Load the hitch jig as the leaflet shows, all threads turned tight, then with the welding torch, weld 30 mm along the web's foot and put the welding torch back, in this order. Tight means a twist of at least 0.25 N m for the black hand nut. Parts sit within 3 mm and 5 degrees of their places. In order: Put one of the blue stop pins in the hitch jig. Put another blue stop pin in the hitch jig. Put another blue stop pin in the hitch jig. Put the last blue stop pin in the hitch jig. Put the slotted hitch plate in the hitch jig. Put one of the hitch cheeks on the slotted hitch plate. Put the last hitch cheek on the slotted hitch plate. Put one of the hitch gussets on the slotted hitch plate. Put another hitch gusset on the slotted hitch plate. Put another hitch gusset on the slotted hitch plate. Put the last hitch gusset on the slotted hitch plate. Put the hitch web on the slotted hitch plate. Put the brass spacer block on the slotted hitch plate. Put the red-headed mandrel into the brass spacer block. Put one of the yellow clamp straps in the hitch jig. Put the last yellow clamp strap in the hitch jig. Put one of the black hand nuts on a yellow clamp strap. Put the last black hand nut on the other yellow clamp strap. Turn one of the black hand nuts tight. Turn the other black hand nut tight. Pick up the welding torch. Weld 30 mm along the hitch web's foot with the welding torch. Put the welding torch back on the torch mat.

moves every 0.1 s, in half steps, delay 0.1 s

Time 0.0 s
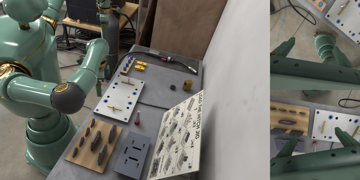C544 R464658409499600499494501600110e453601338 L459640511500600500506500400110e401579554

hold
R498500500
R496500503502502502500
R491500508507502505500 L498498500
R486500514511504508500e499504494
R481500521514508512500e499502494
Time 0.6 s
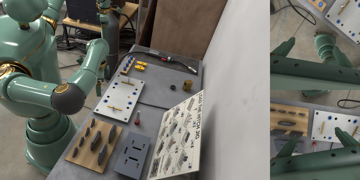C544 R463659410497600502495498600110e453602337 L459640512500600500506500400110e401579554

R476498526519510515500e499502492
R473494533523512518500e496506488
R470488537526516524500e495510485
R465482544529522528500e497518484
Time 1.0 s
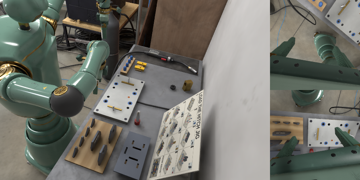C544 R459658416487598516504485599110e453603336 L459640512500600500506500400110e401579554

R464474551534526533500e495518481
R466464554536530537500e492516479
R471452557539534542500e492520479
R478440560542540548500e490520475
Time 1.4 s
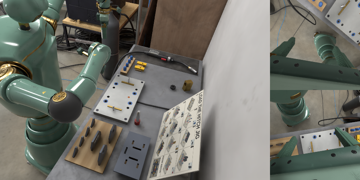C544 R452653427471586542528465589110e452606333 L459640512500600500506500400110e401579554

R492426560543546554500e490522477
R507414554542550560500e488522474
R526406546541554566500e488524476
R549404537542558572500e485524472
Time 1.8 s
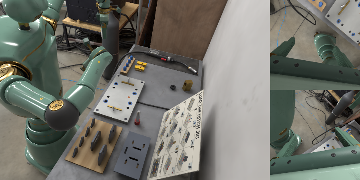C544 R450638439464554576570462561110e450610328 L459640512499600500506500400110e401579554

R569406523541562576500e486526476
R592414505540564581500e484526474
R613428485539566587500e481526473
R626450467535568591500e482526475
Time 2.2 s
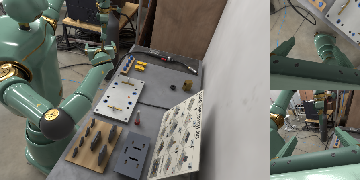C544 R464618445487513598599501513110e447614323 L459640512500600500506500400110e401579554

R635474447534568594500e479524473
R634504429533568592500e480526477
R628532414532568594500e478522475
R614564402526568595500e478520477
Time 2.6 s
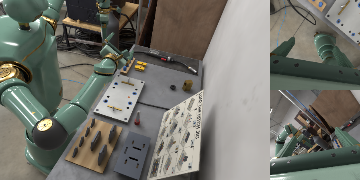C544 R493612434536495593571566476110e442618318 L459640512500600500506500400110e401579554

R594586393521566592500e478518479
R568606385519566590500e476518478
R540618384514566587500e476514478
R512622387510562586500e479510483
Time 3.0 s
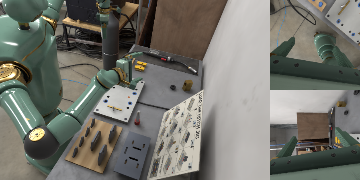C544 R513630411572521566497596473110e437622313 L459640512500600500506500400110e401579554

R484620393505558580500e479508483
R461614399500554575500e479508485
R442606408498548571500e479508485
R429592416495542568500e482506487
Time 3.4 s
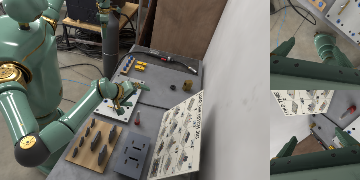C544 R511656388569563535435576493110e432625309 L459640512500600500506500400110e401579554

R423578424492538562500e482504487
R420562434491534556500e487502492
R420548442490528550500e487502492
R423536450489522544500e487504492
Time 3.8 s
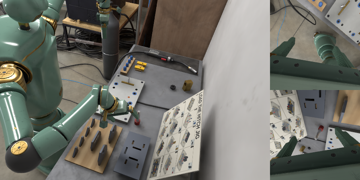C544 R494673371541590516409539515110e427626306 L459640511500600500506500400110e401579554

R430528457490518540500e489504494
R437520464489514534500e493502497
R446514470490512528500e491502493
R458508477494510523500e493500495
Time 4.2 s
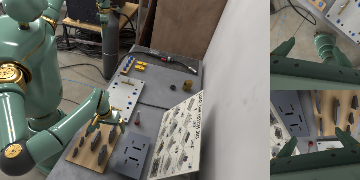C544 R478680361512599504404511527110e424627303 L459640511500600500506500400110e401579554

R467504481495506517500e496502499
R475502486496504513500
R485502492497502509500
hold
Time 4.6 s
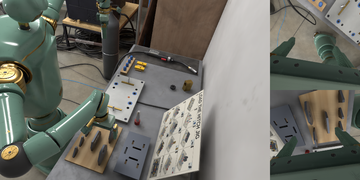C544 R471681358502600501405501531110e423627303 L459640511500600500506500400110e401579554

L500500500
hold
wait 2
L498498502
L500498512500496498500
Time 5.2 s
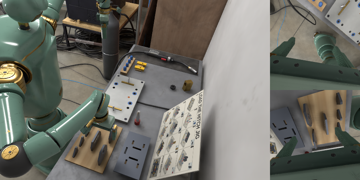C544 R471681357500600500405500531110e423627303 L459640512500600500506500400110e401579554

L502498526499488496500
L503498542497482494500
L501498557495478495500e463518520
L499502569495474493500e457522523
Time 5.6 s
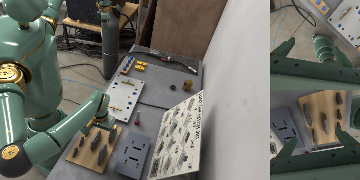C544 R471681357500600500405500531110e423627303 L460640519503600498516498401110e397581557

L497506578493470493500e452532528
L494514584491466493500e450544530
L492528584489464494500e453558532
L491540581487464494500e457568531
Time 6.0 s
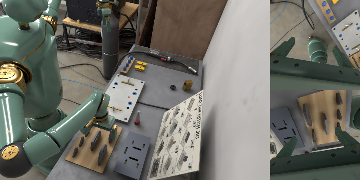C544 R471681357500600500405500531110e423627303 L459643536509599492538489408110e387589563

L490554573485466496500e464576528
L493568558482470501500e478584524
L500584538480474503500e491592520
L511592516481480505500e506594513
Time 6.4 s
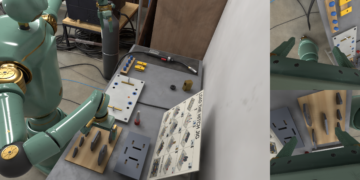C544 R471681357500600500405500531110e423627303 L458655550514597482559477423110e379606569

Re502506502 L521596492483486507500e525596506
L532596470485492509500e540594499
L539588453489498510500e558578493
R498500498 L548578435495506509500e574568484
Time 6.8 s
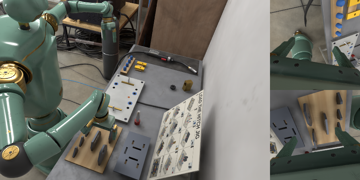C544 R471681357500600500405500531110e423627303 L463676547510595470567471432110e384627571

L554568424499510508500e582552478
L556552422505514505500e585536472
L554540422511516504500e588524467
L551526429515516504500e586508466
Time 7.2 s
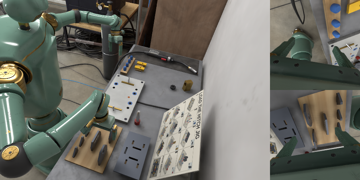C544 R471681357500600500405500531110e423627303 L475690531502596470563476426110e402639566

L550516437518518501500e579494465
L546508448520516499500e571486464
L540500457520514497500e561480466
L535496466520514497500e552478469
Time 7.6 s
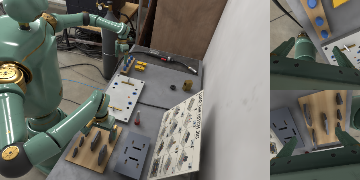C544 R471681357500600500405500531110e423627303 L486694518497599484553488416110e420639558

L530494475519512495500e544478472
L524492484517508495500e533480478
L516492489512506496500e524484484
L511494494508504497500e514490490
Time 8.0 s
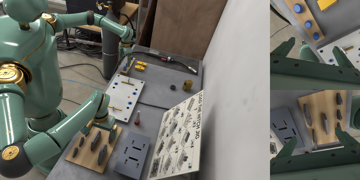C544 R471681357500600500405500531110e423627303 L492693513499600498545499411110e431633551

hold
L500498500
hold
hold
L500484500
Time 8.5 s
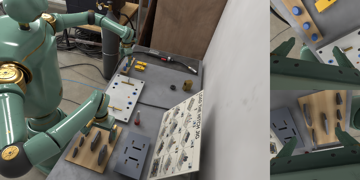C544 R471681357500600500405500531110e423627303 L493693512500600500545500411110e431633550

L498474500
L498508498
L498548498500500502460
L498552500500500502460
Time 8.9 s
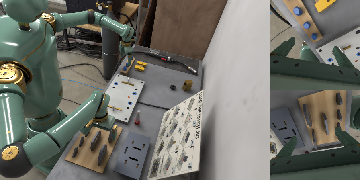C544 R471681357500600500405500531110e423627303 L493693512500600500545500411108e432634550

L500536500500500500460
L498516500500500498468
L498504500
hold
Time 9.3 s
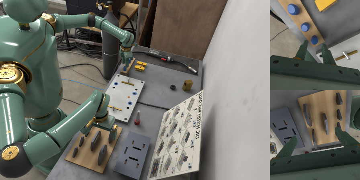C544 R471681357500600500405500531110e423627303 L493700512500600500545500411038e431636550

hold
L500510500
L500522502
L500534502
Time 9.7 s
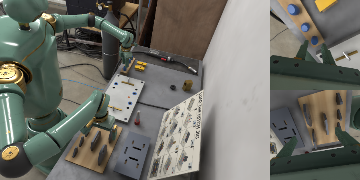C544 R471681357500600500405500531110e423627303 L493701512500600500545500411038e431637550

L500540502
L498534502
L498524500
L500512500500500500500
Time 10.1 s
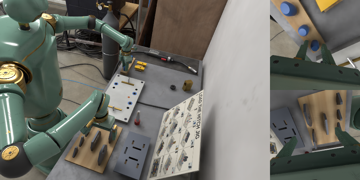C544 R471681357500600500405500531110e423627303 L493709513500600500545500411038e431641549

hold
hold
L498498498500500500462
hold
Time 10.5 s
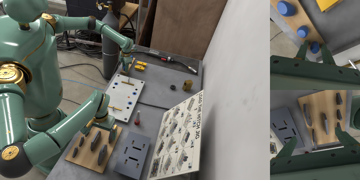C544 R471681357500600500405500531110e423627303 L493710513500600500545500411038e432642548

hold
hold
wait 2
L500484500
L499466496
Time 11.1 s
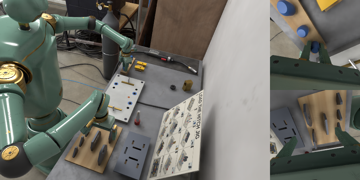C544 R471681357500600500405500531110e423627303 L493710513500600500545500411023e432642548

L492450477
L482446452
L472460417
L464482394
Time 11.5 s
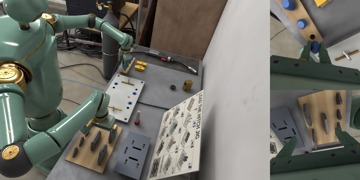C544 R471681357500600500405500531110e423627303 L491701508500600500545500411023e432637549

L461494385
L461498385
L460498383
L460498383498502498500
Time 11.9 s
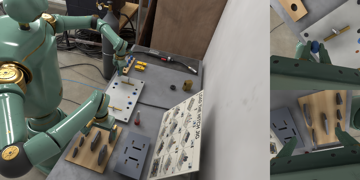C544 R471681357500600500405500531110e423627303 L482699480499600500545501411023e442636537

L460498383
L460498383
L461500385
L461500389
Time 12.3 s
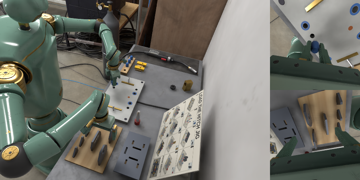C544 R471681357500600500405500531110e423627303 L474699458500600500544500410023e449636525

L465504398
L470508418e515514429
L482516452
L493518483
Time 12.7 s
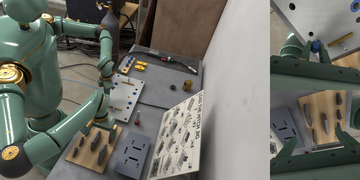C544 R471681357500600500405500531110e423627303 L467701436500600500544500410023e455637507

L497512496
hold
hold
hold
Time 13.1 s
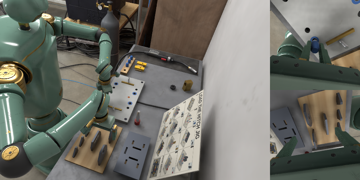C544 R471681357500600500405500531110e423627303 L466703433500600500544500410023e455639505

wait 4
L498500502
L498504502500500502500
L498508502500498502500
L500510502
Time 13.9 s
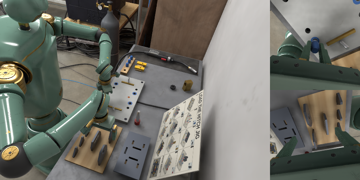C544 R471681357500600500405500531110e423627303 L466704434499600500544500410023e455640505

L500510500
L498506500
hold
hold
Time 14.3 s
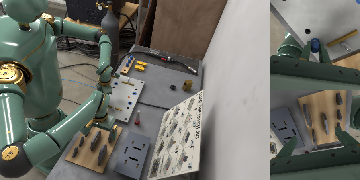C544 R471681357500600500405500531110e423627303 L466706434499600500545500411023e455641505

L500508500
L500516500
L500518500
L498514500
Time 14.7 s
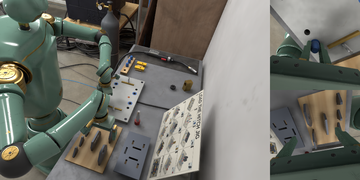C544 R471681357500600500405500531110e423627303 L466709434499600500545500411023e454642504

L498508500
hold
hold
L500500500500500500513
hold
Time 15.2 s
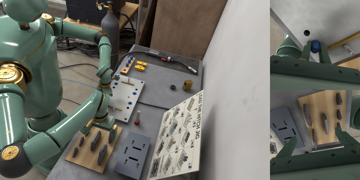C544 R471681357500600500405500531110e423627303 L466710434499600500545500411023e454644504

hold
hold
L498492500
L498476500
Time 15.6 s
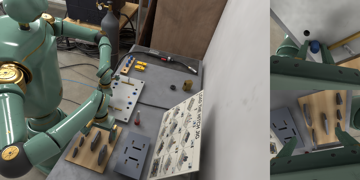C544 R471681357500600500405500531110e423627303 L466710434499600500545500411036e454644504

L504456510500498500500
L508436523500494500500
L514438550500488500503
L526460587500480502500
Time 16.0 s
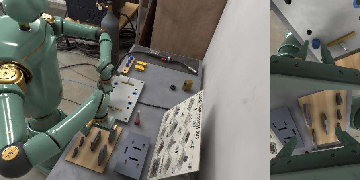C544 R471681357500600500405500531110e423627303 L467701436499600500547500412036e455637507

L537482612500474502500e473490592
L540496619500472500500
L538502617500470500500
L538502617502470500500
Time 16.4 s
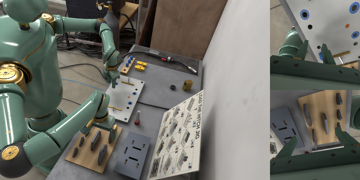C544 R471681357500600500405500531110e423627303 L474696458499600499562500421039e450633526

L538502617502472500500
L538502617500472500500
L538502617500472500500
L539502615502472500500
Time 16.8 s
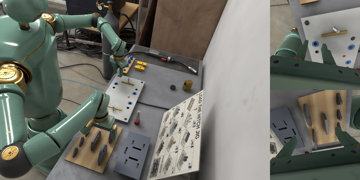C544 R471681357500600500405500531110e423627303 L483697484499600499578500437039e440632542

L539502615502472500500
L537502615502476500500
L534504608502478500500
L530504594502478500500
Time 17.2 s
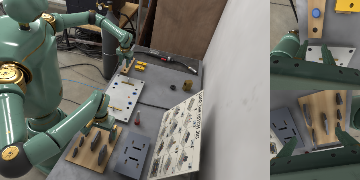C544 R471681357500600500405500531110e423627303 L492697509499600499589500454039e433632550

L521508565500482500500
L512514537500488498500
L504512513502494498500
hold
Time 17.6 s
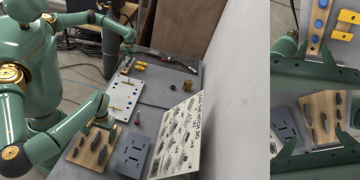C544 R471681357500600500405500531110e423627303 L497699524499600499594500466039e431633551

hold
hold
hold
hold
hold
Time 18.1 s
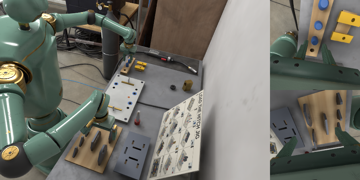C544 R471681357500600500405500531110e423627303 L497700525500600500594500467039e431633551

hold
L500500498
hold
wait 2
L498510500
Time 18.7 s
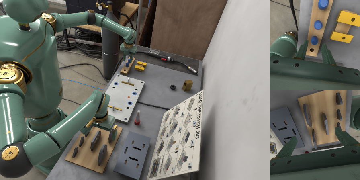C544 R471681357500600500405500531110e423627303 L497700525500600500594500467039e431633551

L498522502
L498534502
L498538500
L498534500
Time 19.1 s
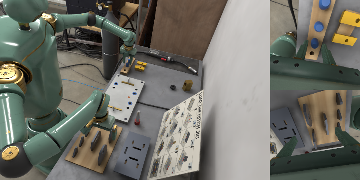C544 R471681357500600500405500531110e423627303 L497706525500600500594500467039e431635551

L500524500
L500512498
hold
L498498500
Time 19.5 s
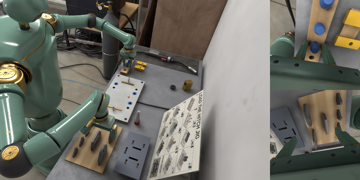C544 R471681357500600500405500531110e423627303 L497711525500600500594500467039e431638550

L498498500500500500461
hold
hold
hold
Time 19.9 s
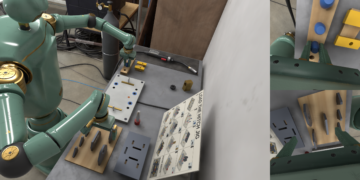C544 R471681357500600500405500531110e423627303 L497710525500600500594500467023e431638550

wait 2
L500486500
L500468500
L501444492
L500430478
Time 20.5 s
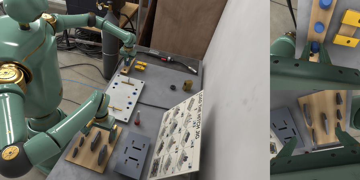C544 R471681357500600500405500531110e423627303 L497706525500600500594500467023e431637550

L503438443
L507456408
L510476389
L509488385
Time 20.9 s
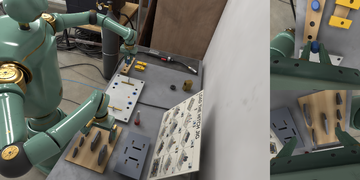C544 R471681357500600500405500531110e423627303 L498694506500600500594500467023e438631545

L507492383
L507492383
L507494385
L507494383
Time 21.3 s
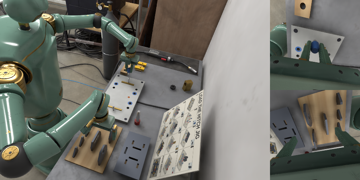C544 R471681357500600500405500531110e423627303 L500693484499600500595501467023e446630534

L507492385
L507492385500498498500
L507492383
L507494385498500500500
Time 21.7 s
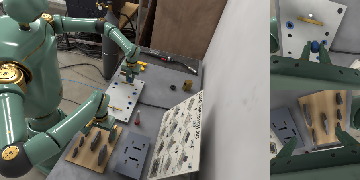C544 R471681357500600500405500531110e423627303 L502692458499600500595501468023e454629515

L508502387
L507514393
L504536428
L502554463
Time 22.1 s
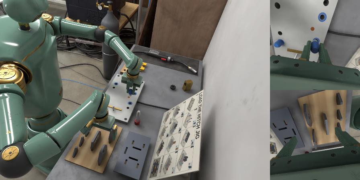C544 R471681357500600500405500531110e423627303 L503694435498600500595502468023e457630492

L502548488
L502528500500500498500
L500512502
L498504502
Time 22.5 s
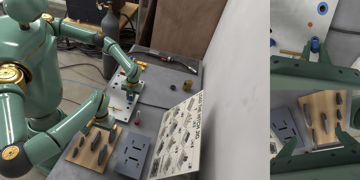C544 R471681357500600500405500531110e423627303 L504703432499600500595501468023e456636485

hold
hold
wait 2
L498500500
L500504500
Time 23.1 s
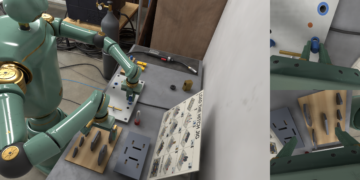C544 R471681357500600500405500531110e423627303 L504704432499600500595501468023e456636485

L500508500500498500500
L500510500
L500510502
L498506502
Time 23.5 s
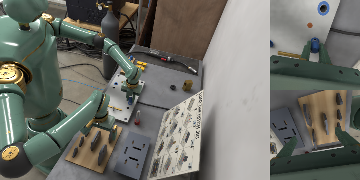C544 R471681357500600500405500531110e423627303 L504706432499600500595501469023e456638484

hold
hold
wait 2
L500506500
L498514500
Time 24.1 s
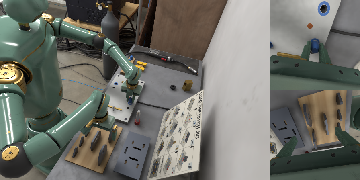C544 R471681357500600500405500531110e423627303 L504707432499600500595501469023e456638484

L498516500
L498514500
L498508500
hold
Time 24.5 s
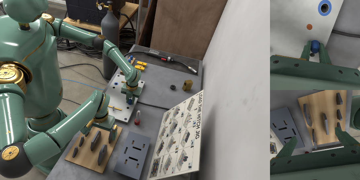C544 R471681357500600500405500531110e423627303 L504710432499600500595500469023e455640484

hold
L498500500500500500513
hold
hold
hold
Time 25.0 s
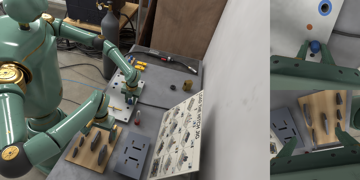C544 R471681357500600500405500531110e423627303 L504710432499600500595500469036e455640484

L500492500
L500478500
L498462512
L498450537
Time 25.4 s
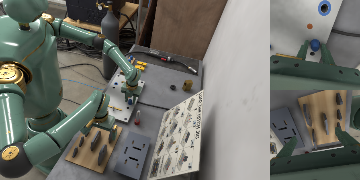C544 R471681357500600500405500531110e423627303 L504707432499600500595501469036e455639484

L499454567500502500503
L498468596
L496482614
L495488620
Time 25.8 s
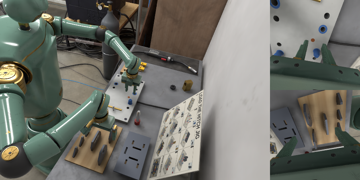C544 R471681357500600500405500531110e423627303 L503699452500600500595500468039e456633506

L495492620
L495494620
L494492621
L494492621500502500500
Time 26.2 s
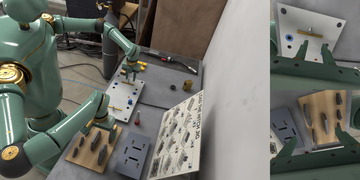C544 R471681357500600500405500531110e423627303 L503697475500600499595500468039e451633522

L495492618
L495492618
L495492618502500502500
L495492620
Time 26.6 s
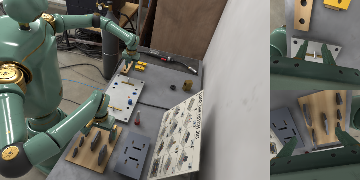C544 R471681357500600500405500531110e423627303 L502696501500600499594499467039e442632539

L495492618
L495494616
L495502604
L496516586500502500500
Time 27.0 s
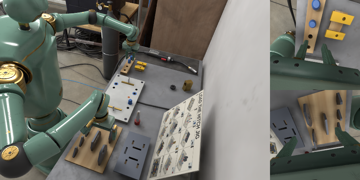C544 R471681357500600500405500531110e423627303 L501694527500600500594500467039e434631549

L497524555
L500524524
L499518504
hold
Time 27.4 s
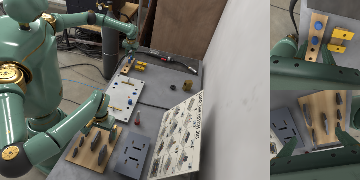C544 R471681357500600500405500531110e423627303 L501700537500600499594500466039e430634551

hold
hold
L500510498
L500522498502500500500
L500534500
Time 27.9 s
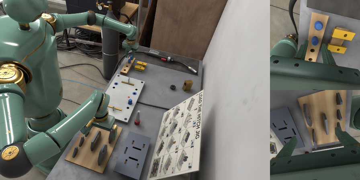C544 R471681357500600500405500531110e423627303 L501701537500600500594500466039e431634551

L500540500
L500534500
L500524498
L498510500
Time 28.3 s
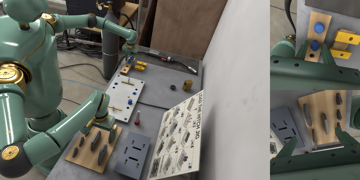C544 R471681357500600500405500531110e423627303 L501709537500600500594500466039e431638549

L498502500
hold
L500500500500500500461
hold
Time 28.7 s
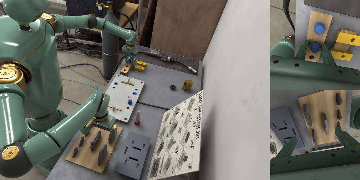C544 R471681357500600500405500531110e423627303 L501710537500600500594500466039e431639549

hold
L498498500
hold
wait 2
L500482500
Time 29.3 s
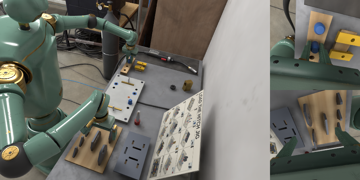C544 R471681357500600500405500531110e423627303 L501710537500600500594500466023e431639549

L499466496500502500500
L493452481500516500500
L485448460500536500500
L476462427500554500500
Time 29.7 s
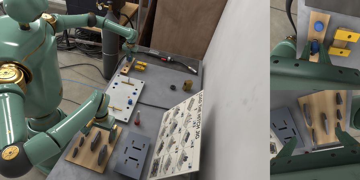C544 R471681357500600500405500531110e423627303 L500704535501600501592500461023e431636551

L467478398500566500500
L463492385498574502500
L460498383498580502500e521502480
L460500383498582502500
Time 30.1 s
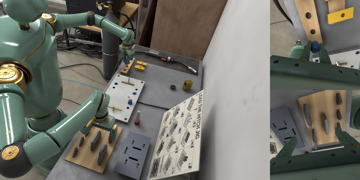C544 R471681357500600500405500531110e423627303 L494699515501600500564500423023e431635551

L460500383500582502500
L460502383500574500500
L461502387498566500500
L468504406498562502500
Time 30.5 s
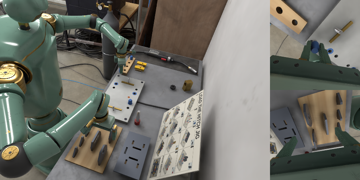C544 R471681357500600500405500531110e423627303 L485699490500600500509500400023e437637544

L476508431500558502500
L486516462500538500500
L494518487
L498510498498504500500
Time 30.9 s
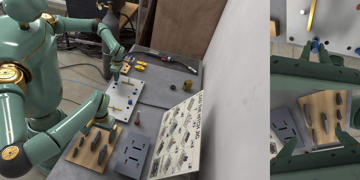C544 R471681357500600500405500531110e423627303 L480702474500600500469500405023e442640536

hold
hold
hold
L498502500500498498500
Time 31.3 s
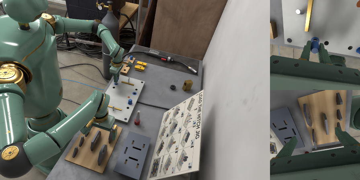C544 R471681357500600500405500531110e423627303 L480703474499600499467499406023e442641536

L498506498
L500508498500498498500
L500508500
L498510500
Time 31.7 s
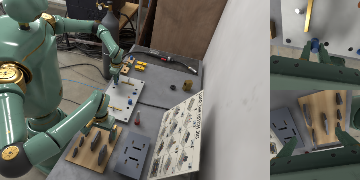C544 R471681357500600500405500531110e423627303 L480705474501600499469499405023e442642536

hold
hold
hold
L500506500
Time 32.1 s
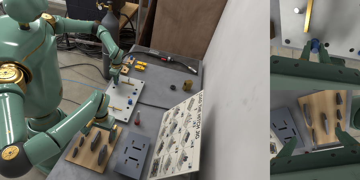C544 R471681357500600500405500531110e423627303 L479706474501600499469499405023e442643536

L500514500
L500518500
L500514500
L500508500
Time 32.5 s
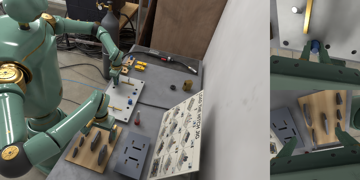C544 R471681357500600500405500531110e423627303 L479710474501600499469499405023e441645535

hold
hold
L500498500
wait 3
L500500500500500500513
hold
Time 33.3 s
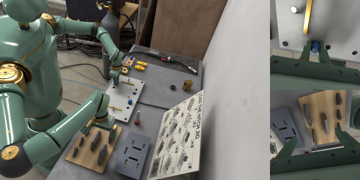C544 R471681357500600500405500531110e423627303 L479710474501600499469499405023e441645535

hold
hold
L498494500
L498480500
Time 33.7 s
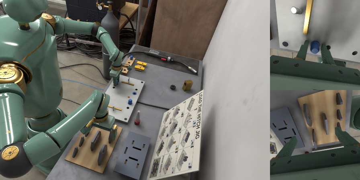C544 R471681357500600500405500531110e423627303 L480710474500600499469499405036e441645535

L501462504
L505442515502504500500
L512438538502512500503
L524454573500524502500
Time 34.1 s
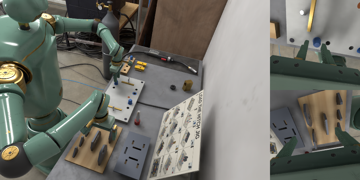C544 R471681357500600500405500531110e423627303 L480700476501600500466500406037e442641537

L533476602500532502500
L535494612500534502500
L535502614502534500500
L535502614502534500500
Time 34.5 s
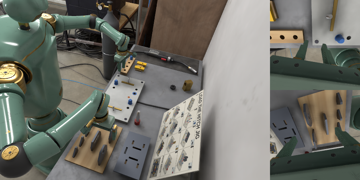C544 R471681357500600500405500531110e423627303 L488696498500600499445499416039e435637546

L537502614502534500500
L537504614502536500500
L537502614500534500500
L537502614500530500500
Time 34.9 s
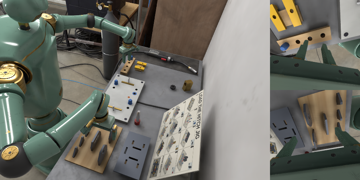C544 R471681357500600500405500531110e423627303 L496697523500600499425499434039e430638551

L534504606502528500500
L529506592504526497500
L524508569502522498500
L514512538502516500500
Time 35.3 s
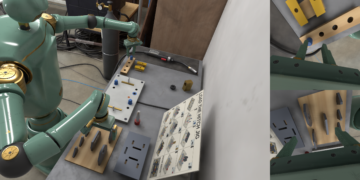C544 R471681357500600500405500531110e423627303 L503698545500600499413499451039e431639549

L507512515502510500500
L503506504502504498500
hold
hold
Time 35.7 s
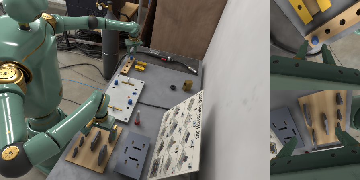C544 R471681357500600500405500531110e423627303 L505700549500600500410500456039e433640548

L500510498
L500522498
L502534498
L502540498
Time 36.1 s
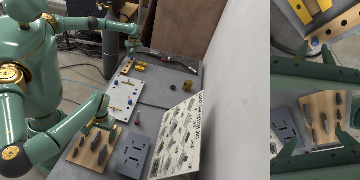C544 R471681357500600500405500531110e423627303 L505703548500600500410500456039e433641547

L500536498
L498524500
L498510500
hold
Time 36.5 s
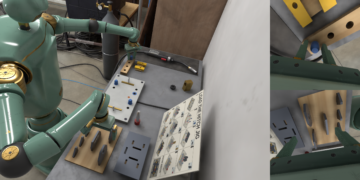C544 R471681357500600500405500531110e423627303 L505710548500600500410500456039e433645545

hold
L500500500500500500461
hold
hold
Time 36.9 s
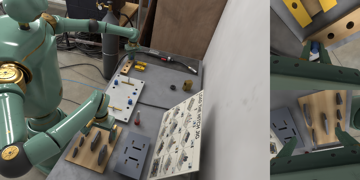C544 R471681357500600500405500531110e423627303 L505711548500600500410500456023e433645545

hold
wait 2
L498484500
L499466496500502498500
L502450475500508498500
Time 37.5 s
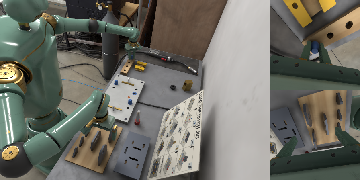C544 R471681357500600500405500531110e423627303 L505708548500600500410500456023e433644545

L502442449500514500500
L506456414500520502500
L508476389500524502500
L508488377498526500500
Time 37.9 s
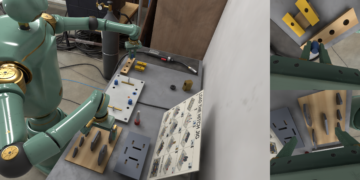C544 R471681357500600500405500531110e423627303 L506699534501600500405501468023e434641546

L506492375498528500500
L506494375500530500500
L508494377500530500500
L508494377498528500500
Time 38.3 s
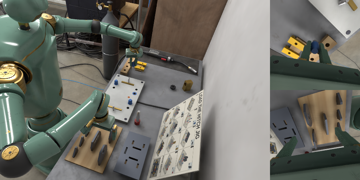C544 R471681357500600500405500531110e423627303 L507698507500600500401500489023e440642538

L508492375498528500500
L506492375500530500500
L506494377500528500500
L506496377500526498500
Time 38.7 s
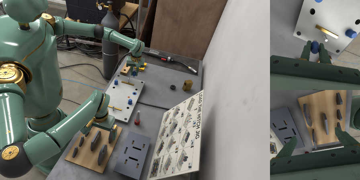C544 R471681357500600500405500531110e423627303 L509697479500600500401500511023e449643523

L507500383500524498500
L506514402500522500500
L502528427500520500500
L500532464500512498500
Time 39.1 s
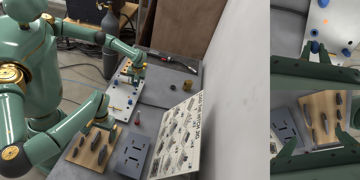C544 R471681357500600500405500531110e423627303 L511700454499600500405499531023e454644499

L501526492
L500514502
hold
hold
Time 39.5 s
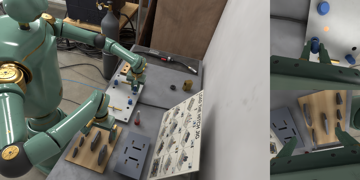C544 R471681357500600500405500531110e423627303 L511704453500600500405500532023e454646498

hold
hold
L498498502
L498498502
hold
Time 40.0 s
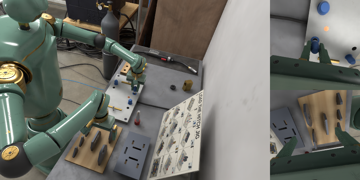C544 R471681357500600500405500531110e423627303 L511703453500600500405500532023e454646498

hold
L500502500
L500506498
L498508498
L498508498
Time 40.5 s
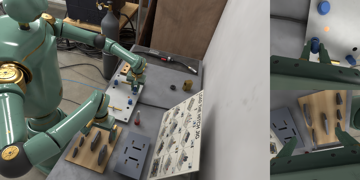C544 R471681357500600500405500531110e423627303 L511705453500600500405500532023e454646498

L498508500
L498506500
L500504500500498500500
hold
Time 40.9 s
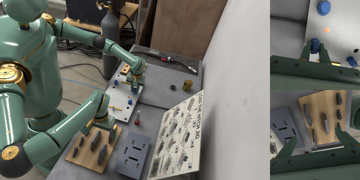C544 R471681357500600500405500531110e423627303 L511706453500600500405500532023e454647498

L498498500
hold
hold
L498506500
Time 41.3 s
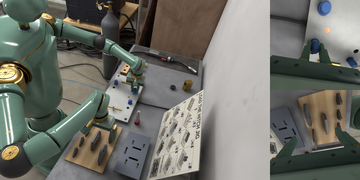C544 R471681357500600500405500531110e423627303 L511707453500600499405500531023e454647497

L498514500
L498516500
L498514502
L498508500
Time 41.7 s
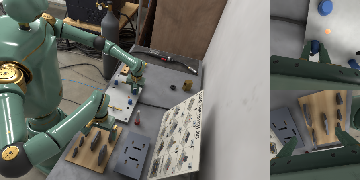C544 R471681357500600500405500531110e423627303 L511710453500600499405500531023e453649497

hold
L498500500
hold
L498500500500502500513
hold
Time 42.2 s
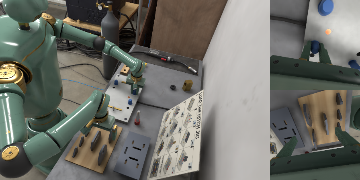C544 R471681357500600500405500531110e423627303 L511710453500600500405500531025e453649497

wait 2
L500496500
L500484500e505486505
L498470502
L494448511
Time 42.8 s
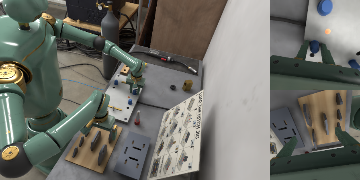C544 R471681357500600500405500531110e423627303 L511709453500600500405500532036e453648497

L483430521
L470422539
L458424554498500502500
L456432554
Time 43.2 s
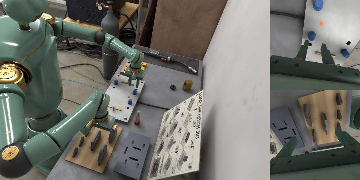C544 R471681357500600500405500531110e423627303 L507696458501600500405501532036e454642507

L463444547
L473462533
L483476521
L492488511
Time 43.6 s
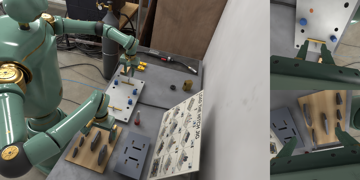C544 R471681357500600500405500531110e423627303 L499683467500600499405501532036e451636521

hold
hold
hold
hold
hold
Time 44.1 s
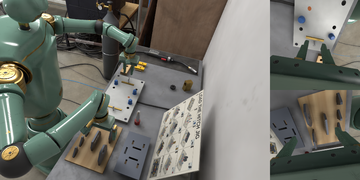C544 R471681357500600500405500531110e423627303 L498682469499600499405500532036e451635523

B502501497
B505502490
B509503484
B513504478
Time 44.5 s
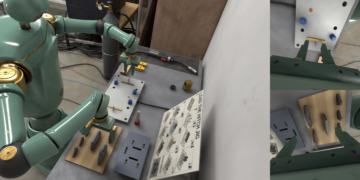C544 R471681356500600500406500533110e422627303 L500682467499600499406500534036e453635522

B516505472
B519506467
B521506464
B523506461
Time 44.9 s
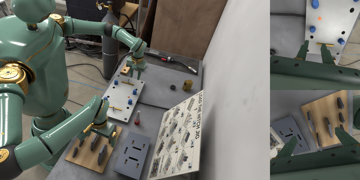C544 R471681349500600500409500542110e418627301 L511682457499600499409500542036e467635517

B524507459
B524507459
B524507459
L498498500 B522507461
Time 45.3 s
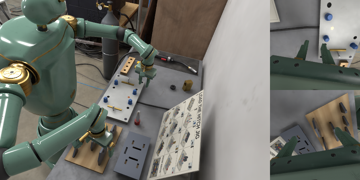C544 R470681339500600500415500553110e412627298 L523682442499600499415500553036e487635507

B520506465
B519506468
B516505472
B512504479
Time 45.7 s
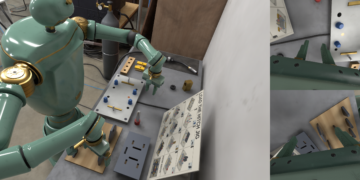C544 R469681332500600500421500561110e406627297 L532682428499600499421500562036e503635496

B509503485
B505501492
hold
hold
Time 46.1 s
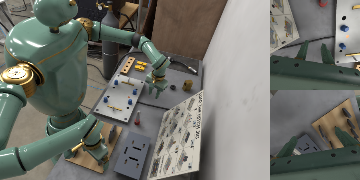C544 R468681329500600500423500564110e403627297 L535682423499600499424500565036e510635491

hold
hold
hold
hold
R498486500 L498486500
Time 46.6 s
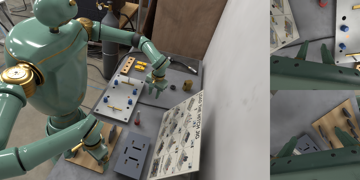C544 R468681329500600500423500564110e403627296 L535682423499600499424500565036e510635491

R504476499502498498500 L497474494498498500500
R525490492509488492500 L487478468491488506500
R550514484518478487488 L473490436484480513540
R567540477520476487500 L465506410482478513540
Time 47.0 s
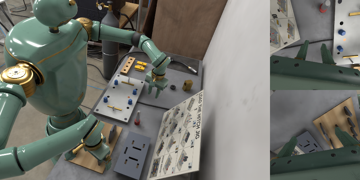C544 R473680327505600507418500557099e404628297 L532678416494600492419500558044e511633487

R576556471520476487500 L461518397482478511540
R580562471518478487500 L460524393478476512523
R576562471518480489500 L460530395476474512500
R567556477518480489500 L463542401475474510500
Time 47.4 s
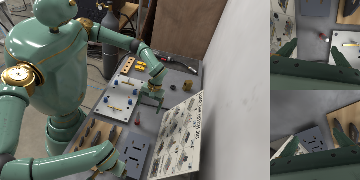C544 R488691322509597522410499544098e410634298 L524682396489597478411500545098e509637477

R552546483518480489500 L470556414477476508500
R529534491513486492500 L479566447485486505500
R512522498507492495500 L491568481
R504510501 L497554496
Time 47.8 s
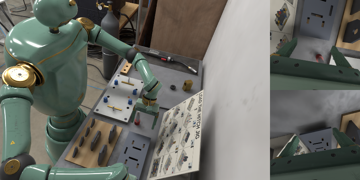C544 R498701318511593535405499532098e420642302 L519697380487593465405499532098e504650468

L498534500
L498516502
hold
hold
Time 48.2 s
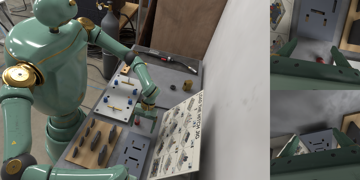C544 R498701318512593535405500532098e420642302 L519702380487593465405500532098e503653468

hold
R501512504 L500510498500498500500
R503526508 L500522498
R504534510500498500500 L499530496
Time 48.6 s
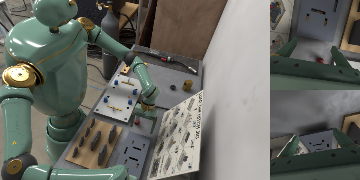C544 R498704319512593535405500532098e420643303 L519703380488593464405500532098e502653468

R504536510500498502500 L499534496
R504534510 L497530494
R501526508 L497520492
R501514508 L497512492
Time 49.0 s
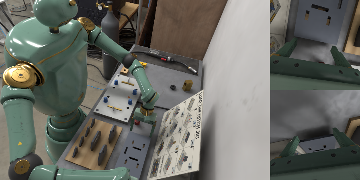C544 R499711321510593536405499531098e422647305 L519710379488593464405499532098e500656466

R502506510 L497504492
L497500496
hold
R500498502
hold
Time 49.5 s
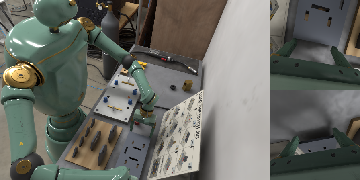C544 R499713322510593535405499531098e423648305 L518711378488593465405500531098e499657465

R501498504 L497498496
R503498508 L495498493
R504498513 L494498487
R505498517 L491498481
R508498521 L491496479
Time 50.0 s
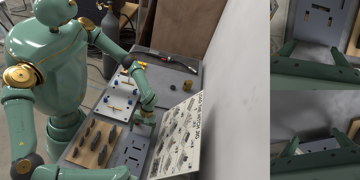C544 R499713322510593534405499531098e423648305 L519712378488593466405500532098e499657464

R508498523 L489496480
L488494478
R508496525
L486494478
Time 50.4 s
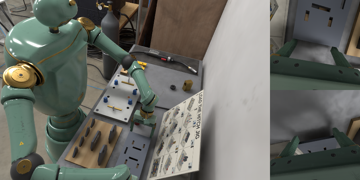C544 R499713322510594533405499531098e423648305 L519712378489594467405500532098e499656463

hold
hold
R508486525 L486484478
R508474525 L486472478
R508456525 L486452478
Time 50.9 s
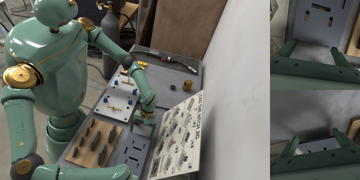C544 R499712322509594532405499531098e423647305 L519712377489594468405499532098e499656463

R507440527 L485434480
R507430527 L485424480490498502500
R505426530 L485422482
R505428540 L485424492
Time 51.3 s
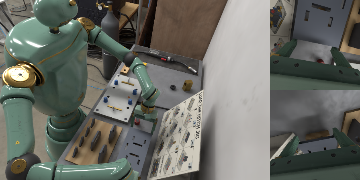C544 R499701322510594532405499531098e422643303 L519700378489594467405500532098e502652464

R503432552 L481428505
R497444567 L477442520
R495458580 L475454532
R494472588 L474470541
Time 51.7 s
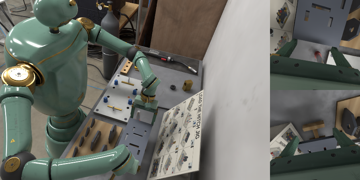C544 R498689329510594532405499531098e421638302 L517689384489594467405500532098e505646470

R493482592 L475480545
R491488595 L473486547
R491488595 L473488547
R491490595 L471490547
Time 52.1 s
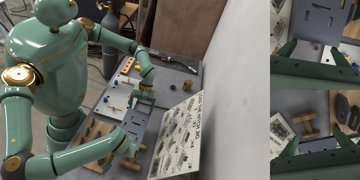C544 R496688343510594531405499532098e422638302 L515686398489594467405500532098e508646485

R491490593 L471490547
R489490593 L471490545
R489490593 L473490545
R491490595 L473490547
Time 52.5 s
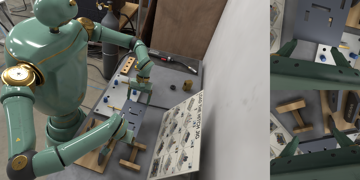C544 R493688359510594531405499531098e426639304 L512686415489594467405500532098e506646503

R491490595 L473490547
R489490593 L473492545
R489490593 L473492545
R489490593 L471492545
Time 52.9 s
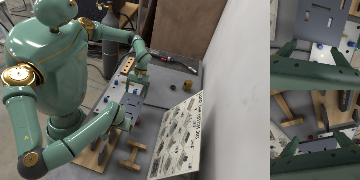C544 R490688372510595531405499531098e430639306 L509686428489594467405500532098e504646514

R489490593 L471492545
R489490593 L473492545
R489490593 L473492545
R489490591 L473492545
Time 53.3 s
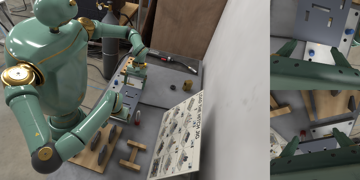C544 R488688386510595531405500531098e438640311 L507686442489594467405500532098e497644528

R487490591 L471492543
R489490591 L473492543
R489490591 L473494543
R489492591 L473496543
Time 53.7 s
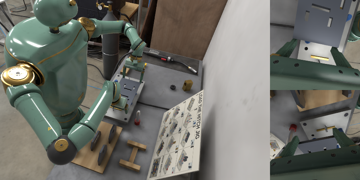C544 R485688401510595531405500531098e447641318 L504686457490594468405500532098e488640542

R488494589 L473498543
R488502587 L472506541
R491512583 L474516537
R495528566 L479532520
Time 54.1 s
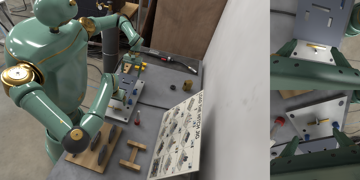C544 R482690415510595531405500531098e455642328 L501688471489594467405500532098e477634553

R498542547 L482546503
R499544533 L484548488
R500536524 L485540480
R502524522 L486526476
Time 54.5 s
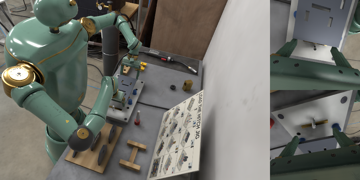C544 R481700420510594531405499531098e457649333 L500699476489594467405500531098e471633557

R501512520 L486512476
R501500520 L486502476
L488496476
hold
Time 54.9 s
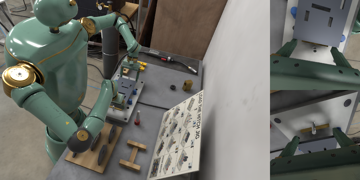C544 R481704421510594532405499531098e455653334 L500703476489594467405500531098e472635556

hold
R501492520 L488496474
R501496518508500499500 L485502472490500504500
R499498516 L483504472
R499500518 L486504474
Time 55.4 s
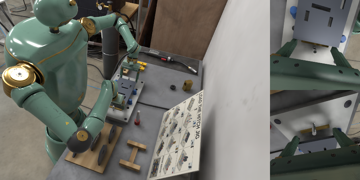C544 R481705420509595531405499531098e455653334 L499704476489594467405500531098e472635556

R501502520 L488506474
R501504520 L488506476
R501502520506500497500 L488502476
R501498520502500500500 L488498476494500501500
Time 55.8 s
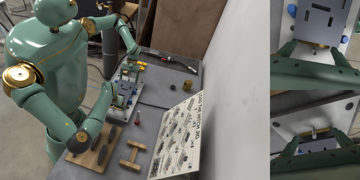C544 R481708420509595531405499531098e454654334 L499707476489594467405500531098e472637556

R502496522498500500500 L488498476500500500500
R503496520496500501500 L490498475504502497500
R503494518494500503500 L488498476506500497500
R501494518494500503500 L488498478506500499500
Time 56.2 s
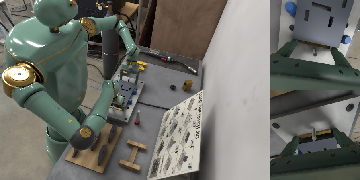C544 R481709420507597523405499531098e457653337 L499708476492596474405500531098e474638554

R501496518494500503500 L491496479504500499500
R501496518494500503500 L491496479504500497500
R501494518494500503500 L491498479506500497500
R501496518492500503500 L489498480506500497500
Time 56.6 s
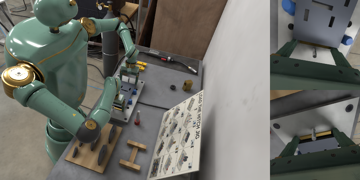C544 R480710420503599513405499531098e461649342 L499710476495599485405500531098e477641551

R501496518492500503500 L491496479506500497500
R501494518494500503500 L491496479506500497500
R501494518498500500500 L491498479502500500500
R501494518 L491496479496500501500
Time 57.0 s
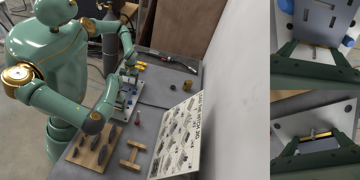C544 R480711419499600501405499531098e465646348 L499710477499600496405500531098e480644548

R501494518
R501494518508500499500
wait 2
R500494514 L491496481
R500494512 L491496485
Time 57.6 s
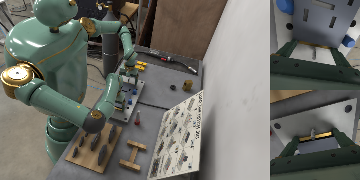C544 R480711419500600500405500531098e466645349 L499710477499600497405500531098e481645547

R497494509 L494496489
R497494505 L495496493
R498494502 L495496497
R498494498 L498496500
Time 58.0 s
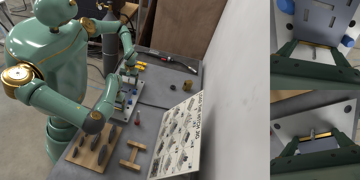C544 R480711419500600502405500531098e466645348 L499710476498600496405500531098e481644547

R497496494 L501496504
R496498488 L501496508
R496496487 L504494512
R496494487 L504492513
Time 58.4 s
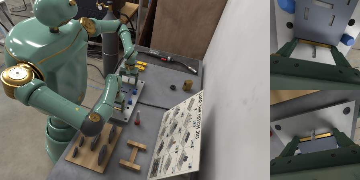C544 R479710418500600504405499531098e465645346 L499710477498600494405500531098e479643549

R496494490 L502494510
hold
hold
hold
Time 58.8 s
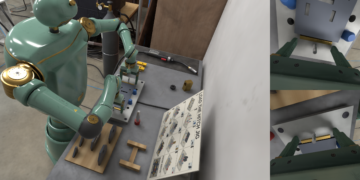C544 R479710416500600504405499531098e464645344 L500709479498600493405500531098e478642550

hold
hold
L500500498
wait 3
R500486500 L498486500
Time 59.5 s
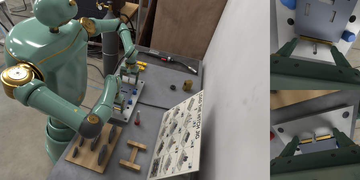C544 R479710416500600504405499531098e464645344 L500709479498600493405500531098e478642550

R499470496 L502470502
R497452480498500500500 L514452502502500500500
R494438461496500501500 L529438503504500499500
R490430441 L546426507504500499500
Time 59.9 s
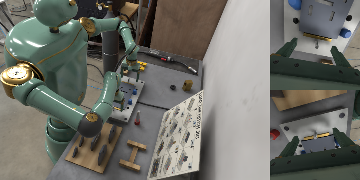C544 R479702413500600503405499531098e464640342 L502701479498600494405500531098e479639550

R490428429496500503500 L556422507506500499500
R491434433496500503500 L554430505506500499500
R491444443496500501500e472460456 L545442505504500499500
R493462459496498501500 L531458505504500499500
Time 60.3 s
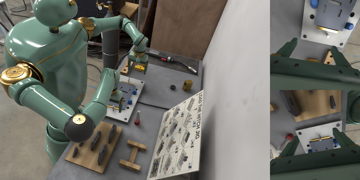C544 R477687399500600501405500531098e460627330 L514686481499600498405500532098e483635548

R496476474 L519474503
R498488488 L508488501
R497496496
hold
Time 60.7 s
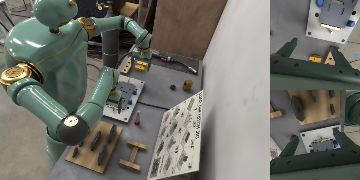C544 R476682394499600500405499530098e456623325 L517681481499600499405499532098e486633546

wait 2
B499504500
B496511500
B493519500
R499498504 B490526500
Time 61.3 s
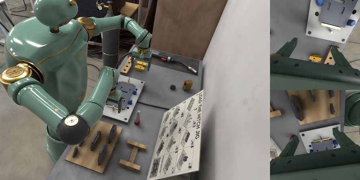C544 R476683396499600500405499531098e456623328 L517681483499600500405499532098e486633548

B488533499
B487537499
B486540500
B484543500
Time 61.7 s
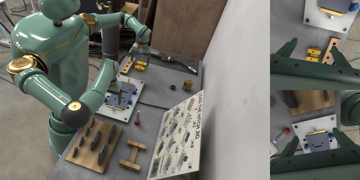C544 R475683411499600500405499531098e455623342 L517681498499600499405499532098e486633563

B484544499
B485543499
B486540500
B487536500
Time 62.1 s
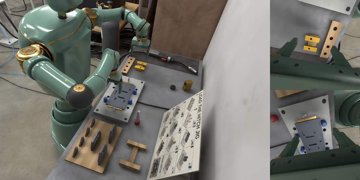C544 R475682431499600500405499531098e455623362 L516681518499600499405500532098e485633583

B489530500
B491524500
B494517500
B497508500
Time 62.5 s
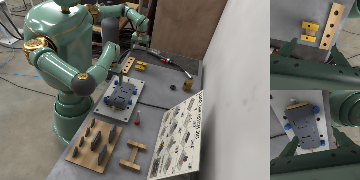C544 R474682446499600499405499531098e454623376 L516681533499600499405500532098e485633597

hold
hold
hold
hold
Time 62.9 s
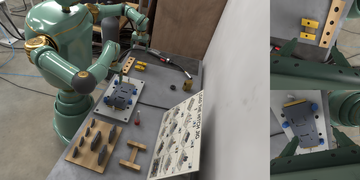C544 R474683447499600500405499531098e454623379 L516681534499600499405499532098e485633599

R500484500
R500472490
R503476459
R506488426500500500460
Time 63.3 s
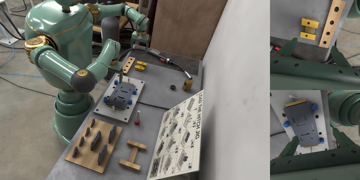C544 R475679447499600500405500531098e454620378 L516681535499600499405499532098e485633599

R510502399500500500460
R509512385498500500460
R511516383498500500467
R513516380
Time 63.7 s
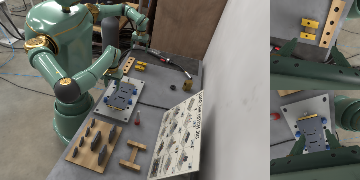C544 R477679426499600500405499531056e440622365 L516681534499600499405499532098e485633599

R513518380
R511518381
R511516381
R511516385
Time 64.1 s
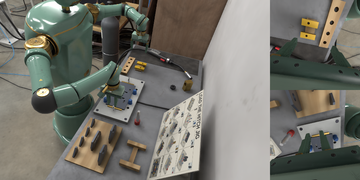C544 R479683400499600500405499531026e423626355 L516681534499600499405499532098e485633599

R511516397498500498500
R508518416
R505518446
R504516475
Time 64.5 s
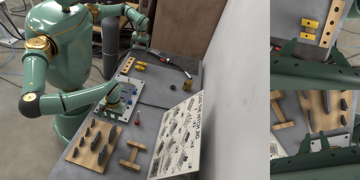C544 R481687378499600500405499531026e414629352 L516681534499600499405499532098e485633599

R501510492
hold
R500500500
hold
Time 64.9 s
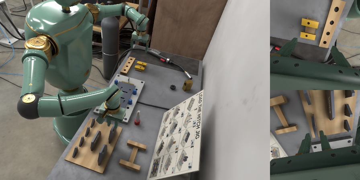C544 R481690374499600500405499531026e413630352 L516681534499600499405499532098e485633599

hold
R498510502
R498522502
R498534502
R500542502502502500500
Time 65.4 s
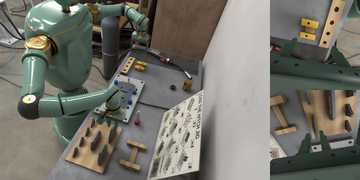C544 R481692375499600499405499531026e413631352 L516681534499600499405499532098e485633599

R500536502
R498524500500500500500
R498512500
hold
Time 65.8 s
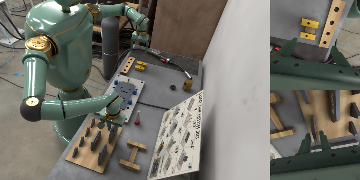C544 R481700375499600500405499531026e414634353 L516681534499600499405499532098e485633599

hold
R500498500500500500474
hold
hold
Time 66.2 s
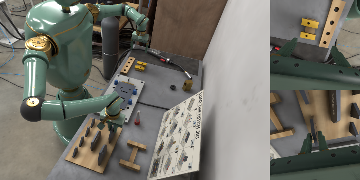C544 R482700375499600500405499531007e414635353 L516681534499600499405499532098e485633599

hold
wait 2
R500486500
R501468504
R500448514500510500500
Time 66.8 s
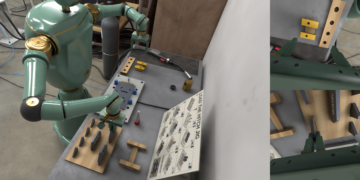C544 R482699375499600500405499531008e414634353 L516681534499600499405499532098e485633599

R503436532500522500500
R511442565500538500500
R516460597500552500500
R517474613502558500500
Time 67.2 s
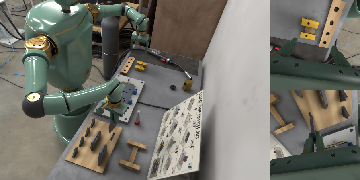C544 R483687385499600500414499551008e417629353 L516681534499600499405499532098e485633599

R517480615502560500500
R515484615502562500500
R515484617500564500500
R517484615500564500500
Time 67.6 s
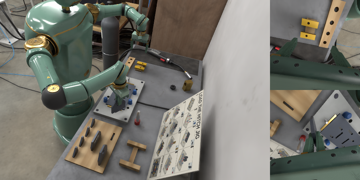C544 R488683413499600499452500588008e437623363 L516681534499600499405499532098e485633599

R517484615502564500500
R515484615502562500500
R515484613502562500500
R516492611502562500500
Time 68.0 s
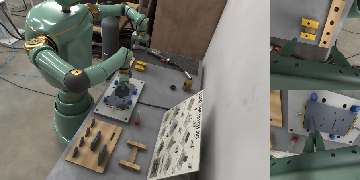C544 R491681435499600499492501600008e450617374 L516681534499600499405499532098e485633599

R515506605502560500500
R510528571502542500500
R504546536502522500500
R502542512
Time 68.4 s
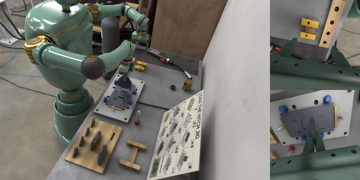C544 R494685454499600499529501596008e462613390 L516681535499600499405499532098e485633599

R500526502500502500500
R498512500
Re500512498
hold
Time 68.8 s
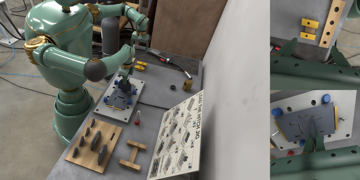C544 R494691455499600499531501595008e463618392 L516681534499600499405499532098e485633599

hold
hold
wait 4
R498498500
R498502498
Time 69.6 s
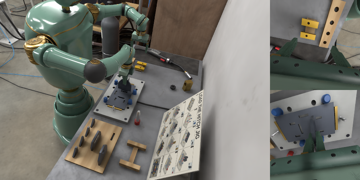C544 R494691454499600499531501595008e463619392 L516681534499600499405499532098e485633599

R497506496
R497506494
R497508496500502498500
R498508498
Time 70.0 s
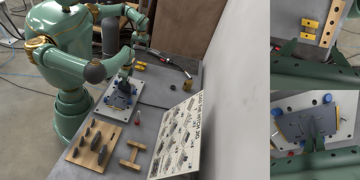C544 R494693454499600499531501595008e463620391 L516681534499600499405499532098e485633599

R498508500500500500500
R500506500
hold
hold
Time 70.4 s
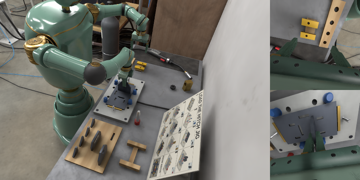C544 R494695453500600499531501595008e463621391 L516681534499600499405499532098e485633599

R498496500
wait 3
R500500500500500500514
hold
hold
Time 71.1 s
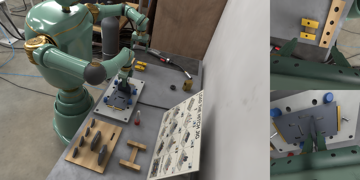C544 R494695453500600499531501595022e463621391 L516681534499600499405499532098e485633599

hold
R498494500
R498484500
R498466500
R498442498
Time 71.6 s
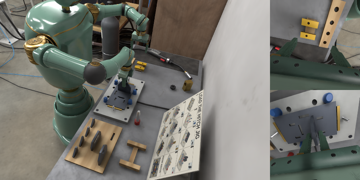C544 R494694454500600499531501595022e463620391 L516681534499600499405499532098e485633599

R497426484500506500500
R490434449500522500500
R482452414500538500504
R478480392500544502500
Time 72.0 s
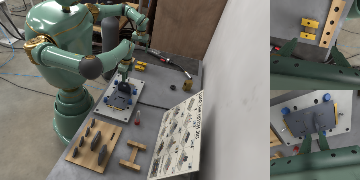C544 R493680449500600500538500592022e459610387 L516681535499600499405499532098e485633599

R477502386498546502500
R477510386498548502500
R477512386500548500500
R477514382500548500500
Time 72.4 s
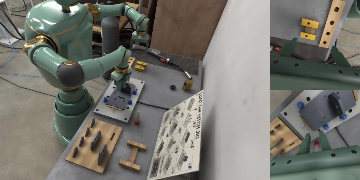C544 R488678425499600500568501574026e444607370 L516681534499600499405499532098e485633599

R475514383498548502500
R475514385498548502500
R477514384498548500500
R477512384498548500500
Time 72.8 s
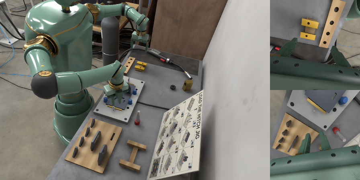C544 R483681399499600500590501544026e426610358 L516681534499600499405499532098e485633599

R477512382498548500500
R477512386500548500500
R475512387500546500500
R475512387498542500500
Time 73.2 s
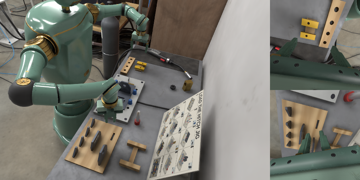C544 R478684374499600500600501509026e411613352 L516681534499600499405499532098e485633599

R478514392498538500500
R481514410498536500500
R487514431498532500500
R492514463498520500500
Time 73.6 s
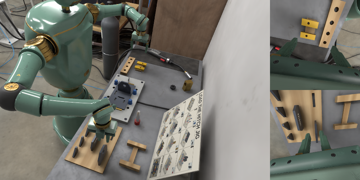C544 R473687351499600500598501479026e403617350 L516681534499600499405499532098e485633599

R498512488498510500500
R500506498
hold
hold
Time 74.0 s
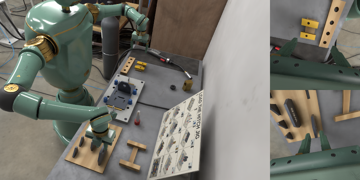C544 R472690346499600500595501469026e402618350 L516681534499600499405499532098e485633599

R500510500
R500522498
R498534498
R498540500
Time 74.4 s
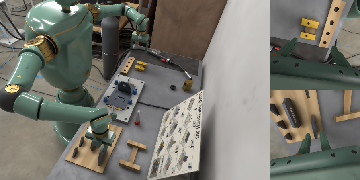C544 R472692346499600499595501469026e403619350 L516681534499600499405499532098e485633599

R498536500
R498524500
R500512500
hold
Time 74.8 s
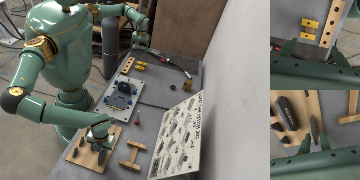C544 R472700346499600500595501469026e404621350 L516681534499600499405499532098e485633599

hold
R498498500502500500474
hold
R498498500500500500500
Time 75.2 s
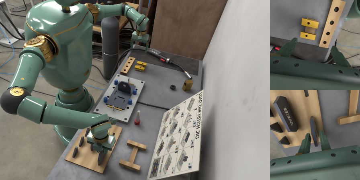C544 R472700346499600500595501469014e404621350 L516681534499600499405499532098e485633599

hold
hold
hold
R500486500
R501468504
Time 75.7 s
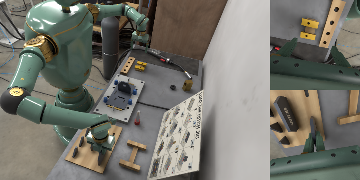C544 R472700346499600500595501469008e404621350 L516681534499600499405499532098e485633599

R503446518500490500500
R506436536500480500500
R513444569500468500500
R519460600500456500500
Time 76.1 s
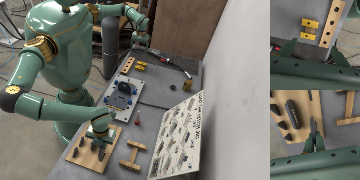C544 R472691350499600500597501476008e403619350 L516681534499600499405499532098e485633599

R521476614500448500500e534480507
R521484616500446500500e546480511
R521484616500446500500e557486515
R519486618502444500500e564486520
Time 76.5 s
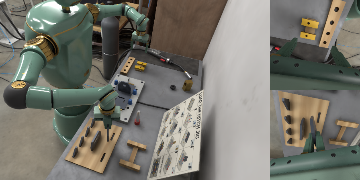C544 R477685372499600499599501513008e410615352 L516681534499600499405499532098e485633599

R519486618502444500500
R521486616500446500500
R519486618500444500500
R519486616502444500500
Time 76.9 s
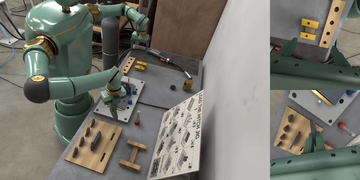C544 R482683398499600499585502552008e425612357 L516681534499600499405499532098e485633599

R519486616502446500500
R519488616500448500500
R519494616500446500500
R520506608502448500500
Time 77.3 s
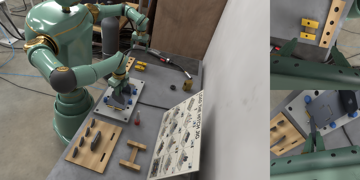C544 R486681423499600499557502582008e443610369 L516681534499600499405499532098e485633599

R513530577502464500500
R506548539502480500500
R500544514
R498528502
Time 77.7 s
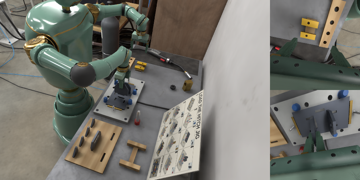C544 R490687440499600499532501595008e455615380 L516681535499600499405499532098e485633599

R498512500
hold
hold
hold
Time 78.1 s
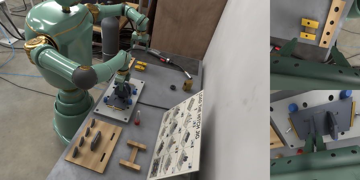C544 R490691440499600499531501595008e455618380 L516681534499600499405499532098e485633599

R500500500
R500504500
R498506498
R498508498
R498508500
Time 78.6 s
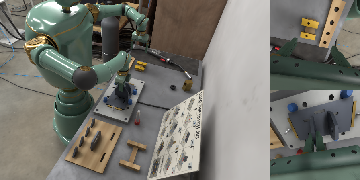C544 R490693440499600499531501595008e455618380 L516681534499600499405499532098e485633599

R500508500
R500508500
hold
hold
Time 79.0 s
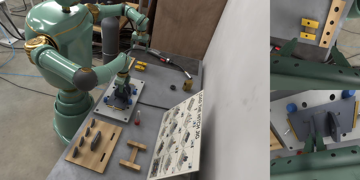C544 R489695440499600499531501595008e456620380 L516681534499600499405499532098e485633599

R500504500500500500514
hold
hold
hold
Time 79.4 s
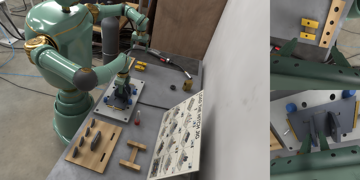C544 R490696440499600499531501595022e456620380 L516681534499600499405499532098e485633599

R498492500
R498476500
R497456496
R495430493
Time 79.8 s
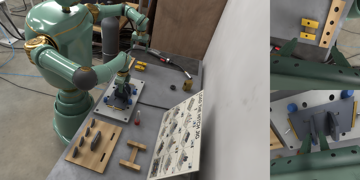C544 R490692440499600499531501595022e455619380 L516681534499600499405499532098e485633599

R482426479500486500500
R462456452500450500500
R446496428500422500504
R435526411500412500500e416554421
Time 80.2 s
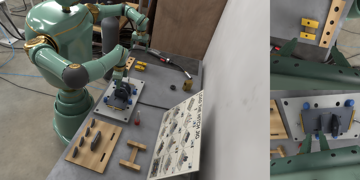C544 R484681433500600500507500600022e449612374 L516681535499600499405499532098e485633599

R430542408498412500500
R428550406498412498500
R428550406498414500500
R428550405498422500500
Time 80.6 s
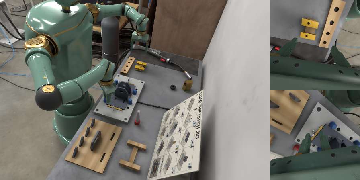C544 R469690413500600500444500583026e428624358 L516681534499600499405499532098e485633599

R431548412498430500500
R442542429498434500500
R459532448498444502500
R479524473498464502500
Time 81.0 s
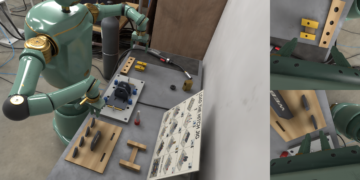C544 R455699396500600501410500543026e402630350 L516681534499600499405499532098e485633599

R492516491498482500500
hold
hold
hold
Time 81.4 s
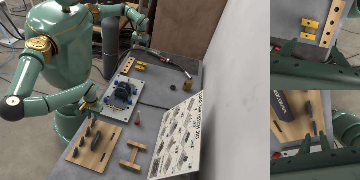C544 R453702393499600500405499531026e398631350 L516681534499600499405499532098e485633599

R500510502
R500522502500500502500
R498534500
R498540500
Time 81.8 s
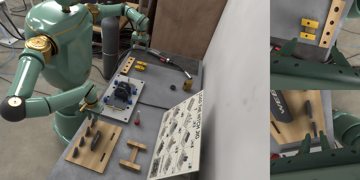C544 R453706394498600500405498531026e399632350 L516681534499600499405499532098e485633599

R498532500
R500522500
hold
R498502500
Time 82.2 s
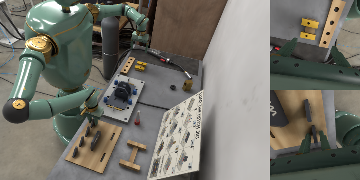C544 R453712394498600500405498531026e400635351 L516681534499600499405499532098e485633599

R498500500
R500500500500500500474
hold
hold
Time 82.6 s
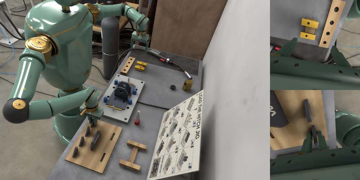C544 R453712394498600500405498531007e400635351 L516681534499600499405499532098e485633599

hold
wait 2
R498484500
R500468502500498500500
R504452510500490500500
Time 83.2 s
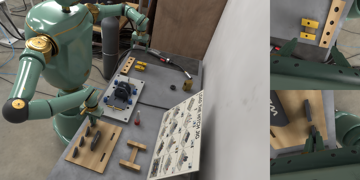C544 R453710394498600500405499531007e400635351 L516681534499600499405499532098e485633599

R511442516500476500500
R526444532500448500500
R539452550500422500500
R547460565500412500500e588490518
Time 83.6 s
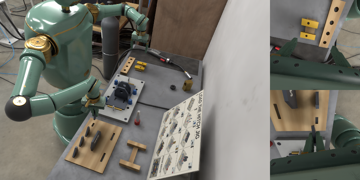C544 R458699399499600500400499502007e404632351 L516681534499600499405500532098e485633599

R552464572500412500500
R552466572500410498500
R550470569502410498500
R550472567502410500500
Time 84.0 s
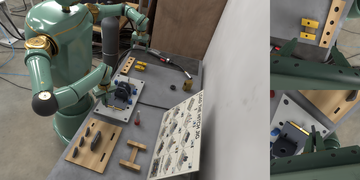C544 R469691414499600499422499437007e424630356 L516681534499600499405499532098e485633599

R549472565500412500500
R547470565500412498500
R547470565502410498500
R547472565502410500500
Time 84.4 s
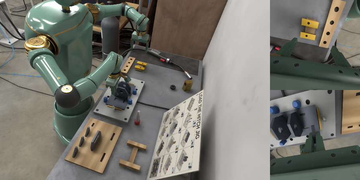C544 R480685429499600499480499402007e441630366 L516681534499600499405499532098e485633599

R547472565500410500500
R549472565500410498500
R547472563502412498500
R545478562502412500500
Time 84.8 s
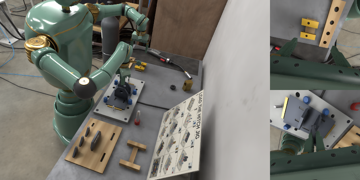C544 R491679443499600499547500412007e454631379 L516681534499600499405499532098e485633599

R544488558500412498500
R539506552500416498500e529542564
R533528543500430498500
R523566531500460498500
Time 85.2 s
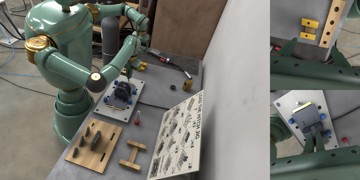C544 R501678455498600499591501458007e463636394 L516681535499600499405499532098e485633599

R513596516
R505600505502498498500
R500584498
R499556496500502500500
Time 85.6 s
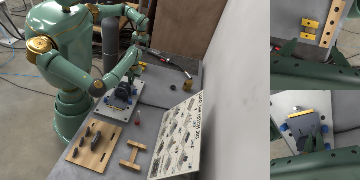C544 R503697459499600499595501470007e462652402 L516681534499600499405499532098e485633599

R498534498
R498514500
hold
hold
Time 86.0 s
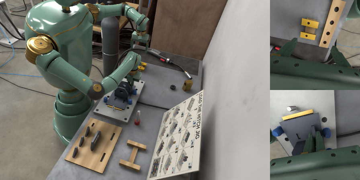C544 R503704459499600499595501469007e459658403 L516681534499600499405499532098e485633599

R500500498
R497502494
R494502491500500498500
R494502491
R494502491
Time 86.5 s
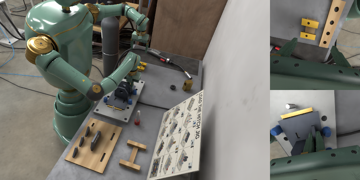C544 R502704457500600499595500469007e458658401 L516681534499600499405499532098e485633599

R494504491
R497506494
R498508498
R498510500
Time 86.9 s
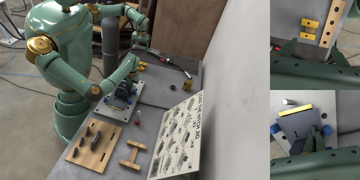C544 R502706456499600499595500469007e457659400 L516681534499600499405499532098e485633599

R500510500
R500508498
hold
hold
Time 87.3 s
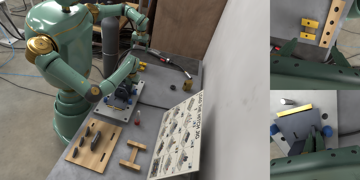C544 R502707456499600499595500469007e457660401 L516681535499600499405500532098e485633599

R500498500
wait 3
R500500500500500500513
hold
hold
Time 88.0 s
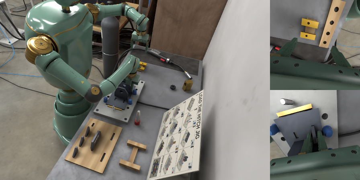C544 R502708456499600499595501469020e457660401 L516681534499600499405499532098e485633599

hold
R498496500
R498486500
R500470498
R500442498
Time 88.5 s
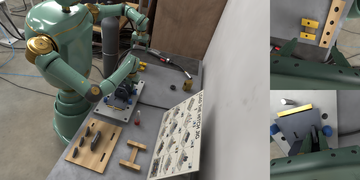C544 R502706456499600499595500469020e457660400 L516681534499600499405499532098e485633599

R498416500
R498394500502500500500
R497384496
R490386486500506500500
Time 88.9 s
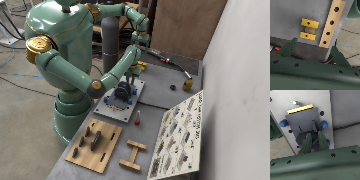C544 R502689456500600500595500469020e462647397 L516681534499600499405499532098e485633599

R479404469498518502506
R468442455500548502500
R461482446502578502500
R454510433500594502500
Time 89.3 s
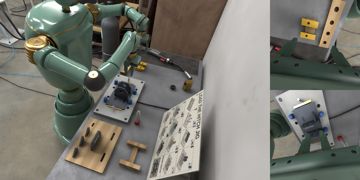C544 R498670450500600500588500452026e461629389 L516681535499600499405499532098e485633599

R449526423500596502500
R444534420500596500500e432500422
R442536420500594500500
R442538420500594502500
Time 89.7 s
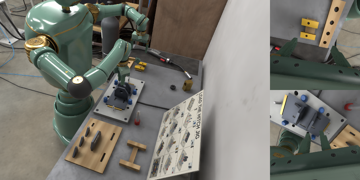C544 R487674434501600500535500406026e449626373 L516681534499600499405499532098e485633599

R444538420500594502500
R444536420500594502500
R444536420500594502500
R444536420498592502500
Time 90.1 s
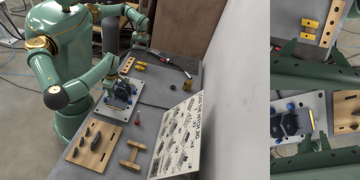C544 R473683414500600500456500410026e426627356 L516681534499600499405499532098e485633599

R444536418498592502500
R444536420500594502500
R442538420500592500500
R439540415500586500500
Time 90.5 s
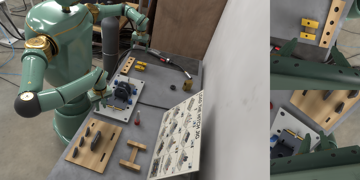C544 R463690399499600500412499453026e409627351 L516681534499600499405499532098e485633599

R439540415500578502500
R455532434500570502500
R471524458498562502500
R487518480498540500500
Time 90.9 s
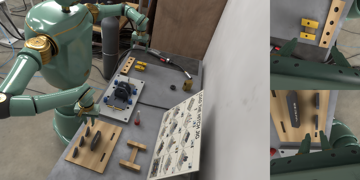C544 R450699382499600501401499512026e388628350 L516681534499600499405500532098e485633599

R495514493500516500500
R498508498500504500500
hold
hold
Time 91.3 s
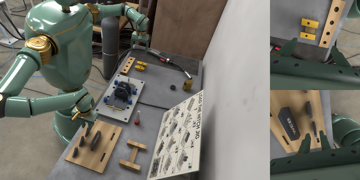C544 R448702379499600500405498531026e386628350 L516681534499600499405499532098e485633599

hold
R500510500
R500522502
R498532502
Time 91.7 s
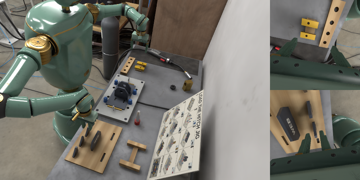C544 R448704379499600500405499531026e386628350 L516681534499600499405499532098e485633599

R498538500
R500534500
R500524500
R498512500
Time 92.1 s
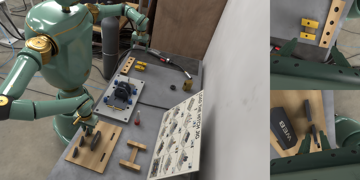C544 R448711379498600500405498531026e388631350 L516681534499600499405499532098e485633599

hold
hold
R500498500500500500474
hold
hold
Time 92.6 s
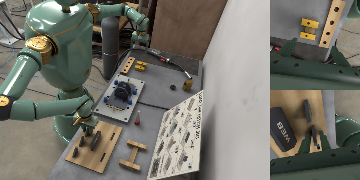C544 R448712379498600500405498531026e388631350 L516681534499600499405499532098e485633599

hold
hold
hold
R500486502
R500470502
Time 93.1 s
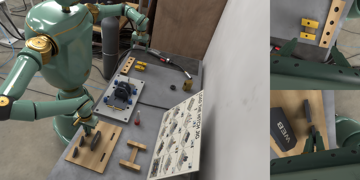C544 R448711379499600500405499531007e388631350 L516681534499600499405499532098e485633599

R504452510500490500500
R509440521500474500500
R522442545500448500500
R531452568498424500500e562496498
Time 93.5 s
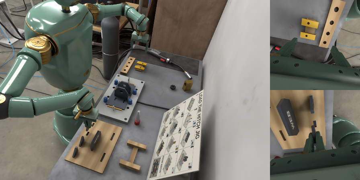C544 R450701383499600500401499516007e388629350 L516681534499600499405499532098e485633599

R540460583498414500500e587496502
R543466590500412500500
R541470591500412500500
R541470587502410500500
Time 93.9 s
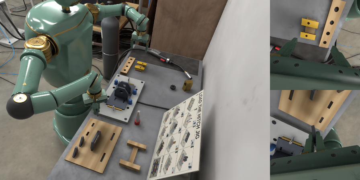C544 R459693401499600499412499453007e406628351 L516681534499600499405499532098e485633599

R541472587502410500500
R540472585502412500500
R540470585500410500500
R538470585500410498500
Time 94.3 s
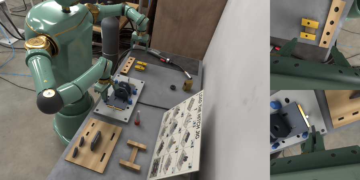C544 R468687420499600499463499407007e428629358 L516681534499600499405499532098e485633599

R538472585502410498500
R538472585502410500500
R538472585502410500500
R540472585500410500500
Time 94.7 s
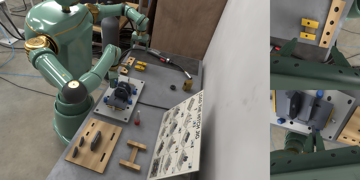C544 R478680441499600499539500408007e451629375 L516681534499600499405499532098e485633599

R540476583500410500500
R537484577502412500500
R531504568502418498500
R526530557502432498500
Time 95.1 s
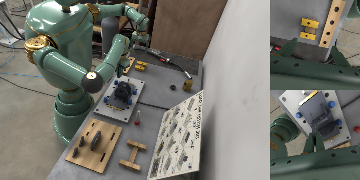C544 R486677456499600499584501446007e460630388 L516681535499600499405499532098e485633599

R518568538500460500500
R511598518e488594526
R503598506
R500582498
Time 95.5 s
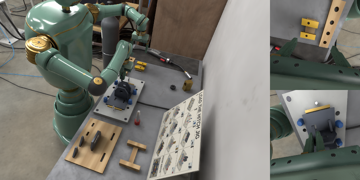C544 R490693464498600499595502470007e463645398 L516681534499600499405499532098e485633599

R497558496
R497534496
R499514496
R500504498
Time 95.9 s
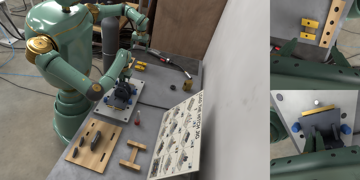C544 R489703464499600499595501469007e459656399 L516681534499600499405499532098e485633599

hold
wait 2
R497500494
R496502490500500498500
R494504491
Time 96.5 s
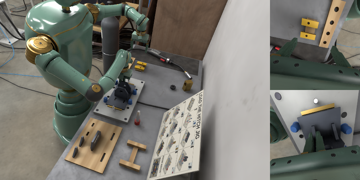C544 R489704463499600499595501469007e458656399 L516681535499600499405499532098e485633599

R494502491
R494502491
R497506494
R498510498
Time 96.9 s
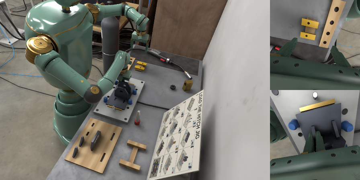C544 R488705461500600499595500469007e457657397 L516681534499600499405499532098e485633599

R498510500
R500510500
R500508498
hold
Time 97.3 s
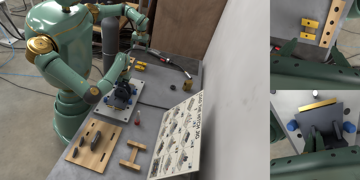C544 R488707461499600499595500469007e456659397 L516681534499600499405499532098e485633599

hold
R500500500
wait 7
R500500500500500500513
hold
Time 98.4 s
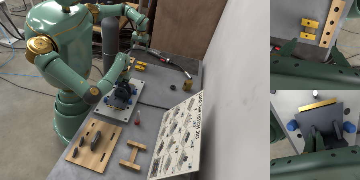C544 R488707461499600499595500469007e456659397 L516681534499600499405499532098e485633599

hold
hold
R498498500
R498488500
R500474500
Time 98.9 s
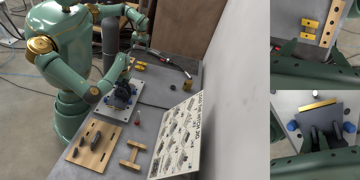C544 R488707461499600499595500469020e456659397 L516681534499600499405499532098e485633599

R500448500
R498420500
R500398500
R500384498500500500500
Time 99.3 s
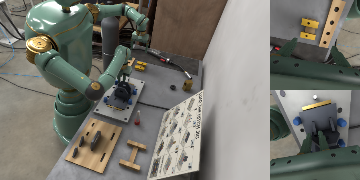C544 R488693460500600499595500469020e460650395 L516681534499600499405499532098e485633599

R491386485500504500500
R482396466500514502506
R475434447500544502500
R468474430500576500500
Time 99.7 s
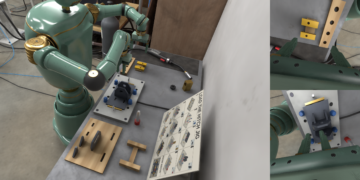C544 R486670456500600499592500460026e462629390 L516681535499600499405499532098e485633599

R462508415500592500500e445480422
R456526406500594502500
R453534400500596502500
R453536398500596500500
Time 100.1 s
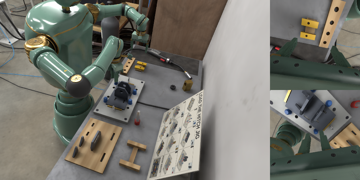C544 R478673437500600500547499412026e450623374 L516681534499600499405499532098e485633599

R453538398500596500500
R451538399500596502500
R451538399500594502500
R453538398498594502500
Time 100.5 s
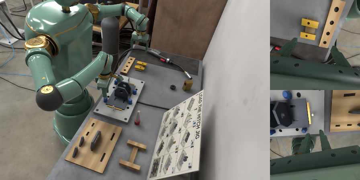C544 R467681415500600500476500403026e428624358 L516681534499600499405499532098e485633599

R453536398498594502500
R453536400500594500500
R453536400498594500500
R451536399498594500500
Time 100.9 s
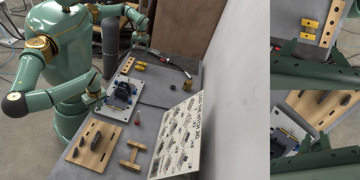C544 R457689393499600500417500444026e403626350 L516681534499600499405499532098e485633599

R453536398498586500500
R453538398500576500500
R460534415500568500500
R472526442498562502500
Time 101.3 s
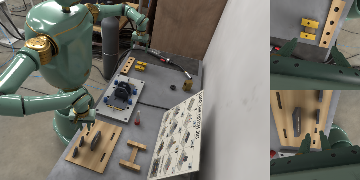C544 R447698371499600500400499504026e381626350 L516681534499600499405499532098e485633599

R485518470498542502500
R494514489500520500500
R497508496
R500504500500502500500
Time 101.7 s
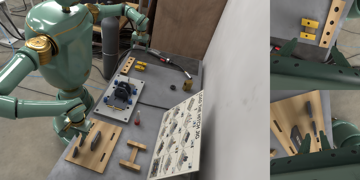C544 R444702365498600500405498531026e377626351 L516681534499600499405499532098e485633599

R500500502
hold
hold
R498508500
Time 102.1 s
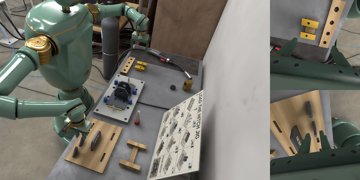C544 R444702365498600500405498531026e377626351 L516681534499600499405499532098e485633599

R498520502
R500532502
R500540502
R500536500
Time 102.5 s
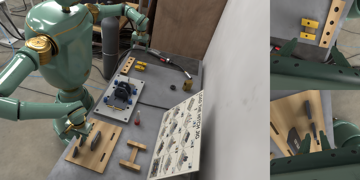C544 R444707365498600500405498531026e378627351 L516681534499600499405499532098e485633599

R500526500
R500514500
hold
hold
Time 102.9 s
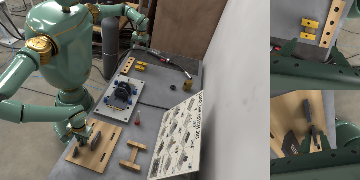C544 R444713365498600500405498531026e380628351 L516681534499600499405499532098e485633599

R498498500500498498474
hold
R500498502500500500500
R500500502
hold
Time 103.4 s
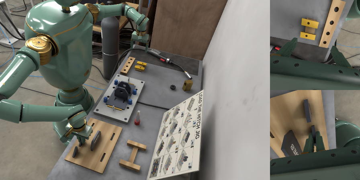C544 R444712365499600500405499531007e380628351 L516681534499600499405499532098e485633599

hold
R500482500
R503466504
R519456529
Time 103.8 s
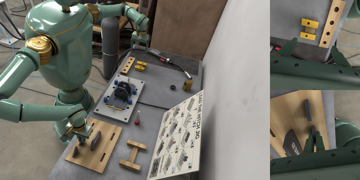C544 R444709366499600500405499531007e379627351 L516681534499600499405499532098e485633599

R542454556
R560462579e578502491
R572472595
R575476599
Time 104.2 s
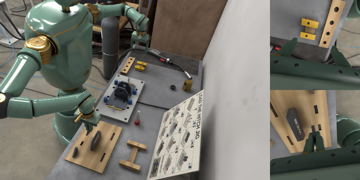C544 R454701379499600500405499531007e388628350 L516681534499600499405499532098e485633599

R573478601
R573480601
R574480603
R573478601
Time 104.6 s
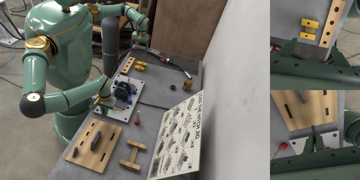C544 R471697401498600499405498531007e415629353 L516681534499600499405499532098e485633599

R573480601
R575484601
R571494598
R555522574
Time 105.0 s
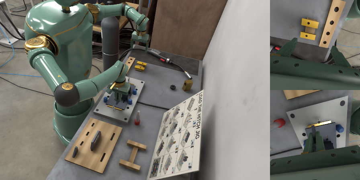C544 R488694423498600499405498531007e441627366 L516681534499600499405499532098e485633599

R534546545
R515548520
R505534503
R500518498
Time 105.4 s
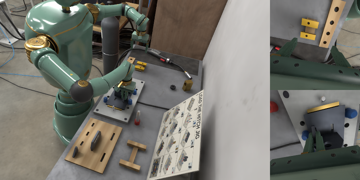C544 R494702432498600499405499531007e452632376 L516681534499600499405499532098e485633599

hold
R498500498
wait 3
R500500502
R501502506
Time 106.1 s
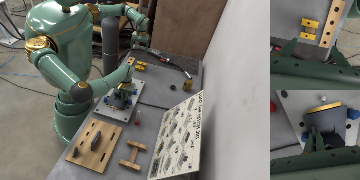C544 R494704432499600499405499531007e451634376 L516681534499600499405499532098e485633599

R499504508
R499506508
R501506508
R501506506
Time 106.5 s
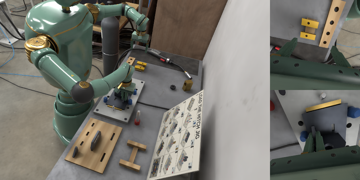C544 R494705433499600499405499531007e452635377 L516681534499600499405499532098e485633599

R499508504
R498510502
R500510500
R500506500
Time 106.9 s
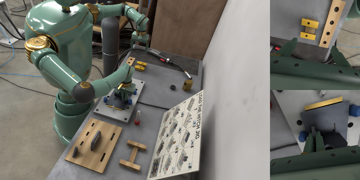C544 R494707434499600499405499531007e453636378 L516681534499600499405499532098e485633599

hold
hold
R500500500
hold
hold
hold
R500498500
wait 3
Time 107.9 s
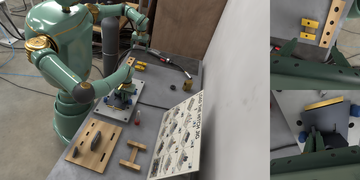C544 R495707434499600499405499531007e453637378 L516681534499600499405499532098e485633599

R498500500500500500513
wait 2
R500498500
hold
R500488500
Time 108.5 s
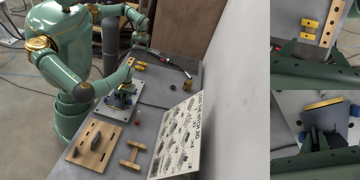C544 R494707434499600499405499531020e453637378 L516681534499600499405499532098e485633599

R498474498
R484460478
R468454455500502500506
R451464425
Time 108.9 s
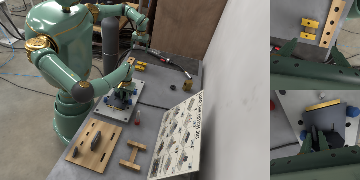C544 R493702432499600499405499531020e451633376 L516681535499600499405499532098e485633599

R438480405500500500500
R430492396
R430498394
R430500394
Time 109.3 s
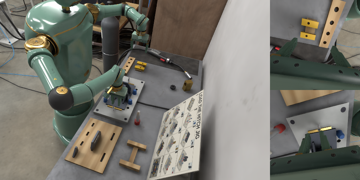C544 R481697413500600500405500531026e433629361 L516681534499600499405499532098e485633599

R428498392
R426498393
R428498394
R430498392
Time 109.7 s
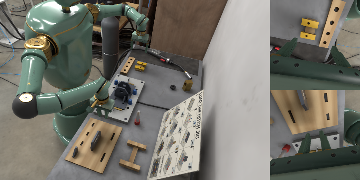C544 R466696390499600500405499531026e407628351 L516681534499600499405499532098e485633599

R428498392
R428498392
R430500394
R438510409
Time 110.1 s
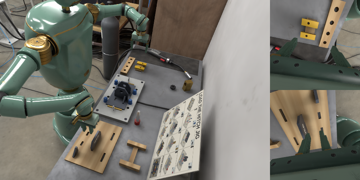C544 R450696367499600501405499531026e381626350 L516681534499600499405499532098e485633599

R450520427
R468526455
R489526484
R498518498
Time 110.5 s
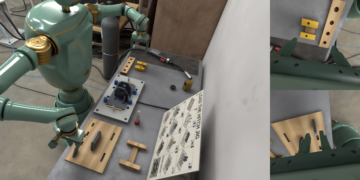C544 R439700351499600501405499531026e370624353 L516681534499600499405499532098e485633599

hold
hold
R500510500
R502522502
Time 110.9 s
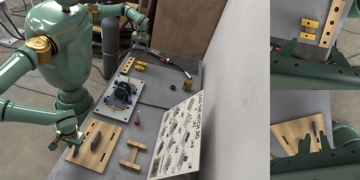C544 R439702351499600500405499531026e371625353 L516681534499600499405499532098e485633599

R502534502
R498540500
R498534500
R500524502
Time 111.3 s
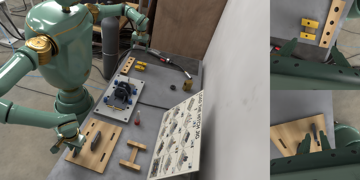C544 R439709351498600500405498531026e373626352 L516681534499600499405499532098e485633599

R500512500
hold
hold
R498498502500500500474
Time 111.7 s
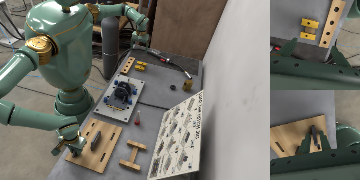C544 R439713351499600500405499531026e374626352 L516681534499600499405499532098e485633599

hold
hold
hold
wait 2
R500484500
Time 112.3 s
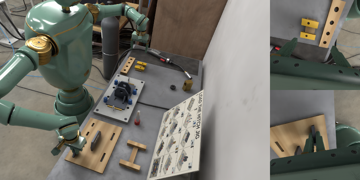C544 R439713351499600500405499531007e374626352 L516681534499600499405499532098e485633599

R503470504
R512462526
R525460553
R538470581
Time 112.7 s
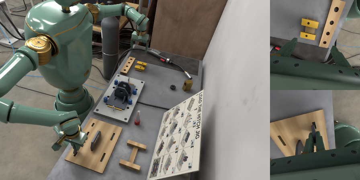C544 R441706355499600500405499531007e374626352 L516681534499600499405499532098e485633599

R546484598
R550492605e577512489
R550494607e590510493
R550492607e597510498
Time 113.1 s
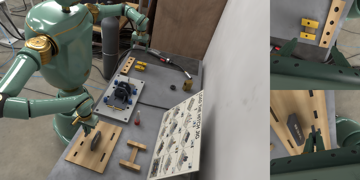C544 R451703376499600500405499531007e385628350 L516681534499600499405499532098e485633599

R550494607e607510507
R552494607
R550494609
R550492607
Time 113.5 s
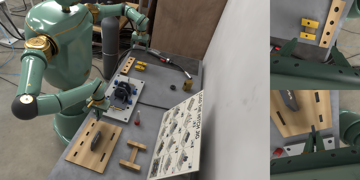C544 R463702400498600499405498531007e409630351 L516681534499600499405499532098e485633599

R550492605
R550494607
R550496605
R544498592
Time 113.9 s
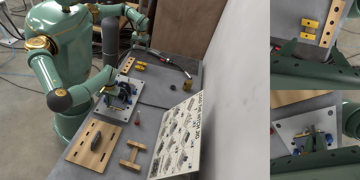C544 R474701423498600499405499531007e434631362 L516681534499600499405499532098e485633599

R534504573
R519512541
R507518515
R500512500
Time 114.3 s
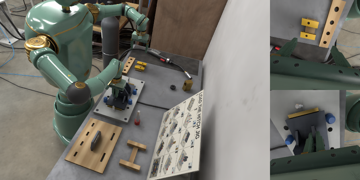C544 R480703436499600499405499531007e449632373 L516681535499600499405499532098e485633599

R500504498
hold
hold
hold
R501502504
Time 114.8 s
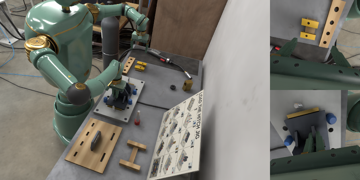C544 R480704436499600499405499531007e449634373 L516681534499600499405499532098e485633599

R501504508
R502504510
R502504510
R499504508
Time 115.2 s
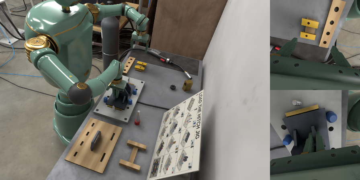C544 R481705438499600499405499531007e450634375 L516681534499600499405499532098e485633599

R499506504
R498510502
R500510500
R500510500
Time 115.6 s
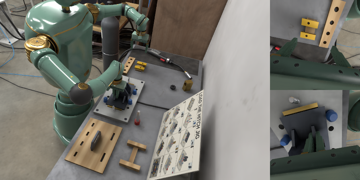C544 R481707439499600499405499531007e450636376 L516681534499600499405499532098e485633599

hold
hold
hold
R500500500
hold
hold
hold
R500498500
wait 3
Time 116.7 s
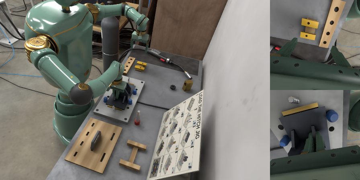C544 R481707439499600499405499531007e450636376 L516681534499600499405499532098e485633599

R500500500500500500513
hold
hold
hold
R498496500
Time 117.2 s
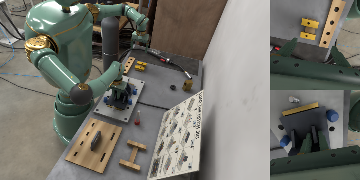C544 R481707439499600499405499531020e450636376 L516681534499600499405499532098e485633599

R498484498500500498500
R496472488500500498506
R487466456
R478466418
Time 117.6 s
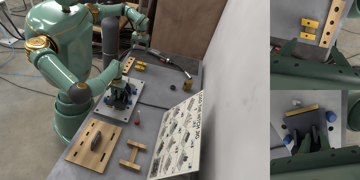C544 R480703436500600499405500531026e450634374 L516681535499600499405499532098e485633599

R471472395
R469476384
R466480378
R466480378
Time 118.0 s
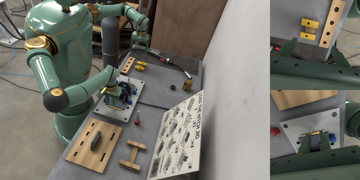C544 R474697413500600500405500531026e432629360 L516681534499600499405499532098e485633599

R466480378
R468480378
R468480378
R468484382
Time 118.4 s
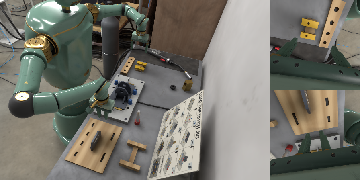C544 R467693387500600501405499531026e408627351 L516681534499600499405499532098e485633599

R471496395
R476508417
R486520454
R496526487
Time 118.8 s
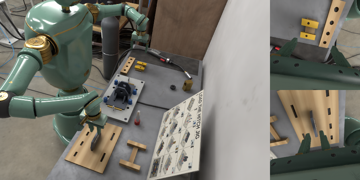C544 R461694366499600501405499531026e392626350 L516681534499600499405499532098e485633599

R500516500
hold
hold
R500500500
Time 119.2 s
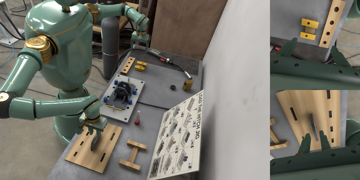C544 R461696366499600500405499531026e392627350 L516681534499600499405499532098e485633599

R500502500
R500510500
R500522500
R500536500
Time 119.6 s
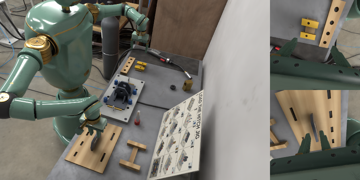C544 R461698366499600500405499531026e393627350 L516681534499600499405499532098e485633599

R500542502
R500532500
R498522500500500500500
hold
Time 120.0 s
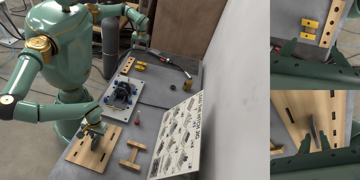C544 R461706366499600500405499531026e394630350 L516681534499600499405499532098e485633599

hold
R500498500500500500474
R500500500
hold
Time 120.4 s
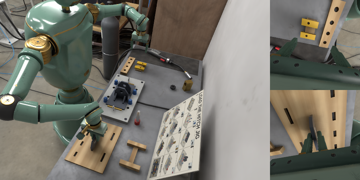C544 R461706366499600500405499531007e395630350 L516681534499600499405499532098e485633599

hold
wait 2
R500484500
R501468506
R505454532
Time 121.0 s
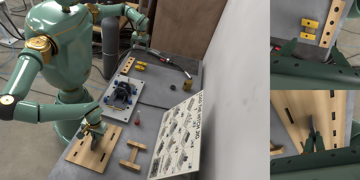C544 R461705366499600500405499531008e394630350 L516681534499600499405499532098e485633599

R510446561
R517452590e543486501
R522464610e566490505
R524470620e579492509
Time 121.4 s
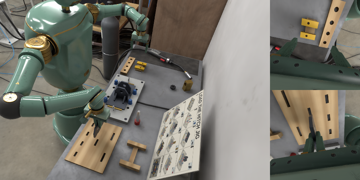C544 R465694384499600500405499531008e403627350 L516681534499600499405499532098e485633599

R522472622e590492518
R520472620e598486527
R522472620e603482536
R522472620502498500500e607480549
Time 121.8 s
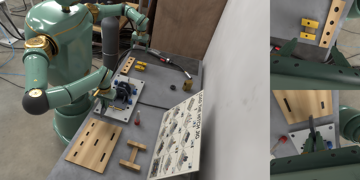C544 R469689407499600499405499531008e418625354 L516681534499600499405499532098e485633599

R522472620e605478558
R522472622e603472570
R522476620e596476579
R521492618
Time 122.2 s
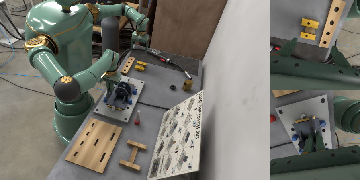C544 R475684433499600499405499531008e442620366 L516681534499600499405499532098e485633599

R518516609
R511546569
R505566528
R501556504
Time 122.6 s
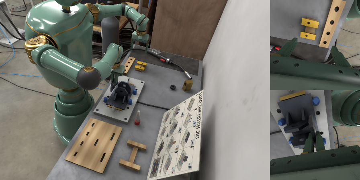C544 R478691452499600499405499531008e458621383 L516681535499600499405499532098e485633599

R500532500
R500514500
hold
hold
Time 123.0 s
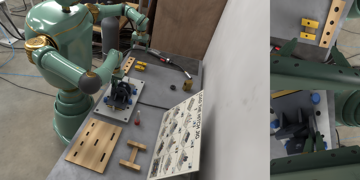C544 R478698452499600500405499530008e458628384 L516681535499600499405499532098e485633599

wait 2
R500498500
R504500497
R506502497
R508502497500502500500
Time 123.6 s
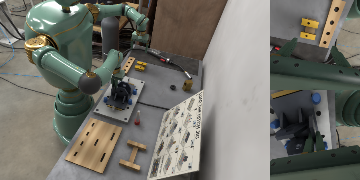C544 R479698452499600500405499530008e458629384 L516681534499600499405499532098e485633599

R508502497
R508504497
R504506497498500498500
R500506500
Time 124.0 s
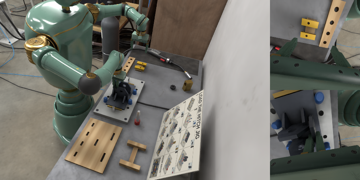C544 R480699451499600500405499531008e458629384 L516681534499600499405499532098e485633599

R500508500
R500508500
R500504500
hold
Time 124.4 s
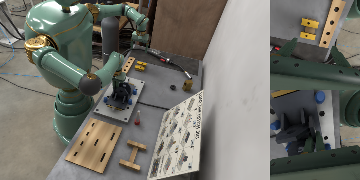C544 R480701451499600499405500531008e458631384 L516681534499600499405499532098e485633599

hold
R500498500
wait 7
R500500500500500500514
hold
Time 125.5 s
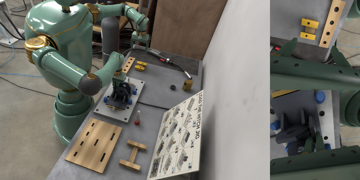C544 R480701451499600499405500531012e458631385 L516681534499600499405499532098e485633599

hold
R498498500
hold
R498488500
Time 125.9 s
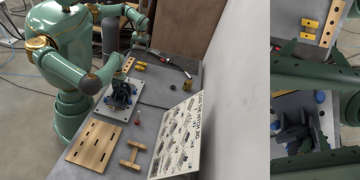C544 R480701451499600499405500531022e458631385 L516681534499600499405499532098e485633599

R500474500
R500448500
R497426496
R494412477
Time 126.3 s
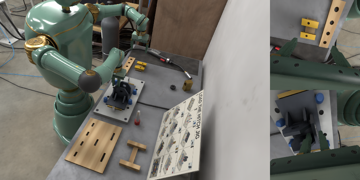C544 R480693451500600499405500531022e458626384 L516681534499600499405499532098e485633599

R490412451
R483440422
R479474396
R477498384
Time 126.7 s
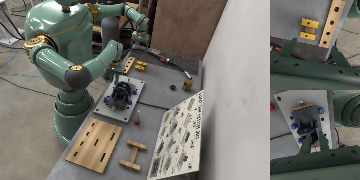C544 R478678438500600499405500531022e451614375 L516681535499600499405499532098e485633599

R475508385
R475512385
R475512385
R475512383
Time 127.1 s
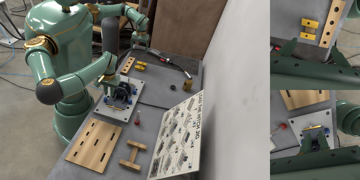C544 R472679410499600500405499531022e424618356 L516681534499600499405499532098e485633599

R475512385
R477510396
R480510414
R486506439500500500500
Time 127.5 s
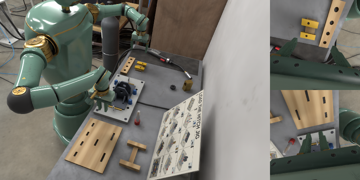C544 R468681390499600500405499531022e409621351 L516681534499600499405499532098e485633599

R492504463
R495502483
hold
hold
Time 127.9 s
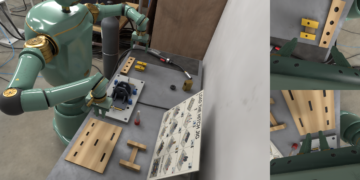C544 R466682383499600501405499531022e402622350 L516681534499600499405499532098e485633599

hold
B502500493
B506501479
B510502464
B514503451
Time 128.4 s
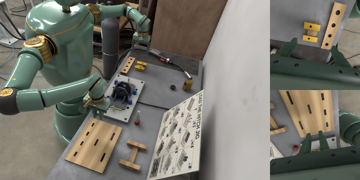C544 R463682380499600500406499535022e399622350 L519681529499600499407500536098e489633596

B517503441
B519503434
B520503431
B519503433
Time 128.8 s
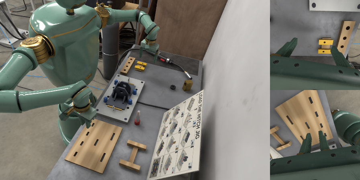C544 R449682367499600501415499552022e382622350 L532681504499600499415499553098e513633577

B518502437
B516502446
B512502458
B508502472
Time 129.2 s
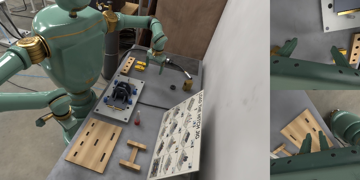C544 R433682358499600501425499566022e363622353 L539681477499600500426499567098e535633551

R498498502 B504501487
hold
hold
hold
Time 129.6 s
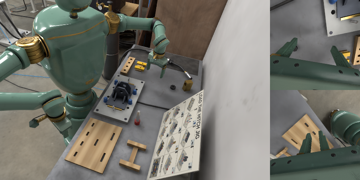C544 R430682356499600501428499569022e358622354 L540681472499600500428499570098e540633544

L502484500
L504472501500494500460
L513478504500466500460
L525492506500438500461
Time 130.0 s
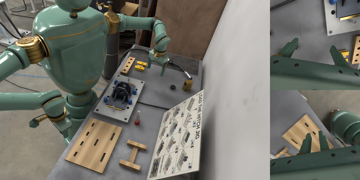C544 R430682356499600501428499569022e358622354 L541677472499600500424499566077e540632544

L546504507500420500500
L564512510500410500500
L575518512500406500500
L579522513500406500500
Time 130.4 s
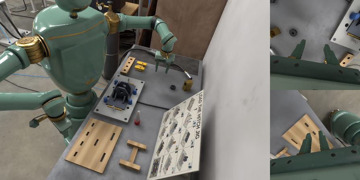C544 R430682356499600501428499569022e358622354 L553679474499600500400499508054e540631545

L575522512500408498500
L569520511500408498500
L566520509500406498500
L566520509500406500500
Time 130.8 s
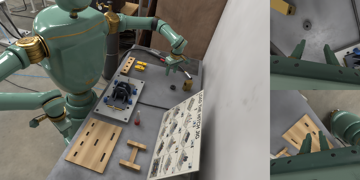C544 R430682356499600501428499569022e358622354 L569684476499600500420499440054e540631543

L575522510500406500500
L583524511500406498500
L578524507500408498500
L570522505500410498500
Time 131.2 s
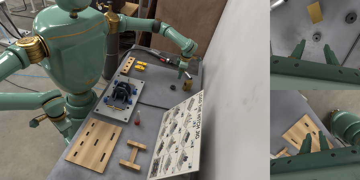C544 R430682356499600501428499569022e358622354 L586689478499600500480499402054e542632537

L561518500502426498500
L552516496500448498500
L541512491500472498500
L529508491
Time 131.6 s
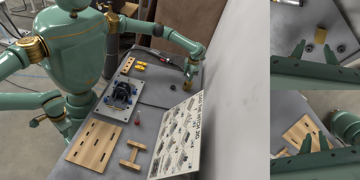C544 R430682356499600501428499569022e358622354 L599693478499600500529500404054e544634526

L515504493
hold
hold
hold
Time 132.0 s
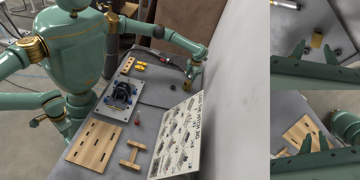C544 R430682356499600501428499569022e358622354 L602694477499600500530500405054e545634521

hold
hold
L500498498
hold
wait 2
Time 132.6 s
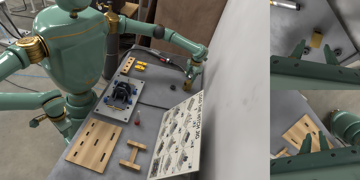C544 R430682356499600501428499569022e358622354 L602694477500600500530500405054e545634521

L504510499500502500500
L506522499500504500500
L506536499
L504542499
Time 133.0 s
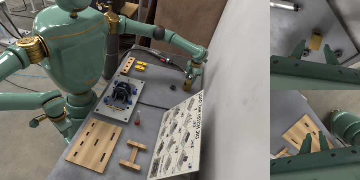C544 R430682356499600501428499569022e358622354 L603697476499600500528500404054e545636519

L502536500
L500522502
L498512502
hold
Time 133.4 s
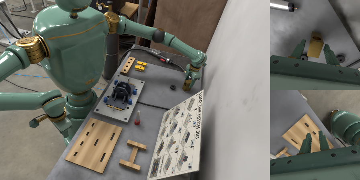C544 R430682356499600501428499569022e358622354 L603705476499600500529500404054e544639517

L500498500
L500498500500502500460
L500498500500502500460
L500498500500500500461
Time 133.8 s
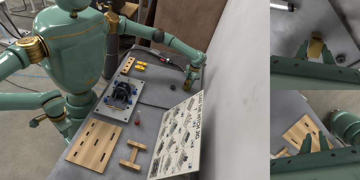C544 R430682356499600501428499569022e358622354 L603705476500600500528500404031e544639516

hold
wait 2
L488492504
L475482506
L453466510500510500500
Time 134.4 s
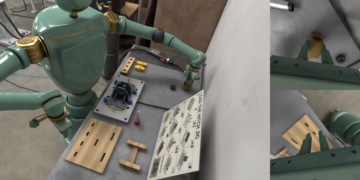C544 R430682356499600501428499569022e358622354 L603705476500600500528500404032e544639518

L432456505498522500500
L410450493498536500500
L395452479498550502500
L390456470501558504500e495480531
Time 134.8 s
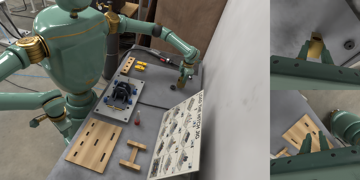C544 R430682356499600501428499569022e358622354 L588698477500600500512500401032e543636533

L393462465501560504500e498484514
L393462463499562504500e499488508
L389462464501566504500e502490498
L391460463500566502500e506492485
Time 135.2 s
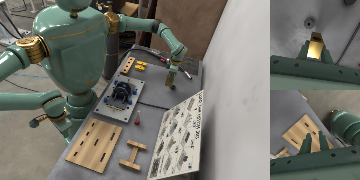C544 R430682356499600501428499569022e358622354 L565690470498600501468500405032e542633538

L391462463500566502500e508494474
L391464463503566504500e510494464
L391462463503566504500e512492449
L391462463500566502500e511490441
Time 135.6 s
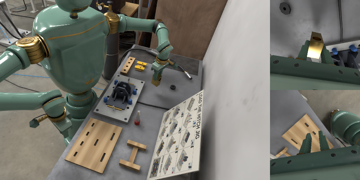C544 R430682356499600501428499569022e358622354 L541683462497600503426500433032e543632533

L391464463500566502500e511488433
L391462463502566502500
L391462463502566502500
L391464463502560500500
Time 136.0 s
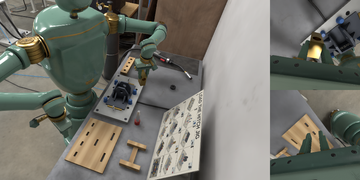C544 R430682356499600501428499569022e358623354 L517677455498600506403500477032e546629518

L393466467502552500500
L412474472502550502500
L436486478502548502500e482504430
L464502490500530500500e487518460
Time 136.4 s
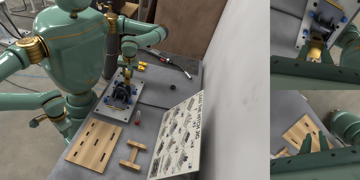C544 R430682356499600501428499569022e358622354 L496671448501600508402500518032e544624496

L486510498500512500500e496516487
L496506501e500506498
Le500498498
hold
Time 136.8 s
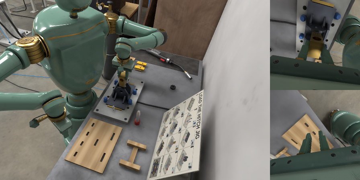C544 R430682356499600501428499569022e358622354 L491673446502600508405499532032e542628491

hold
L500494500
hold
L500496502
L499500504502498500500
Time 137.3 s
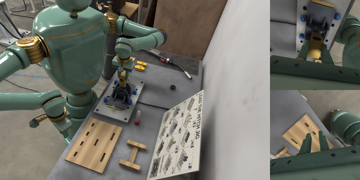C544 R430682356499600501428499569022e358622354 L491673446502600508405499532032e542628491

L499504504
L498506502
L498506502
L500504500498500500500
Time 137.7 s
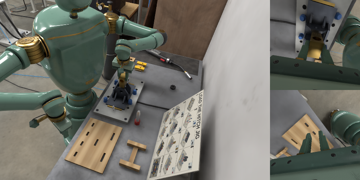C544 R430682356499600501428499569022e358622354 L491675447502600509405499531032e542630491

L500504502494500501500
L501504504492500503500
L501502506492500503500
L501502506492500501500
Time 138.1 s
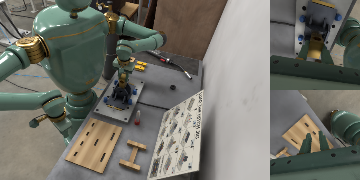C544 R430682356499600501428499569022e358622354 L491677447500600504405499532032e542633494

L499500504494500501500
L498496502
hold
hold
hold
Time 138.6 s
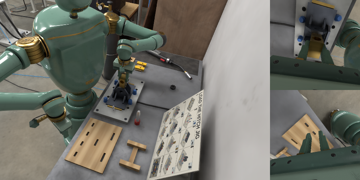C544 R430682356499600501428499569022e358622354 L491678448500600501405499532032e543635497

L500494502498500500500
L498496502
hold
L498494502
hold
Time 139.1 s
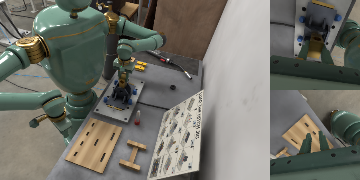C544 R430682356499600501428499569022e358622354 L491678448499600500405499532032e543636497

hold
L498508500
L498522500
L498530502
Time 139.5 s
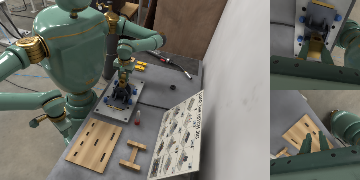C544 R430682356499600501428499569022e358622354 L491679448499600500405500532032e543636497

L500534502
L498536502
L498536502
L498532502
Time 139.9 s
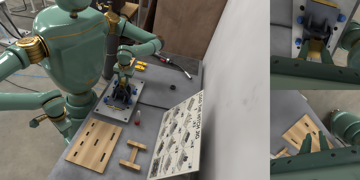C544 R430682356499600501428499569022e358622354 L491688448499600500405499532032e541643499

L498528502e491534508
L498518500e493526505
L498510500e496512503
L500504502e498504502
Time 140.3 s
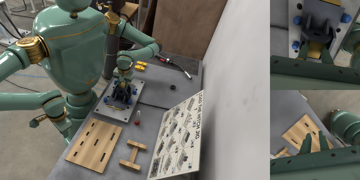C544 R430682356499600501428499569022e358622354 L491695448499600500405499532032e540651501

L498502502e498502502
L500498500
hold
hold
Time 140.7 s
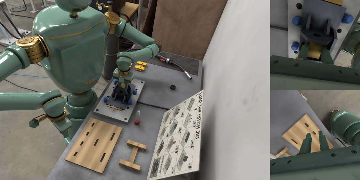C544 R430682356499600501428499569022e358622354 L491696448499600500405499532032e539652501

hold
L500494500500500500500
hold
hold
hold
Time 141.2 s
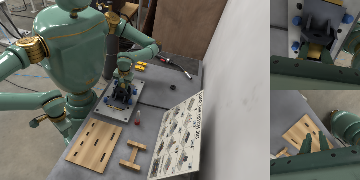C544 R430682356499600501428499569022e358622354 L491696448499600501405499531032e539651501

L498500502500500500512
hold
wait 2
L500498500
L500488500
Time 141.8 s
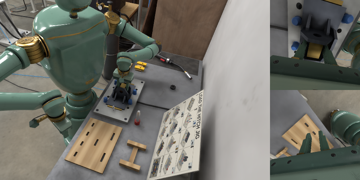C544 R430682356499600501428499569022e358622354 L491696448499600501405499531044e539651501

L498476500
L500450498
L505424495
L512428488508478499500
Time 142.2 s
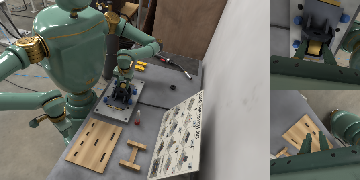C544 R430682356499600501428499569022e358622354 L491691448499600500405499531044e541646499

L521452482522444496510e504424461
L526472475530424499500e497436458
L528484471533416503500e494446464
L531492465534414509500e493462471
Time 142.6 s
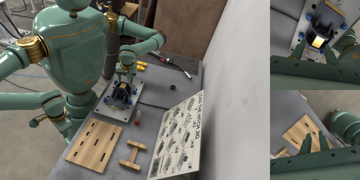C544 R430682356499600501428499569022e358622354 L496679444498599514400499497054e542630492

L532498460531414513500e492478477
L529502457527414518500e496494488
L529502455524414522500e497504494
L527502453521414527500e501514504
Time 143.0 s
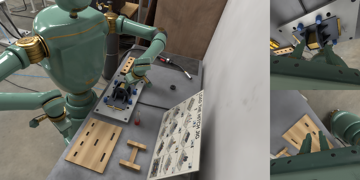C544 R430682356499600501428499569022e358622354 L502678435473592530424499435054e540624487

L526502451515414530500
L526504449509414531500
L529504444504412534500
L529508444498412535500e510558551
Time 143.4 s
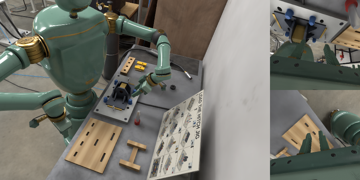C544 R430682356499600501428499569022e358622354 L508679424439578512480500402054e541628489

L530512446493412534500e507568570
L528516451487414533500e505562580
L529520455481416530500
L526550463485440519500
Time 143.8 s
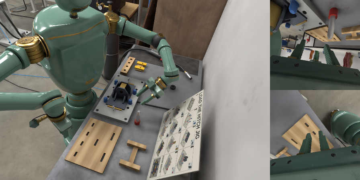C544 R430682356499600501428499569022e358622354 L515681411428560464545501411054e543640502

L522590474
L512604484
L503598493498500498500
L498570500e476548490
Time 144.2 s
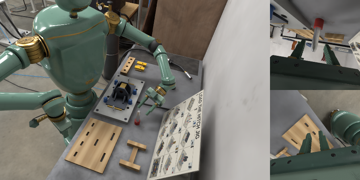C544 R430682356499600501428499569022e358622354 L520700405436551443567501426054e538656504

L496544503
L498524502
hold
hold
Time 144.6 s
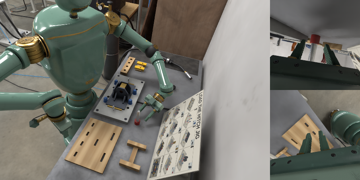C544 R430682356499600501428499569022e358622354 L520709405436551442567500426054e535660503

hold
L491504493
L482510487
L474516480
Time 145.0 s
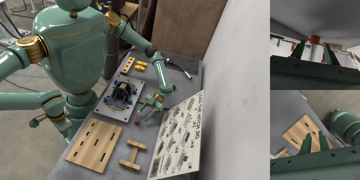C544 R430682356499600501428499569022e358622354 L519709404436551442567500426054e535660502

L474518476
L476516478
L481512485
L491506493
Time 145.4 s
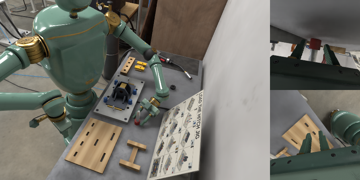C544 R430682356499600501428499569022e358622354 L514713399436551443567500426054e533663498

hold
hold
L498500502498500500460
L498500502498500500460
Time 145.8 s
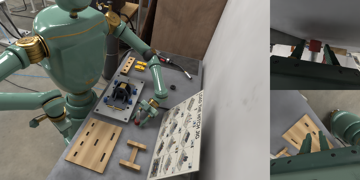C544 R430682356499600501428499569022e358622354 L513714398436551442567500426054e532663497

L500498500500500500461
L500498500
hold
hold
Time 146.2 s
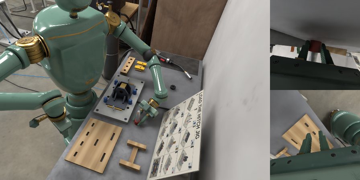C544 R430682356499600501428499569022e358622354 L513714398436551442567500426031e532664497

L500484502
L501466506
L508452527
L519442554
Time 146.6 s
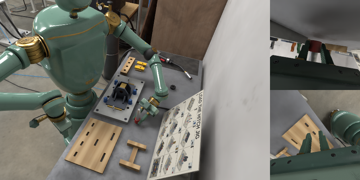C544 R430682356499600501428499569022e358622354 L513710400436551442567500426031e533662498

L527438577
L531438592
L532438598
L530438598
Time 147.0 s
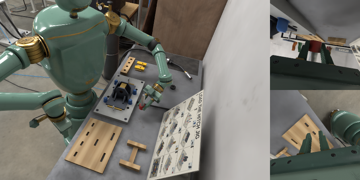C544 R430682356499600501428499569022e358622354 L520695419437551442567499426031e540653521

L530440598
L532442594
L528448585
L524454571
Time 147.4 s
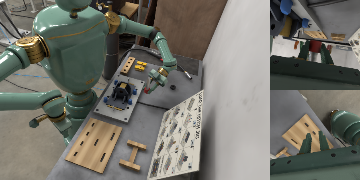C544 R430682356499600501428499569022e358622354 L526685437437551442567499426031e540645535

L516468550
L509480531
L505490515
hold
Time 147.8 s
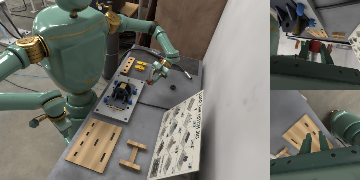C544 R430682356499600501428499569022e358622354 L529679447436551442567500426031e538640545

hold
hold
B497499505
B489495519
L498496502 B480490535
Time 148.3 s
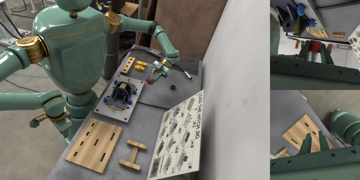C544 R431682357499600501427499568022e359622354 L529679449437551442568500426031e534640549

B476488544
B477489543
B484492530
L502500498500500502500
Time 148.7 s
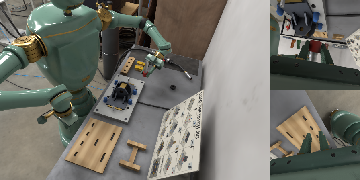C544 R435682363500600500420499560022e364622352 L522678465444551435576500435031e519640564

hold
L502500500
hold
hold
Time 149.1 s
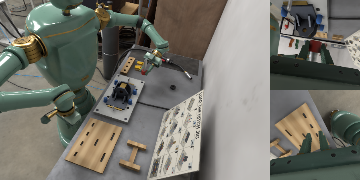C544 R436682364499600501418499558022e365622351 L521679468445551434577500436031e516640566

hold
hold
hold
hold
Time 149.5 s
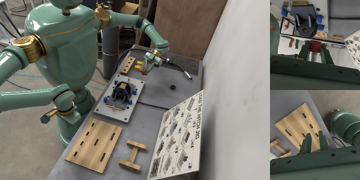C544 R436682364499600501418499558022e365622351 L521679468445551434577500436031e516640566

L498484500
L498472498502504498500
L491474497509524490500
L480486491517546481500
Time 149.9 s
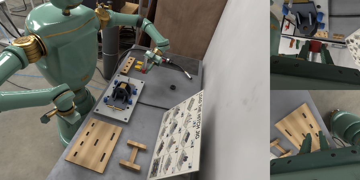C544 R436682364499600501418499558022e365622351 L520675468442554439572500430031e517639564

L468496477524562472500
L460500466522574464500
L454500455518578459500
L453502447513578455500
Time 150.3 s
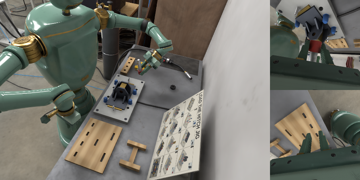C544 R436682364499600501418499558022e365622351 L514675462436574477534499406031e524637547

L457504448505576455500
L466504453496576454500
L470502454491576457500
L470500450485578458500
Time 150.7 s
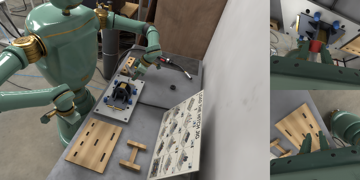C544 R436682364499600501418499558022e365622351 L504677450467594510469499405031e527632516

L467500447479578461500e484514430
L466500443474576466500e483528444
L466500441469576471500e483540456
L464500439463576474500e479556469
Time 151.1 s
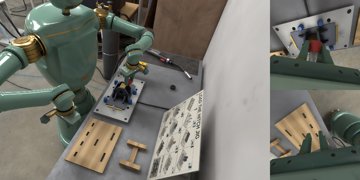C544 R436682364499600501418499558022e365622351 L497677437499600501420499440031e524637503

L459500436460574480500e472578478
L453500435457576487500
L453508439456576493500
L458514444457574499500
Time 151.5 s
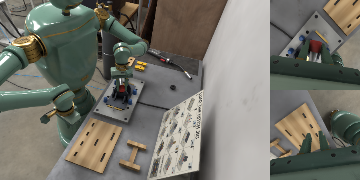C544 R436682364499600501418499558022e365622351 L489678425503596472401499487031e518650499

L462530454462564502500
L468548465470548505500e430600520
L479564481483526505500
L491572495494508501500
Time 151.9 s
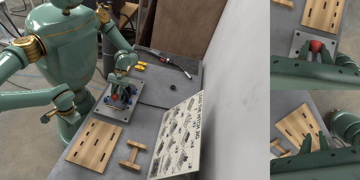C544 R436682364499600501418499558022e365622351 L481686415484586451405499530031e505673502

L498558502
L501536504
L501518504
hold
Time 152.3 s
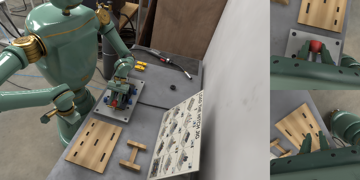C544 R436682364499600501418499558022e365622351 L481696414484585450405500532031e498681506

hold
hold
Le514488502
L498496500e546462507
Le564440510
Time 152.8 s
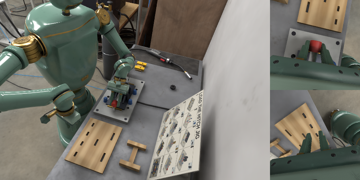C544 R436682364499600501418499558022e365622351 L481697415484585451405500531031e499681506

Le566428509
L500496502e562424506
Le555422501
Le546418498
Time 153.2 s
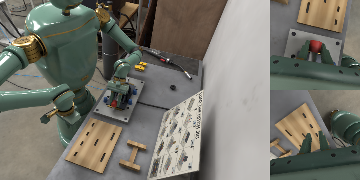C544 R436682364499600501418499558022e365622351 L481697414484585451405500531031e513667508

Le539416494
L502496502e533414491
L500496500500502500500e526414486
L502496502e516434487
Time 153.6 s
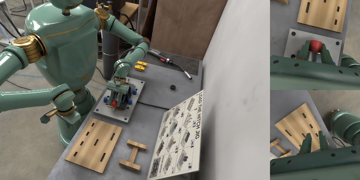C544 R436682364499600501418499558022e365622351 L481697415484585451405500531031e521649507

Le507468495
hold
hold
hold
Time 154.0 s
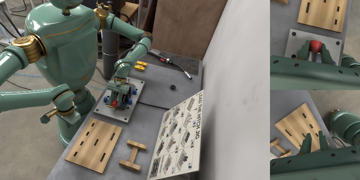C544 R436682364499600501418499558022e365622351 L481697415483585451405500532031e523640505

L498498502
L499498508
L502498512
L502500512
L502500512
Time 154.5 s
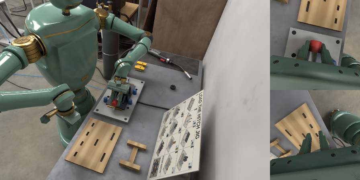C544 R436682364499600501418499558022e365622351 L481697416483585451405500532031e524641506

L502500512
L502500512502500502500
L502498512
L502498512
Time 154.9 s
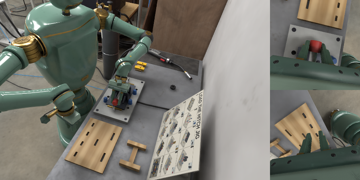C544 R436682364499600501418499558022e365622351 L482697419483586451405499532031e524641509

L502498512
L502498512
L502498512
L504498512
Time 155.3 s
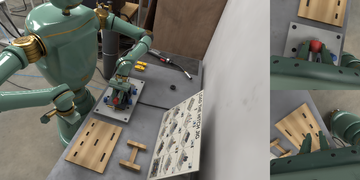C544 R436682364499600501418499558022e365622351 L482697421483586451405499532031e525640512

L504498512
L502498512
L502498514
L502498514
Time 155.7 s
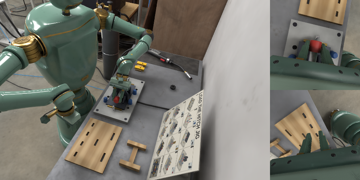C544 R436682364499600501418499558022e365622351 L483697423483586451405499532031e525640513

L504498512
L504498510
L502498512
L502498512
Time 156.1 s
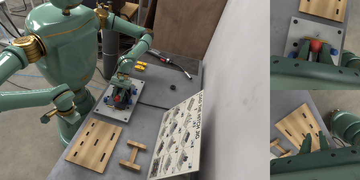C544 R436682364499600501418499558022e365622351 L484697426483586451405499532031e526640516

L502498512
L504498512
L504498512
L504498512
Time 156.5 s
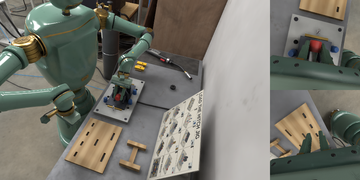C544 R436682364499600501418499558022e365622351 L485697428483586451405499532031e526640519

L502498512
L502498512
L504498512
L504498510
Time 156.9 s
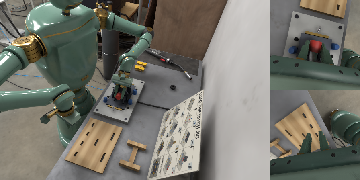C544 R436682364499600501418499558022e365622351 L486697430483586451405499532031e526640521

hold
hold
hold
L498498500500500498513
hold
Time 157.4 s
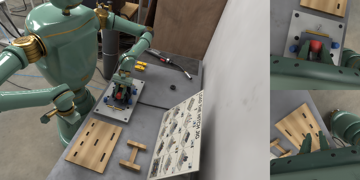C544 R436682364499600501418499558022e365622351 L486697431483586451405499532031e527640522

L498500502500500500500
hold
L500500498504500499500
L499500494512500496500
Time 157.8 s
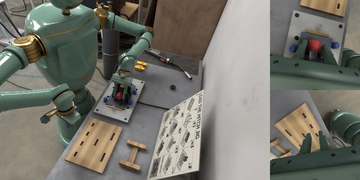C544 R436682364499600501418499558022e365622351 L486698431483586452405499532044e527640522

L496500488525500492500
L493498483538500488500
L492498479548500484500
L492498479548500482500
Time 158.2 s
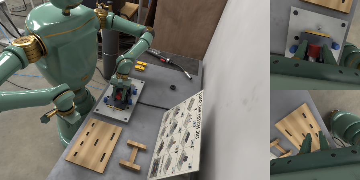C544 R436682364499600501418499558022e365622351 L485698428489595472405499532044e526634509

L493496483540500485500
L494494491529500489500
L497496496515500493470
L500498498506500497500
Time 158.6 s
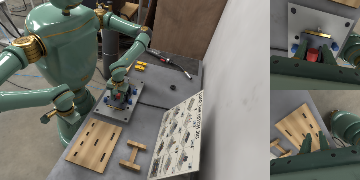C544 R436682364499600501418499558022e365622351 L484697425499600498405500532044e518624488

hold
hold
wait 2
L501500504
L501500508
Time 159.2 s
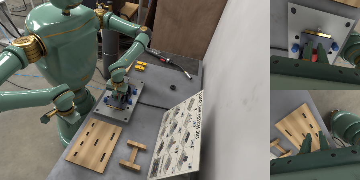C544 R436682364499600501418499558022e365622351 L484697425500600499405500532014e517623487

L502498512
L504498512
L504500512
L504500512
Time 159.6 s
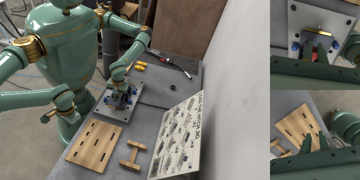C544 R436682364499600501418499558022e365622351 L484697427500600499405500532014e518623488

L504500512
L502500512
L502500512
L504500512
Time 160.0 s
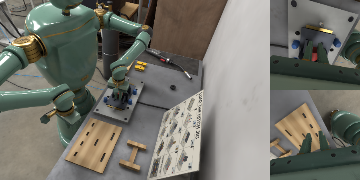C544 R436682364499600501418499558022e365622351 L485697429500600499405500532014e520623490

L504500512
L501498508
L501498504
hold
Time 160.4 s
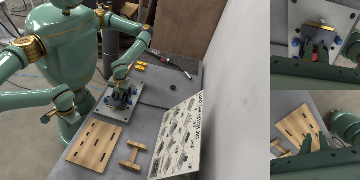C544 R436682364499600501418499558022e365622351 L486697431500600499405500532014e520623492

hold
L497498496
L497494492
L497482494
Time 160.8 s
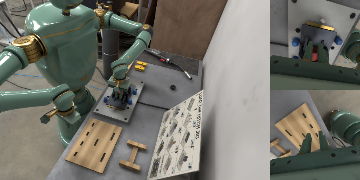C544 R436682364499600501418499558022e365622351 L486697431500600499405500532014e520623492

L498466498
L501440504
L505422515500496502500
L519436552500476502500
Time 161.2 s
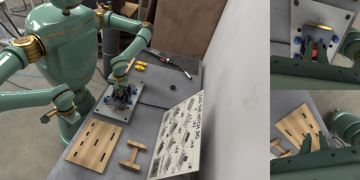C544 R436682364499600501418499558022e365622351 L486690430500600499405500532014e520617492

L533460588500454500528
L540490609500446500500
L543514615502446502500
L543524615502446502500
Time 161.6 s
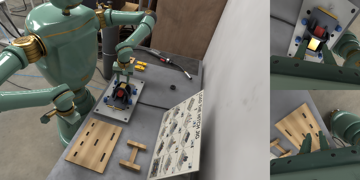C544 R436682364499600501418499558022e365622351 L492680447500600498400500504042e525608510

L543524615502446500500
L543524616502446500500
L543524616502444502500
L541524615502444502500
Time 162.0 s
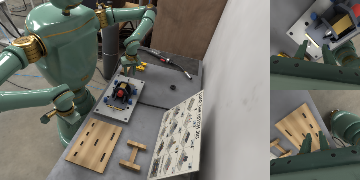C544 R436682364499600501418499558022e365622351 L502685471500600499407499464042e527610537

L542526617502444500500
L543526616502446500500
L543524616502446500500
L542526617502450500500
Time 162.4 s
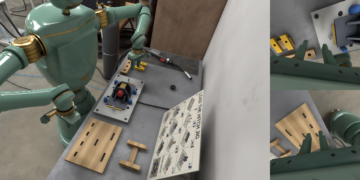C544 R436682364499600501418499558022e365622351 L511691496499600498429498429042e517617566

L541530611502456500500
L532536594502458500500
L524540569504462499500
L513536540504476499500
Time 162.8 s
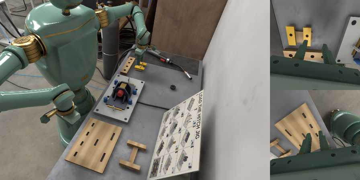C544 R436682364499600501418499558022e365622351 L520697518500600498458498409042e500626587

L504526513
L500514502500498500500
hold
hold
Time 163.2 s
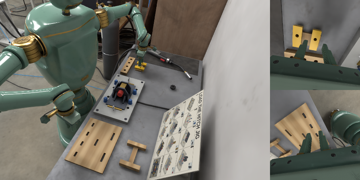C544 R436682364499600501418499558022e365622351 L521703523500600499468499405042e498627589

L498510500
L498524500502498500500
L498534500
L498540500
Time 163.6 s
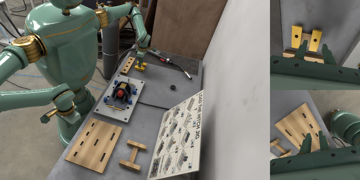C544 R436682364499600501418499558022e365622351 L521706523499600500469500405042e499627588

L498534500
L500524500
hold
L500502500
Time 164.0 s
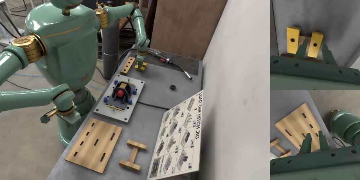C544 R436682364499600501418499558022e365622351 L521713523499600500469500405042e502627585

hold
L498500500500500500460
L498500500500500500460
L500498500500500500463
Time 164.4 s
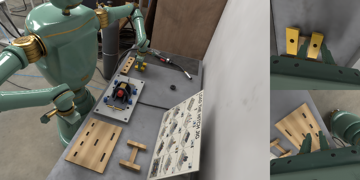C544 R436682364499600501418499558022e365622351 L521713523500600500469500405028e502627585

hold
hold
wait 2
L500484500
L498466498500502500500
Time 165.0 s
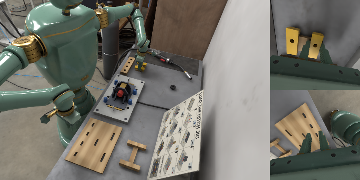C544 R436682364499600501418499558022e365622351 L521713523499600500469500405028e502627585

L493444483500510500500
L486428462500520500500
L472432430500530500500
L464446403500538500500
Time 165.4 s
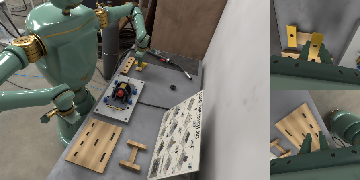C544 R436682364499600501418499558022e365622351 L519701517500600500459500409028e501626586

L457456387500544500500
L455460386498546500500e575476390
L455462386498548500500
L455462386498550502500
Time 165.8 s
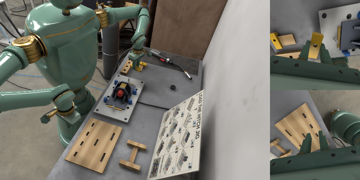C544 R436682364499600501418499558022e365622351 L510691494500600500431500427028e518620566

L455462384498548502500
L455462386498548500500
L453460386498548500500
L453460386498548500500
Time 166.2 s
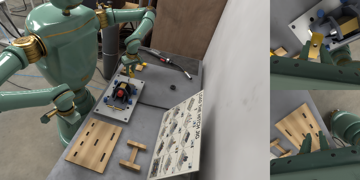C544 R436682364499600500418499558022e365622351 L500683469500600501410500457028e527614538

L455462386498548500500
L455462384498550500500
L455460386498550500500
L455464386498548500500
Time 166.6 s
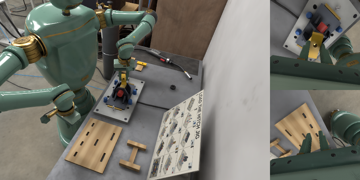C544 R436682364499600501418499558022e365622351 L490675444499600501400499493028e525609510

L455482386498552500500
L458510393498552500500
L469556424498534500500
L483594460
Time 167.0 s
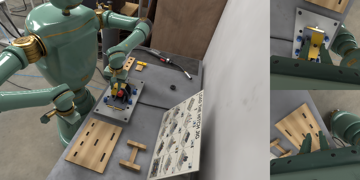C544 R436682364499600501418499558022e365622351 L481675421499600501404499530028e516611486

L493602485e493582485
L499588496
L500560500
L500534502
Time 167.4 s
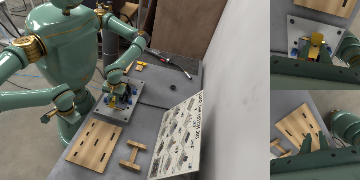C544 R436682364499600501418499558022e365622351 L479695417499600501405499531028e513627480

L500514502
hold
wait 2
L500500500
L502504502498500500500
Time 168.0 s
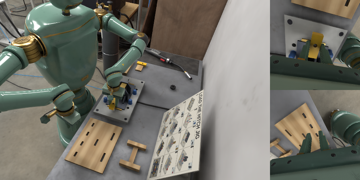C544 R436682364499600501418499558022e365622351 L479698417499600500405499531028e513630480

L502506502
L500508502
L498510500
L498510500
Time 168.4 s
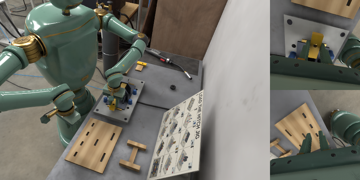C544 R436682364499600501418499558022e365622351 L480701417499600500405499531028e513632481

L500506500
L500502502
hold
hold
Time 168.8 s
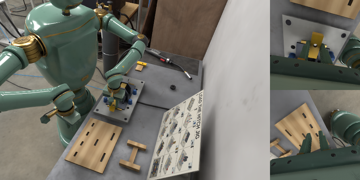C544 R436682364499600501418499558022e365622351 L480702418499600499405499531028e513633481

L500506500
L500516500
L498520500
L498520500
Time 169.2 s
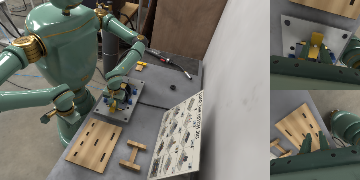C544 R436682364499600501418499558022e365622351 L480704417499600500405499531028e513634481

L498520502
L498516502
L500508500
hold
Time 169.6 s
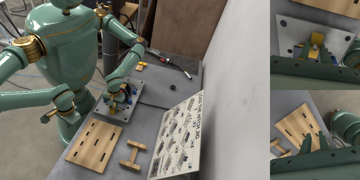C544 R436682364499600501418499558022e365622351 L479708418499600500405499531028e512637481

hold
L500502502500502500514
hold
hold
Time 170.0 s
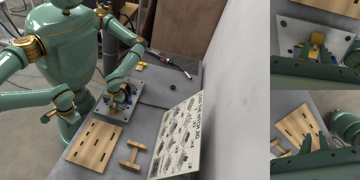C544 R436682364499600501418499558022e365622351 L480709418499600500405499532041e512637481

hold
L498496500
L498484500
L500468500
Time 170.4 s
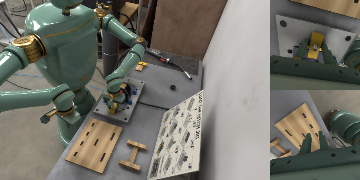C544 R436682364499600501418499558022e365622351 L479708418499600500405499532042e512637481

L500442500
L500416502
L504396512
L508390525500502500500
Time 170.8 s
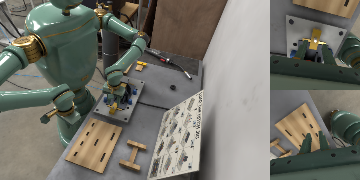C544 R436682364499600501418499558022e365622351 L480694418499600499405499532042e514629481

L520414558500520500500
L533450590502538500500
L542486609502544502500
L545508614502544502500
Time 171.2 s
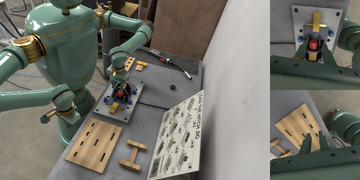C544 R436682364499600501418499558022e365622351 L485678432499600499413500549042e520617493

L543520616502544500500
L543522616502544500500e522536622
L544522618504544499500e511536626
L543522616504542497500
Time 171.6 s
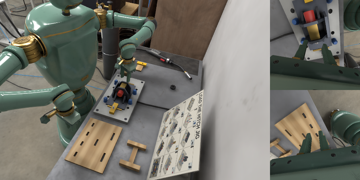C544 R436682364499600501418499558022e365622351 L495682457498600499434500575042e528623519

L543522616502542500500
L543522616502544500500
L544522618502544500500
L544520618502544500500
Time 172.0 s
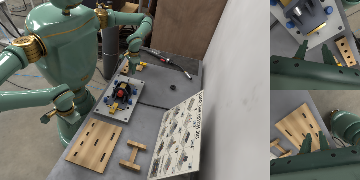C544 R436682364499600501418499558022e365622351 L505687482499600499461500592042e525629549

L544520618502544500500
L543522616502542498500
L543522616502542498500
L543520616502542500500
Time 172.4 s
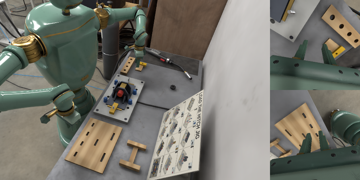C544 R436682364499600501418499558022e365622351 L515691508499600499493501600042e510628577

L543520615502540500500
L540524609502536500500
L531532590500532500500
L523536563500528498500e469496519
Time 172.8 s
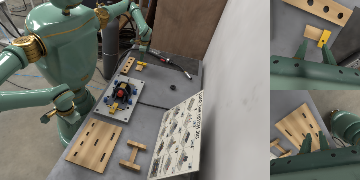C544 R436682364499600501418499558022e365622351 L524697532499600500522500598042e493621592

L512532535502518498500
L504522510
L500512500
L500504498500500500500
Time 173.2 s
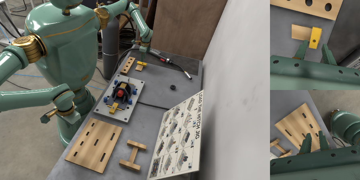C544 R436682364499600501418499558022e365622351 L526703538499600500532500595042e490621594

hold
hold
L498508500
L496520501498498500500
L496534501
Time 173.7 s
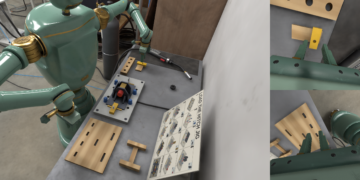C544 R436682364499600501418499558022e365622351 L526704538499600500532500595042e490621594

L498540500
L498534500
L498522500
L498512500
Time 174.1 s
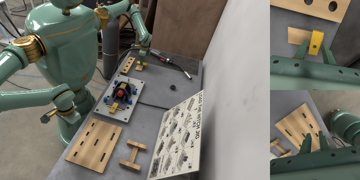C544 R436682364499600501418499558022e365622351 L526712538499600499531501595042e493623592

hold
hold
L500498500500500500460
L500498500500500500460
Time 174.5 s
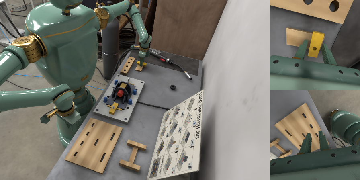C544 R436682364499600501418499558022e365622351 L525714538499600499531501595042e493623592

L500498500500500500473
hold
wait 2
L500484500
L498468498500496500500
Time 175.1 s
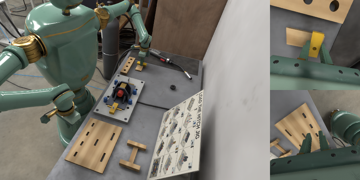C544 R436682364499600501418499558022e365622351 L525713538499600499531501595028e493623592

L491458481500478500500
L483456458500456500500
L470462426500444500500
L458470404500436500500
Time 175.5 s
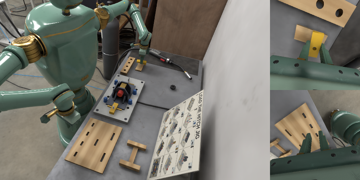C544 R436682364499600501418499558022e365622351 L524705533499600499514501599028e493622592

L455476396500428500500
L454478394500422500500
L452480392500418500500e577528416
L452480392498418500500
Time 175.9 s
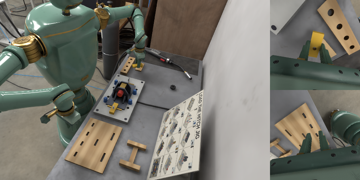C544 R436682364499600501418499558022e365622351 L514700511500600500462500593028e506628581

L454478392498426500500
L453482396498432502500
L462490417498436502500
L472498440498442500500
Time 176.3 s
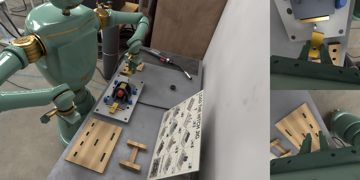C544 R436682364499600500418499558022e365622351 L504696488500600500418500558028e522632557

L485508468498462500500
L494514489500484500500
L498510500
hold
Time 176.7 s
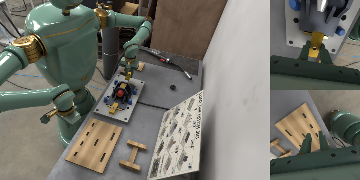C544 R436682364499600501418499558022e365622351 L500698479500600500405500532028e525634547

hold
L500498500
hold
L500502500
L498508500500500502500
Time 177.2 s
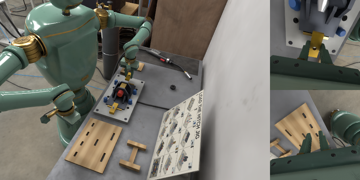C544 R436682364499600501418499558022e365622351 L500698479500600500405500532028e525634547

L498510500
L500510502
L500508502
L498506500
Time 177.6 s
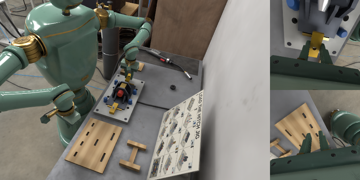C544 R436682364499600501418499558022e365622351 L500701479499600500405499532028e525636547

hold
hold
hold
L500506500
L500516500
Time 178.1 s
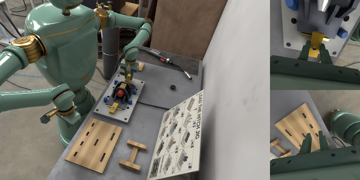C544 R436682364499600501418499558022e365622351 L500702479499600500405499532028e525636546

L498522502
L498522502
L498518500
L500514500
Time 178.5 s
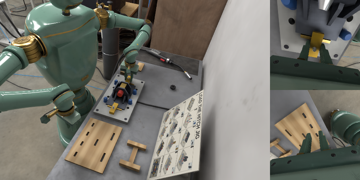C544 R436682364499600501418499558022e365622351 L500706479499600500405499531028e524639546

L500508500
L500502500
hold
hold
L500498500
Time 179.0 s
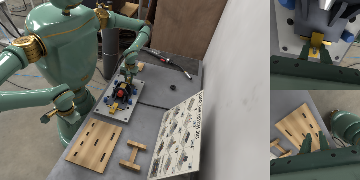C544 R436682364499600501418499558022e365622351 L500708479499600500405499532028e524640546

hold
hold
hold
L500500500500500500514
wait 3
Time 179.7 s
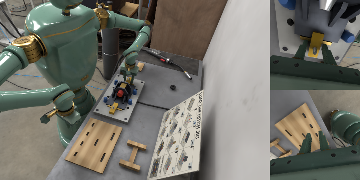C544 R436682364499600501418499558022e365622351 L500708479499600500405499532042e524640546

L498494502
L498482502
L504464501
L514444500
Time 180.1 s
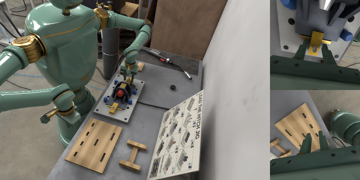C544 R436682364499600501418499558022e365622351 L500706479499600500405499532042e524639546

L538440500500498500514
L577462499500496500500
L605488499500496500500
L617502499500496500500
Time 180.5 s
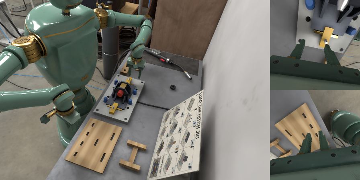C544 R436682364499600501418499558022e365622351 L516696479499600500404499530056e524632550

L617510499500496500500
L617512499500494498500
L615514499
L615514499500496498500
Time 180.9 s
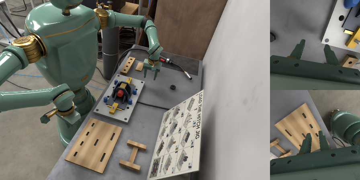C544 R436682364499600501418499558022e365622351 L538698478498600500404498526056e524633549

L615514499500496498500
L615512499500496498500
L609514500502496498500
L595514499501496496500
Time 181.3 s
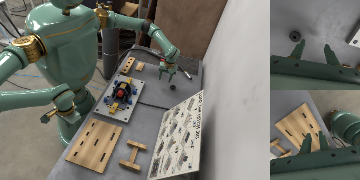C544 R436682364499600500418499558022e365622351 L564701478498600500403498524056e526636540

L571516499499496496500
L540518499
L516516501
L506508501
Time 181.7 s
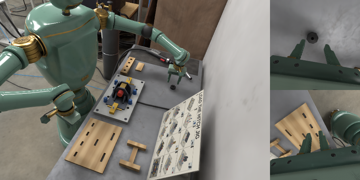C544 R436682364499600501418499558022e365622351 L577705478498600500402498522056e527638529

hold
hold
hold
L501510496500504500500
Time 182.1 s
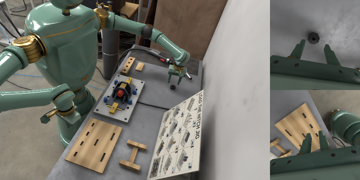C544 R436682364499600501418499558022e365622351 L578705478499600500402499522056e527639528

L505522491500510500500
L505534491500510500500
L501542494500506498500
L500536498
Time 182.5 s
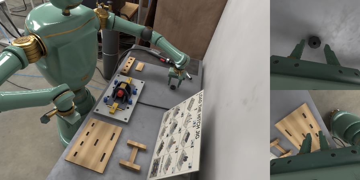C544 R436682364499600501418499558022e365622351 L578711476499600500404499527056e526641524

L500524500
L500512500
L500504500500500500500
hold
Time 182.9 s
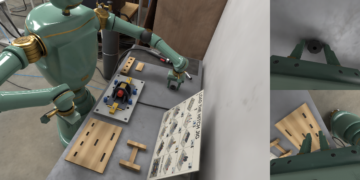C544 R436682364499600501418499558022e365622351 L579716476500600500404500528056e525644522

L498498500500500500460
L498498500500500500460
L500498500500500500460
hold
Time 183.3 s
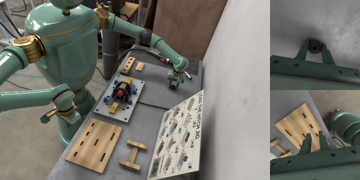C544 R436682364499600501418499558022e365622351 L578716476499600500404500528036e525644522

hold
hold
L498484500
L494466503
L471452511
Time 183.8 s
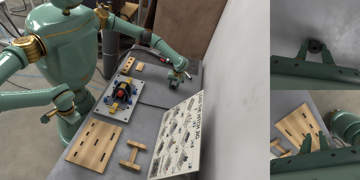C544 R436682364499600501418499558022e365622351 L578715476500600500404500528036e526644523

L445444521e505466580
L424440531e499460591
L408438533
L402438534
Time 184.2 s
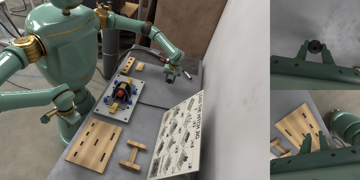C544 R436682364499600501418499558022e365622351 L568703480501600499404501528036e526637539

L403442536
L403442536
L403442536500500502500
L414448530
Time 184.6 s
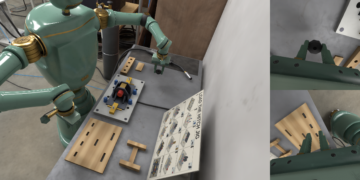C544 R436682364499600501418499558022e365622351 L547690487500600499404501528036e522630556

L427456526
L450468518
L467480511
L485490505
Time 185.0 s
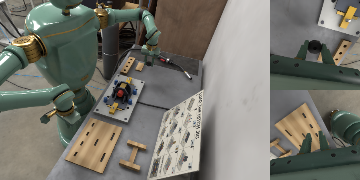C544 R436682364499600501418499558022e365622351 L531680493500600499404501528036e518625565

hold
L500500500
hold
hold
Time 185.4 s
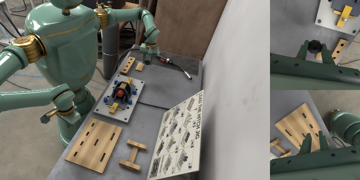C544 R436682364499600501418499558022e365622351 L529679494500600500404500528036e518625565

B500500504
B501500512
B502500520
B502499528
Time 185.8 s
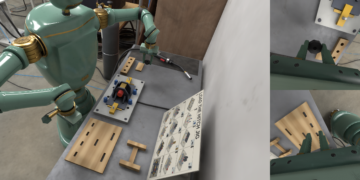C544 R438682364499600501417499556022e368622351 L529679496500600500404500526036e517625567

B502499536
B503499544
B504499551
B504499557
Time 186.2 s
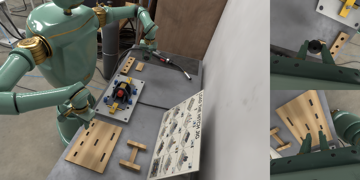C544 R452682368499600501412499547022e383622347 L528679509500600499401500516036e509625579

B505499562
B505499568
B505499572
B506499575
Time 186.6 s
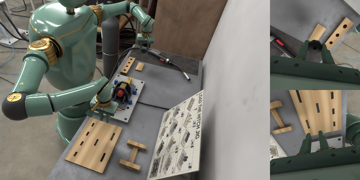C544 R479682381499600500404499527022e420622346 L523680534500600499400500494036e485625601

B506499579
B506499581
B506499582
B506499581
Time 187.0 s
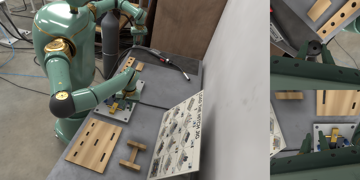C544 R501682398499600500400499506022e447622350 L512680558500600499404500473036e465625613

B506499580
B505499579
B505499577
B505499573
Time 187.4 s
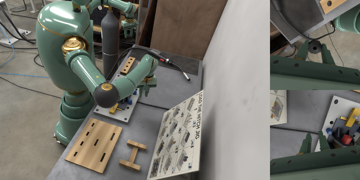C544 R524682428499600500402499479022e489622369 L491680584500600499415500448036e426625625

B505498568
B505498564
B505499559
B504500552
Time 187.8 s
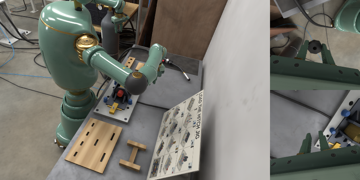C544 R535682450499600500408499461022e508622383 L473679597500600499426500433036e406625626

B503500545
B502499537
B502499530
B502500522
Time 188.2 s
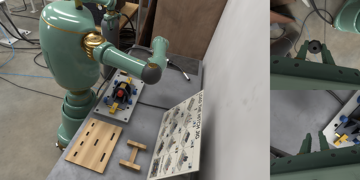C544 R540682470499600499415499447022e525622401 L456680606500600499437500423036e385625624

B501500513
B500500505
hold
hold
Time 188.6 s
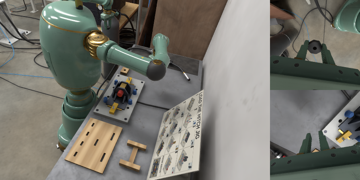C544 R541682475499600499417499445022e527622404 L453680608500600499439500420036e382625623

hold
hold
hold
R500486498
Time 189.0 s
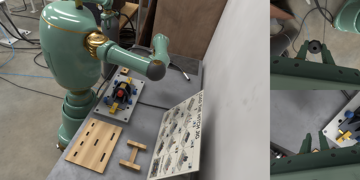C544 R541682474499600500417499445022e527622404 L453680608500600499439500420036e382625623

R504476497500502500500
R528488483500514500500
R553510465500526500534
R571532452500530500500
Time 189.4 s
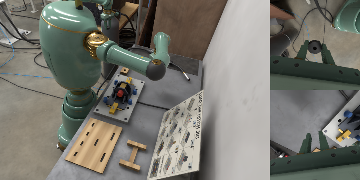C544 R543679473499600500414499448022e526621403 L453680608500600499439500420036e382625623

R578546447500528500500
R582550446500530500500
R584552446500532498500
R584552446500532498500
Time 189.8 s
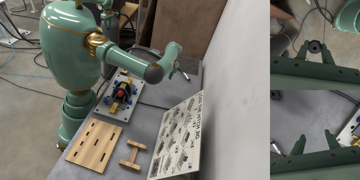C544 R560688462498600500405498469056e524624400 L453679608500600499439500420036e382625623

R585552448500530498500
R587548449500530498500
R588544453500530498500
R579534463500518498500e523512543
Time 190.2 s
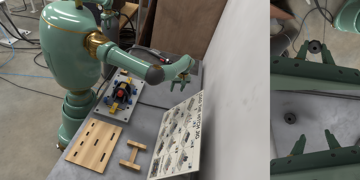C544 R578700450498600500400498492056e527628404 L453679608500600500439500420036e382625623

R568522473
R550510484
R531506491
R515502495
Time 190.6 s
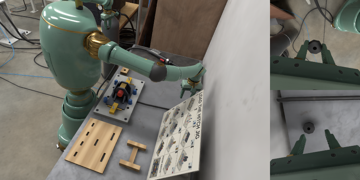C544 R593706443498600500400498500056e531631413 L453680608500600499439500420036e382625623

R504500499
hold
hold
R503508495500494498500
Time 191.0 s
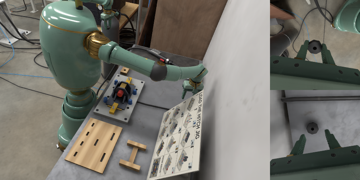C544 R595706443499600500400499500056e532632415 L453679608500600499439500420036e382625623

R507520491500490498500
R507534491500490500500
R505540493500494500500
R501536496
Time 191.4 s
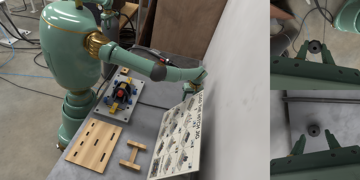C544 R596710441499600499400499494056e532634417 L453679608500600499439500420036e382625623

R500524498
R500512500
hold
hold
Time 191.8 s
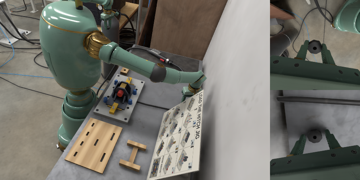C544 R597716441499600499400499494056e533637419 L453679608500600499439500420036e382625623

R500498498500500500460
R500498498500500500460
R500500500500500500460
R498500500500500500490
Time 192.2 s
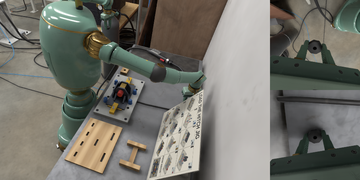C544 R597716441499600499400499494036e533637419 L453679608500600499439500420036e382625623

R498500500500500500490
R500500500500500500490
hold
hold
hold
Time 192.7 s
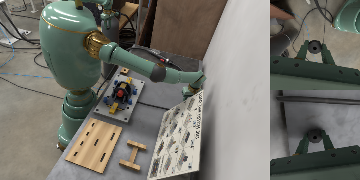C544 R597716441499600499400499494036e533637419 L453679608500600499439500420036e382625623

hold
R498484500
R494468503
R474456514
R450450529
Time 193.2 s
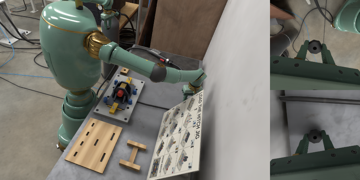C544 R596712442499600499400499494036e532636417 L453680608500600499439500420036e382625623

R428446540
R413446549
R407448554e482470464
R406450554
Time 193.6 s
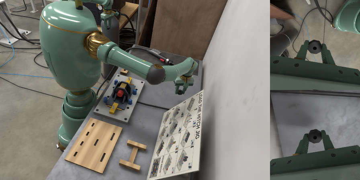C544 R577699453500600499400500494036e527627404 L453679608500600499439500420036e382625623

R407452554500500502500
R407450554
R406450554
R407452552
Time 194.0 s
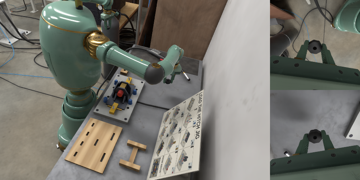C544 R560690463501600499400501494036e525625401 L453680608500600499439500420036e382625623

R418458546
R434464539
R454476528
R470484517
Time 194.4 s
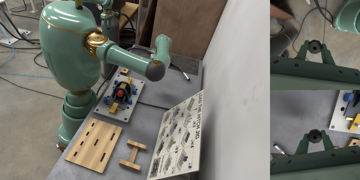C544 R543681473500600499400500494036e526622403 L453679608500600499439500420036e382625623

R485492509
hold
hold
hold
hold
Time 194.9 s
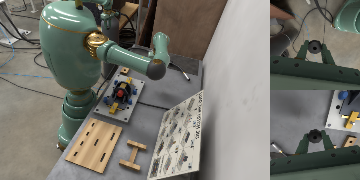C544 R541680474500600499400500494036e527621404 L453679608500600499439500420036e382625623

hold
B499500494
B497500484
B494500472
B492501461
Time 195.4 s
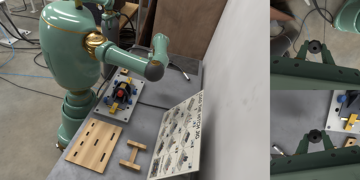C544 R540680470500600499400499497036e524621401 L456680606500600499437500423036e385625624

B490501451
B488501442
B487501436
B485502429
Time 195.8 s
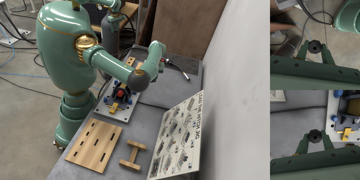C544 R531680447499600499401500513036e507621384 L471680595500600499425500434036e401625624

B485502426
B484502423
B484502424
B485501424
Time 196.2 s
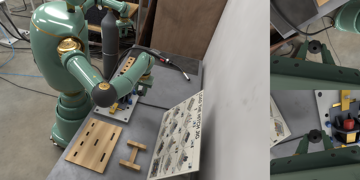C544 R513680418499600500406499535036e476621362 L488680576500600499412500452036e426625620

R498498500 B486501428
B486501435
B488501442
B490501449
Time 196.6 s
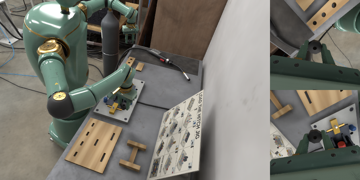C544 R491680395499600500416499554036e442621348 L500680555500600499404500472036e449625611

B491501459
B493501470
B496500482
hold
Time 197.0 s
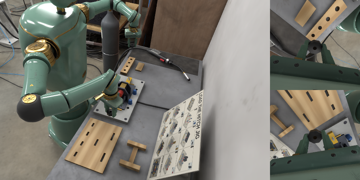C544 R477680385499600500423500563036e420621343 L504679543500600500401500483036e462625603

hold
hold
hold
hold
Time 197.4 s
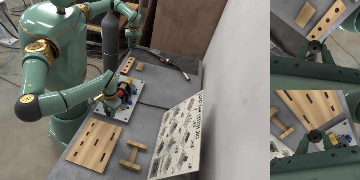C544 R477680385499600500423500564036e418621343 L504680543500600499401500483036e463625602

hold
L500486500
L499474494500498500500
L496480466500486500500
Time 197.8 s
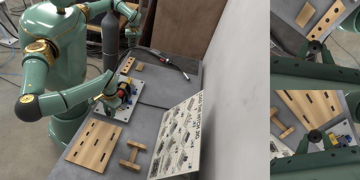C544 R477680385499600500423500564036e418621343 L504678543500600499401500483036e463625602

L495496434500476500500
L498514411500472500500
L495526397500472500500
L493530394498472500500
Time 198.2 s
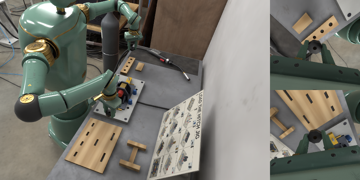C544 R477680385499600500423500564036e419621343 L503679524500600500407500463036e476624591

L493532394498470500500
L492534392498468500500
L494534391498466498500
L494534391498470498500
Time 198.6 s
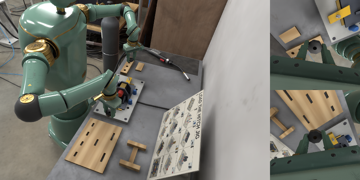C544 R477680385499600500423500564036e419621343 L502686504499600500417499445036e486625577

L493532396498474500500
L494532412498474500500
L495532430498474498500
L497528460498484498500
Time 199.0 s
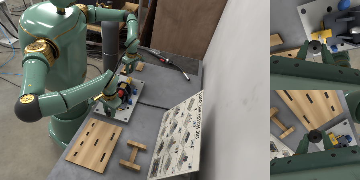C544 R477680385499600500423500564036e419621343 L501693483499600500430499429036e494628556

L498522486
L500514498498498500500
hold
hold
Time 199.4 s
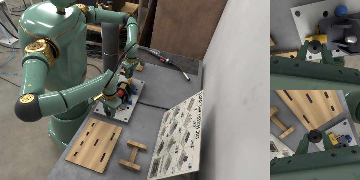C544 R477680385499600500423500564036e418621343 L500697479499600499434499425036e495631551

L498498502
hold
L500504502
L500508502502500500500
L499510504502498500500
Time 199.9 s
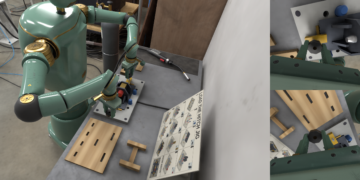C544 R477680385499600500423500564036e418621343 L501698479499600499434499425036e495632551

L499510504
L499510504
L498510502
L498510500
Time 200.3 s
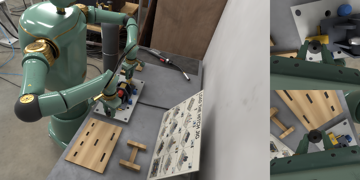C544 R477680385499600500423500564036e418621343 L501700480499600500435500424036e495633551

L498510500
L500508500
L500508500
L498506500
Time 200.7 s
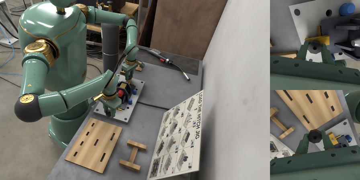C544 R477680385499600500423500564036e418621343 L501703480499600500435500424036e495635551

hold
hold
R498484502
R499472504500494500500
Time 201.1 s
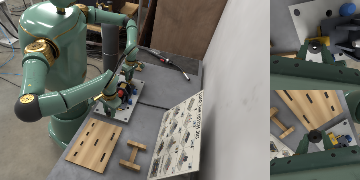C544 R477680385499600500423499564036e418621343 L500703480499600500435499424036e495635551

R500480514500470500500
R502498524500444500500
R503516544500426500500
R502532564500416500500
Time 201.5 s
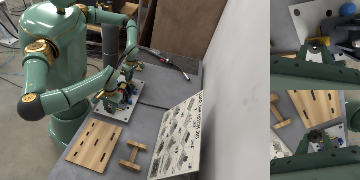C544 R477677389499600500408499538036e420620344 L500703480499600500435499424036e495635551

R503544579500412500500
R506550584500414500500
R505552582502414500500
R504548572502414498500
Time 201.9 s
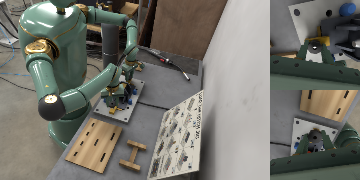C544 R479688406498600499404498472036e433626349 L500703480499600500435499424036e495635551

R500536551502422498500
R499526531500436500500
R500522514500460500500
R499520506500484500500
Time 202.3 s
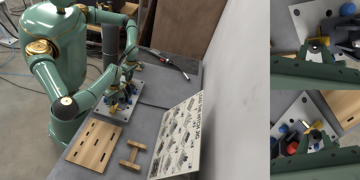C544 R479695416498600499432498427036e442634355 L500703480499600500435499424036e495635551

R498512502
hold
hold
R500500500
R500504500
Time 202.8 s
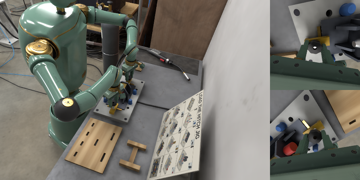C544 R479698416498600500435499424036e442636355 L500703480499600500435499424036e495635551

R500508500
R500510498
R500510498
R500510498
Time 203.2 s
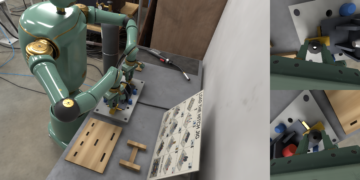C544 R479700416498600500435499424036e442637355 L500703480499600500435499424036e495635551

R498510500
R498510500
R500510500
R500510500
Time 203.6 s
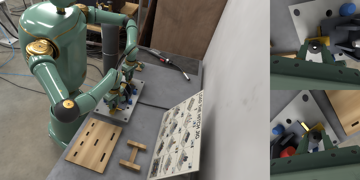C544 R479702416498600499435499424036e442638355 L500703480499600500435499424036e495635551

R498508500
hold
R500502500
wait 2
R500502500500544500500 L498502500500542500500
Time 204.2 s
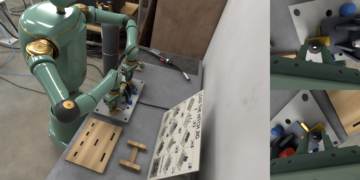C544 R479704416498600500435499424036e442639356 L500703480499600500435499424036e495635551

R500502500500588500500 L498502500500586500500
R500502500500604500500 L498502500500602500500
R500502500500606500500 L500502502500604500500e494526503
R500502500500606500500 L500502502500604500500
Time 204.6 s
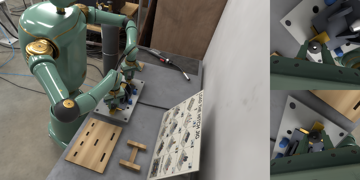C544 R479704416499600500403499477036e442637355 L500703480499600500403499475036e494639552

R500502500498606500500 L500502502500604500500
R500502500498606500500 L500502502500604500500
R500502500500606500500 L502502502500604500500
R500502500498606500500 L502502502500604500500
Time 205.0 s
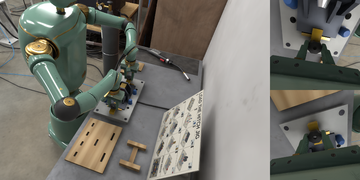C544 R479704416499600500410499544036e443635355 L500703480499600500409499542036e493642552

R500502500498606502500 L502502502500604500500
R500502500500606500500 L504502501500602500500e492526499
R500502500500606500500 L504502501500602500500
R500502500500606502500 L504502499500604500500
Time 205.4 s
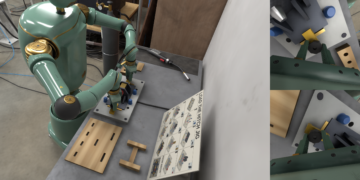C544 R479704416499600500470500595036e443633356 L500703480499600500465500594036e492646552

R500502500500604502500 L504502499500604500500
R500502500500604502500 L504502499500604500500
R500502500500602502500 L504502499500602500500
R500502500500598502500 L504502497500602500500e491526495
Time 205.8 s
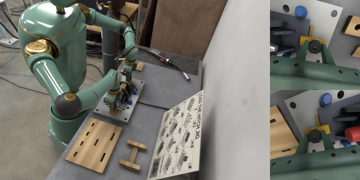C544 R479704416499600499548501588036e444630356 L500703481499600500542501591036e490650552

R500502500500588502500 L504502497500604500500
R500502500500570502500 L504502497500604500500
R500502500500548502500 L501502496500602500500
R500502500500526502500 L501502496500598500500
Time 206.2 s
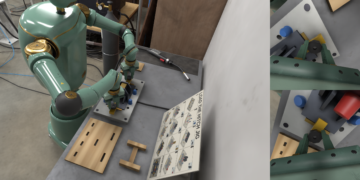C544 R479704416499600499591501541036e445629356 L500703481499600500594501535036e489655552

L501502496500590500500
L501502496500568500500
L499502496500548500500e493516493
L499502496500526500500
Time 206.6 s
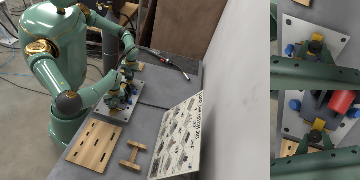C544 R479704416499600499595501530036e445628356 L500703481499600500596501472036e487658551

hold
L499502496500502500500
hold
R500500500500500500500 L500500500500500500500
hold
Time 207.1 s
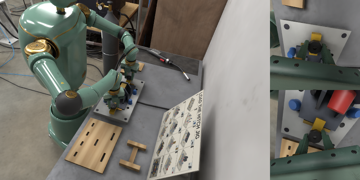C544 R479704416499600499596501530036e445628356 L500703481499600500592501462036e487659551

hold
hold
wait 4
R500500500500500500513 L500500500500500500513
hold
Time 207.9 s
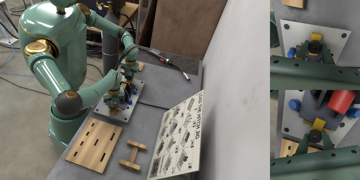C544 R479704416499600499596501529036e445628356 L500703481499600500592501462036e487659551

hold
hold
hold
R498500500500470502500 L498500498500472500500
R498500500500426502500 L497500496500428500500
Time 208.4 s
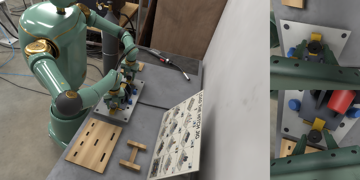C544 R479704416499600499596501529049e445628356 L500703481499600500592501462049e487659551

R500500500500400500500 L500500498500400500500
R500500500500392500500 L500498500500392500500
R498500498500392500500 L498498502500392500500
R498500500502392500500 L498498502500392500500e507484505
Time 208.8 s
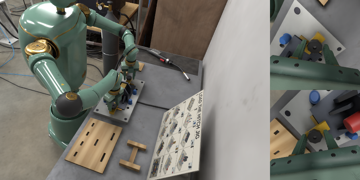C544 R479704416498600499556502583049e445630356 L500704480499600500596501527049e489655551

R500498500502392500500 L500500500500392500500
R500498500500392500500 L500500500500392500500
R500500500500392500500 L500498500500392500500
R498500500500392500500 L498498500500392500500
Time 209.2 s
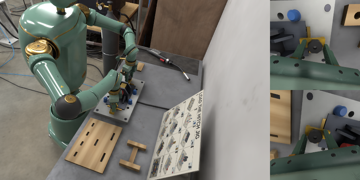C544 R479704416498600499477500597049e444633356 L500704480499600500545501589049e490651552

R500500498500392498500 L498498500500392500500
R500500500500392498500 L498498500500392500500e504484501
R498500500500390500500 L500500500500392500500
R498498500500392500500 L500500500500392500500
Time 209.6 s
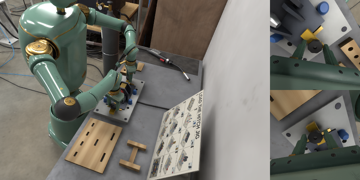C544 R479704416499600499408500539049e442636356 L500703480499600500455500589049e492645552

R500498500500392500500 L500498500500392500500
R500498500500392500500 L498498500500392500500
R500500500500392500500 L498498500500392500500
R500500500500392500500 L500498500500392500500
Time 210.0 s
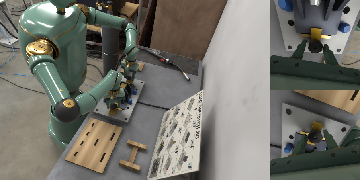C544 R479704416499600499409499458049e442638355 L500704480500600500404500527049e493640552

R498500500502390500500 L500500500500392500500
R498500500502392500500 L498500500500392500500e504486497
R498500500500392498500 L498498500500392500500
R500498500500392498500 L498498500500392500500
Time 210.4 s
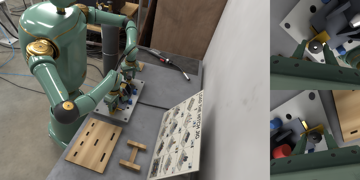C544 R479704416499600500460500408049e441641355 L500704480500600500410500456049e494637552

R500498500500394500500 L500498500500392500500
R498500500500392500500 L500500500498392500500
R498500500500396500500 L500498500498396500500
R498500500500404500500 L498498502500404500500
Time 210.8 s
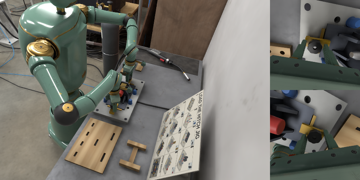C544 R479704416499600500541500409049e440643356 L500704480499600500472500404049e495632551

R500498500502420500500 L500498500500420500500
R500500500500442500460 L500500500500442500460
R500500500500464500460 L498500500500464500460
R500498500500486500462 L498498500500486500460
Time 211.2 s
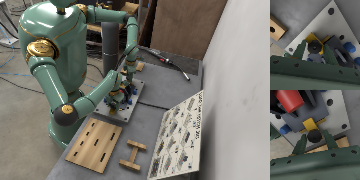C544 R479704416498600500585501448038e440645356 L501704480499600500532500405047e496629550

L498498500500498500490
L498498500500502500490
L498498500500502500490
L498498500500500500500
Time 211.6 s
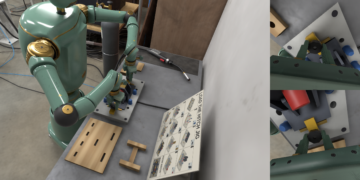C544 R479704416498600500589501454036e440645356 L500704481499600500538501407036e496628550

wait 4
R500498500500544500500 L498498500500542500500
R500498500500586500500 L498498500500586500500
R500498500500600500500 L498498500500600500500e495528509
R500498500500602500500 L498498500500602502500
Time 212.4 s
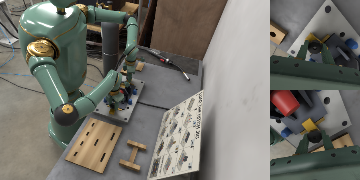C544 R479704416498600500570501429036e440644356 L500704480499600500507500400036e496630550

R500498500500604500500 L498498500500602502500
R500498500500604500500 L498498500500602500500
R500498500498602500500 L498498502500602500500
R500498498498602500500 L498498502500600502500
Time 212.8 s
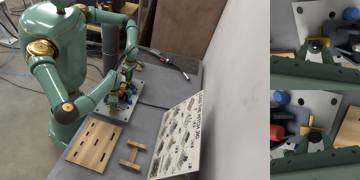C544 R479704416499600500500500400036e440642355 L500704480500600500435500424036e495635551

R500498498500602500500 L498498502502600502500
R500498498498602502500 L500498502502600500500
R500498498498602502500 L501498504502600500500
R500500498498602502500 L501498504502600500500
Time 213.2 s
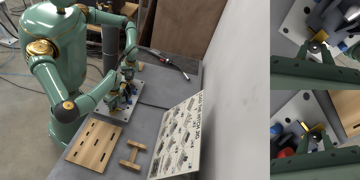C544 R479704416499600500431499428036e441639355 L500704480500600500400500491036e494639552

R500500498498604502500 L501500504502602500500
R500500498498604502500 L501500504502602500500e494524501
R500500498500602502500 L503500504502600500500
R500500498500602502500 L503500504502600500500
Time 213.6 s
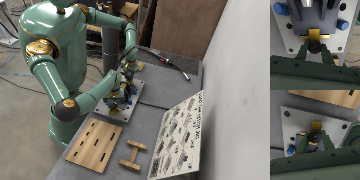C544 R479704416499600500400499497036e442637356 L500704480499600499422500563036e493644552

R500500498500602502500 L502500502502600500500
R498500498500604502500 L502500502502600500500
R498500498500604502500 L502500502502600500500
R498500498500602502500 L502500502502602500500e491522497
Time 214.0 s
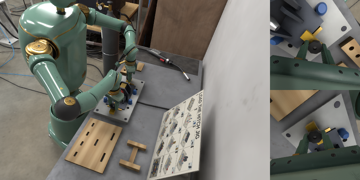C544 R479704416499600499433500574036e443634356 L500704480499600499497501600036e491648552

R498500498500602502500 L502500502502600500500
R498500498500602502500 L502500502502600498500
R498500500500602502500 L502500500500600498500
R498500500500602502500 L502500500500600500500
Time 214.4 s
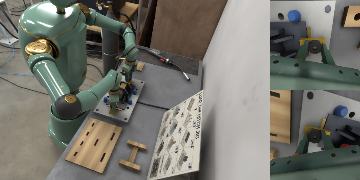C544 R479704416499600499494501600036e444633356 L500704481499600500561501579036e490652552

R498500500500602502500 L502500500500600500500
R498500500502598502500 L502500500500598498500e491524495
R498500500502594502500 L502500498500594498500
R498500500500586502500 L502500498500586500500
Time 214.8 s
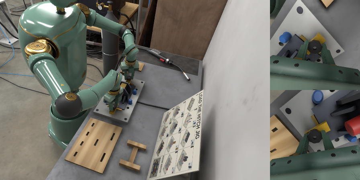C544 R479704416499600499565501576036e444630356 L500704481499600500599501516036e488656551

R498500500500566500500 L500500498500568500500
R498500502500546500500 L500500498500546500500
R498498502500524502500 L500500498500524500500
R498498502502508500500
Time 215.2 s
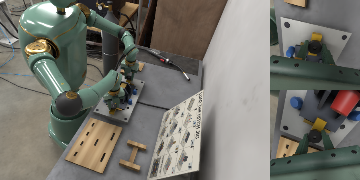C544 R479704416499600499594502533036e445629356 L500704481499600500593501464036e487659551

hold
hold
L500500500500500500500
hold
hold
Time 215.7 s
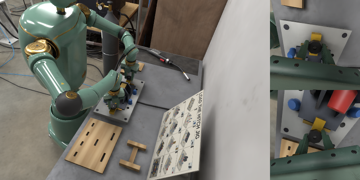C544 R479704416499600500596501529036e445629356 L500704481499600500592501460036e487659551

hold
R498498502500498500513 L500500500500498500513
hold
R500500500500496500500 L498500500500496500500
R500500498502462500500 L498498498500462500500
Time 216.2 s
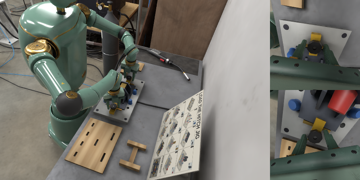C544 R479704416499600499595502530049e445629356 L501704481499600500592501461049e487659551

R498500500502420500500 L500498498500418498500
R498498500500398500500 L500500500500396498500
R500498500500392500500 L498500502500392500500
R500500498500390500500 L498498502500392500500
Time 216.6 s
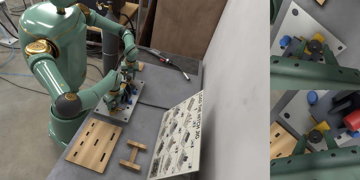C544 R479704416498600500561501579049e444630356 L500704481500600500598500521049e488656551

R500500498500392500500 L498498500500392500500e507484503
R500498500500392500500 L500498500500392500500
R500498500500392500500 L500500500500392500500
R500500500500392500500 L500498500500392498500
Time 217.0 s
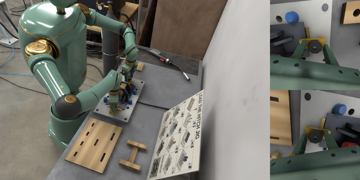C544 R479704416498600499483500598049e444633356 L500704481499600500550500586049e490651552

R498500500500392500500 L498498500500392500500
R498498500502390498500 L498498500500392500500
R500500500500392498500 L500498500500392500500
R500500500500392500500 L498498500500390500500e504484499
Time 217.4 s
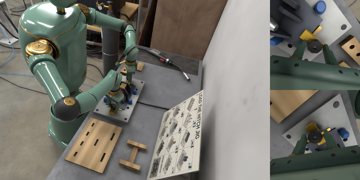C544 R479704415499600500416499554049e443635355 L500704481499600500471500596049e492646552

R498500500500392500500 L500498500500392500500
R500498500500390500500 L500500500500392500500
R500498500500392500500 L498500500500392500500
R500500500502392500500 L498500500500392500500
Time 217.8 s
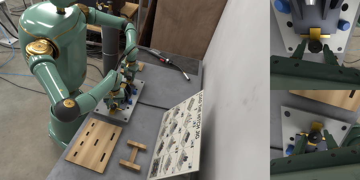C544 R479704416498600499404498474049e442638356 L500704481499600500409499542049e493642552

R498500500502392500500 L500498500500392500500
R498498500500392498500 L500498500500392500500
R498498500500392498500 L498498500500392500500
R500500500500392500500 L498498500500392500500
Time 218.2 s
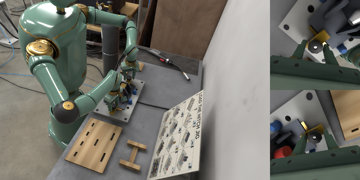C544 R479704416499600500454499411049e441640355 L500704481499600500408499462049e494637552

R500500500500392500500 L498498500500392500500
R500500500502394500500 L500498500500394500500e504486497
R498500500502394500500 L500498500500394500500
R498498500500398500500 L500500500500398500500
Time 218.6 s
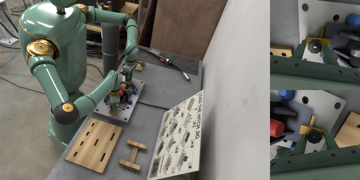C544 R479704416498600500534501406049e440643356 L500704481499600500465500406049e495633551

R498498500500404500500 L500498500500404500500
R500500500502424500500 L498498500500424500500
R500500500502446500460 L498498500500446498460
R500498500500470498460 L498500500500470500460
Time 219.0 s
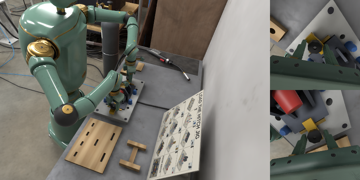C544 R479704416498600500584502446049e440645356 L500704481499600500529501404049e496629550

R498498500500490498460 L500498500500490500460
R500500498500498500490 L500500500500498500490
R500500498498500500490 L500500500500500500490
R500500500500502500490 L500500500500500500490
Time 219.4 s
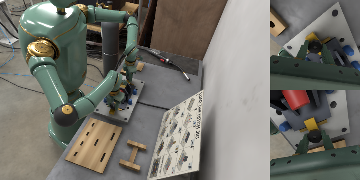C544 R479704416498600500589502454036e439646356 L500704480499600500538501407036e496628549

R500500500500502500500
hold
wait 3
R500500498500542500500 L500500500500544500500
R500500500498586500500 L500500500500586500500
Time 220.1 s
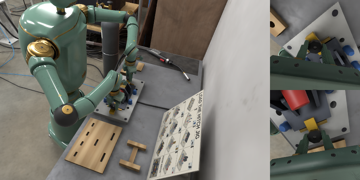C544 R479704416498600500588502453036e439645356 L500704480499600500538501407036e496628549

R500500498498602500500 L500500500500600500500
R500500498498602500500 L500500500500602502500
R500500498498602500500 L500500500500602502500
R502500498498602500500 L500500502500600502500
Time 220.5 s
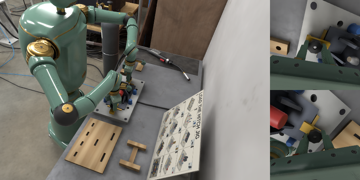C544 R479704416499600500528501404036e440643355 L500704480499600500459500409036e495633551

R502500498498600502500 L500500502500600502500e495526505
R502500498498600502500 L500500502500600502500
R502500498498602502500 L500500502500600502500
R501500496498602502500 L500500502500600502500
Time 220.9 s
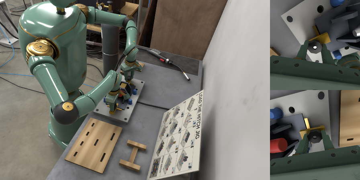C544 R479704416499600501463500407036e441641355 L500704480500600500411500454036e494637551

R499500496498602502500 L500500502502602502500
R499500496498602502500 L500500502502602502500
R499500496498602502500 L500500502502600502500
R499500496499602504500 L500500502502600502500
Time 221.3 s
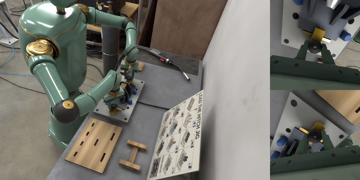C544 R479705416500600501409500459036e441639355 L500704480500600500404500529036e493641552

R499500496499602504500 L500500502502602502500
R499500496499602504500 L500500502502600502500e494522499
R499500496499604504500 L500500502502600502500
R497500496501602504500 L500500502502602500500
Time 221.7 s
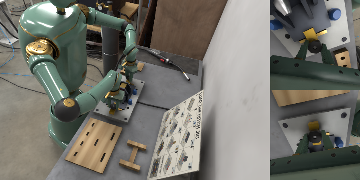C544 R479705416500600500406500535036e442636355 L500704480499600499451500587036e492645552

R497500496501602504500 L500500502502602500500
R497500496501602504500 L500500502502600500500
R498500498501602504500 L500500502502600500500
R498500498500602502500 L500500502502600500500e491522495
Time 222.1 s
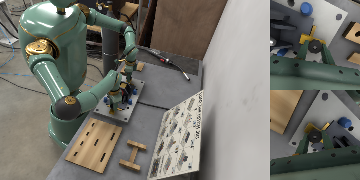C544 R479705416499600499458500591036e443634356 L500704480499600499526501596036e491649552

R498500498500600502500 L500500502502600500500
R498500498500602502500 L500500502502602500500
R498500498500602502500 L500500502502602500500
R498500498500600502500 L500500502502600500500
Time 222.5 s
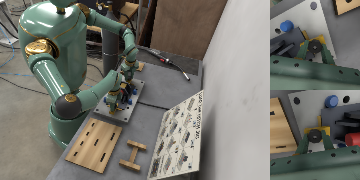C544 R479705416499600499533501594036e444632356 L500704480499600500586501550036e489654552

R498500500500596502500 L500500502500594500500
R498500500500586502500 L500500500500584500500e491520495
R498500500502566502500 L500500500500566500500
R498500500502546502500 L500500500500546500500
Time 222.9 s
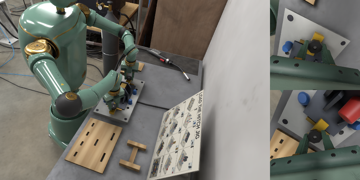C544 R479705416499600499587501550036e445630356 L500704480499600500598501482036e487658551

R498500500500524502500 L500500500500524500500
R498500500500508500500 L500500502500508500500
hold
hold
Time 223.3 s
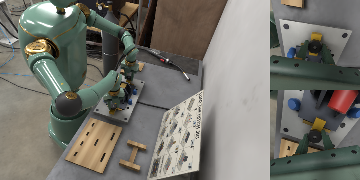C544 R479705416499600500596501530036e444629356 L500704480499600500592501461036e487659551

L500500500
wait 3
R498500500500500502513 L500500500500500500513
hold
L498498500
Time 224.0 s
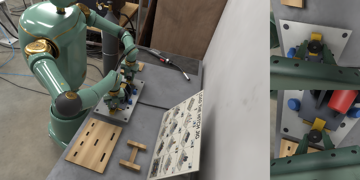C544 R479705416498600500596502529049e445629356 L500704480499600500592501461049e487659551

hold
R500498502500496500500 L498500500500496500500
R500498500500462500500 L498500500500462500500
R500498500502420498500 L500500500500420498500
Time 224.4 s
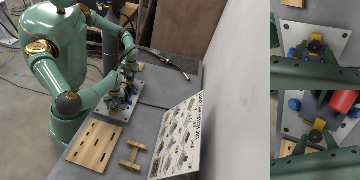C544 R479705416498600500595502530049e445629356 L500704480499600500592501462049e487659551

R498498500502398498500 L500498500500398498500
R498500500500392500500 L498498500500392500500
R500500500500392500500 L498500500500392500500
R500500500500392500500 L500500500502390500500
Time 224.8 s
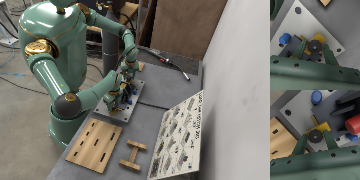C544 R479705416498600500553501585049e444631356 L500704480499600500595501530049e489654552

R500498500500392500500 L500498500500392500500e506484501
R498498500500390500500 L498498500500392500500
R498500500500392498500 L498498502500392500500
R500500498500392498500 L500498500500392500500
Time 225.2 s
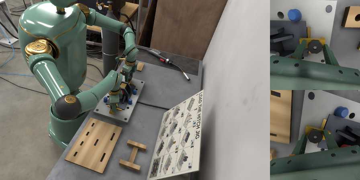C544 R479705416498600500473500596049e443633356 L500704480499600500542500591049e490650552

R500500500500392500500 L500498500500392500500
R500500500500392500500 L500500500502392500500
R500498500502392500500 L498500500500392500500e504488499
R498498500500392500500 L498498500500392500500
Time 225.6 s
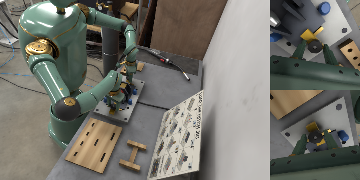C544 R479705416498600499411499545049e443636356 L500704481499600501461499592049e492645552

R498500500500392498500 L498498500500390500500
R498500500500392500500 L500498500500392500500
R500498500500392500500 L498500500500392500500
R500500500502392500500 L500498500500392500500
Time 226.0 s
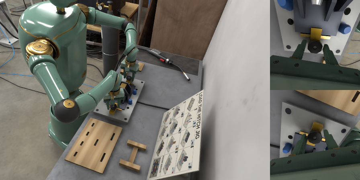C544 R479705416498600499406498465049e442638356 L500704481499600500406499533049e493641552

R500500500502392498500 L500498500500392500500
R500500500500390498500 L498498500500392500500
R498498500500392500500 L498498500500392500500
R498498500500394500500 L500500500500392500500
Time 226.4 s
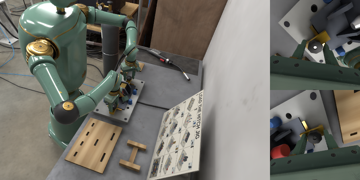C544 R479705416499600500464499407049e441641356 L500704481499600500412499452049e494637552

R500500500502392498500 L500498500500392500500
R500500500502392500500 L498498500500394500500
R498498500500398500500 L498498500500400500500
R498498500500406498500 L500500500500406500500e502490498
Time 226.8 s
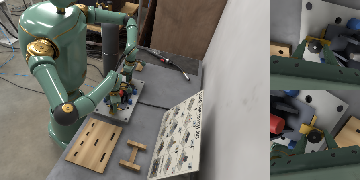C544 R479705416498600500544501410049e440643356 L500704481499600500475500403049e495632551

R500500500500424500500 L500500500500424500500
R500500500500446500460 L500498500500446500460
R500498500502470500460 L500498500500470500460
R500498498500490500463 L498498500500488500490
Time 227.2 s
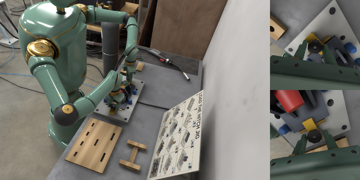C544 R479705416498600500586502449037e439645356 L500704480499600500533500405037e496629550

L498498500500498500490
L498498500500502500490
hold
hold
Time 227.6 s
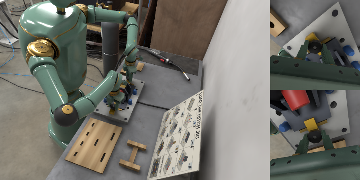C544 R479705416498600500589502454036e439645356 L500704481499600500537500407036e496629550

hold
hold
R500500498500544500500 L498500500500544500500
R500500498500588500500 L498500500500590500500
R500500498498602500500 L498500500500606500500
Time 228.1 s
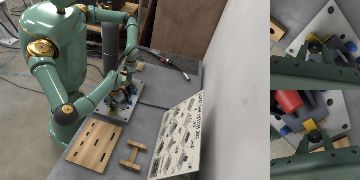C544 R479705416498600500576501436036e439645356 L500704480499600500515500401036e495630550

R500500498498602500500 L498500500500608500500
R500500498498602500500 L498500500500606502500
R500500498498604500500 L498500500500608502500
R500500498498604502500 L498500500500606502500
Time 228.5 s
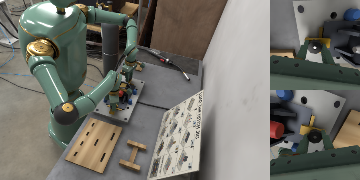C544 R479705416499600500510500401036e440643356 L500704480499600500438500422036e495634551

R500500498498604502500 L498500502500606502500
R500500498498604502500 L498500502500606502500
R500500498498602502500 L498500502500606502500e494526503
R499500496498604502500 L498500502500606502500
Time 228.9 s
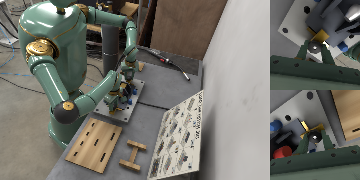C544 R479705416499600500431500428036e441640355 L500704480499600500400499502036e494640552

R499500496498604502500 L498500502500606502500
R499500496498604502500 L498500502500608502500
R499500496499604504500 L498500502500608502500
R499500496501604504500 L500500502502606502500
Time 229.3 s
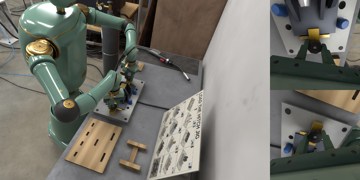C544 R479705416500600500401500487036e442638355 L500704480499600500425500567036e493643552

R499500496501604504500 L500500502502606502500
R500500498501604504500 L500500502502608502500
R500500498501602504500 L500500502502606500500e492524499
R498500498501604504500 L500500502502606500500
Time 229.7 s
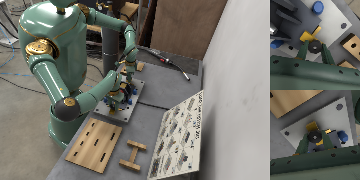C544 R479705416499600500420500560036e442636355 L500704480499600500498500600036e492647552

R498500498501604504500 L500500502502606500500
R498500498501602504500 L500500500502606500500
R498500498500604502500 L500500500502606500500
R498500498500602502500 L500500500500606500500
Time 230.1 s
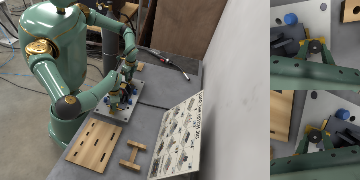C544 R479705416499600499485500599036e443634356 L500704480499600500571501570036e490652552

R498500498500600502500 L500500500500606500500e491522495
R498500498500602502500 L500500500500600500500
R498500500500602502500 L500500500500590500500
R498500500500596502500 L500500500500570500500
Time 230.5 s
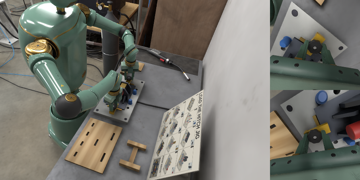C544 R479705416499600500558501581036e444632356 L500704481499600500600501501036e488656551

R498500500500586502500 L498500500500550500500
R498500500502568502500 L498500500500526500500
R498500500502546502500
R498500500500524502500
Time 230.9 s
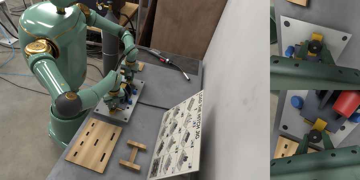C544 R479705416499600500593501536036e444630356 L500704481499600500595501470036e487658551

hold
hold
R500500500500500502513 L498500500500500500513
hold
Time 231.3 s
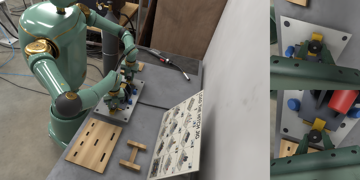C544 R479705416499600500596501529036e444629356 L500704481499600500595501470037e487658551

hold
R498498500
R498498500500492500500 L500498500500492500500
R498498500500454500500 L500498500500454500500
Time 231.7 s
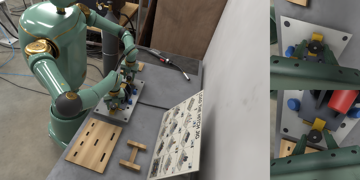C544 R479705416498600500595502530049e445629356 L500705481499600500596501471049e487658551

R498498500500414500500 L500498500500414500500e504488501
R500500500502396500500 L500498500500394500500
R500500500502392500500 L498500500500392500500
R498500500500390498500 L500500500500392500500
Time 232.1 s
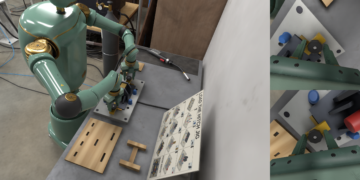C544 R479705416498600500559501581049e444631356 L500705480499600500594501534049e488655551

R498500500500390498500 L500498500502392500500
R500498500500392500500 L498498500502392500500
R500500498500392500500 L498498500500390500500
R500498500500392500500 L500498502500392500500e505488503
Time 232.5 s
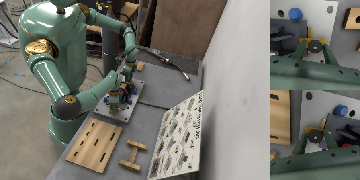C544 R479705416498600500478500598049e443633356 L500705480499600500538500593049e490650552

R498498500500392500500 L500498500500394500500
R498500500502392498500 L498500500500392500500
R500500500500394498500 L498498500500392498500
R500500500500392500500 L498498500500392500500
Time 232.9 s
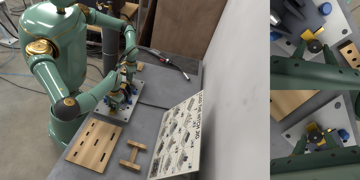C544 R479705415499600500414499551049e442636355 L500705481499600500458500591049e492646552

R500500500500392500500 L500498500500392500500
R498498500500392498500 L500500500500392500500
R498498500500392498500 L500500498500392500500
R500500500500392500500 L500498500500392500500
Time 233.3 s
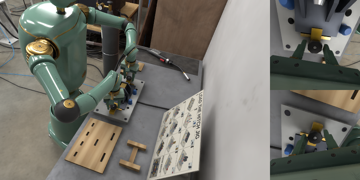C544 R479705416499600500405499470049e442638355 L500705480499600500405499530049e493642552

R500500500500392500500 L498498500500392500500
R500498500502392500500 L498498500500392500500
R498500500502392500500 L498498500500392502500e504488497
R498500500500392498500 L500498500500392500500
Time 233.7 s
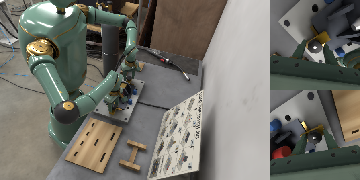C544 R479705416498600500458499409049e441640356 L500704480500600500414500449049e494637551

R498500500500392498500 L500500500500392500500
R500498500502392498500 L500498500500392500500
R500498500502392500500 L498500500500392500500
R500500500500398500500 L498500500500398500500
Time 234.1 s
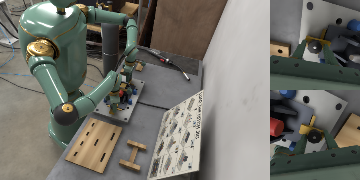C544 R479705416499600501538501408049e440643355 L500704480499600500479500402049e495633551

R500500500500410498500 L500498500498410500500
R498498500500430500500 L500498500498430500500
R498498500500450500460 L498498500500452500460
R500500500500474500460 L498498500500474500460
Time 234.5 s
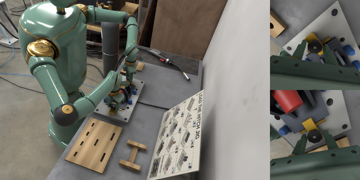C544 R479705416498600500585501447048e439645356 L500705480499600500540500408048e496629550

R500500500500494500463 L500500500500492500463
hold
hold
R500500500500500500500
hold
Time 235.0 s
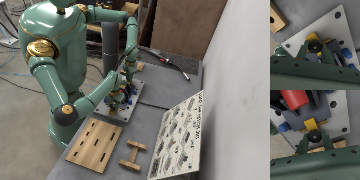C544 R479705416498600500588502453036e439645356 L500705480499600500546500411036e496628550

hold
R500500500500544500500 L500500500500546500500
R500500500500588500500 L500500500500592500500
R500500500500602500500 L500500500500606500500
R502500500498604500500 L500500500500608500500
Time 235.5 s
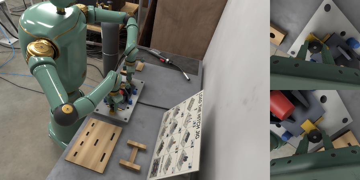C544 R479705416499600500561501421036e439644356 L500705480499600500503500400036e495630550

R502500498498602500500 L500500500500608500500e495528507
R502500498498602502500 L500500500500610500500
R502500498498604502500 L500500500500610500500
R502500498498604500500 L500500500500608500500
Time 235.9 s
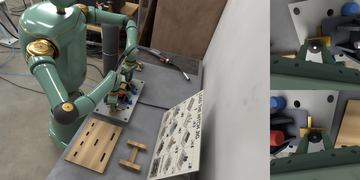C544 R479705416499600501478500403036e440642355 L500705480499600500422499438036e494637551

R502500498498604500500 L500500500500608500500
R502500498498602502500 L498500500500608500500
R501500496498602502500 L498500500500608500500
R501500496498602502500 L498500500500608502500
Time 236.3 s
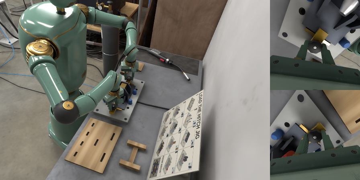C544 R479705416499600501420500440036e441640355 L500705480499600500400499506036e494640552

R499500496498602502500 L498500500500608502500
R499500496499604504500 L498500500500608502500
R499500496499604504500 L498500500500608502500e492524501
R499500496501604504500 L498500500500610502500
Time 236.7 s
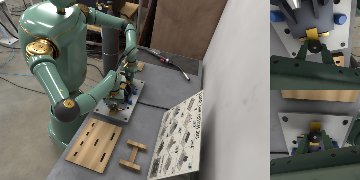C544 R479705416500600500401500514036e442638355 L500705480499600500437500577036e493643552

R499500496501604504500 L498500500500608502500
R497500496501604504500 L498500500500608502500
R497500496501602504500 L498500500500600502500
R498500498501604504500 L498500500500592502500
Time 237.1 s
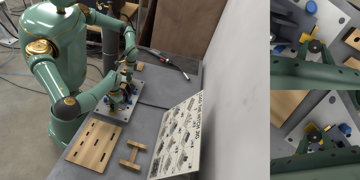C544 R479705416500600500440500580036e443635356 L500705480499600500513500599036e491648552

R498500498501604504500 L498500502500572502500
R498500498500602502500 L498500502500552502500
R498500498502596502500 L498500500500540502500
R498500498502586502500 L498500500500532500500
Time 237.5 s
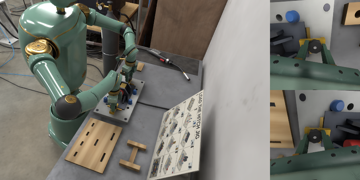C544 R479705416499600500514501599036e444633356 L500705480499600500560501580036e490651552

R498500498500570502500 L498500500500530500500e496512499
R498500500500550502500 L498500502502530502500
R498500500502538502500 L498500502500532502500
R498500500502532502500 L498500500500532500500
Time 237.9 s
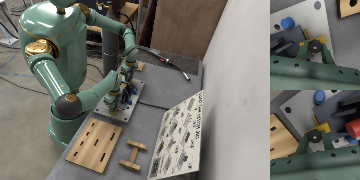C544 R479705416499600500558501582036e444632356 L500705480499600500577501564036e490653552

R498500500500530502500 L498500500500530500500
R498500500500530500500 L498500500500530500500
R498500500500522500500 L498500502500520500500
R498500500500514502500
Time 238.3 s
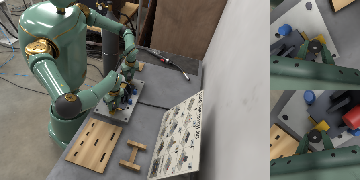C544 R479705416499600500575501567036e444631356 L500705480499600500588501547036e489654552

R498500500500510502500
R498500500500510500500
R498500500500512500500
R498500500500512502500
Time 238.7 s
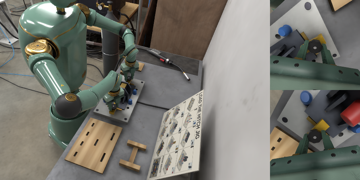C544 R479705416499600500579501561036e444631356 L500705480499600500589501546036e489654552

R498500500500512502500
R498500500500512502500
R498500500500512502500
R498500500500512502500
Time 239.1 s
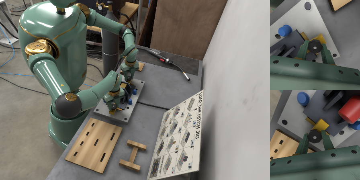C544 R479705416499600500584501555036e444631356 L500705480499600500589501546036e489654552

R498500500500514502500
R498500500500512502500
hold
hold
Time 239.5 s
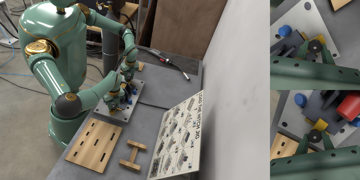C544 R479705416499600500587501549036e444630356 L500705480499600499589501546036e489654552

R498500500500504500500 L498500502502512502500
L498500502502522502500
R498498500500500500500 L498498500500500500500
hold
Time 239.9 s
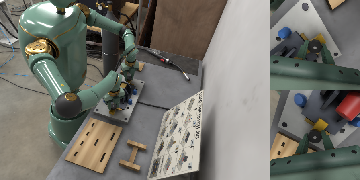C544 R479705416499600500588501548036e444630356 L500705480499600500592501540036e489654552

hold
hold
hold
R498498500500500500514 L498498500500496500514
hold
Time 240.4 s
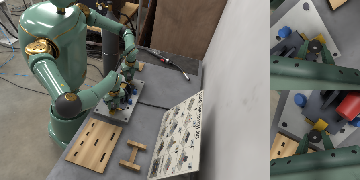C544 R479705416499600500587501548044e444630356 L500705480499600500590501543048e489654552

hold
R500500500 L500500500
hold
R500490500 L500490500
R500474500 L500476500
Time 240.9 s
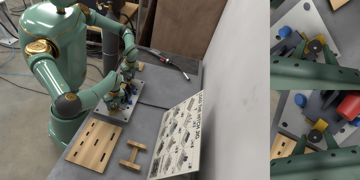C544 R479705416499600500588501548050e444630356 L500705480499600500590501544050e489654552

R504468499496482503500 L504464510500488500500
R508474497491452510524 L510458523502468502528
R515474493486430514500 L522466547505446505500
R525470490482418515500 L537480575507426507500
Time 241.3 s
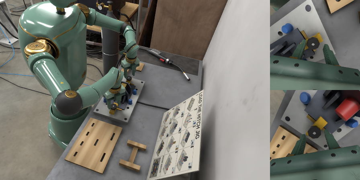C544 R480699415494600495573507568074e448626358 L502697484498600501581501558050e491646556

R535466488480414511500 L545492590508414509500
R544460487477412508500 L546498592506412509500
R550458484474412504500 L543502588504410510500
R554458483474412500500 L543504586504410512500
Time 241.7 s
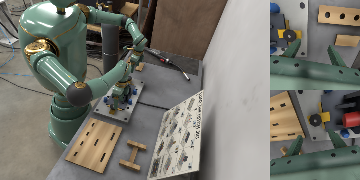C544 R488692412494598479523522595074e454622364 L511695501491600502537501593078e489640567

R554462485475412496500e507504507 L542504584502410512500
R551466488476412492500 L544502582500410510500
R549468490478412487500 L544502582496408511500
R548468494479412483500 L546502582493408509500
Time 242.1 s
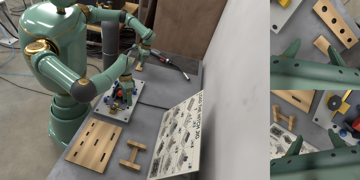C544 R500684409516592464461539583074e456622366 L520696519483598494469500595078e484637578

R548466496483414481500 L546504582493410507500
R548466496486412478500 L546504580493410507500
R542468499488418478500 L548504581491410506500
R537472502492430479500 L552502583488410504500
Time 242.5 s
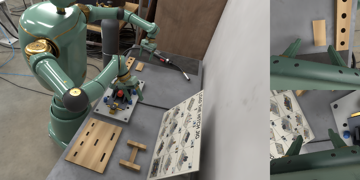C544 R511677408549583475425555537074e448629359 L531697537486596477414499551078e478636587

R527480504497448484500 L552502585488410502500
R514488502500468490500 L552504583490410500500
R506492501501482494500 L557502590489412496500
L561504597491418495500
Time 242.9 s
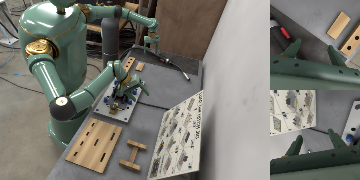C544 R517673409564577495423564503074e439632353 L543698556504594465401498484078e472636594

L553506587493426495500
R500500500 L538506559495434493500e486494514
L522508533497450494500
L508510513497474496500
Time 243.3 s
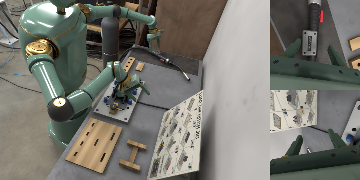C544 R517672409565576498424565501074e438632352 L554700573527591468426498432078e468636597

L502510502500490498500
hold
L498500498
hold
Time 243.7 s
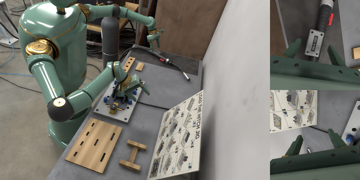C544 R517672409565576498424565502074e438632352 L556701575532590471436498424078e468636597

hold
L503508495500502500500
L510522486500504498500
L517538479
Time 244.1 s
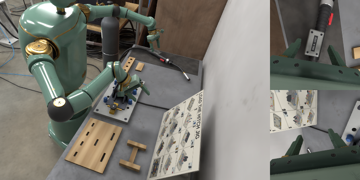C544 R517672409565576498424565502074e438632352 L556702575532590471435499424078e468637597

L521550478502502500500
L517550481
L514540486
L509524490
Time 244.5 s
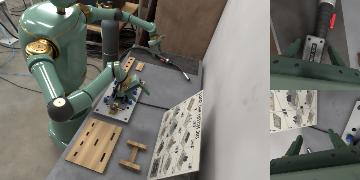C544 R517672409565576498424565502074e438632352 L560712570531590471433499425078e473642591

L503508495
hold
L498500500500500500460
L498500500498500500460
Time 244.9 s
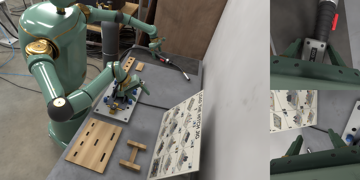C544 R517672409565576498424565502074e438632352 L561715569532590471434500425078e474644589

L500500498498500500460
L500500498500500500490
L500500498500500500490
L500500498498500500490
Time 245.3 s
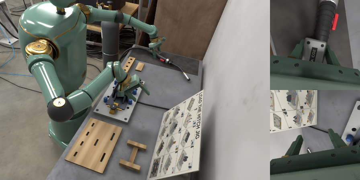C544 R517672409565576498424565502074e438632352 L561715569532590471434500425055e474644589

hold
hold
hold
hold
L498498498500494500500
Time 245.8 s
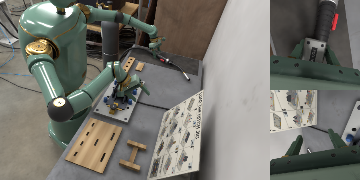C544 R517672409565576498424565502074e438632352 L561715569532590471434500425055e474644589

L498496498500488500500
L496492501500482500500
L494484501502476500500
L492470503510472496500
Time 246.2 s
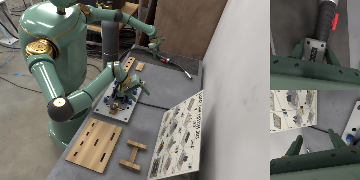C544 R517672409565576498424565502074e438632352 L560715569535591476442500418055e473643590

L488456502517476493500
L483438495524490488500e484458525
L476422492532502485500
L474418488538504482500
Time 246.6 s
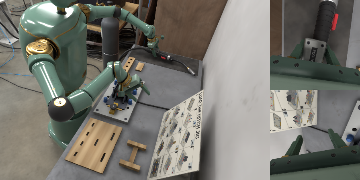C544 R518672409565576498424565502074e438632352 L557707570543590498456519412055e470637595

L471426484537504480500
L469430483537504478500
L465432482539504477500
L465436482541504479500
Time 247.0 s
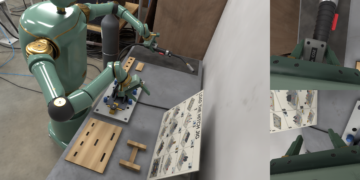C544 R518672409565576498424565502074e438632352 L551693567556579523462550422055e466632599

L467438481541504477500
L465438482539502475500
L462440480536498474500
L462440478536498472500
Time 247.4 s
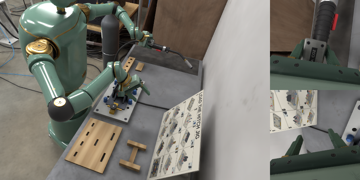C544 R518672409565576498424565502074e438632352 L543682563568559544474575440055e467632598

L462444478536500472500e519514481
L467450481533500476500e517514483
L473454484529500481500e514518484
L482466489522500486500e510514486
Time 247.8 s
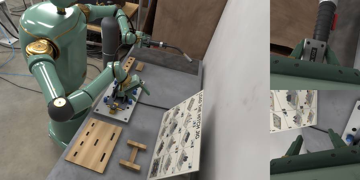C544 R518672409565576498424565502074e438632352 L535673559576534556491590458055e471636595

L487474492514500490500
hold
hold
hold
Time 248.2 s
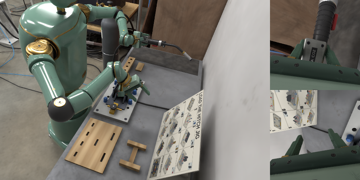C544 R518672409565576498424565502074e438632352 L533670558577526558496593464055e472638593

L498490498
hold
hold
hold
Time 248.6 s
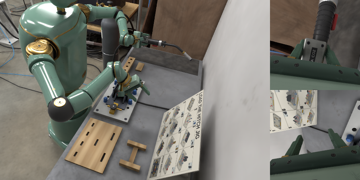C544 R518672409565576498424565502074e438632352 L533670558577526559496593465055e472638593

hold
B499500500
B494499502
B486498505
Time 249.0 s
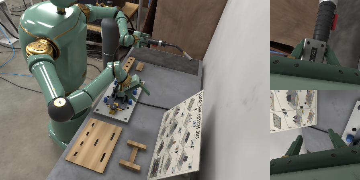C544 R517673409565576498424565501074e438632352 L533670558577526559496593465055e472638593

B478496507
L492488499504502497500 B470495510
B462494512
B455492514
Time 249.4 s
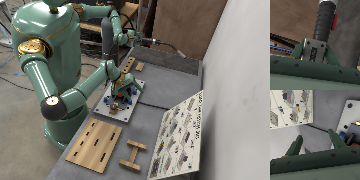C544 R508673412565576500424565500074e431632353 L520670561576525560497594465055e460638595

B449490517
B444490519
B438489520
L494490501504500497500 B436488521
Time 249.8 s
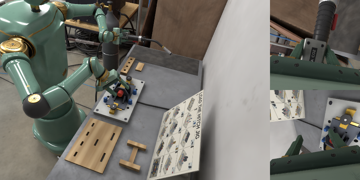C544 R488673418565576503424565496074e415632355 L491670568572525564499594465055e432638598

B434488522
L499492496506502499500 B432488522
B433488522
B433488522
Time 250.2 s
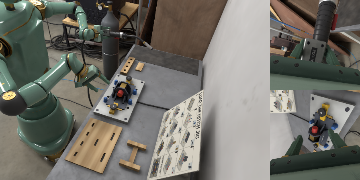C544 R462672424565576507425565490074e394632356 L455670574569524569502594466055e394638600

B435488521
B438489520
L498492498502498502500 B443490519
B449491517
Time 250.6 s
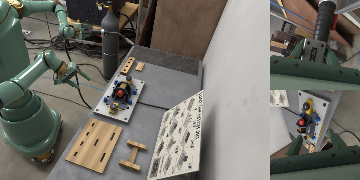C544 R434672429564576512426565485074e369632356 L417670577563524574504594466055e350638599

B455492515
B461493512
B469494510
B477496507
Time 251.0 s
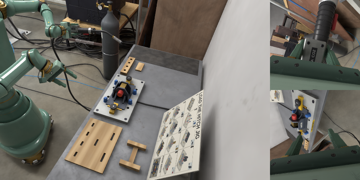C544 R419672430564576514426565482074e358632355 L397670578560524576506594466055e332638597

B486498504
hold
hold
hold
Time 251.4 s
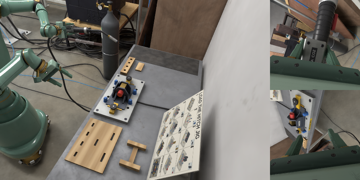C544 R415672430563576515426565482074e353632355 L391670578560524577506594466055e323638596

hold
hold
hold
L498494498
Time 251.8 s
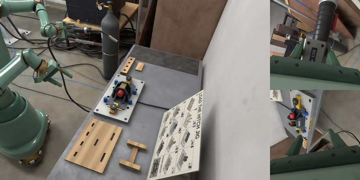C544 R415672430563576515426565482074e353632355 L391670578560524577506594466055e323638596

hold
hold
hold
hold
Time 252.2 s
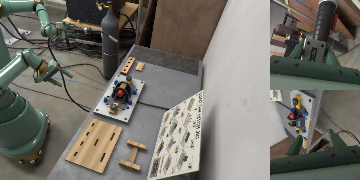C544 R415672430563576515426565482074e353632355 L392670578560524577506594466055e323639596

hold
R509506505 L499490492504502501500
R524514510 L502488486507504503500
R537522514 L506488477507506503500
R543526517 L510486472509510503500
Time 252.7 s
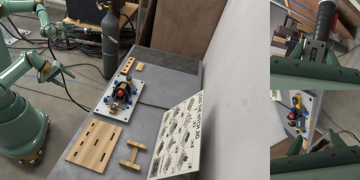C544 R419675432563576515426565482074e355633357 L392669576561523576504595468055e324639595

R546528521 L512484464511514502500
R548528520 L515480457511514502500
R548528520 L518480450513516504500
R546528519 L519480444515518504500e531492481
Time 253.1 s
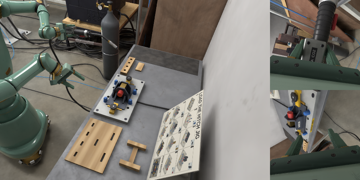C544 R430682437563576515426565481074e360637364 L396667567569520570499596473055e328639593

R537522516 L519480440515520504500e533488478
R526514510 L519478442515520504500e531488479
R511506504 L519478442515518504500e531488481
L521480442515518504500e533488476
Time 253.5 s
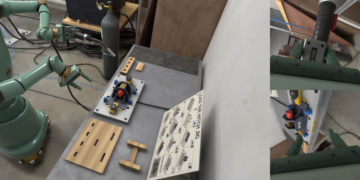C544 R438687440563576515426565481074e364640371 L401665555579517559493598482055e335637589

L521480442515520504500e530484475
L519478440515520504500e530480475
L519478440515518504500e532480470
L520480438516518501500e532480470
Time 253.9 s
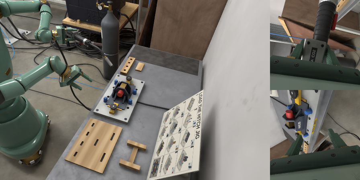C544 R438687440563576515426565481074e364640371 L406662542587515548488599492055e341633583

L520482436516520501500e531478467
L518486438515520504500e529478467
L517492444512516502500e527486465
L513500453510510500500e523498468
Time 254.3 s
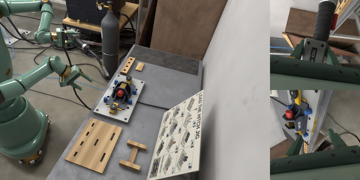C544 R438687440563576515426565482074e364641371 L411661528593513535485599503055e348629576

L510506462e521508468
L507512468e517514471
L504510477e513512478
L502504486e508506485
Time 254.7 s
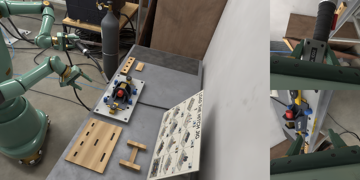C544 R438687440563576515426565482074e364640371 L414664520594513533485599505055e353631570

L499498494e503500493
Le502498498
L496492499
hold
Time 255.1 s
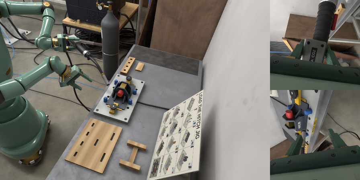C544 R438687440563576515426565481074e364640371 L414666519594513533485599505055e354632568

hold
hold
R496496499 L494490499506500499500
R495496497
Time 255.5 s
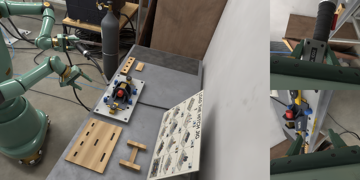C544 R438687440563576515426565482074e364640371 L414665519594513533485599505055e354632568

L494490501
hold
hold
L498492498
L499494496
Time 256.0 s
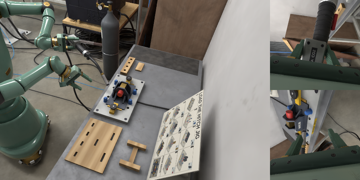C544 R438686440563576515426565482074e364640371 L414665519594513533485599505055e353632568

L503500491
L510506488
L515512483
L517514481
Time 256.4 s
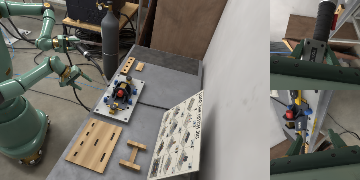C544 R438686440563576515426565482074e364640371 L416667518594513533485599505055e354633566

L515514481e512504474
L512508484e511500478
R496496501 L508504489e508500485
L503500493e504500489
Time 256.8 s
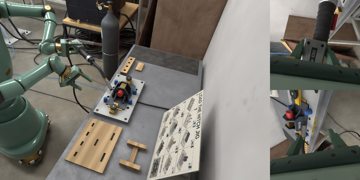C544 R438686440563576515426565482074e364640371 L420672513594513533485599505055e357635560

L500496498e501498496
Le500498498
hold
L496490499
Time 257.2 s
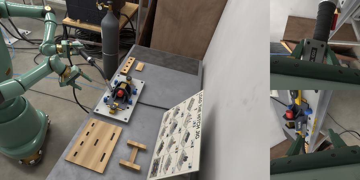C544 R438686440563576515426565482074e364640371 L421673513594513533485599505055e357635559

L496490499504500497500
hold
hold
hold
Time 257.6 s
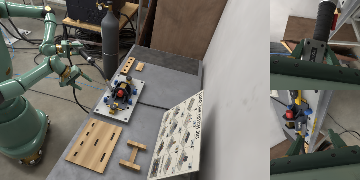C544 R438686440563576515426565482074e364640371 L421673513594512533485599505055e357635559

hold
hold
hold
R492494513507494495500 L502496498
R487492531514486488500 L504498497
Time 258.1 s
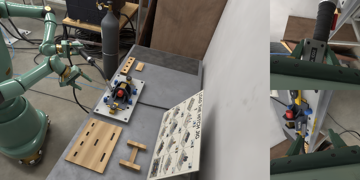C544 R438686440563576515426565482074e364640371 L421673513594512533485599505055e357635559

R480490554523474478500 L502496498
R474486575532464470500
R469480592541456465500 L496492501
R462476602544452460500
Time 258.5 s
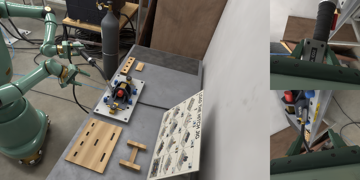C544 R435685452569562538440578481074e360646368 L422673513594512533485599505055e357635558

R457476606546452458500
R455476609546452460500
R467480595539458465500
R482486578530468473500
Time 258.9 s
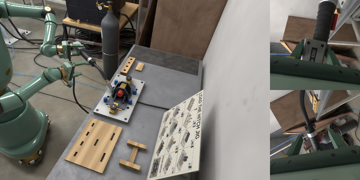C544 R427680475560523577471595495074e355660372 L422674513594512533485599505055e357635559

R497492557518480485500
R506498536
R505498517
hold
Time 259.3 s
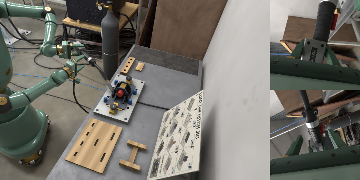C544 R426679488548504587483598505074e357666382 L422674513594512533485599505055e357635559

hold
hold
R502500514501500496500 L496494499
R509502529501500492500 L496496499
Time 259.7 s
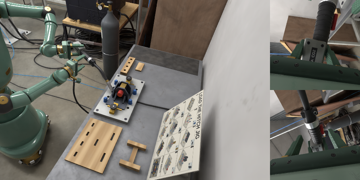C544 R427679490548503587484599505074e357667385 L422674513594512533485599505055e357635558

R514502538
R517500542500500498488
R516498536
R512498526
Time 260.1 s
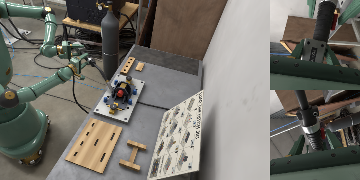C544 R430680498548502588486599505062e359668392 L422674513594512533485599505055e357635558

R507498515
hold
hold
hold
R496496499 L496490501
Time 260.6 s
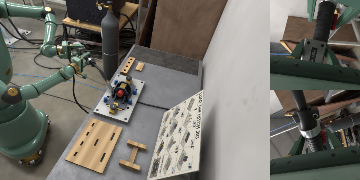C544 R432680501548502587486599505062e361667397 L422674513594512533485599505055e357635558

R496494501500500500460
R498496500500500500460
R498496500500500500460 L498492500
R496496499500500500490
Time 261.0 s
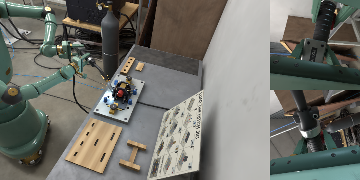C544 R432680501548503587486599505044e361667397 L422674513594512533485599505055e357635559

R496496499500500500490
R496496501500500500490
L498492502
R496496503
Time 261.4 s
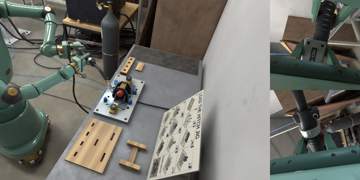C544 R432680501549503587486599505044e361667397 L422674513594513533485599505055e357635559

R496496503 L498492502
R496496503 L498492502
L498492502
R498496502 L498492502
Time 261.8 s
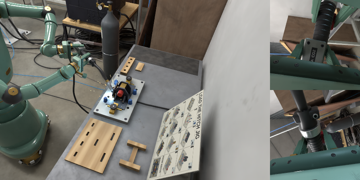C544 R432680502549503587486599505044e361667397 L422674514594513532485599505055e357635559

L498492502
R496496503 L498492502
R496496503
L496490503
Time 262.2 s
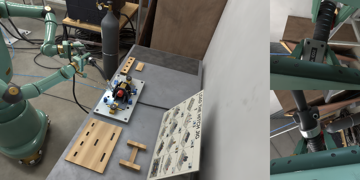C544 R433680502549503587486599505044e361666398 L422674514594512532485599505055e357635560

R498496502 L498490502
L498492502
R498498500 L498492502
R496498501
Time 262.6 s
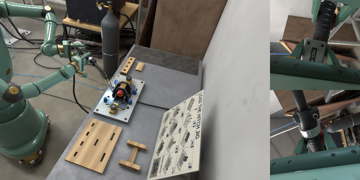C544 R433679503548503587486599505044e362666399 L422674515594512533485599505055e357635560

R496496503 L498492502
hold
R498496502 L498492502
L498492502
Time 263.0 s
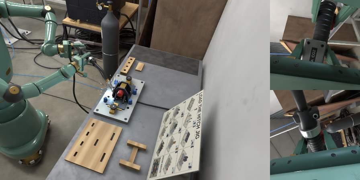C544 R433680503549503587486599505044e362666399 L422674515594512532485599505055e357634560

R496496503
L496492503
R496496503
L498492502
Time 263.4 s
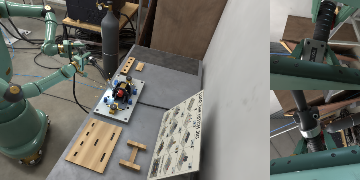C544 R433680504549503587486599505044e362666400 L422674516594512533485599505055e357634561

R498496500
R498496502 L498492502
L498492502
R498496502 L498492502
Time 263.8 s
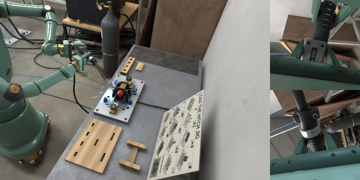C544 R433680505548503587486599505044e362666400 L423674516594512533485599505055e356634561

hold
R496496501 L498490502
R496496503 Le502492500
L498492502
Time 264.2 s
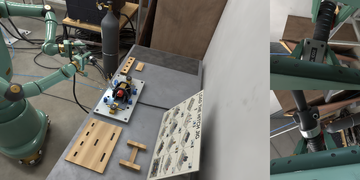C544 R433679505549503587486599505044e362666401 L423674517594512532485599505055e356634562

R498498502 L498492502
hold
L498492502
R496498501
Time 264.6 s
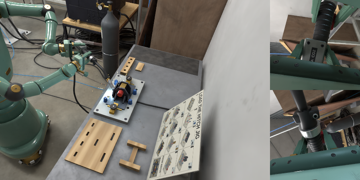C544 R434679506548503587486599505044e362666402 L423674518594512532485599505055e356633562

R496498503 L498492502
R498496502
R498496502 L498490502
hold
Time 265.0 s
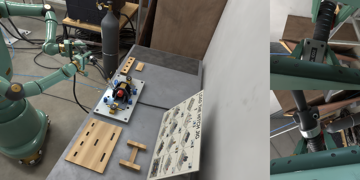C544 R434680506548503588486599505044e362666402 L423674518594512533485599505055e356633562

R496496503 L496492503
L498492502
R498498502 L498492502
R498496502 L498490502
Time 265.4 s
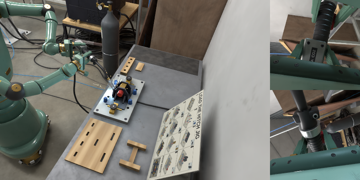C544 R434680507549503587486599505044e363666403 L423674519594512532485599505055e356633562

hold
R496496501 L498492502
R496498503
L498492502
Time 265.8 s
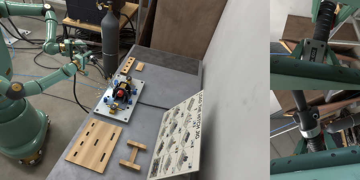C544 R434680507549503587486599505044e363666403 L424674519594512532485599505055e356632563

R498496502
L498490502
hold
R496498503 L498492502
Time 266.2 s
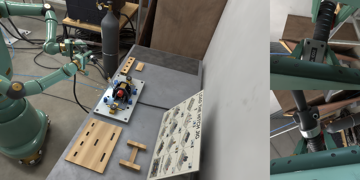C544 R434679508548503587486599505044e363666404 L424674520594512533485599505055e356632563

L498492502
R498496502
L498490502
R496496503
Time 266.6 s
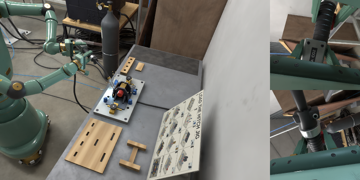C544 R435680508548503587486599505044e363666405 L424674520594512533485599505055e356632563

L496492503
R496496503
L498492502
R498496502
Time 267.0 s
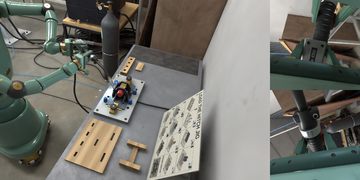C544 R435680509548503587486599505044e363666405 L424674521594512533485599505055e356632564

L498492502
hold
R498496500502500500522
hold
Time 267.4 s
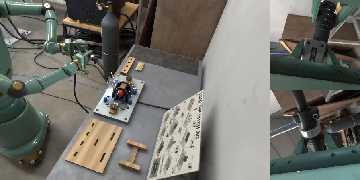C544 R435680509548503587486599505045e363666406 L424674521594512533485599505055e355632564

hold
R495498497
hold
hold
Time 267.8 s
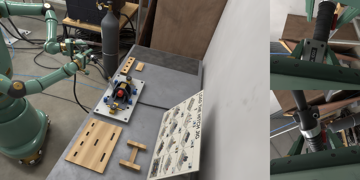C544 R435680509548502587486599505066e363666406 L424674521594512533485599505055e355632564

hold
R490496486500500498508
R481496469
R469496446500500500500
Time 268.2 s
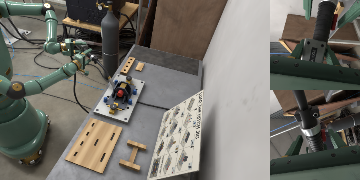C544 R434679507549502587486599505074e362666404 L424674522594512533485599505055e355632564

R459494426498502502500
R458492406493508507500
R462488393486516512500 L496488499
R469488384475528522500 L490482504
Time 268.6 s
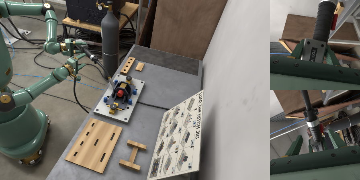C544 R426679490553508585482598502074e358668386 L424674521594512533485599505055e355632564

R476488378467536532500 L484476513e494484515
R478488378463540534500 L476470526504498497500e486484529
R478488376461542537500 L466470538502494498500e480490538
R477486374461542537500 L456474556499490496500e471498545
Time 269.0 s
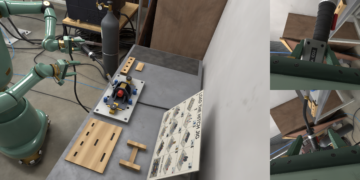C544 R421676463568541561458590487074e354655365 L421670526593512533485599504055e354630568

R476486376461542535500 L452482567499486496500e462506553
R478486388465538532500 L450490575499484496500e458510554
R480488406472532527500 L448494576497482496500e456512552
R485490432479522520500 L448496576497482496500e452512551
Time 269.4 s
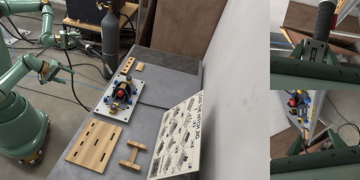C544 R416674437567569527433572481074e353641356 L410668540590512542488599498055e346631579

R491492457486514512500 L448494576497482496500e447508549
R495496481 L446494576498482498500e447504545
L448494576498482498500e444502544
L448494576498482498500e442500542
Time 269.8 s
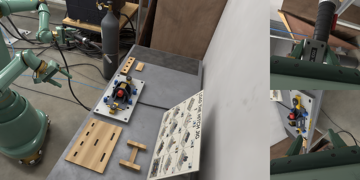C544 R415673430564576515427565482074e352636354 L399669557584512553491599491055e334633590

R498498498 L446494576495482497500e439496538
L446494576495482497500e437494535
L446494576498482498500e435490533
L444496576498480500500
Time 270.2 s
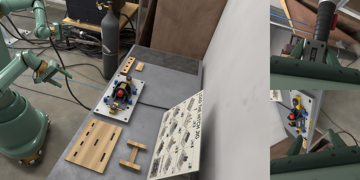C544 R415673430564576515427565482074e352636354 L388669574577514563496599483055e321632599

L446494576496480499500
L445494574496482499500
L445492574498482498500
L445492574498480500500
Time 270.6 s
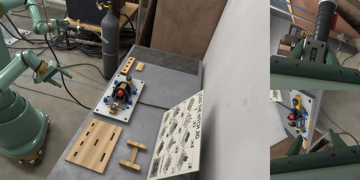C544 R415673430563576515426565482074e352636354 L377669591568516571500597477055e304630605

L445494572496480501500
L445494570496482499500
L448492567496482499500
L455492558498484500500
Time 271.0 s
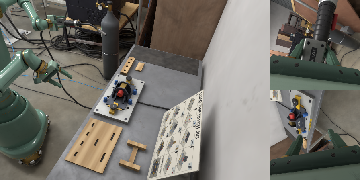C544 R415673430563576515427565482074e352636354 L366670607558519579506596472055e287628607

L463494547500488500500
L473492531500492500500
L481492517500492502500
L491492506502496502500
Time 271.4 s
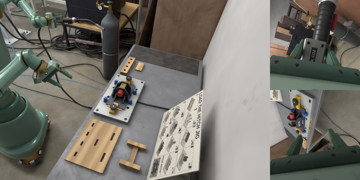C544 R415673430564576515427565481074e352636354 L359670616552522583509595470055e277626607

L496492501
hold
hold
hold
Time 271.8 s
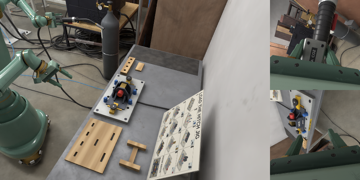C544 R415673430564576515427565482074e352636354 L358670617551522583509595470055e276626607

hold
R499500496 L497492496
L499492496
R499500496
hold
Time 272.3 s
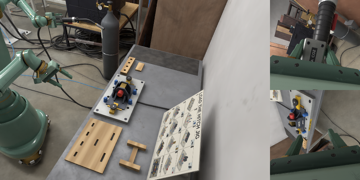C544 R415673430564576515427565481074e352636354 L359670617551522583509595470055e276626607

L495490497502500502500
hold
hold
L498492498 B501500499
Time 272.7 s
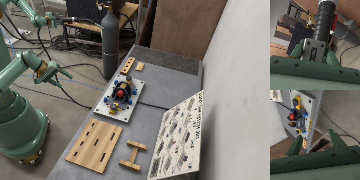C544 R415673429564576515427565482074e352636354 L358670617551522583509595469055e276626607

B503500499
B505499498
B507499497
B508500497
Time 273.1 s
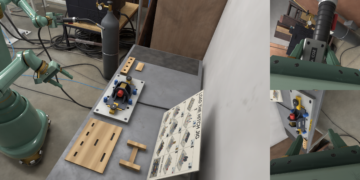C544 R416673429564576515426565482074e353636354 L360670616552522583509595469055e278626607

B510499496
B512499495
B513499495
B515499494
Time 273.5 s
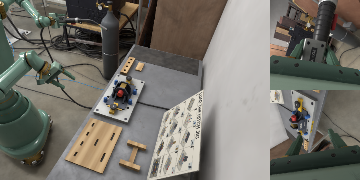C544 R420673427564576514426565483074e356636353 L366670615553522582509595469055e284626607

B517499494
B518499493
B519498492
B520498492
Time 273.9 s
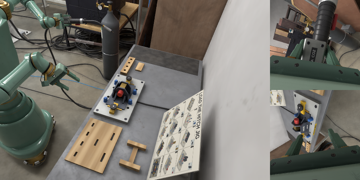C544 R427673425564576513426565484074e361636352 L377670614554522581508595469055e294626607

B522498492
B523498491
B524498490
B526498489
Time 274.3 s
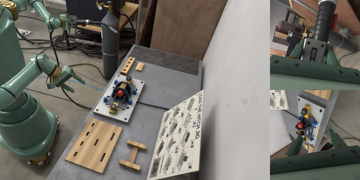C544 R435673420564576511426565486074e368636349 L390670611556522580507595469055e307626606

B527498489
B527498489
B528497489
B529497489
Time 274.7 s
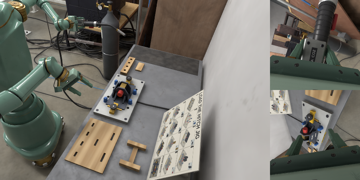C544 R445673415565576509425565489074e375636346 L406670607559523578505595469055e323626605

L499492496504500497500 B529498489
L498492498 B530498488
B531497488
B531497487
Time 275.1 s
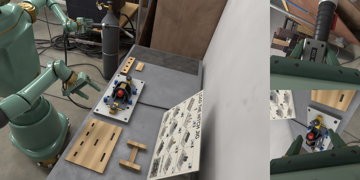C544 R456673409565576507425565491074e384636343 L424670602562522576505595469055e341626603

B531497487
L498492498502500498500 B532497488
B532498488
B531498487
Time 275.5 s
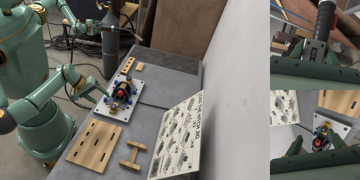C544 R468673402565576504424565494074e393636338 L443670596564522573503595468055e360626600

L498490498 B531497487
B532497488
B532497488
B531497488
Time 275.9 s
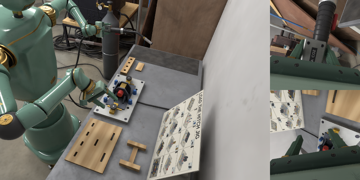C544 R479673394565576502424565497074e402636334 L462670589567523571502595468055e379626597

L498492498503500495500 B530497488
B529498488
B529498488
B529497488
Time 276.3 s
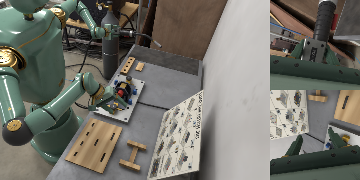C544 R490673387565576499424565500074e411636329 L480670582570522568501595468055e398626593

B528497489
B527498489
B526498490
B525498491
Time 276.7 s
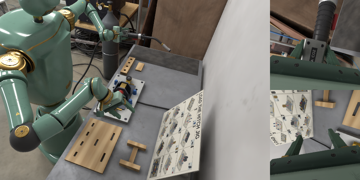C544 R500673378565576497424565503074e420636323 L499670574572522566500595468055e419626587

B524498491
B522498491
B521498491
L496490499 B520498492
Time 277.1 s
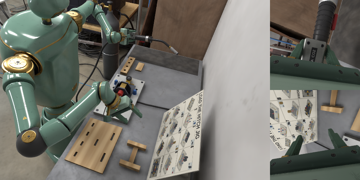C544 R507673373565576495424565505074e425636320 L510670569574522564499595468055e429626584

B518499493
B517499493
B516499493
B514499494
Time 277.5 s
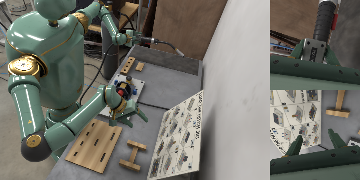C544 R513673368565576493424565506074e429636317 L521670563575522562499595468055e440626580

B512499495
B511499496
B509499497
B508499497
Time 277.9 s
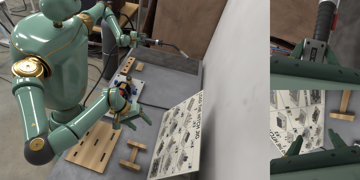C544 R517673364565576492425565508074e433636315 L528670559576522561498595468055e447626578

B506500498
B504500498
hold
B501500500
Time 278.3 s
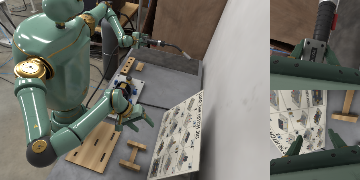C544 R519673362565576492425565508074e434636313 L532670557577522560498595468055e451626576

hold
hold
hold
hold
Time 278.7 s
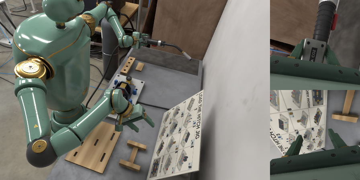C544 R520673362565576492425565508074e435636313 L532670557576522560498595468055e451626576

L496492499
hold
L498492498
L500494498502502498500
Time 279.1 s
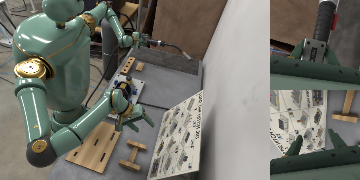C544 R520673362565576492425565508074e434636313 L531670557577522560498595468055e451626577

L506500501496502503500
L513506508491502508500
L523514515484504513500
L529524517479504518500
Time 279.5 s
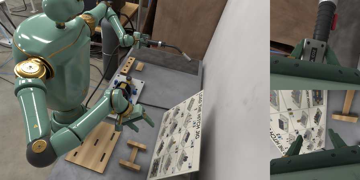C544 R520673362565576492425565508074e434636313 L533672558576528559493593464055e450626577

L536532520471506521500
L538534520467506524500
L538536520466506526500
L535538517463504524500
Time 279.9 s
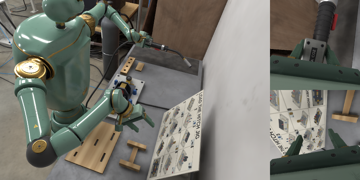C544 R520673362565576492425565508074e434636313 L541681563570554547474580446055e449625577

L533538517459502521500
L533540515459500521500
L533544515459498521500
L530550511457498521500
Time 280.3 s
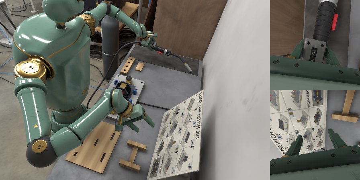C544 R520673362565576492425565508074e434636313 L550692567558578526459555427055e454625576

L526546510459498519500
L521542507461498519500
L514534502464496514500
L510528500469496509500
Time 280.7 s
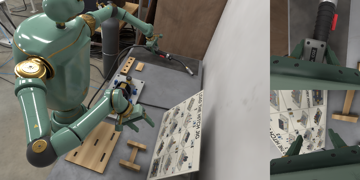C544 R520673362565576492425565508074e434636313 L556705570544590499453522415055e465627572

L504518501479498506500
L502508500488500504500
L500496500494500501500
L498490498
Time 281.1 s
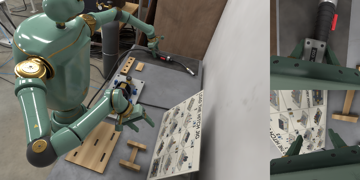C544 R520673362565576492425565508074e434636313 L558712570539591485453505412055e472631568

hold
hold
hold
L498494498
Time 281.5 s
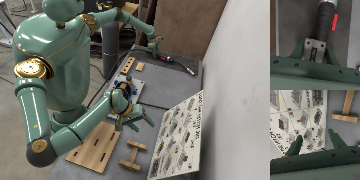C544 R520673362565576492425565508074e434636313 L559712570539591484454505412055e472631568

L500498500496500499500
L500502500494500499500
L498500500
L496496499
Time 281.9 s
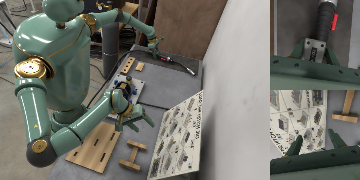C544 R520673362565576492425565508074e434636313 L559715570540590482454503411055e473632567

L496492499496500501500
hold
L498492498
hold
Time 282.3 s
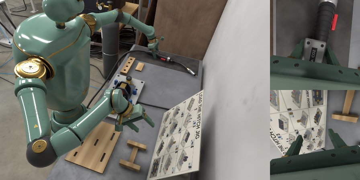C544 R520673362565576492425565508074e434636313 L559715570540590481454502411055e474633566

L498496498
L498502498
L498490500502502498500
L498490498502502500500
hold
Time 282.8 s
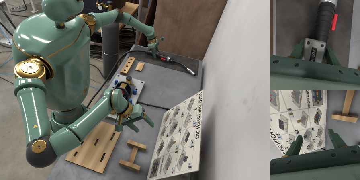C544 R519673362565576492425565508074e434636313 L559715570540590482454503411055e474633566

hold
hold
hold
L500498498496500503521
hold
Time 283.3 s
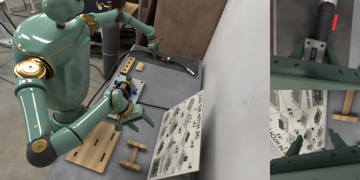C544 R520673362565576492425565508074e434636313 L559715570540590482454503411055e474633567

hold
hold
L496500501
L490488502
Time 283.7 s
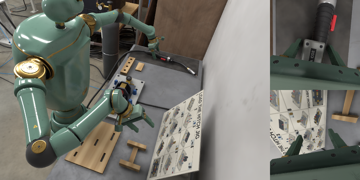C544 R519673362565576492425565508074e434636313 L560715570539590481454501411076e475633566

L487472506
L477450510
L470430513
L466410514
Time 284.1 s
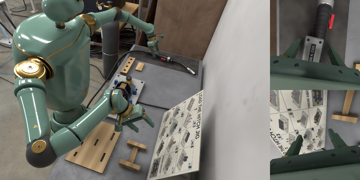C544 R520673362565576492425565508074e434636313 L557709571539590481454501411076e470630569

L466398514
L470404513
L475418510
L483440507
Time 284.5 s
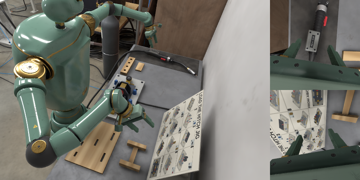C544 R519673362565576492425565508074e434636313 L550688574539590481454501411076e458624575

L489460506
L494480501
L498494500
hold
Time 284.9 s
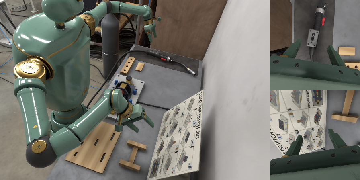C544 R519673362565576492425565508074e434636313 L547679575539590481454501411076e454623576

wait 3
L500500500
L502500500
hold
hold
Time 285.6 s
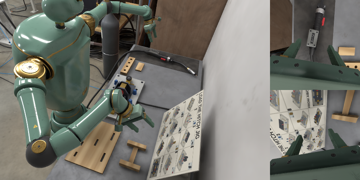C544 R519673362565576492425565508074e434636313 L547679575539590481454501411076e455623576

hold
hold
hold
hold
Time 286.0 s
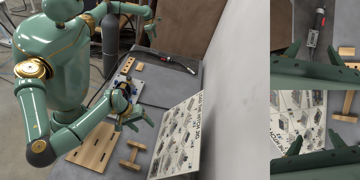C544 R519673362565576492425565508074e434636313 L547679575539590481454501411076e455623576

hold
hold
hold
hold
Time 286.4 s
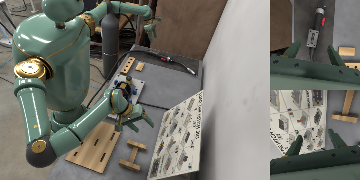C544 R519673362565576492425565508074e434636313 L548679575539590481454501411076e455623576

done
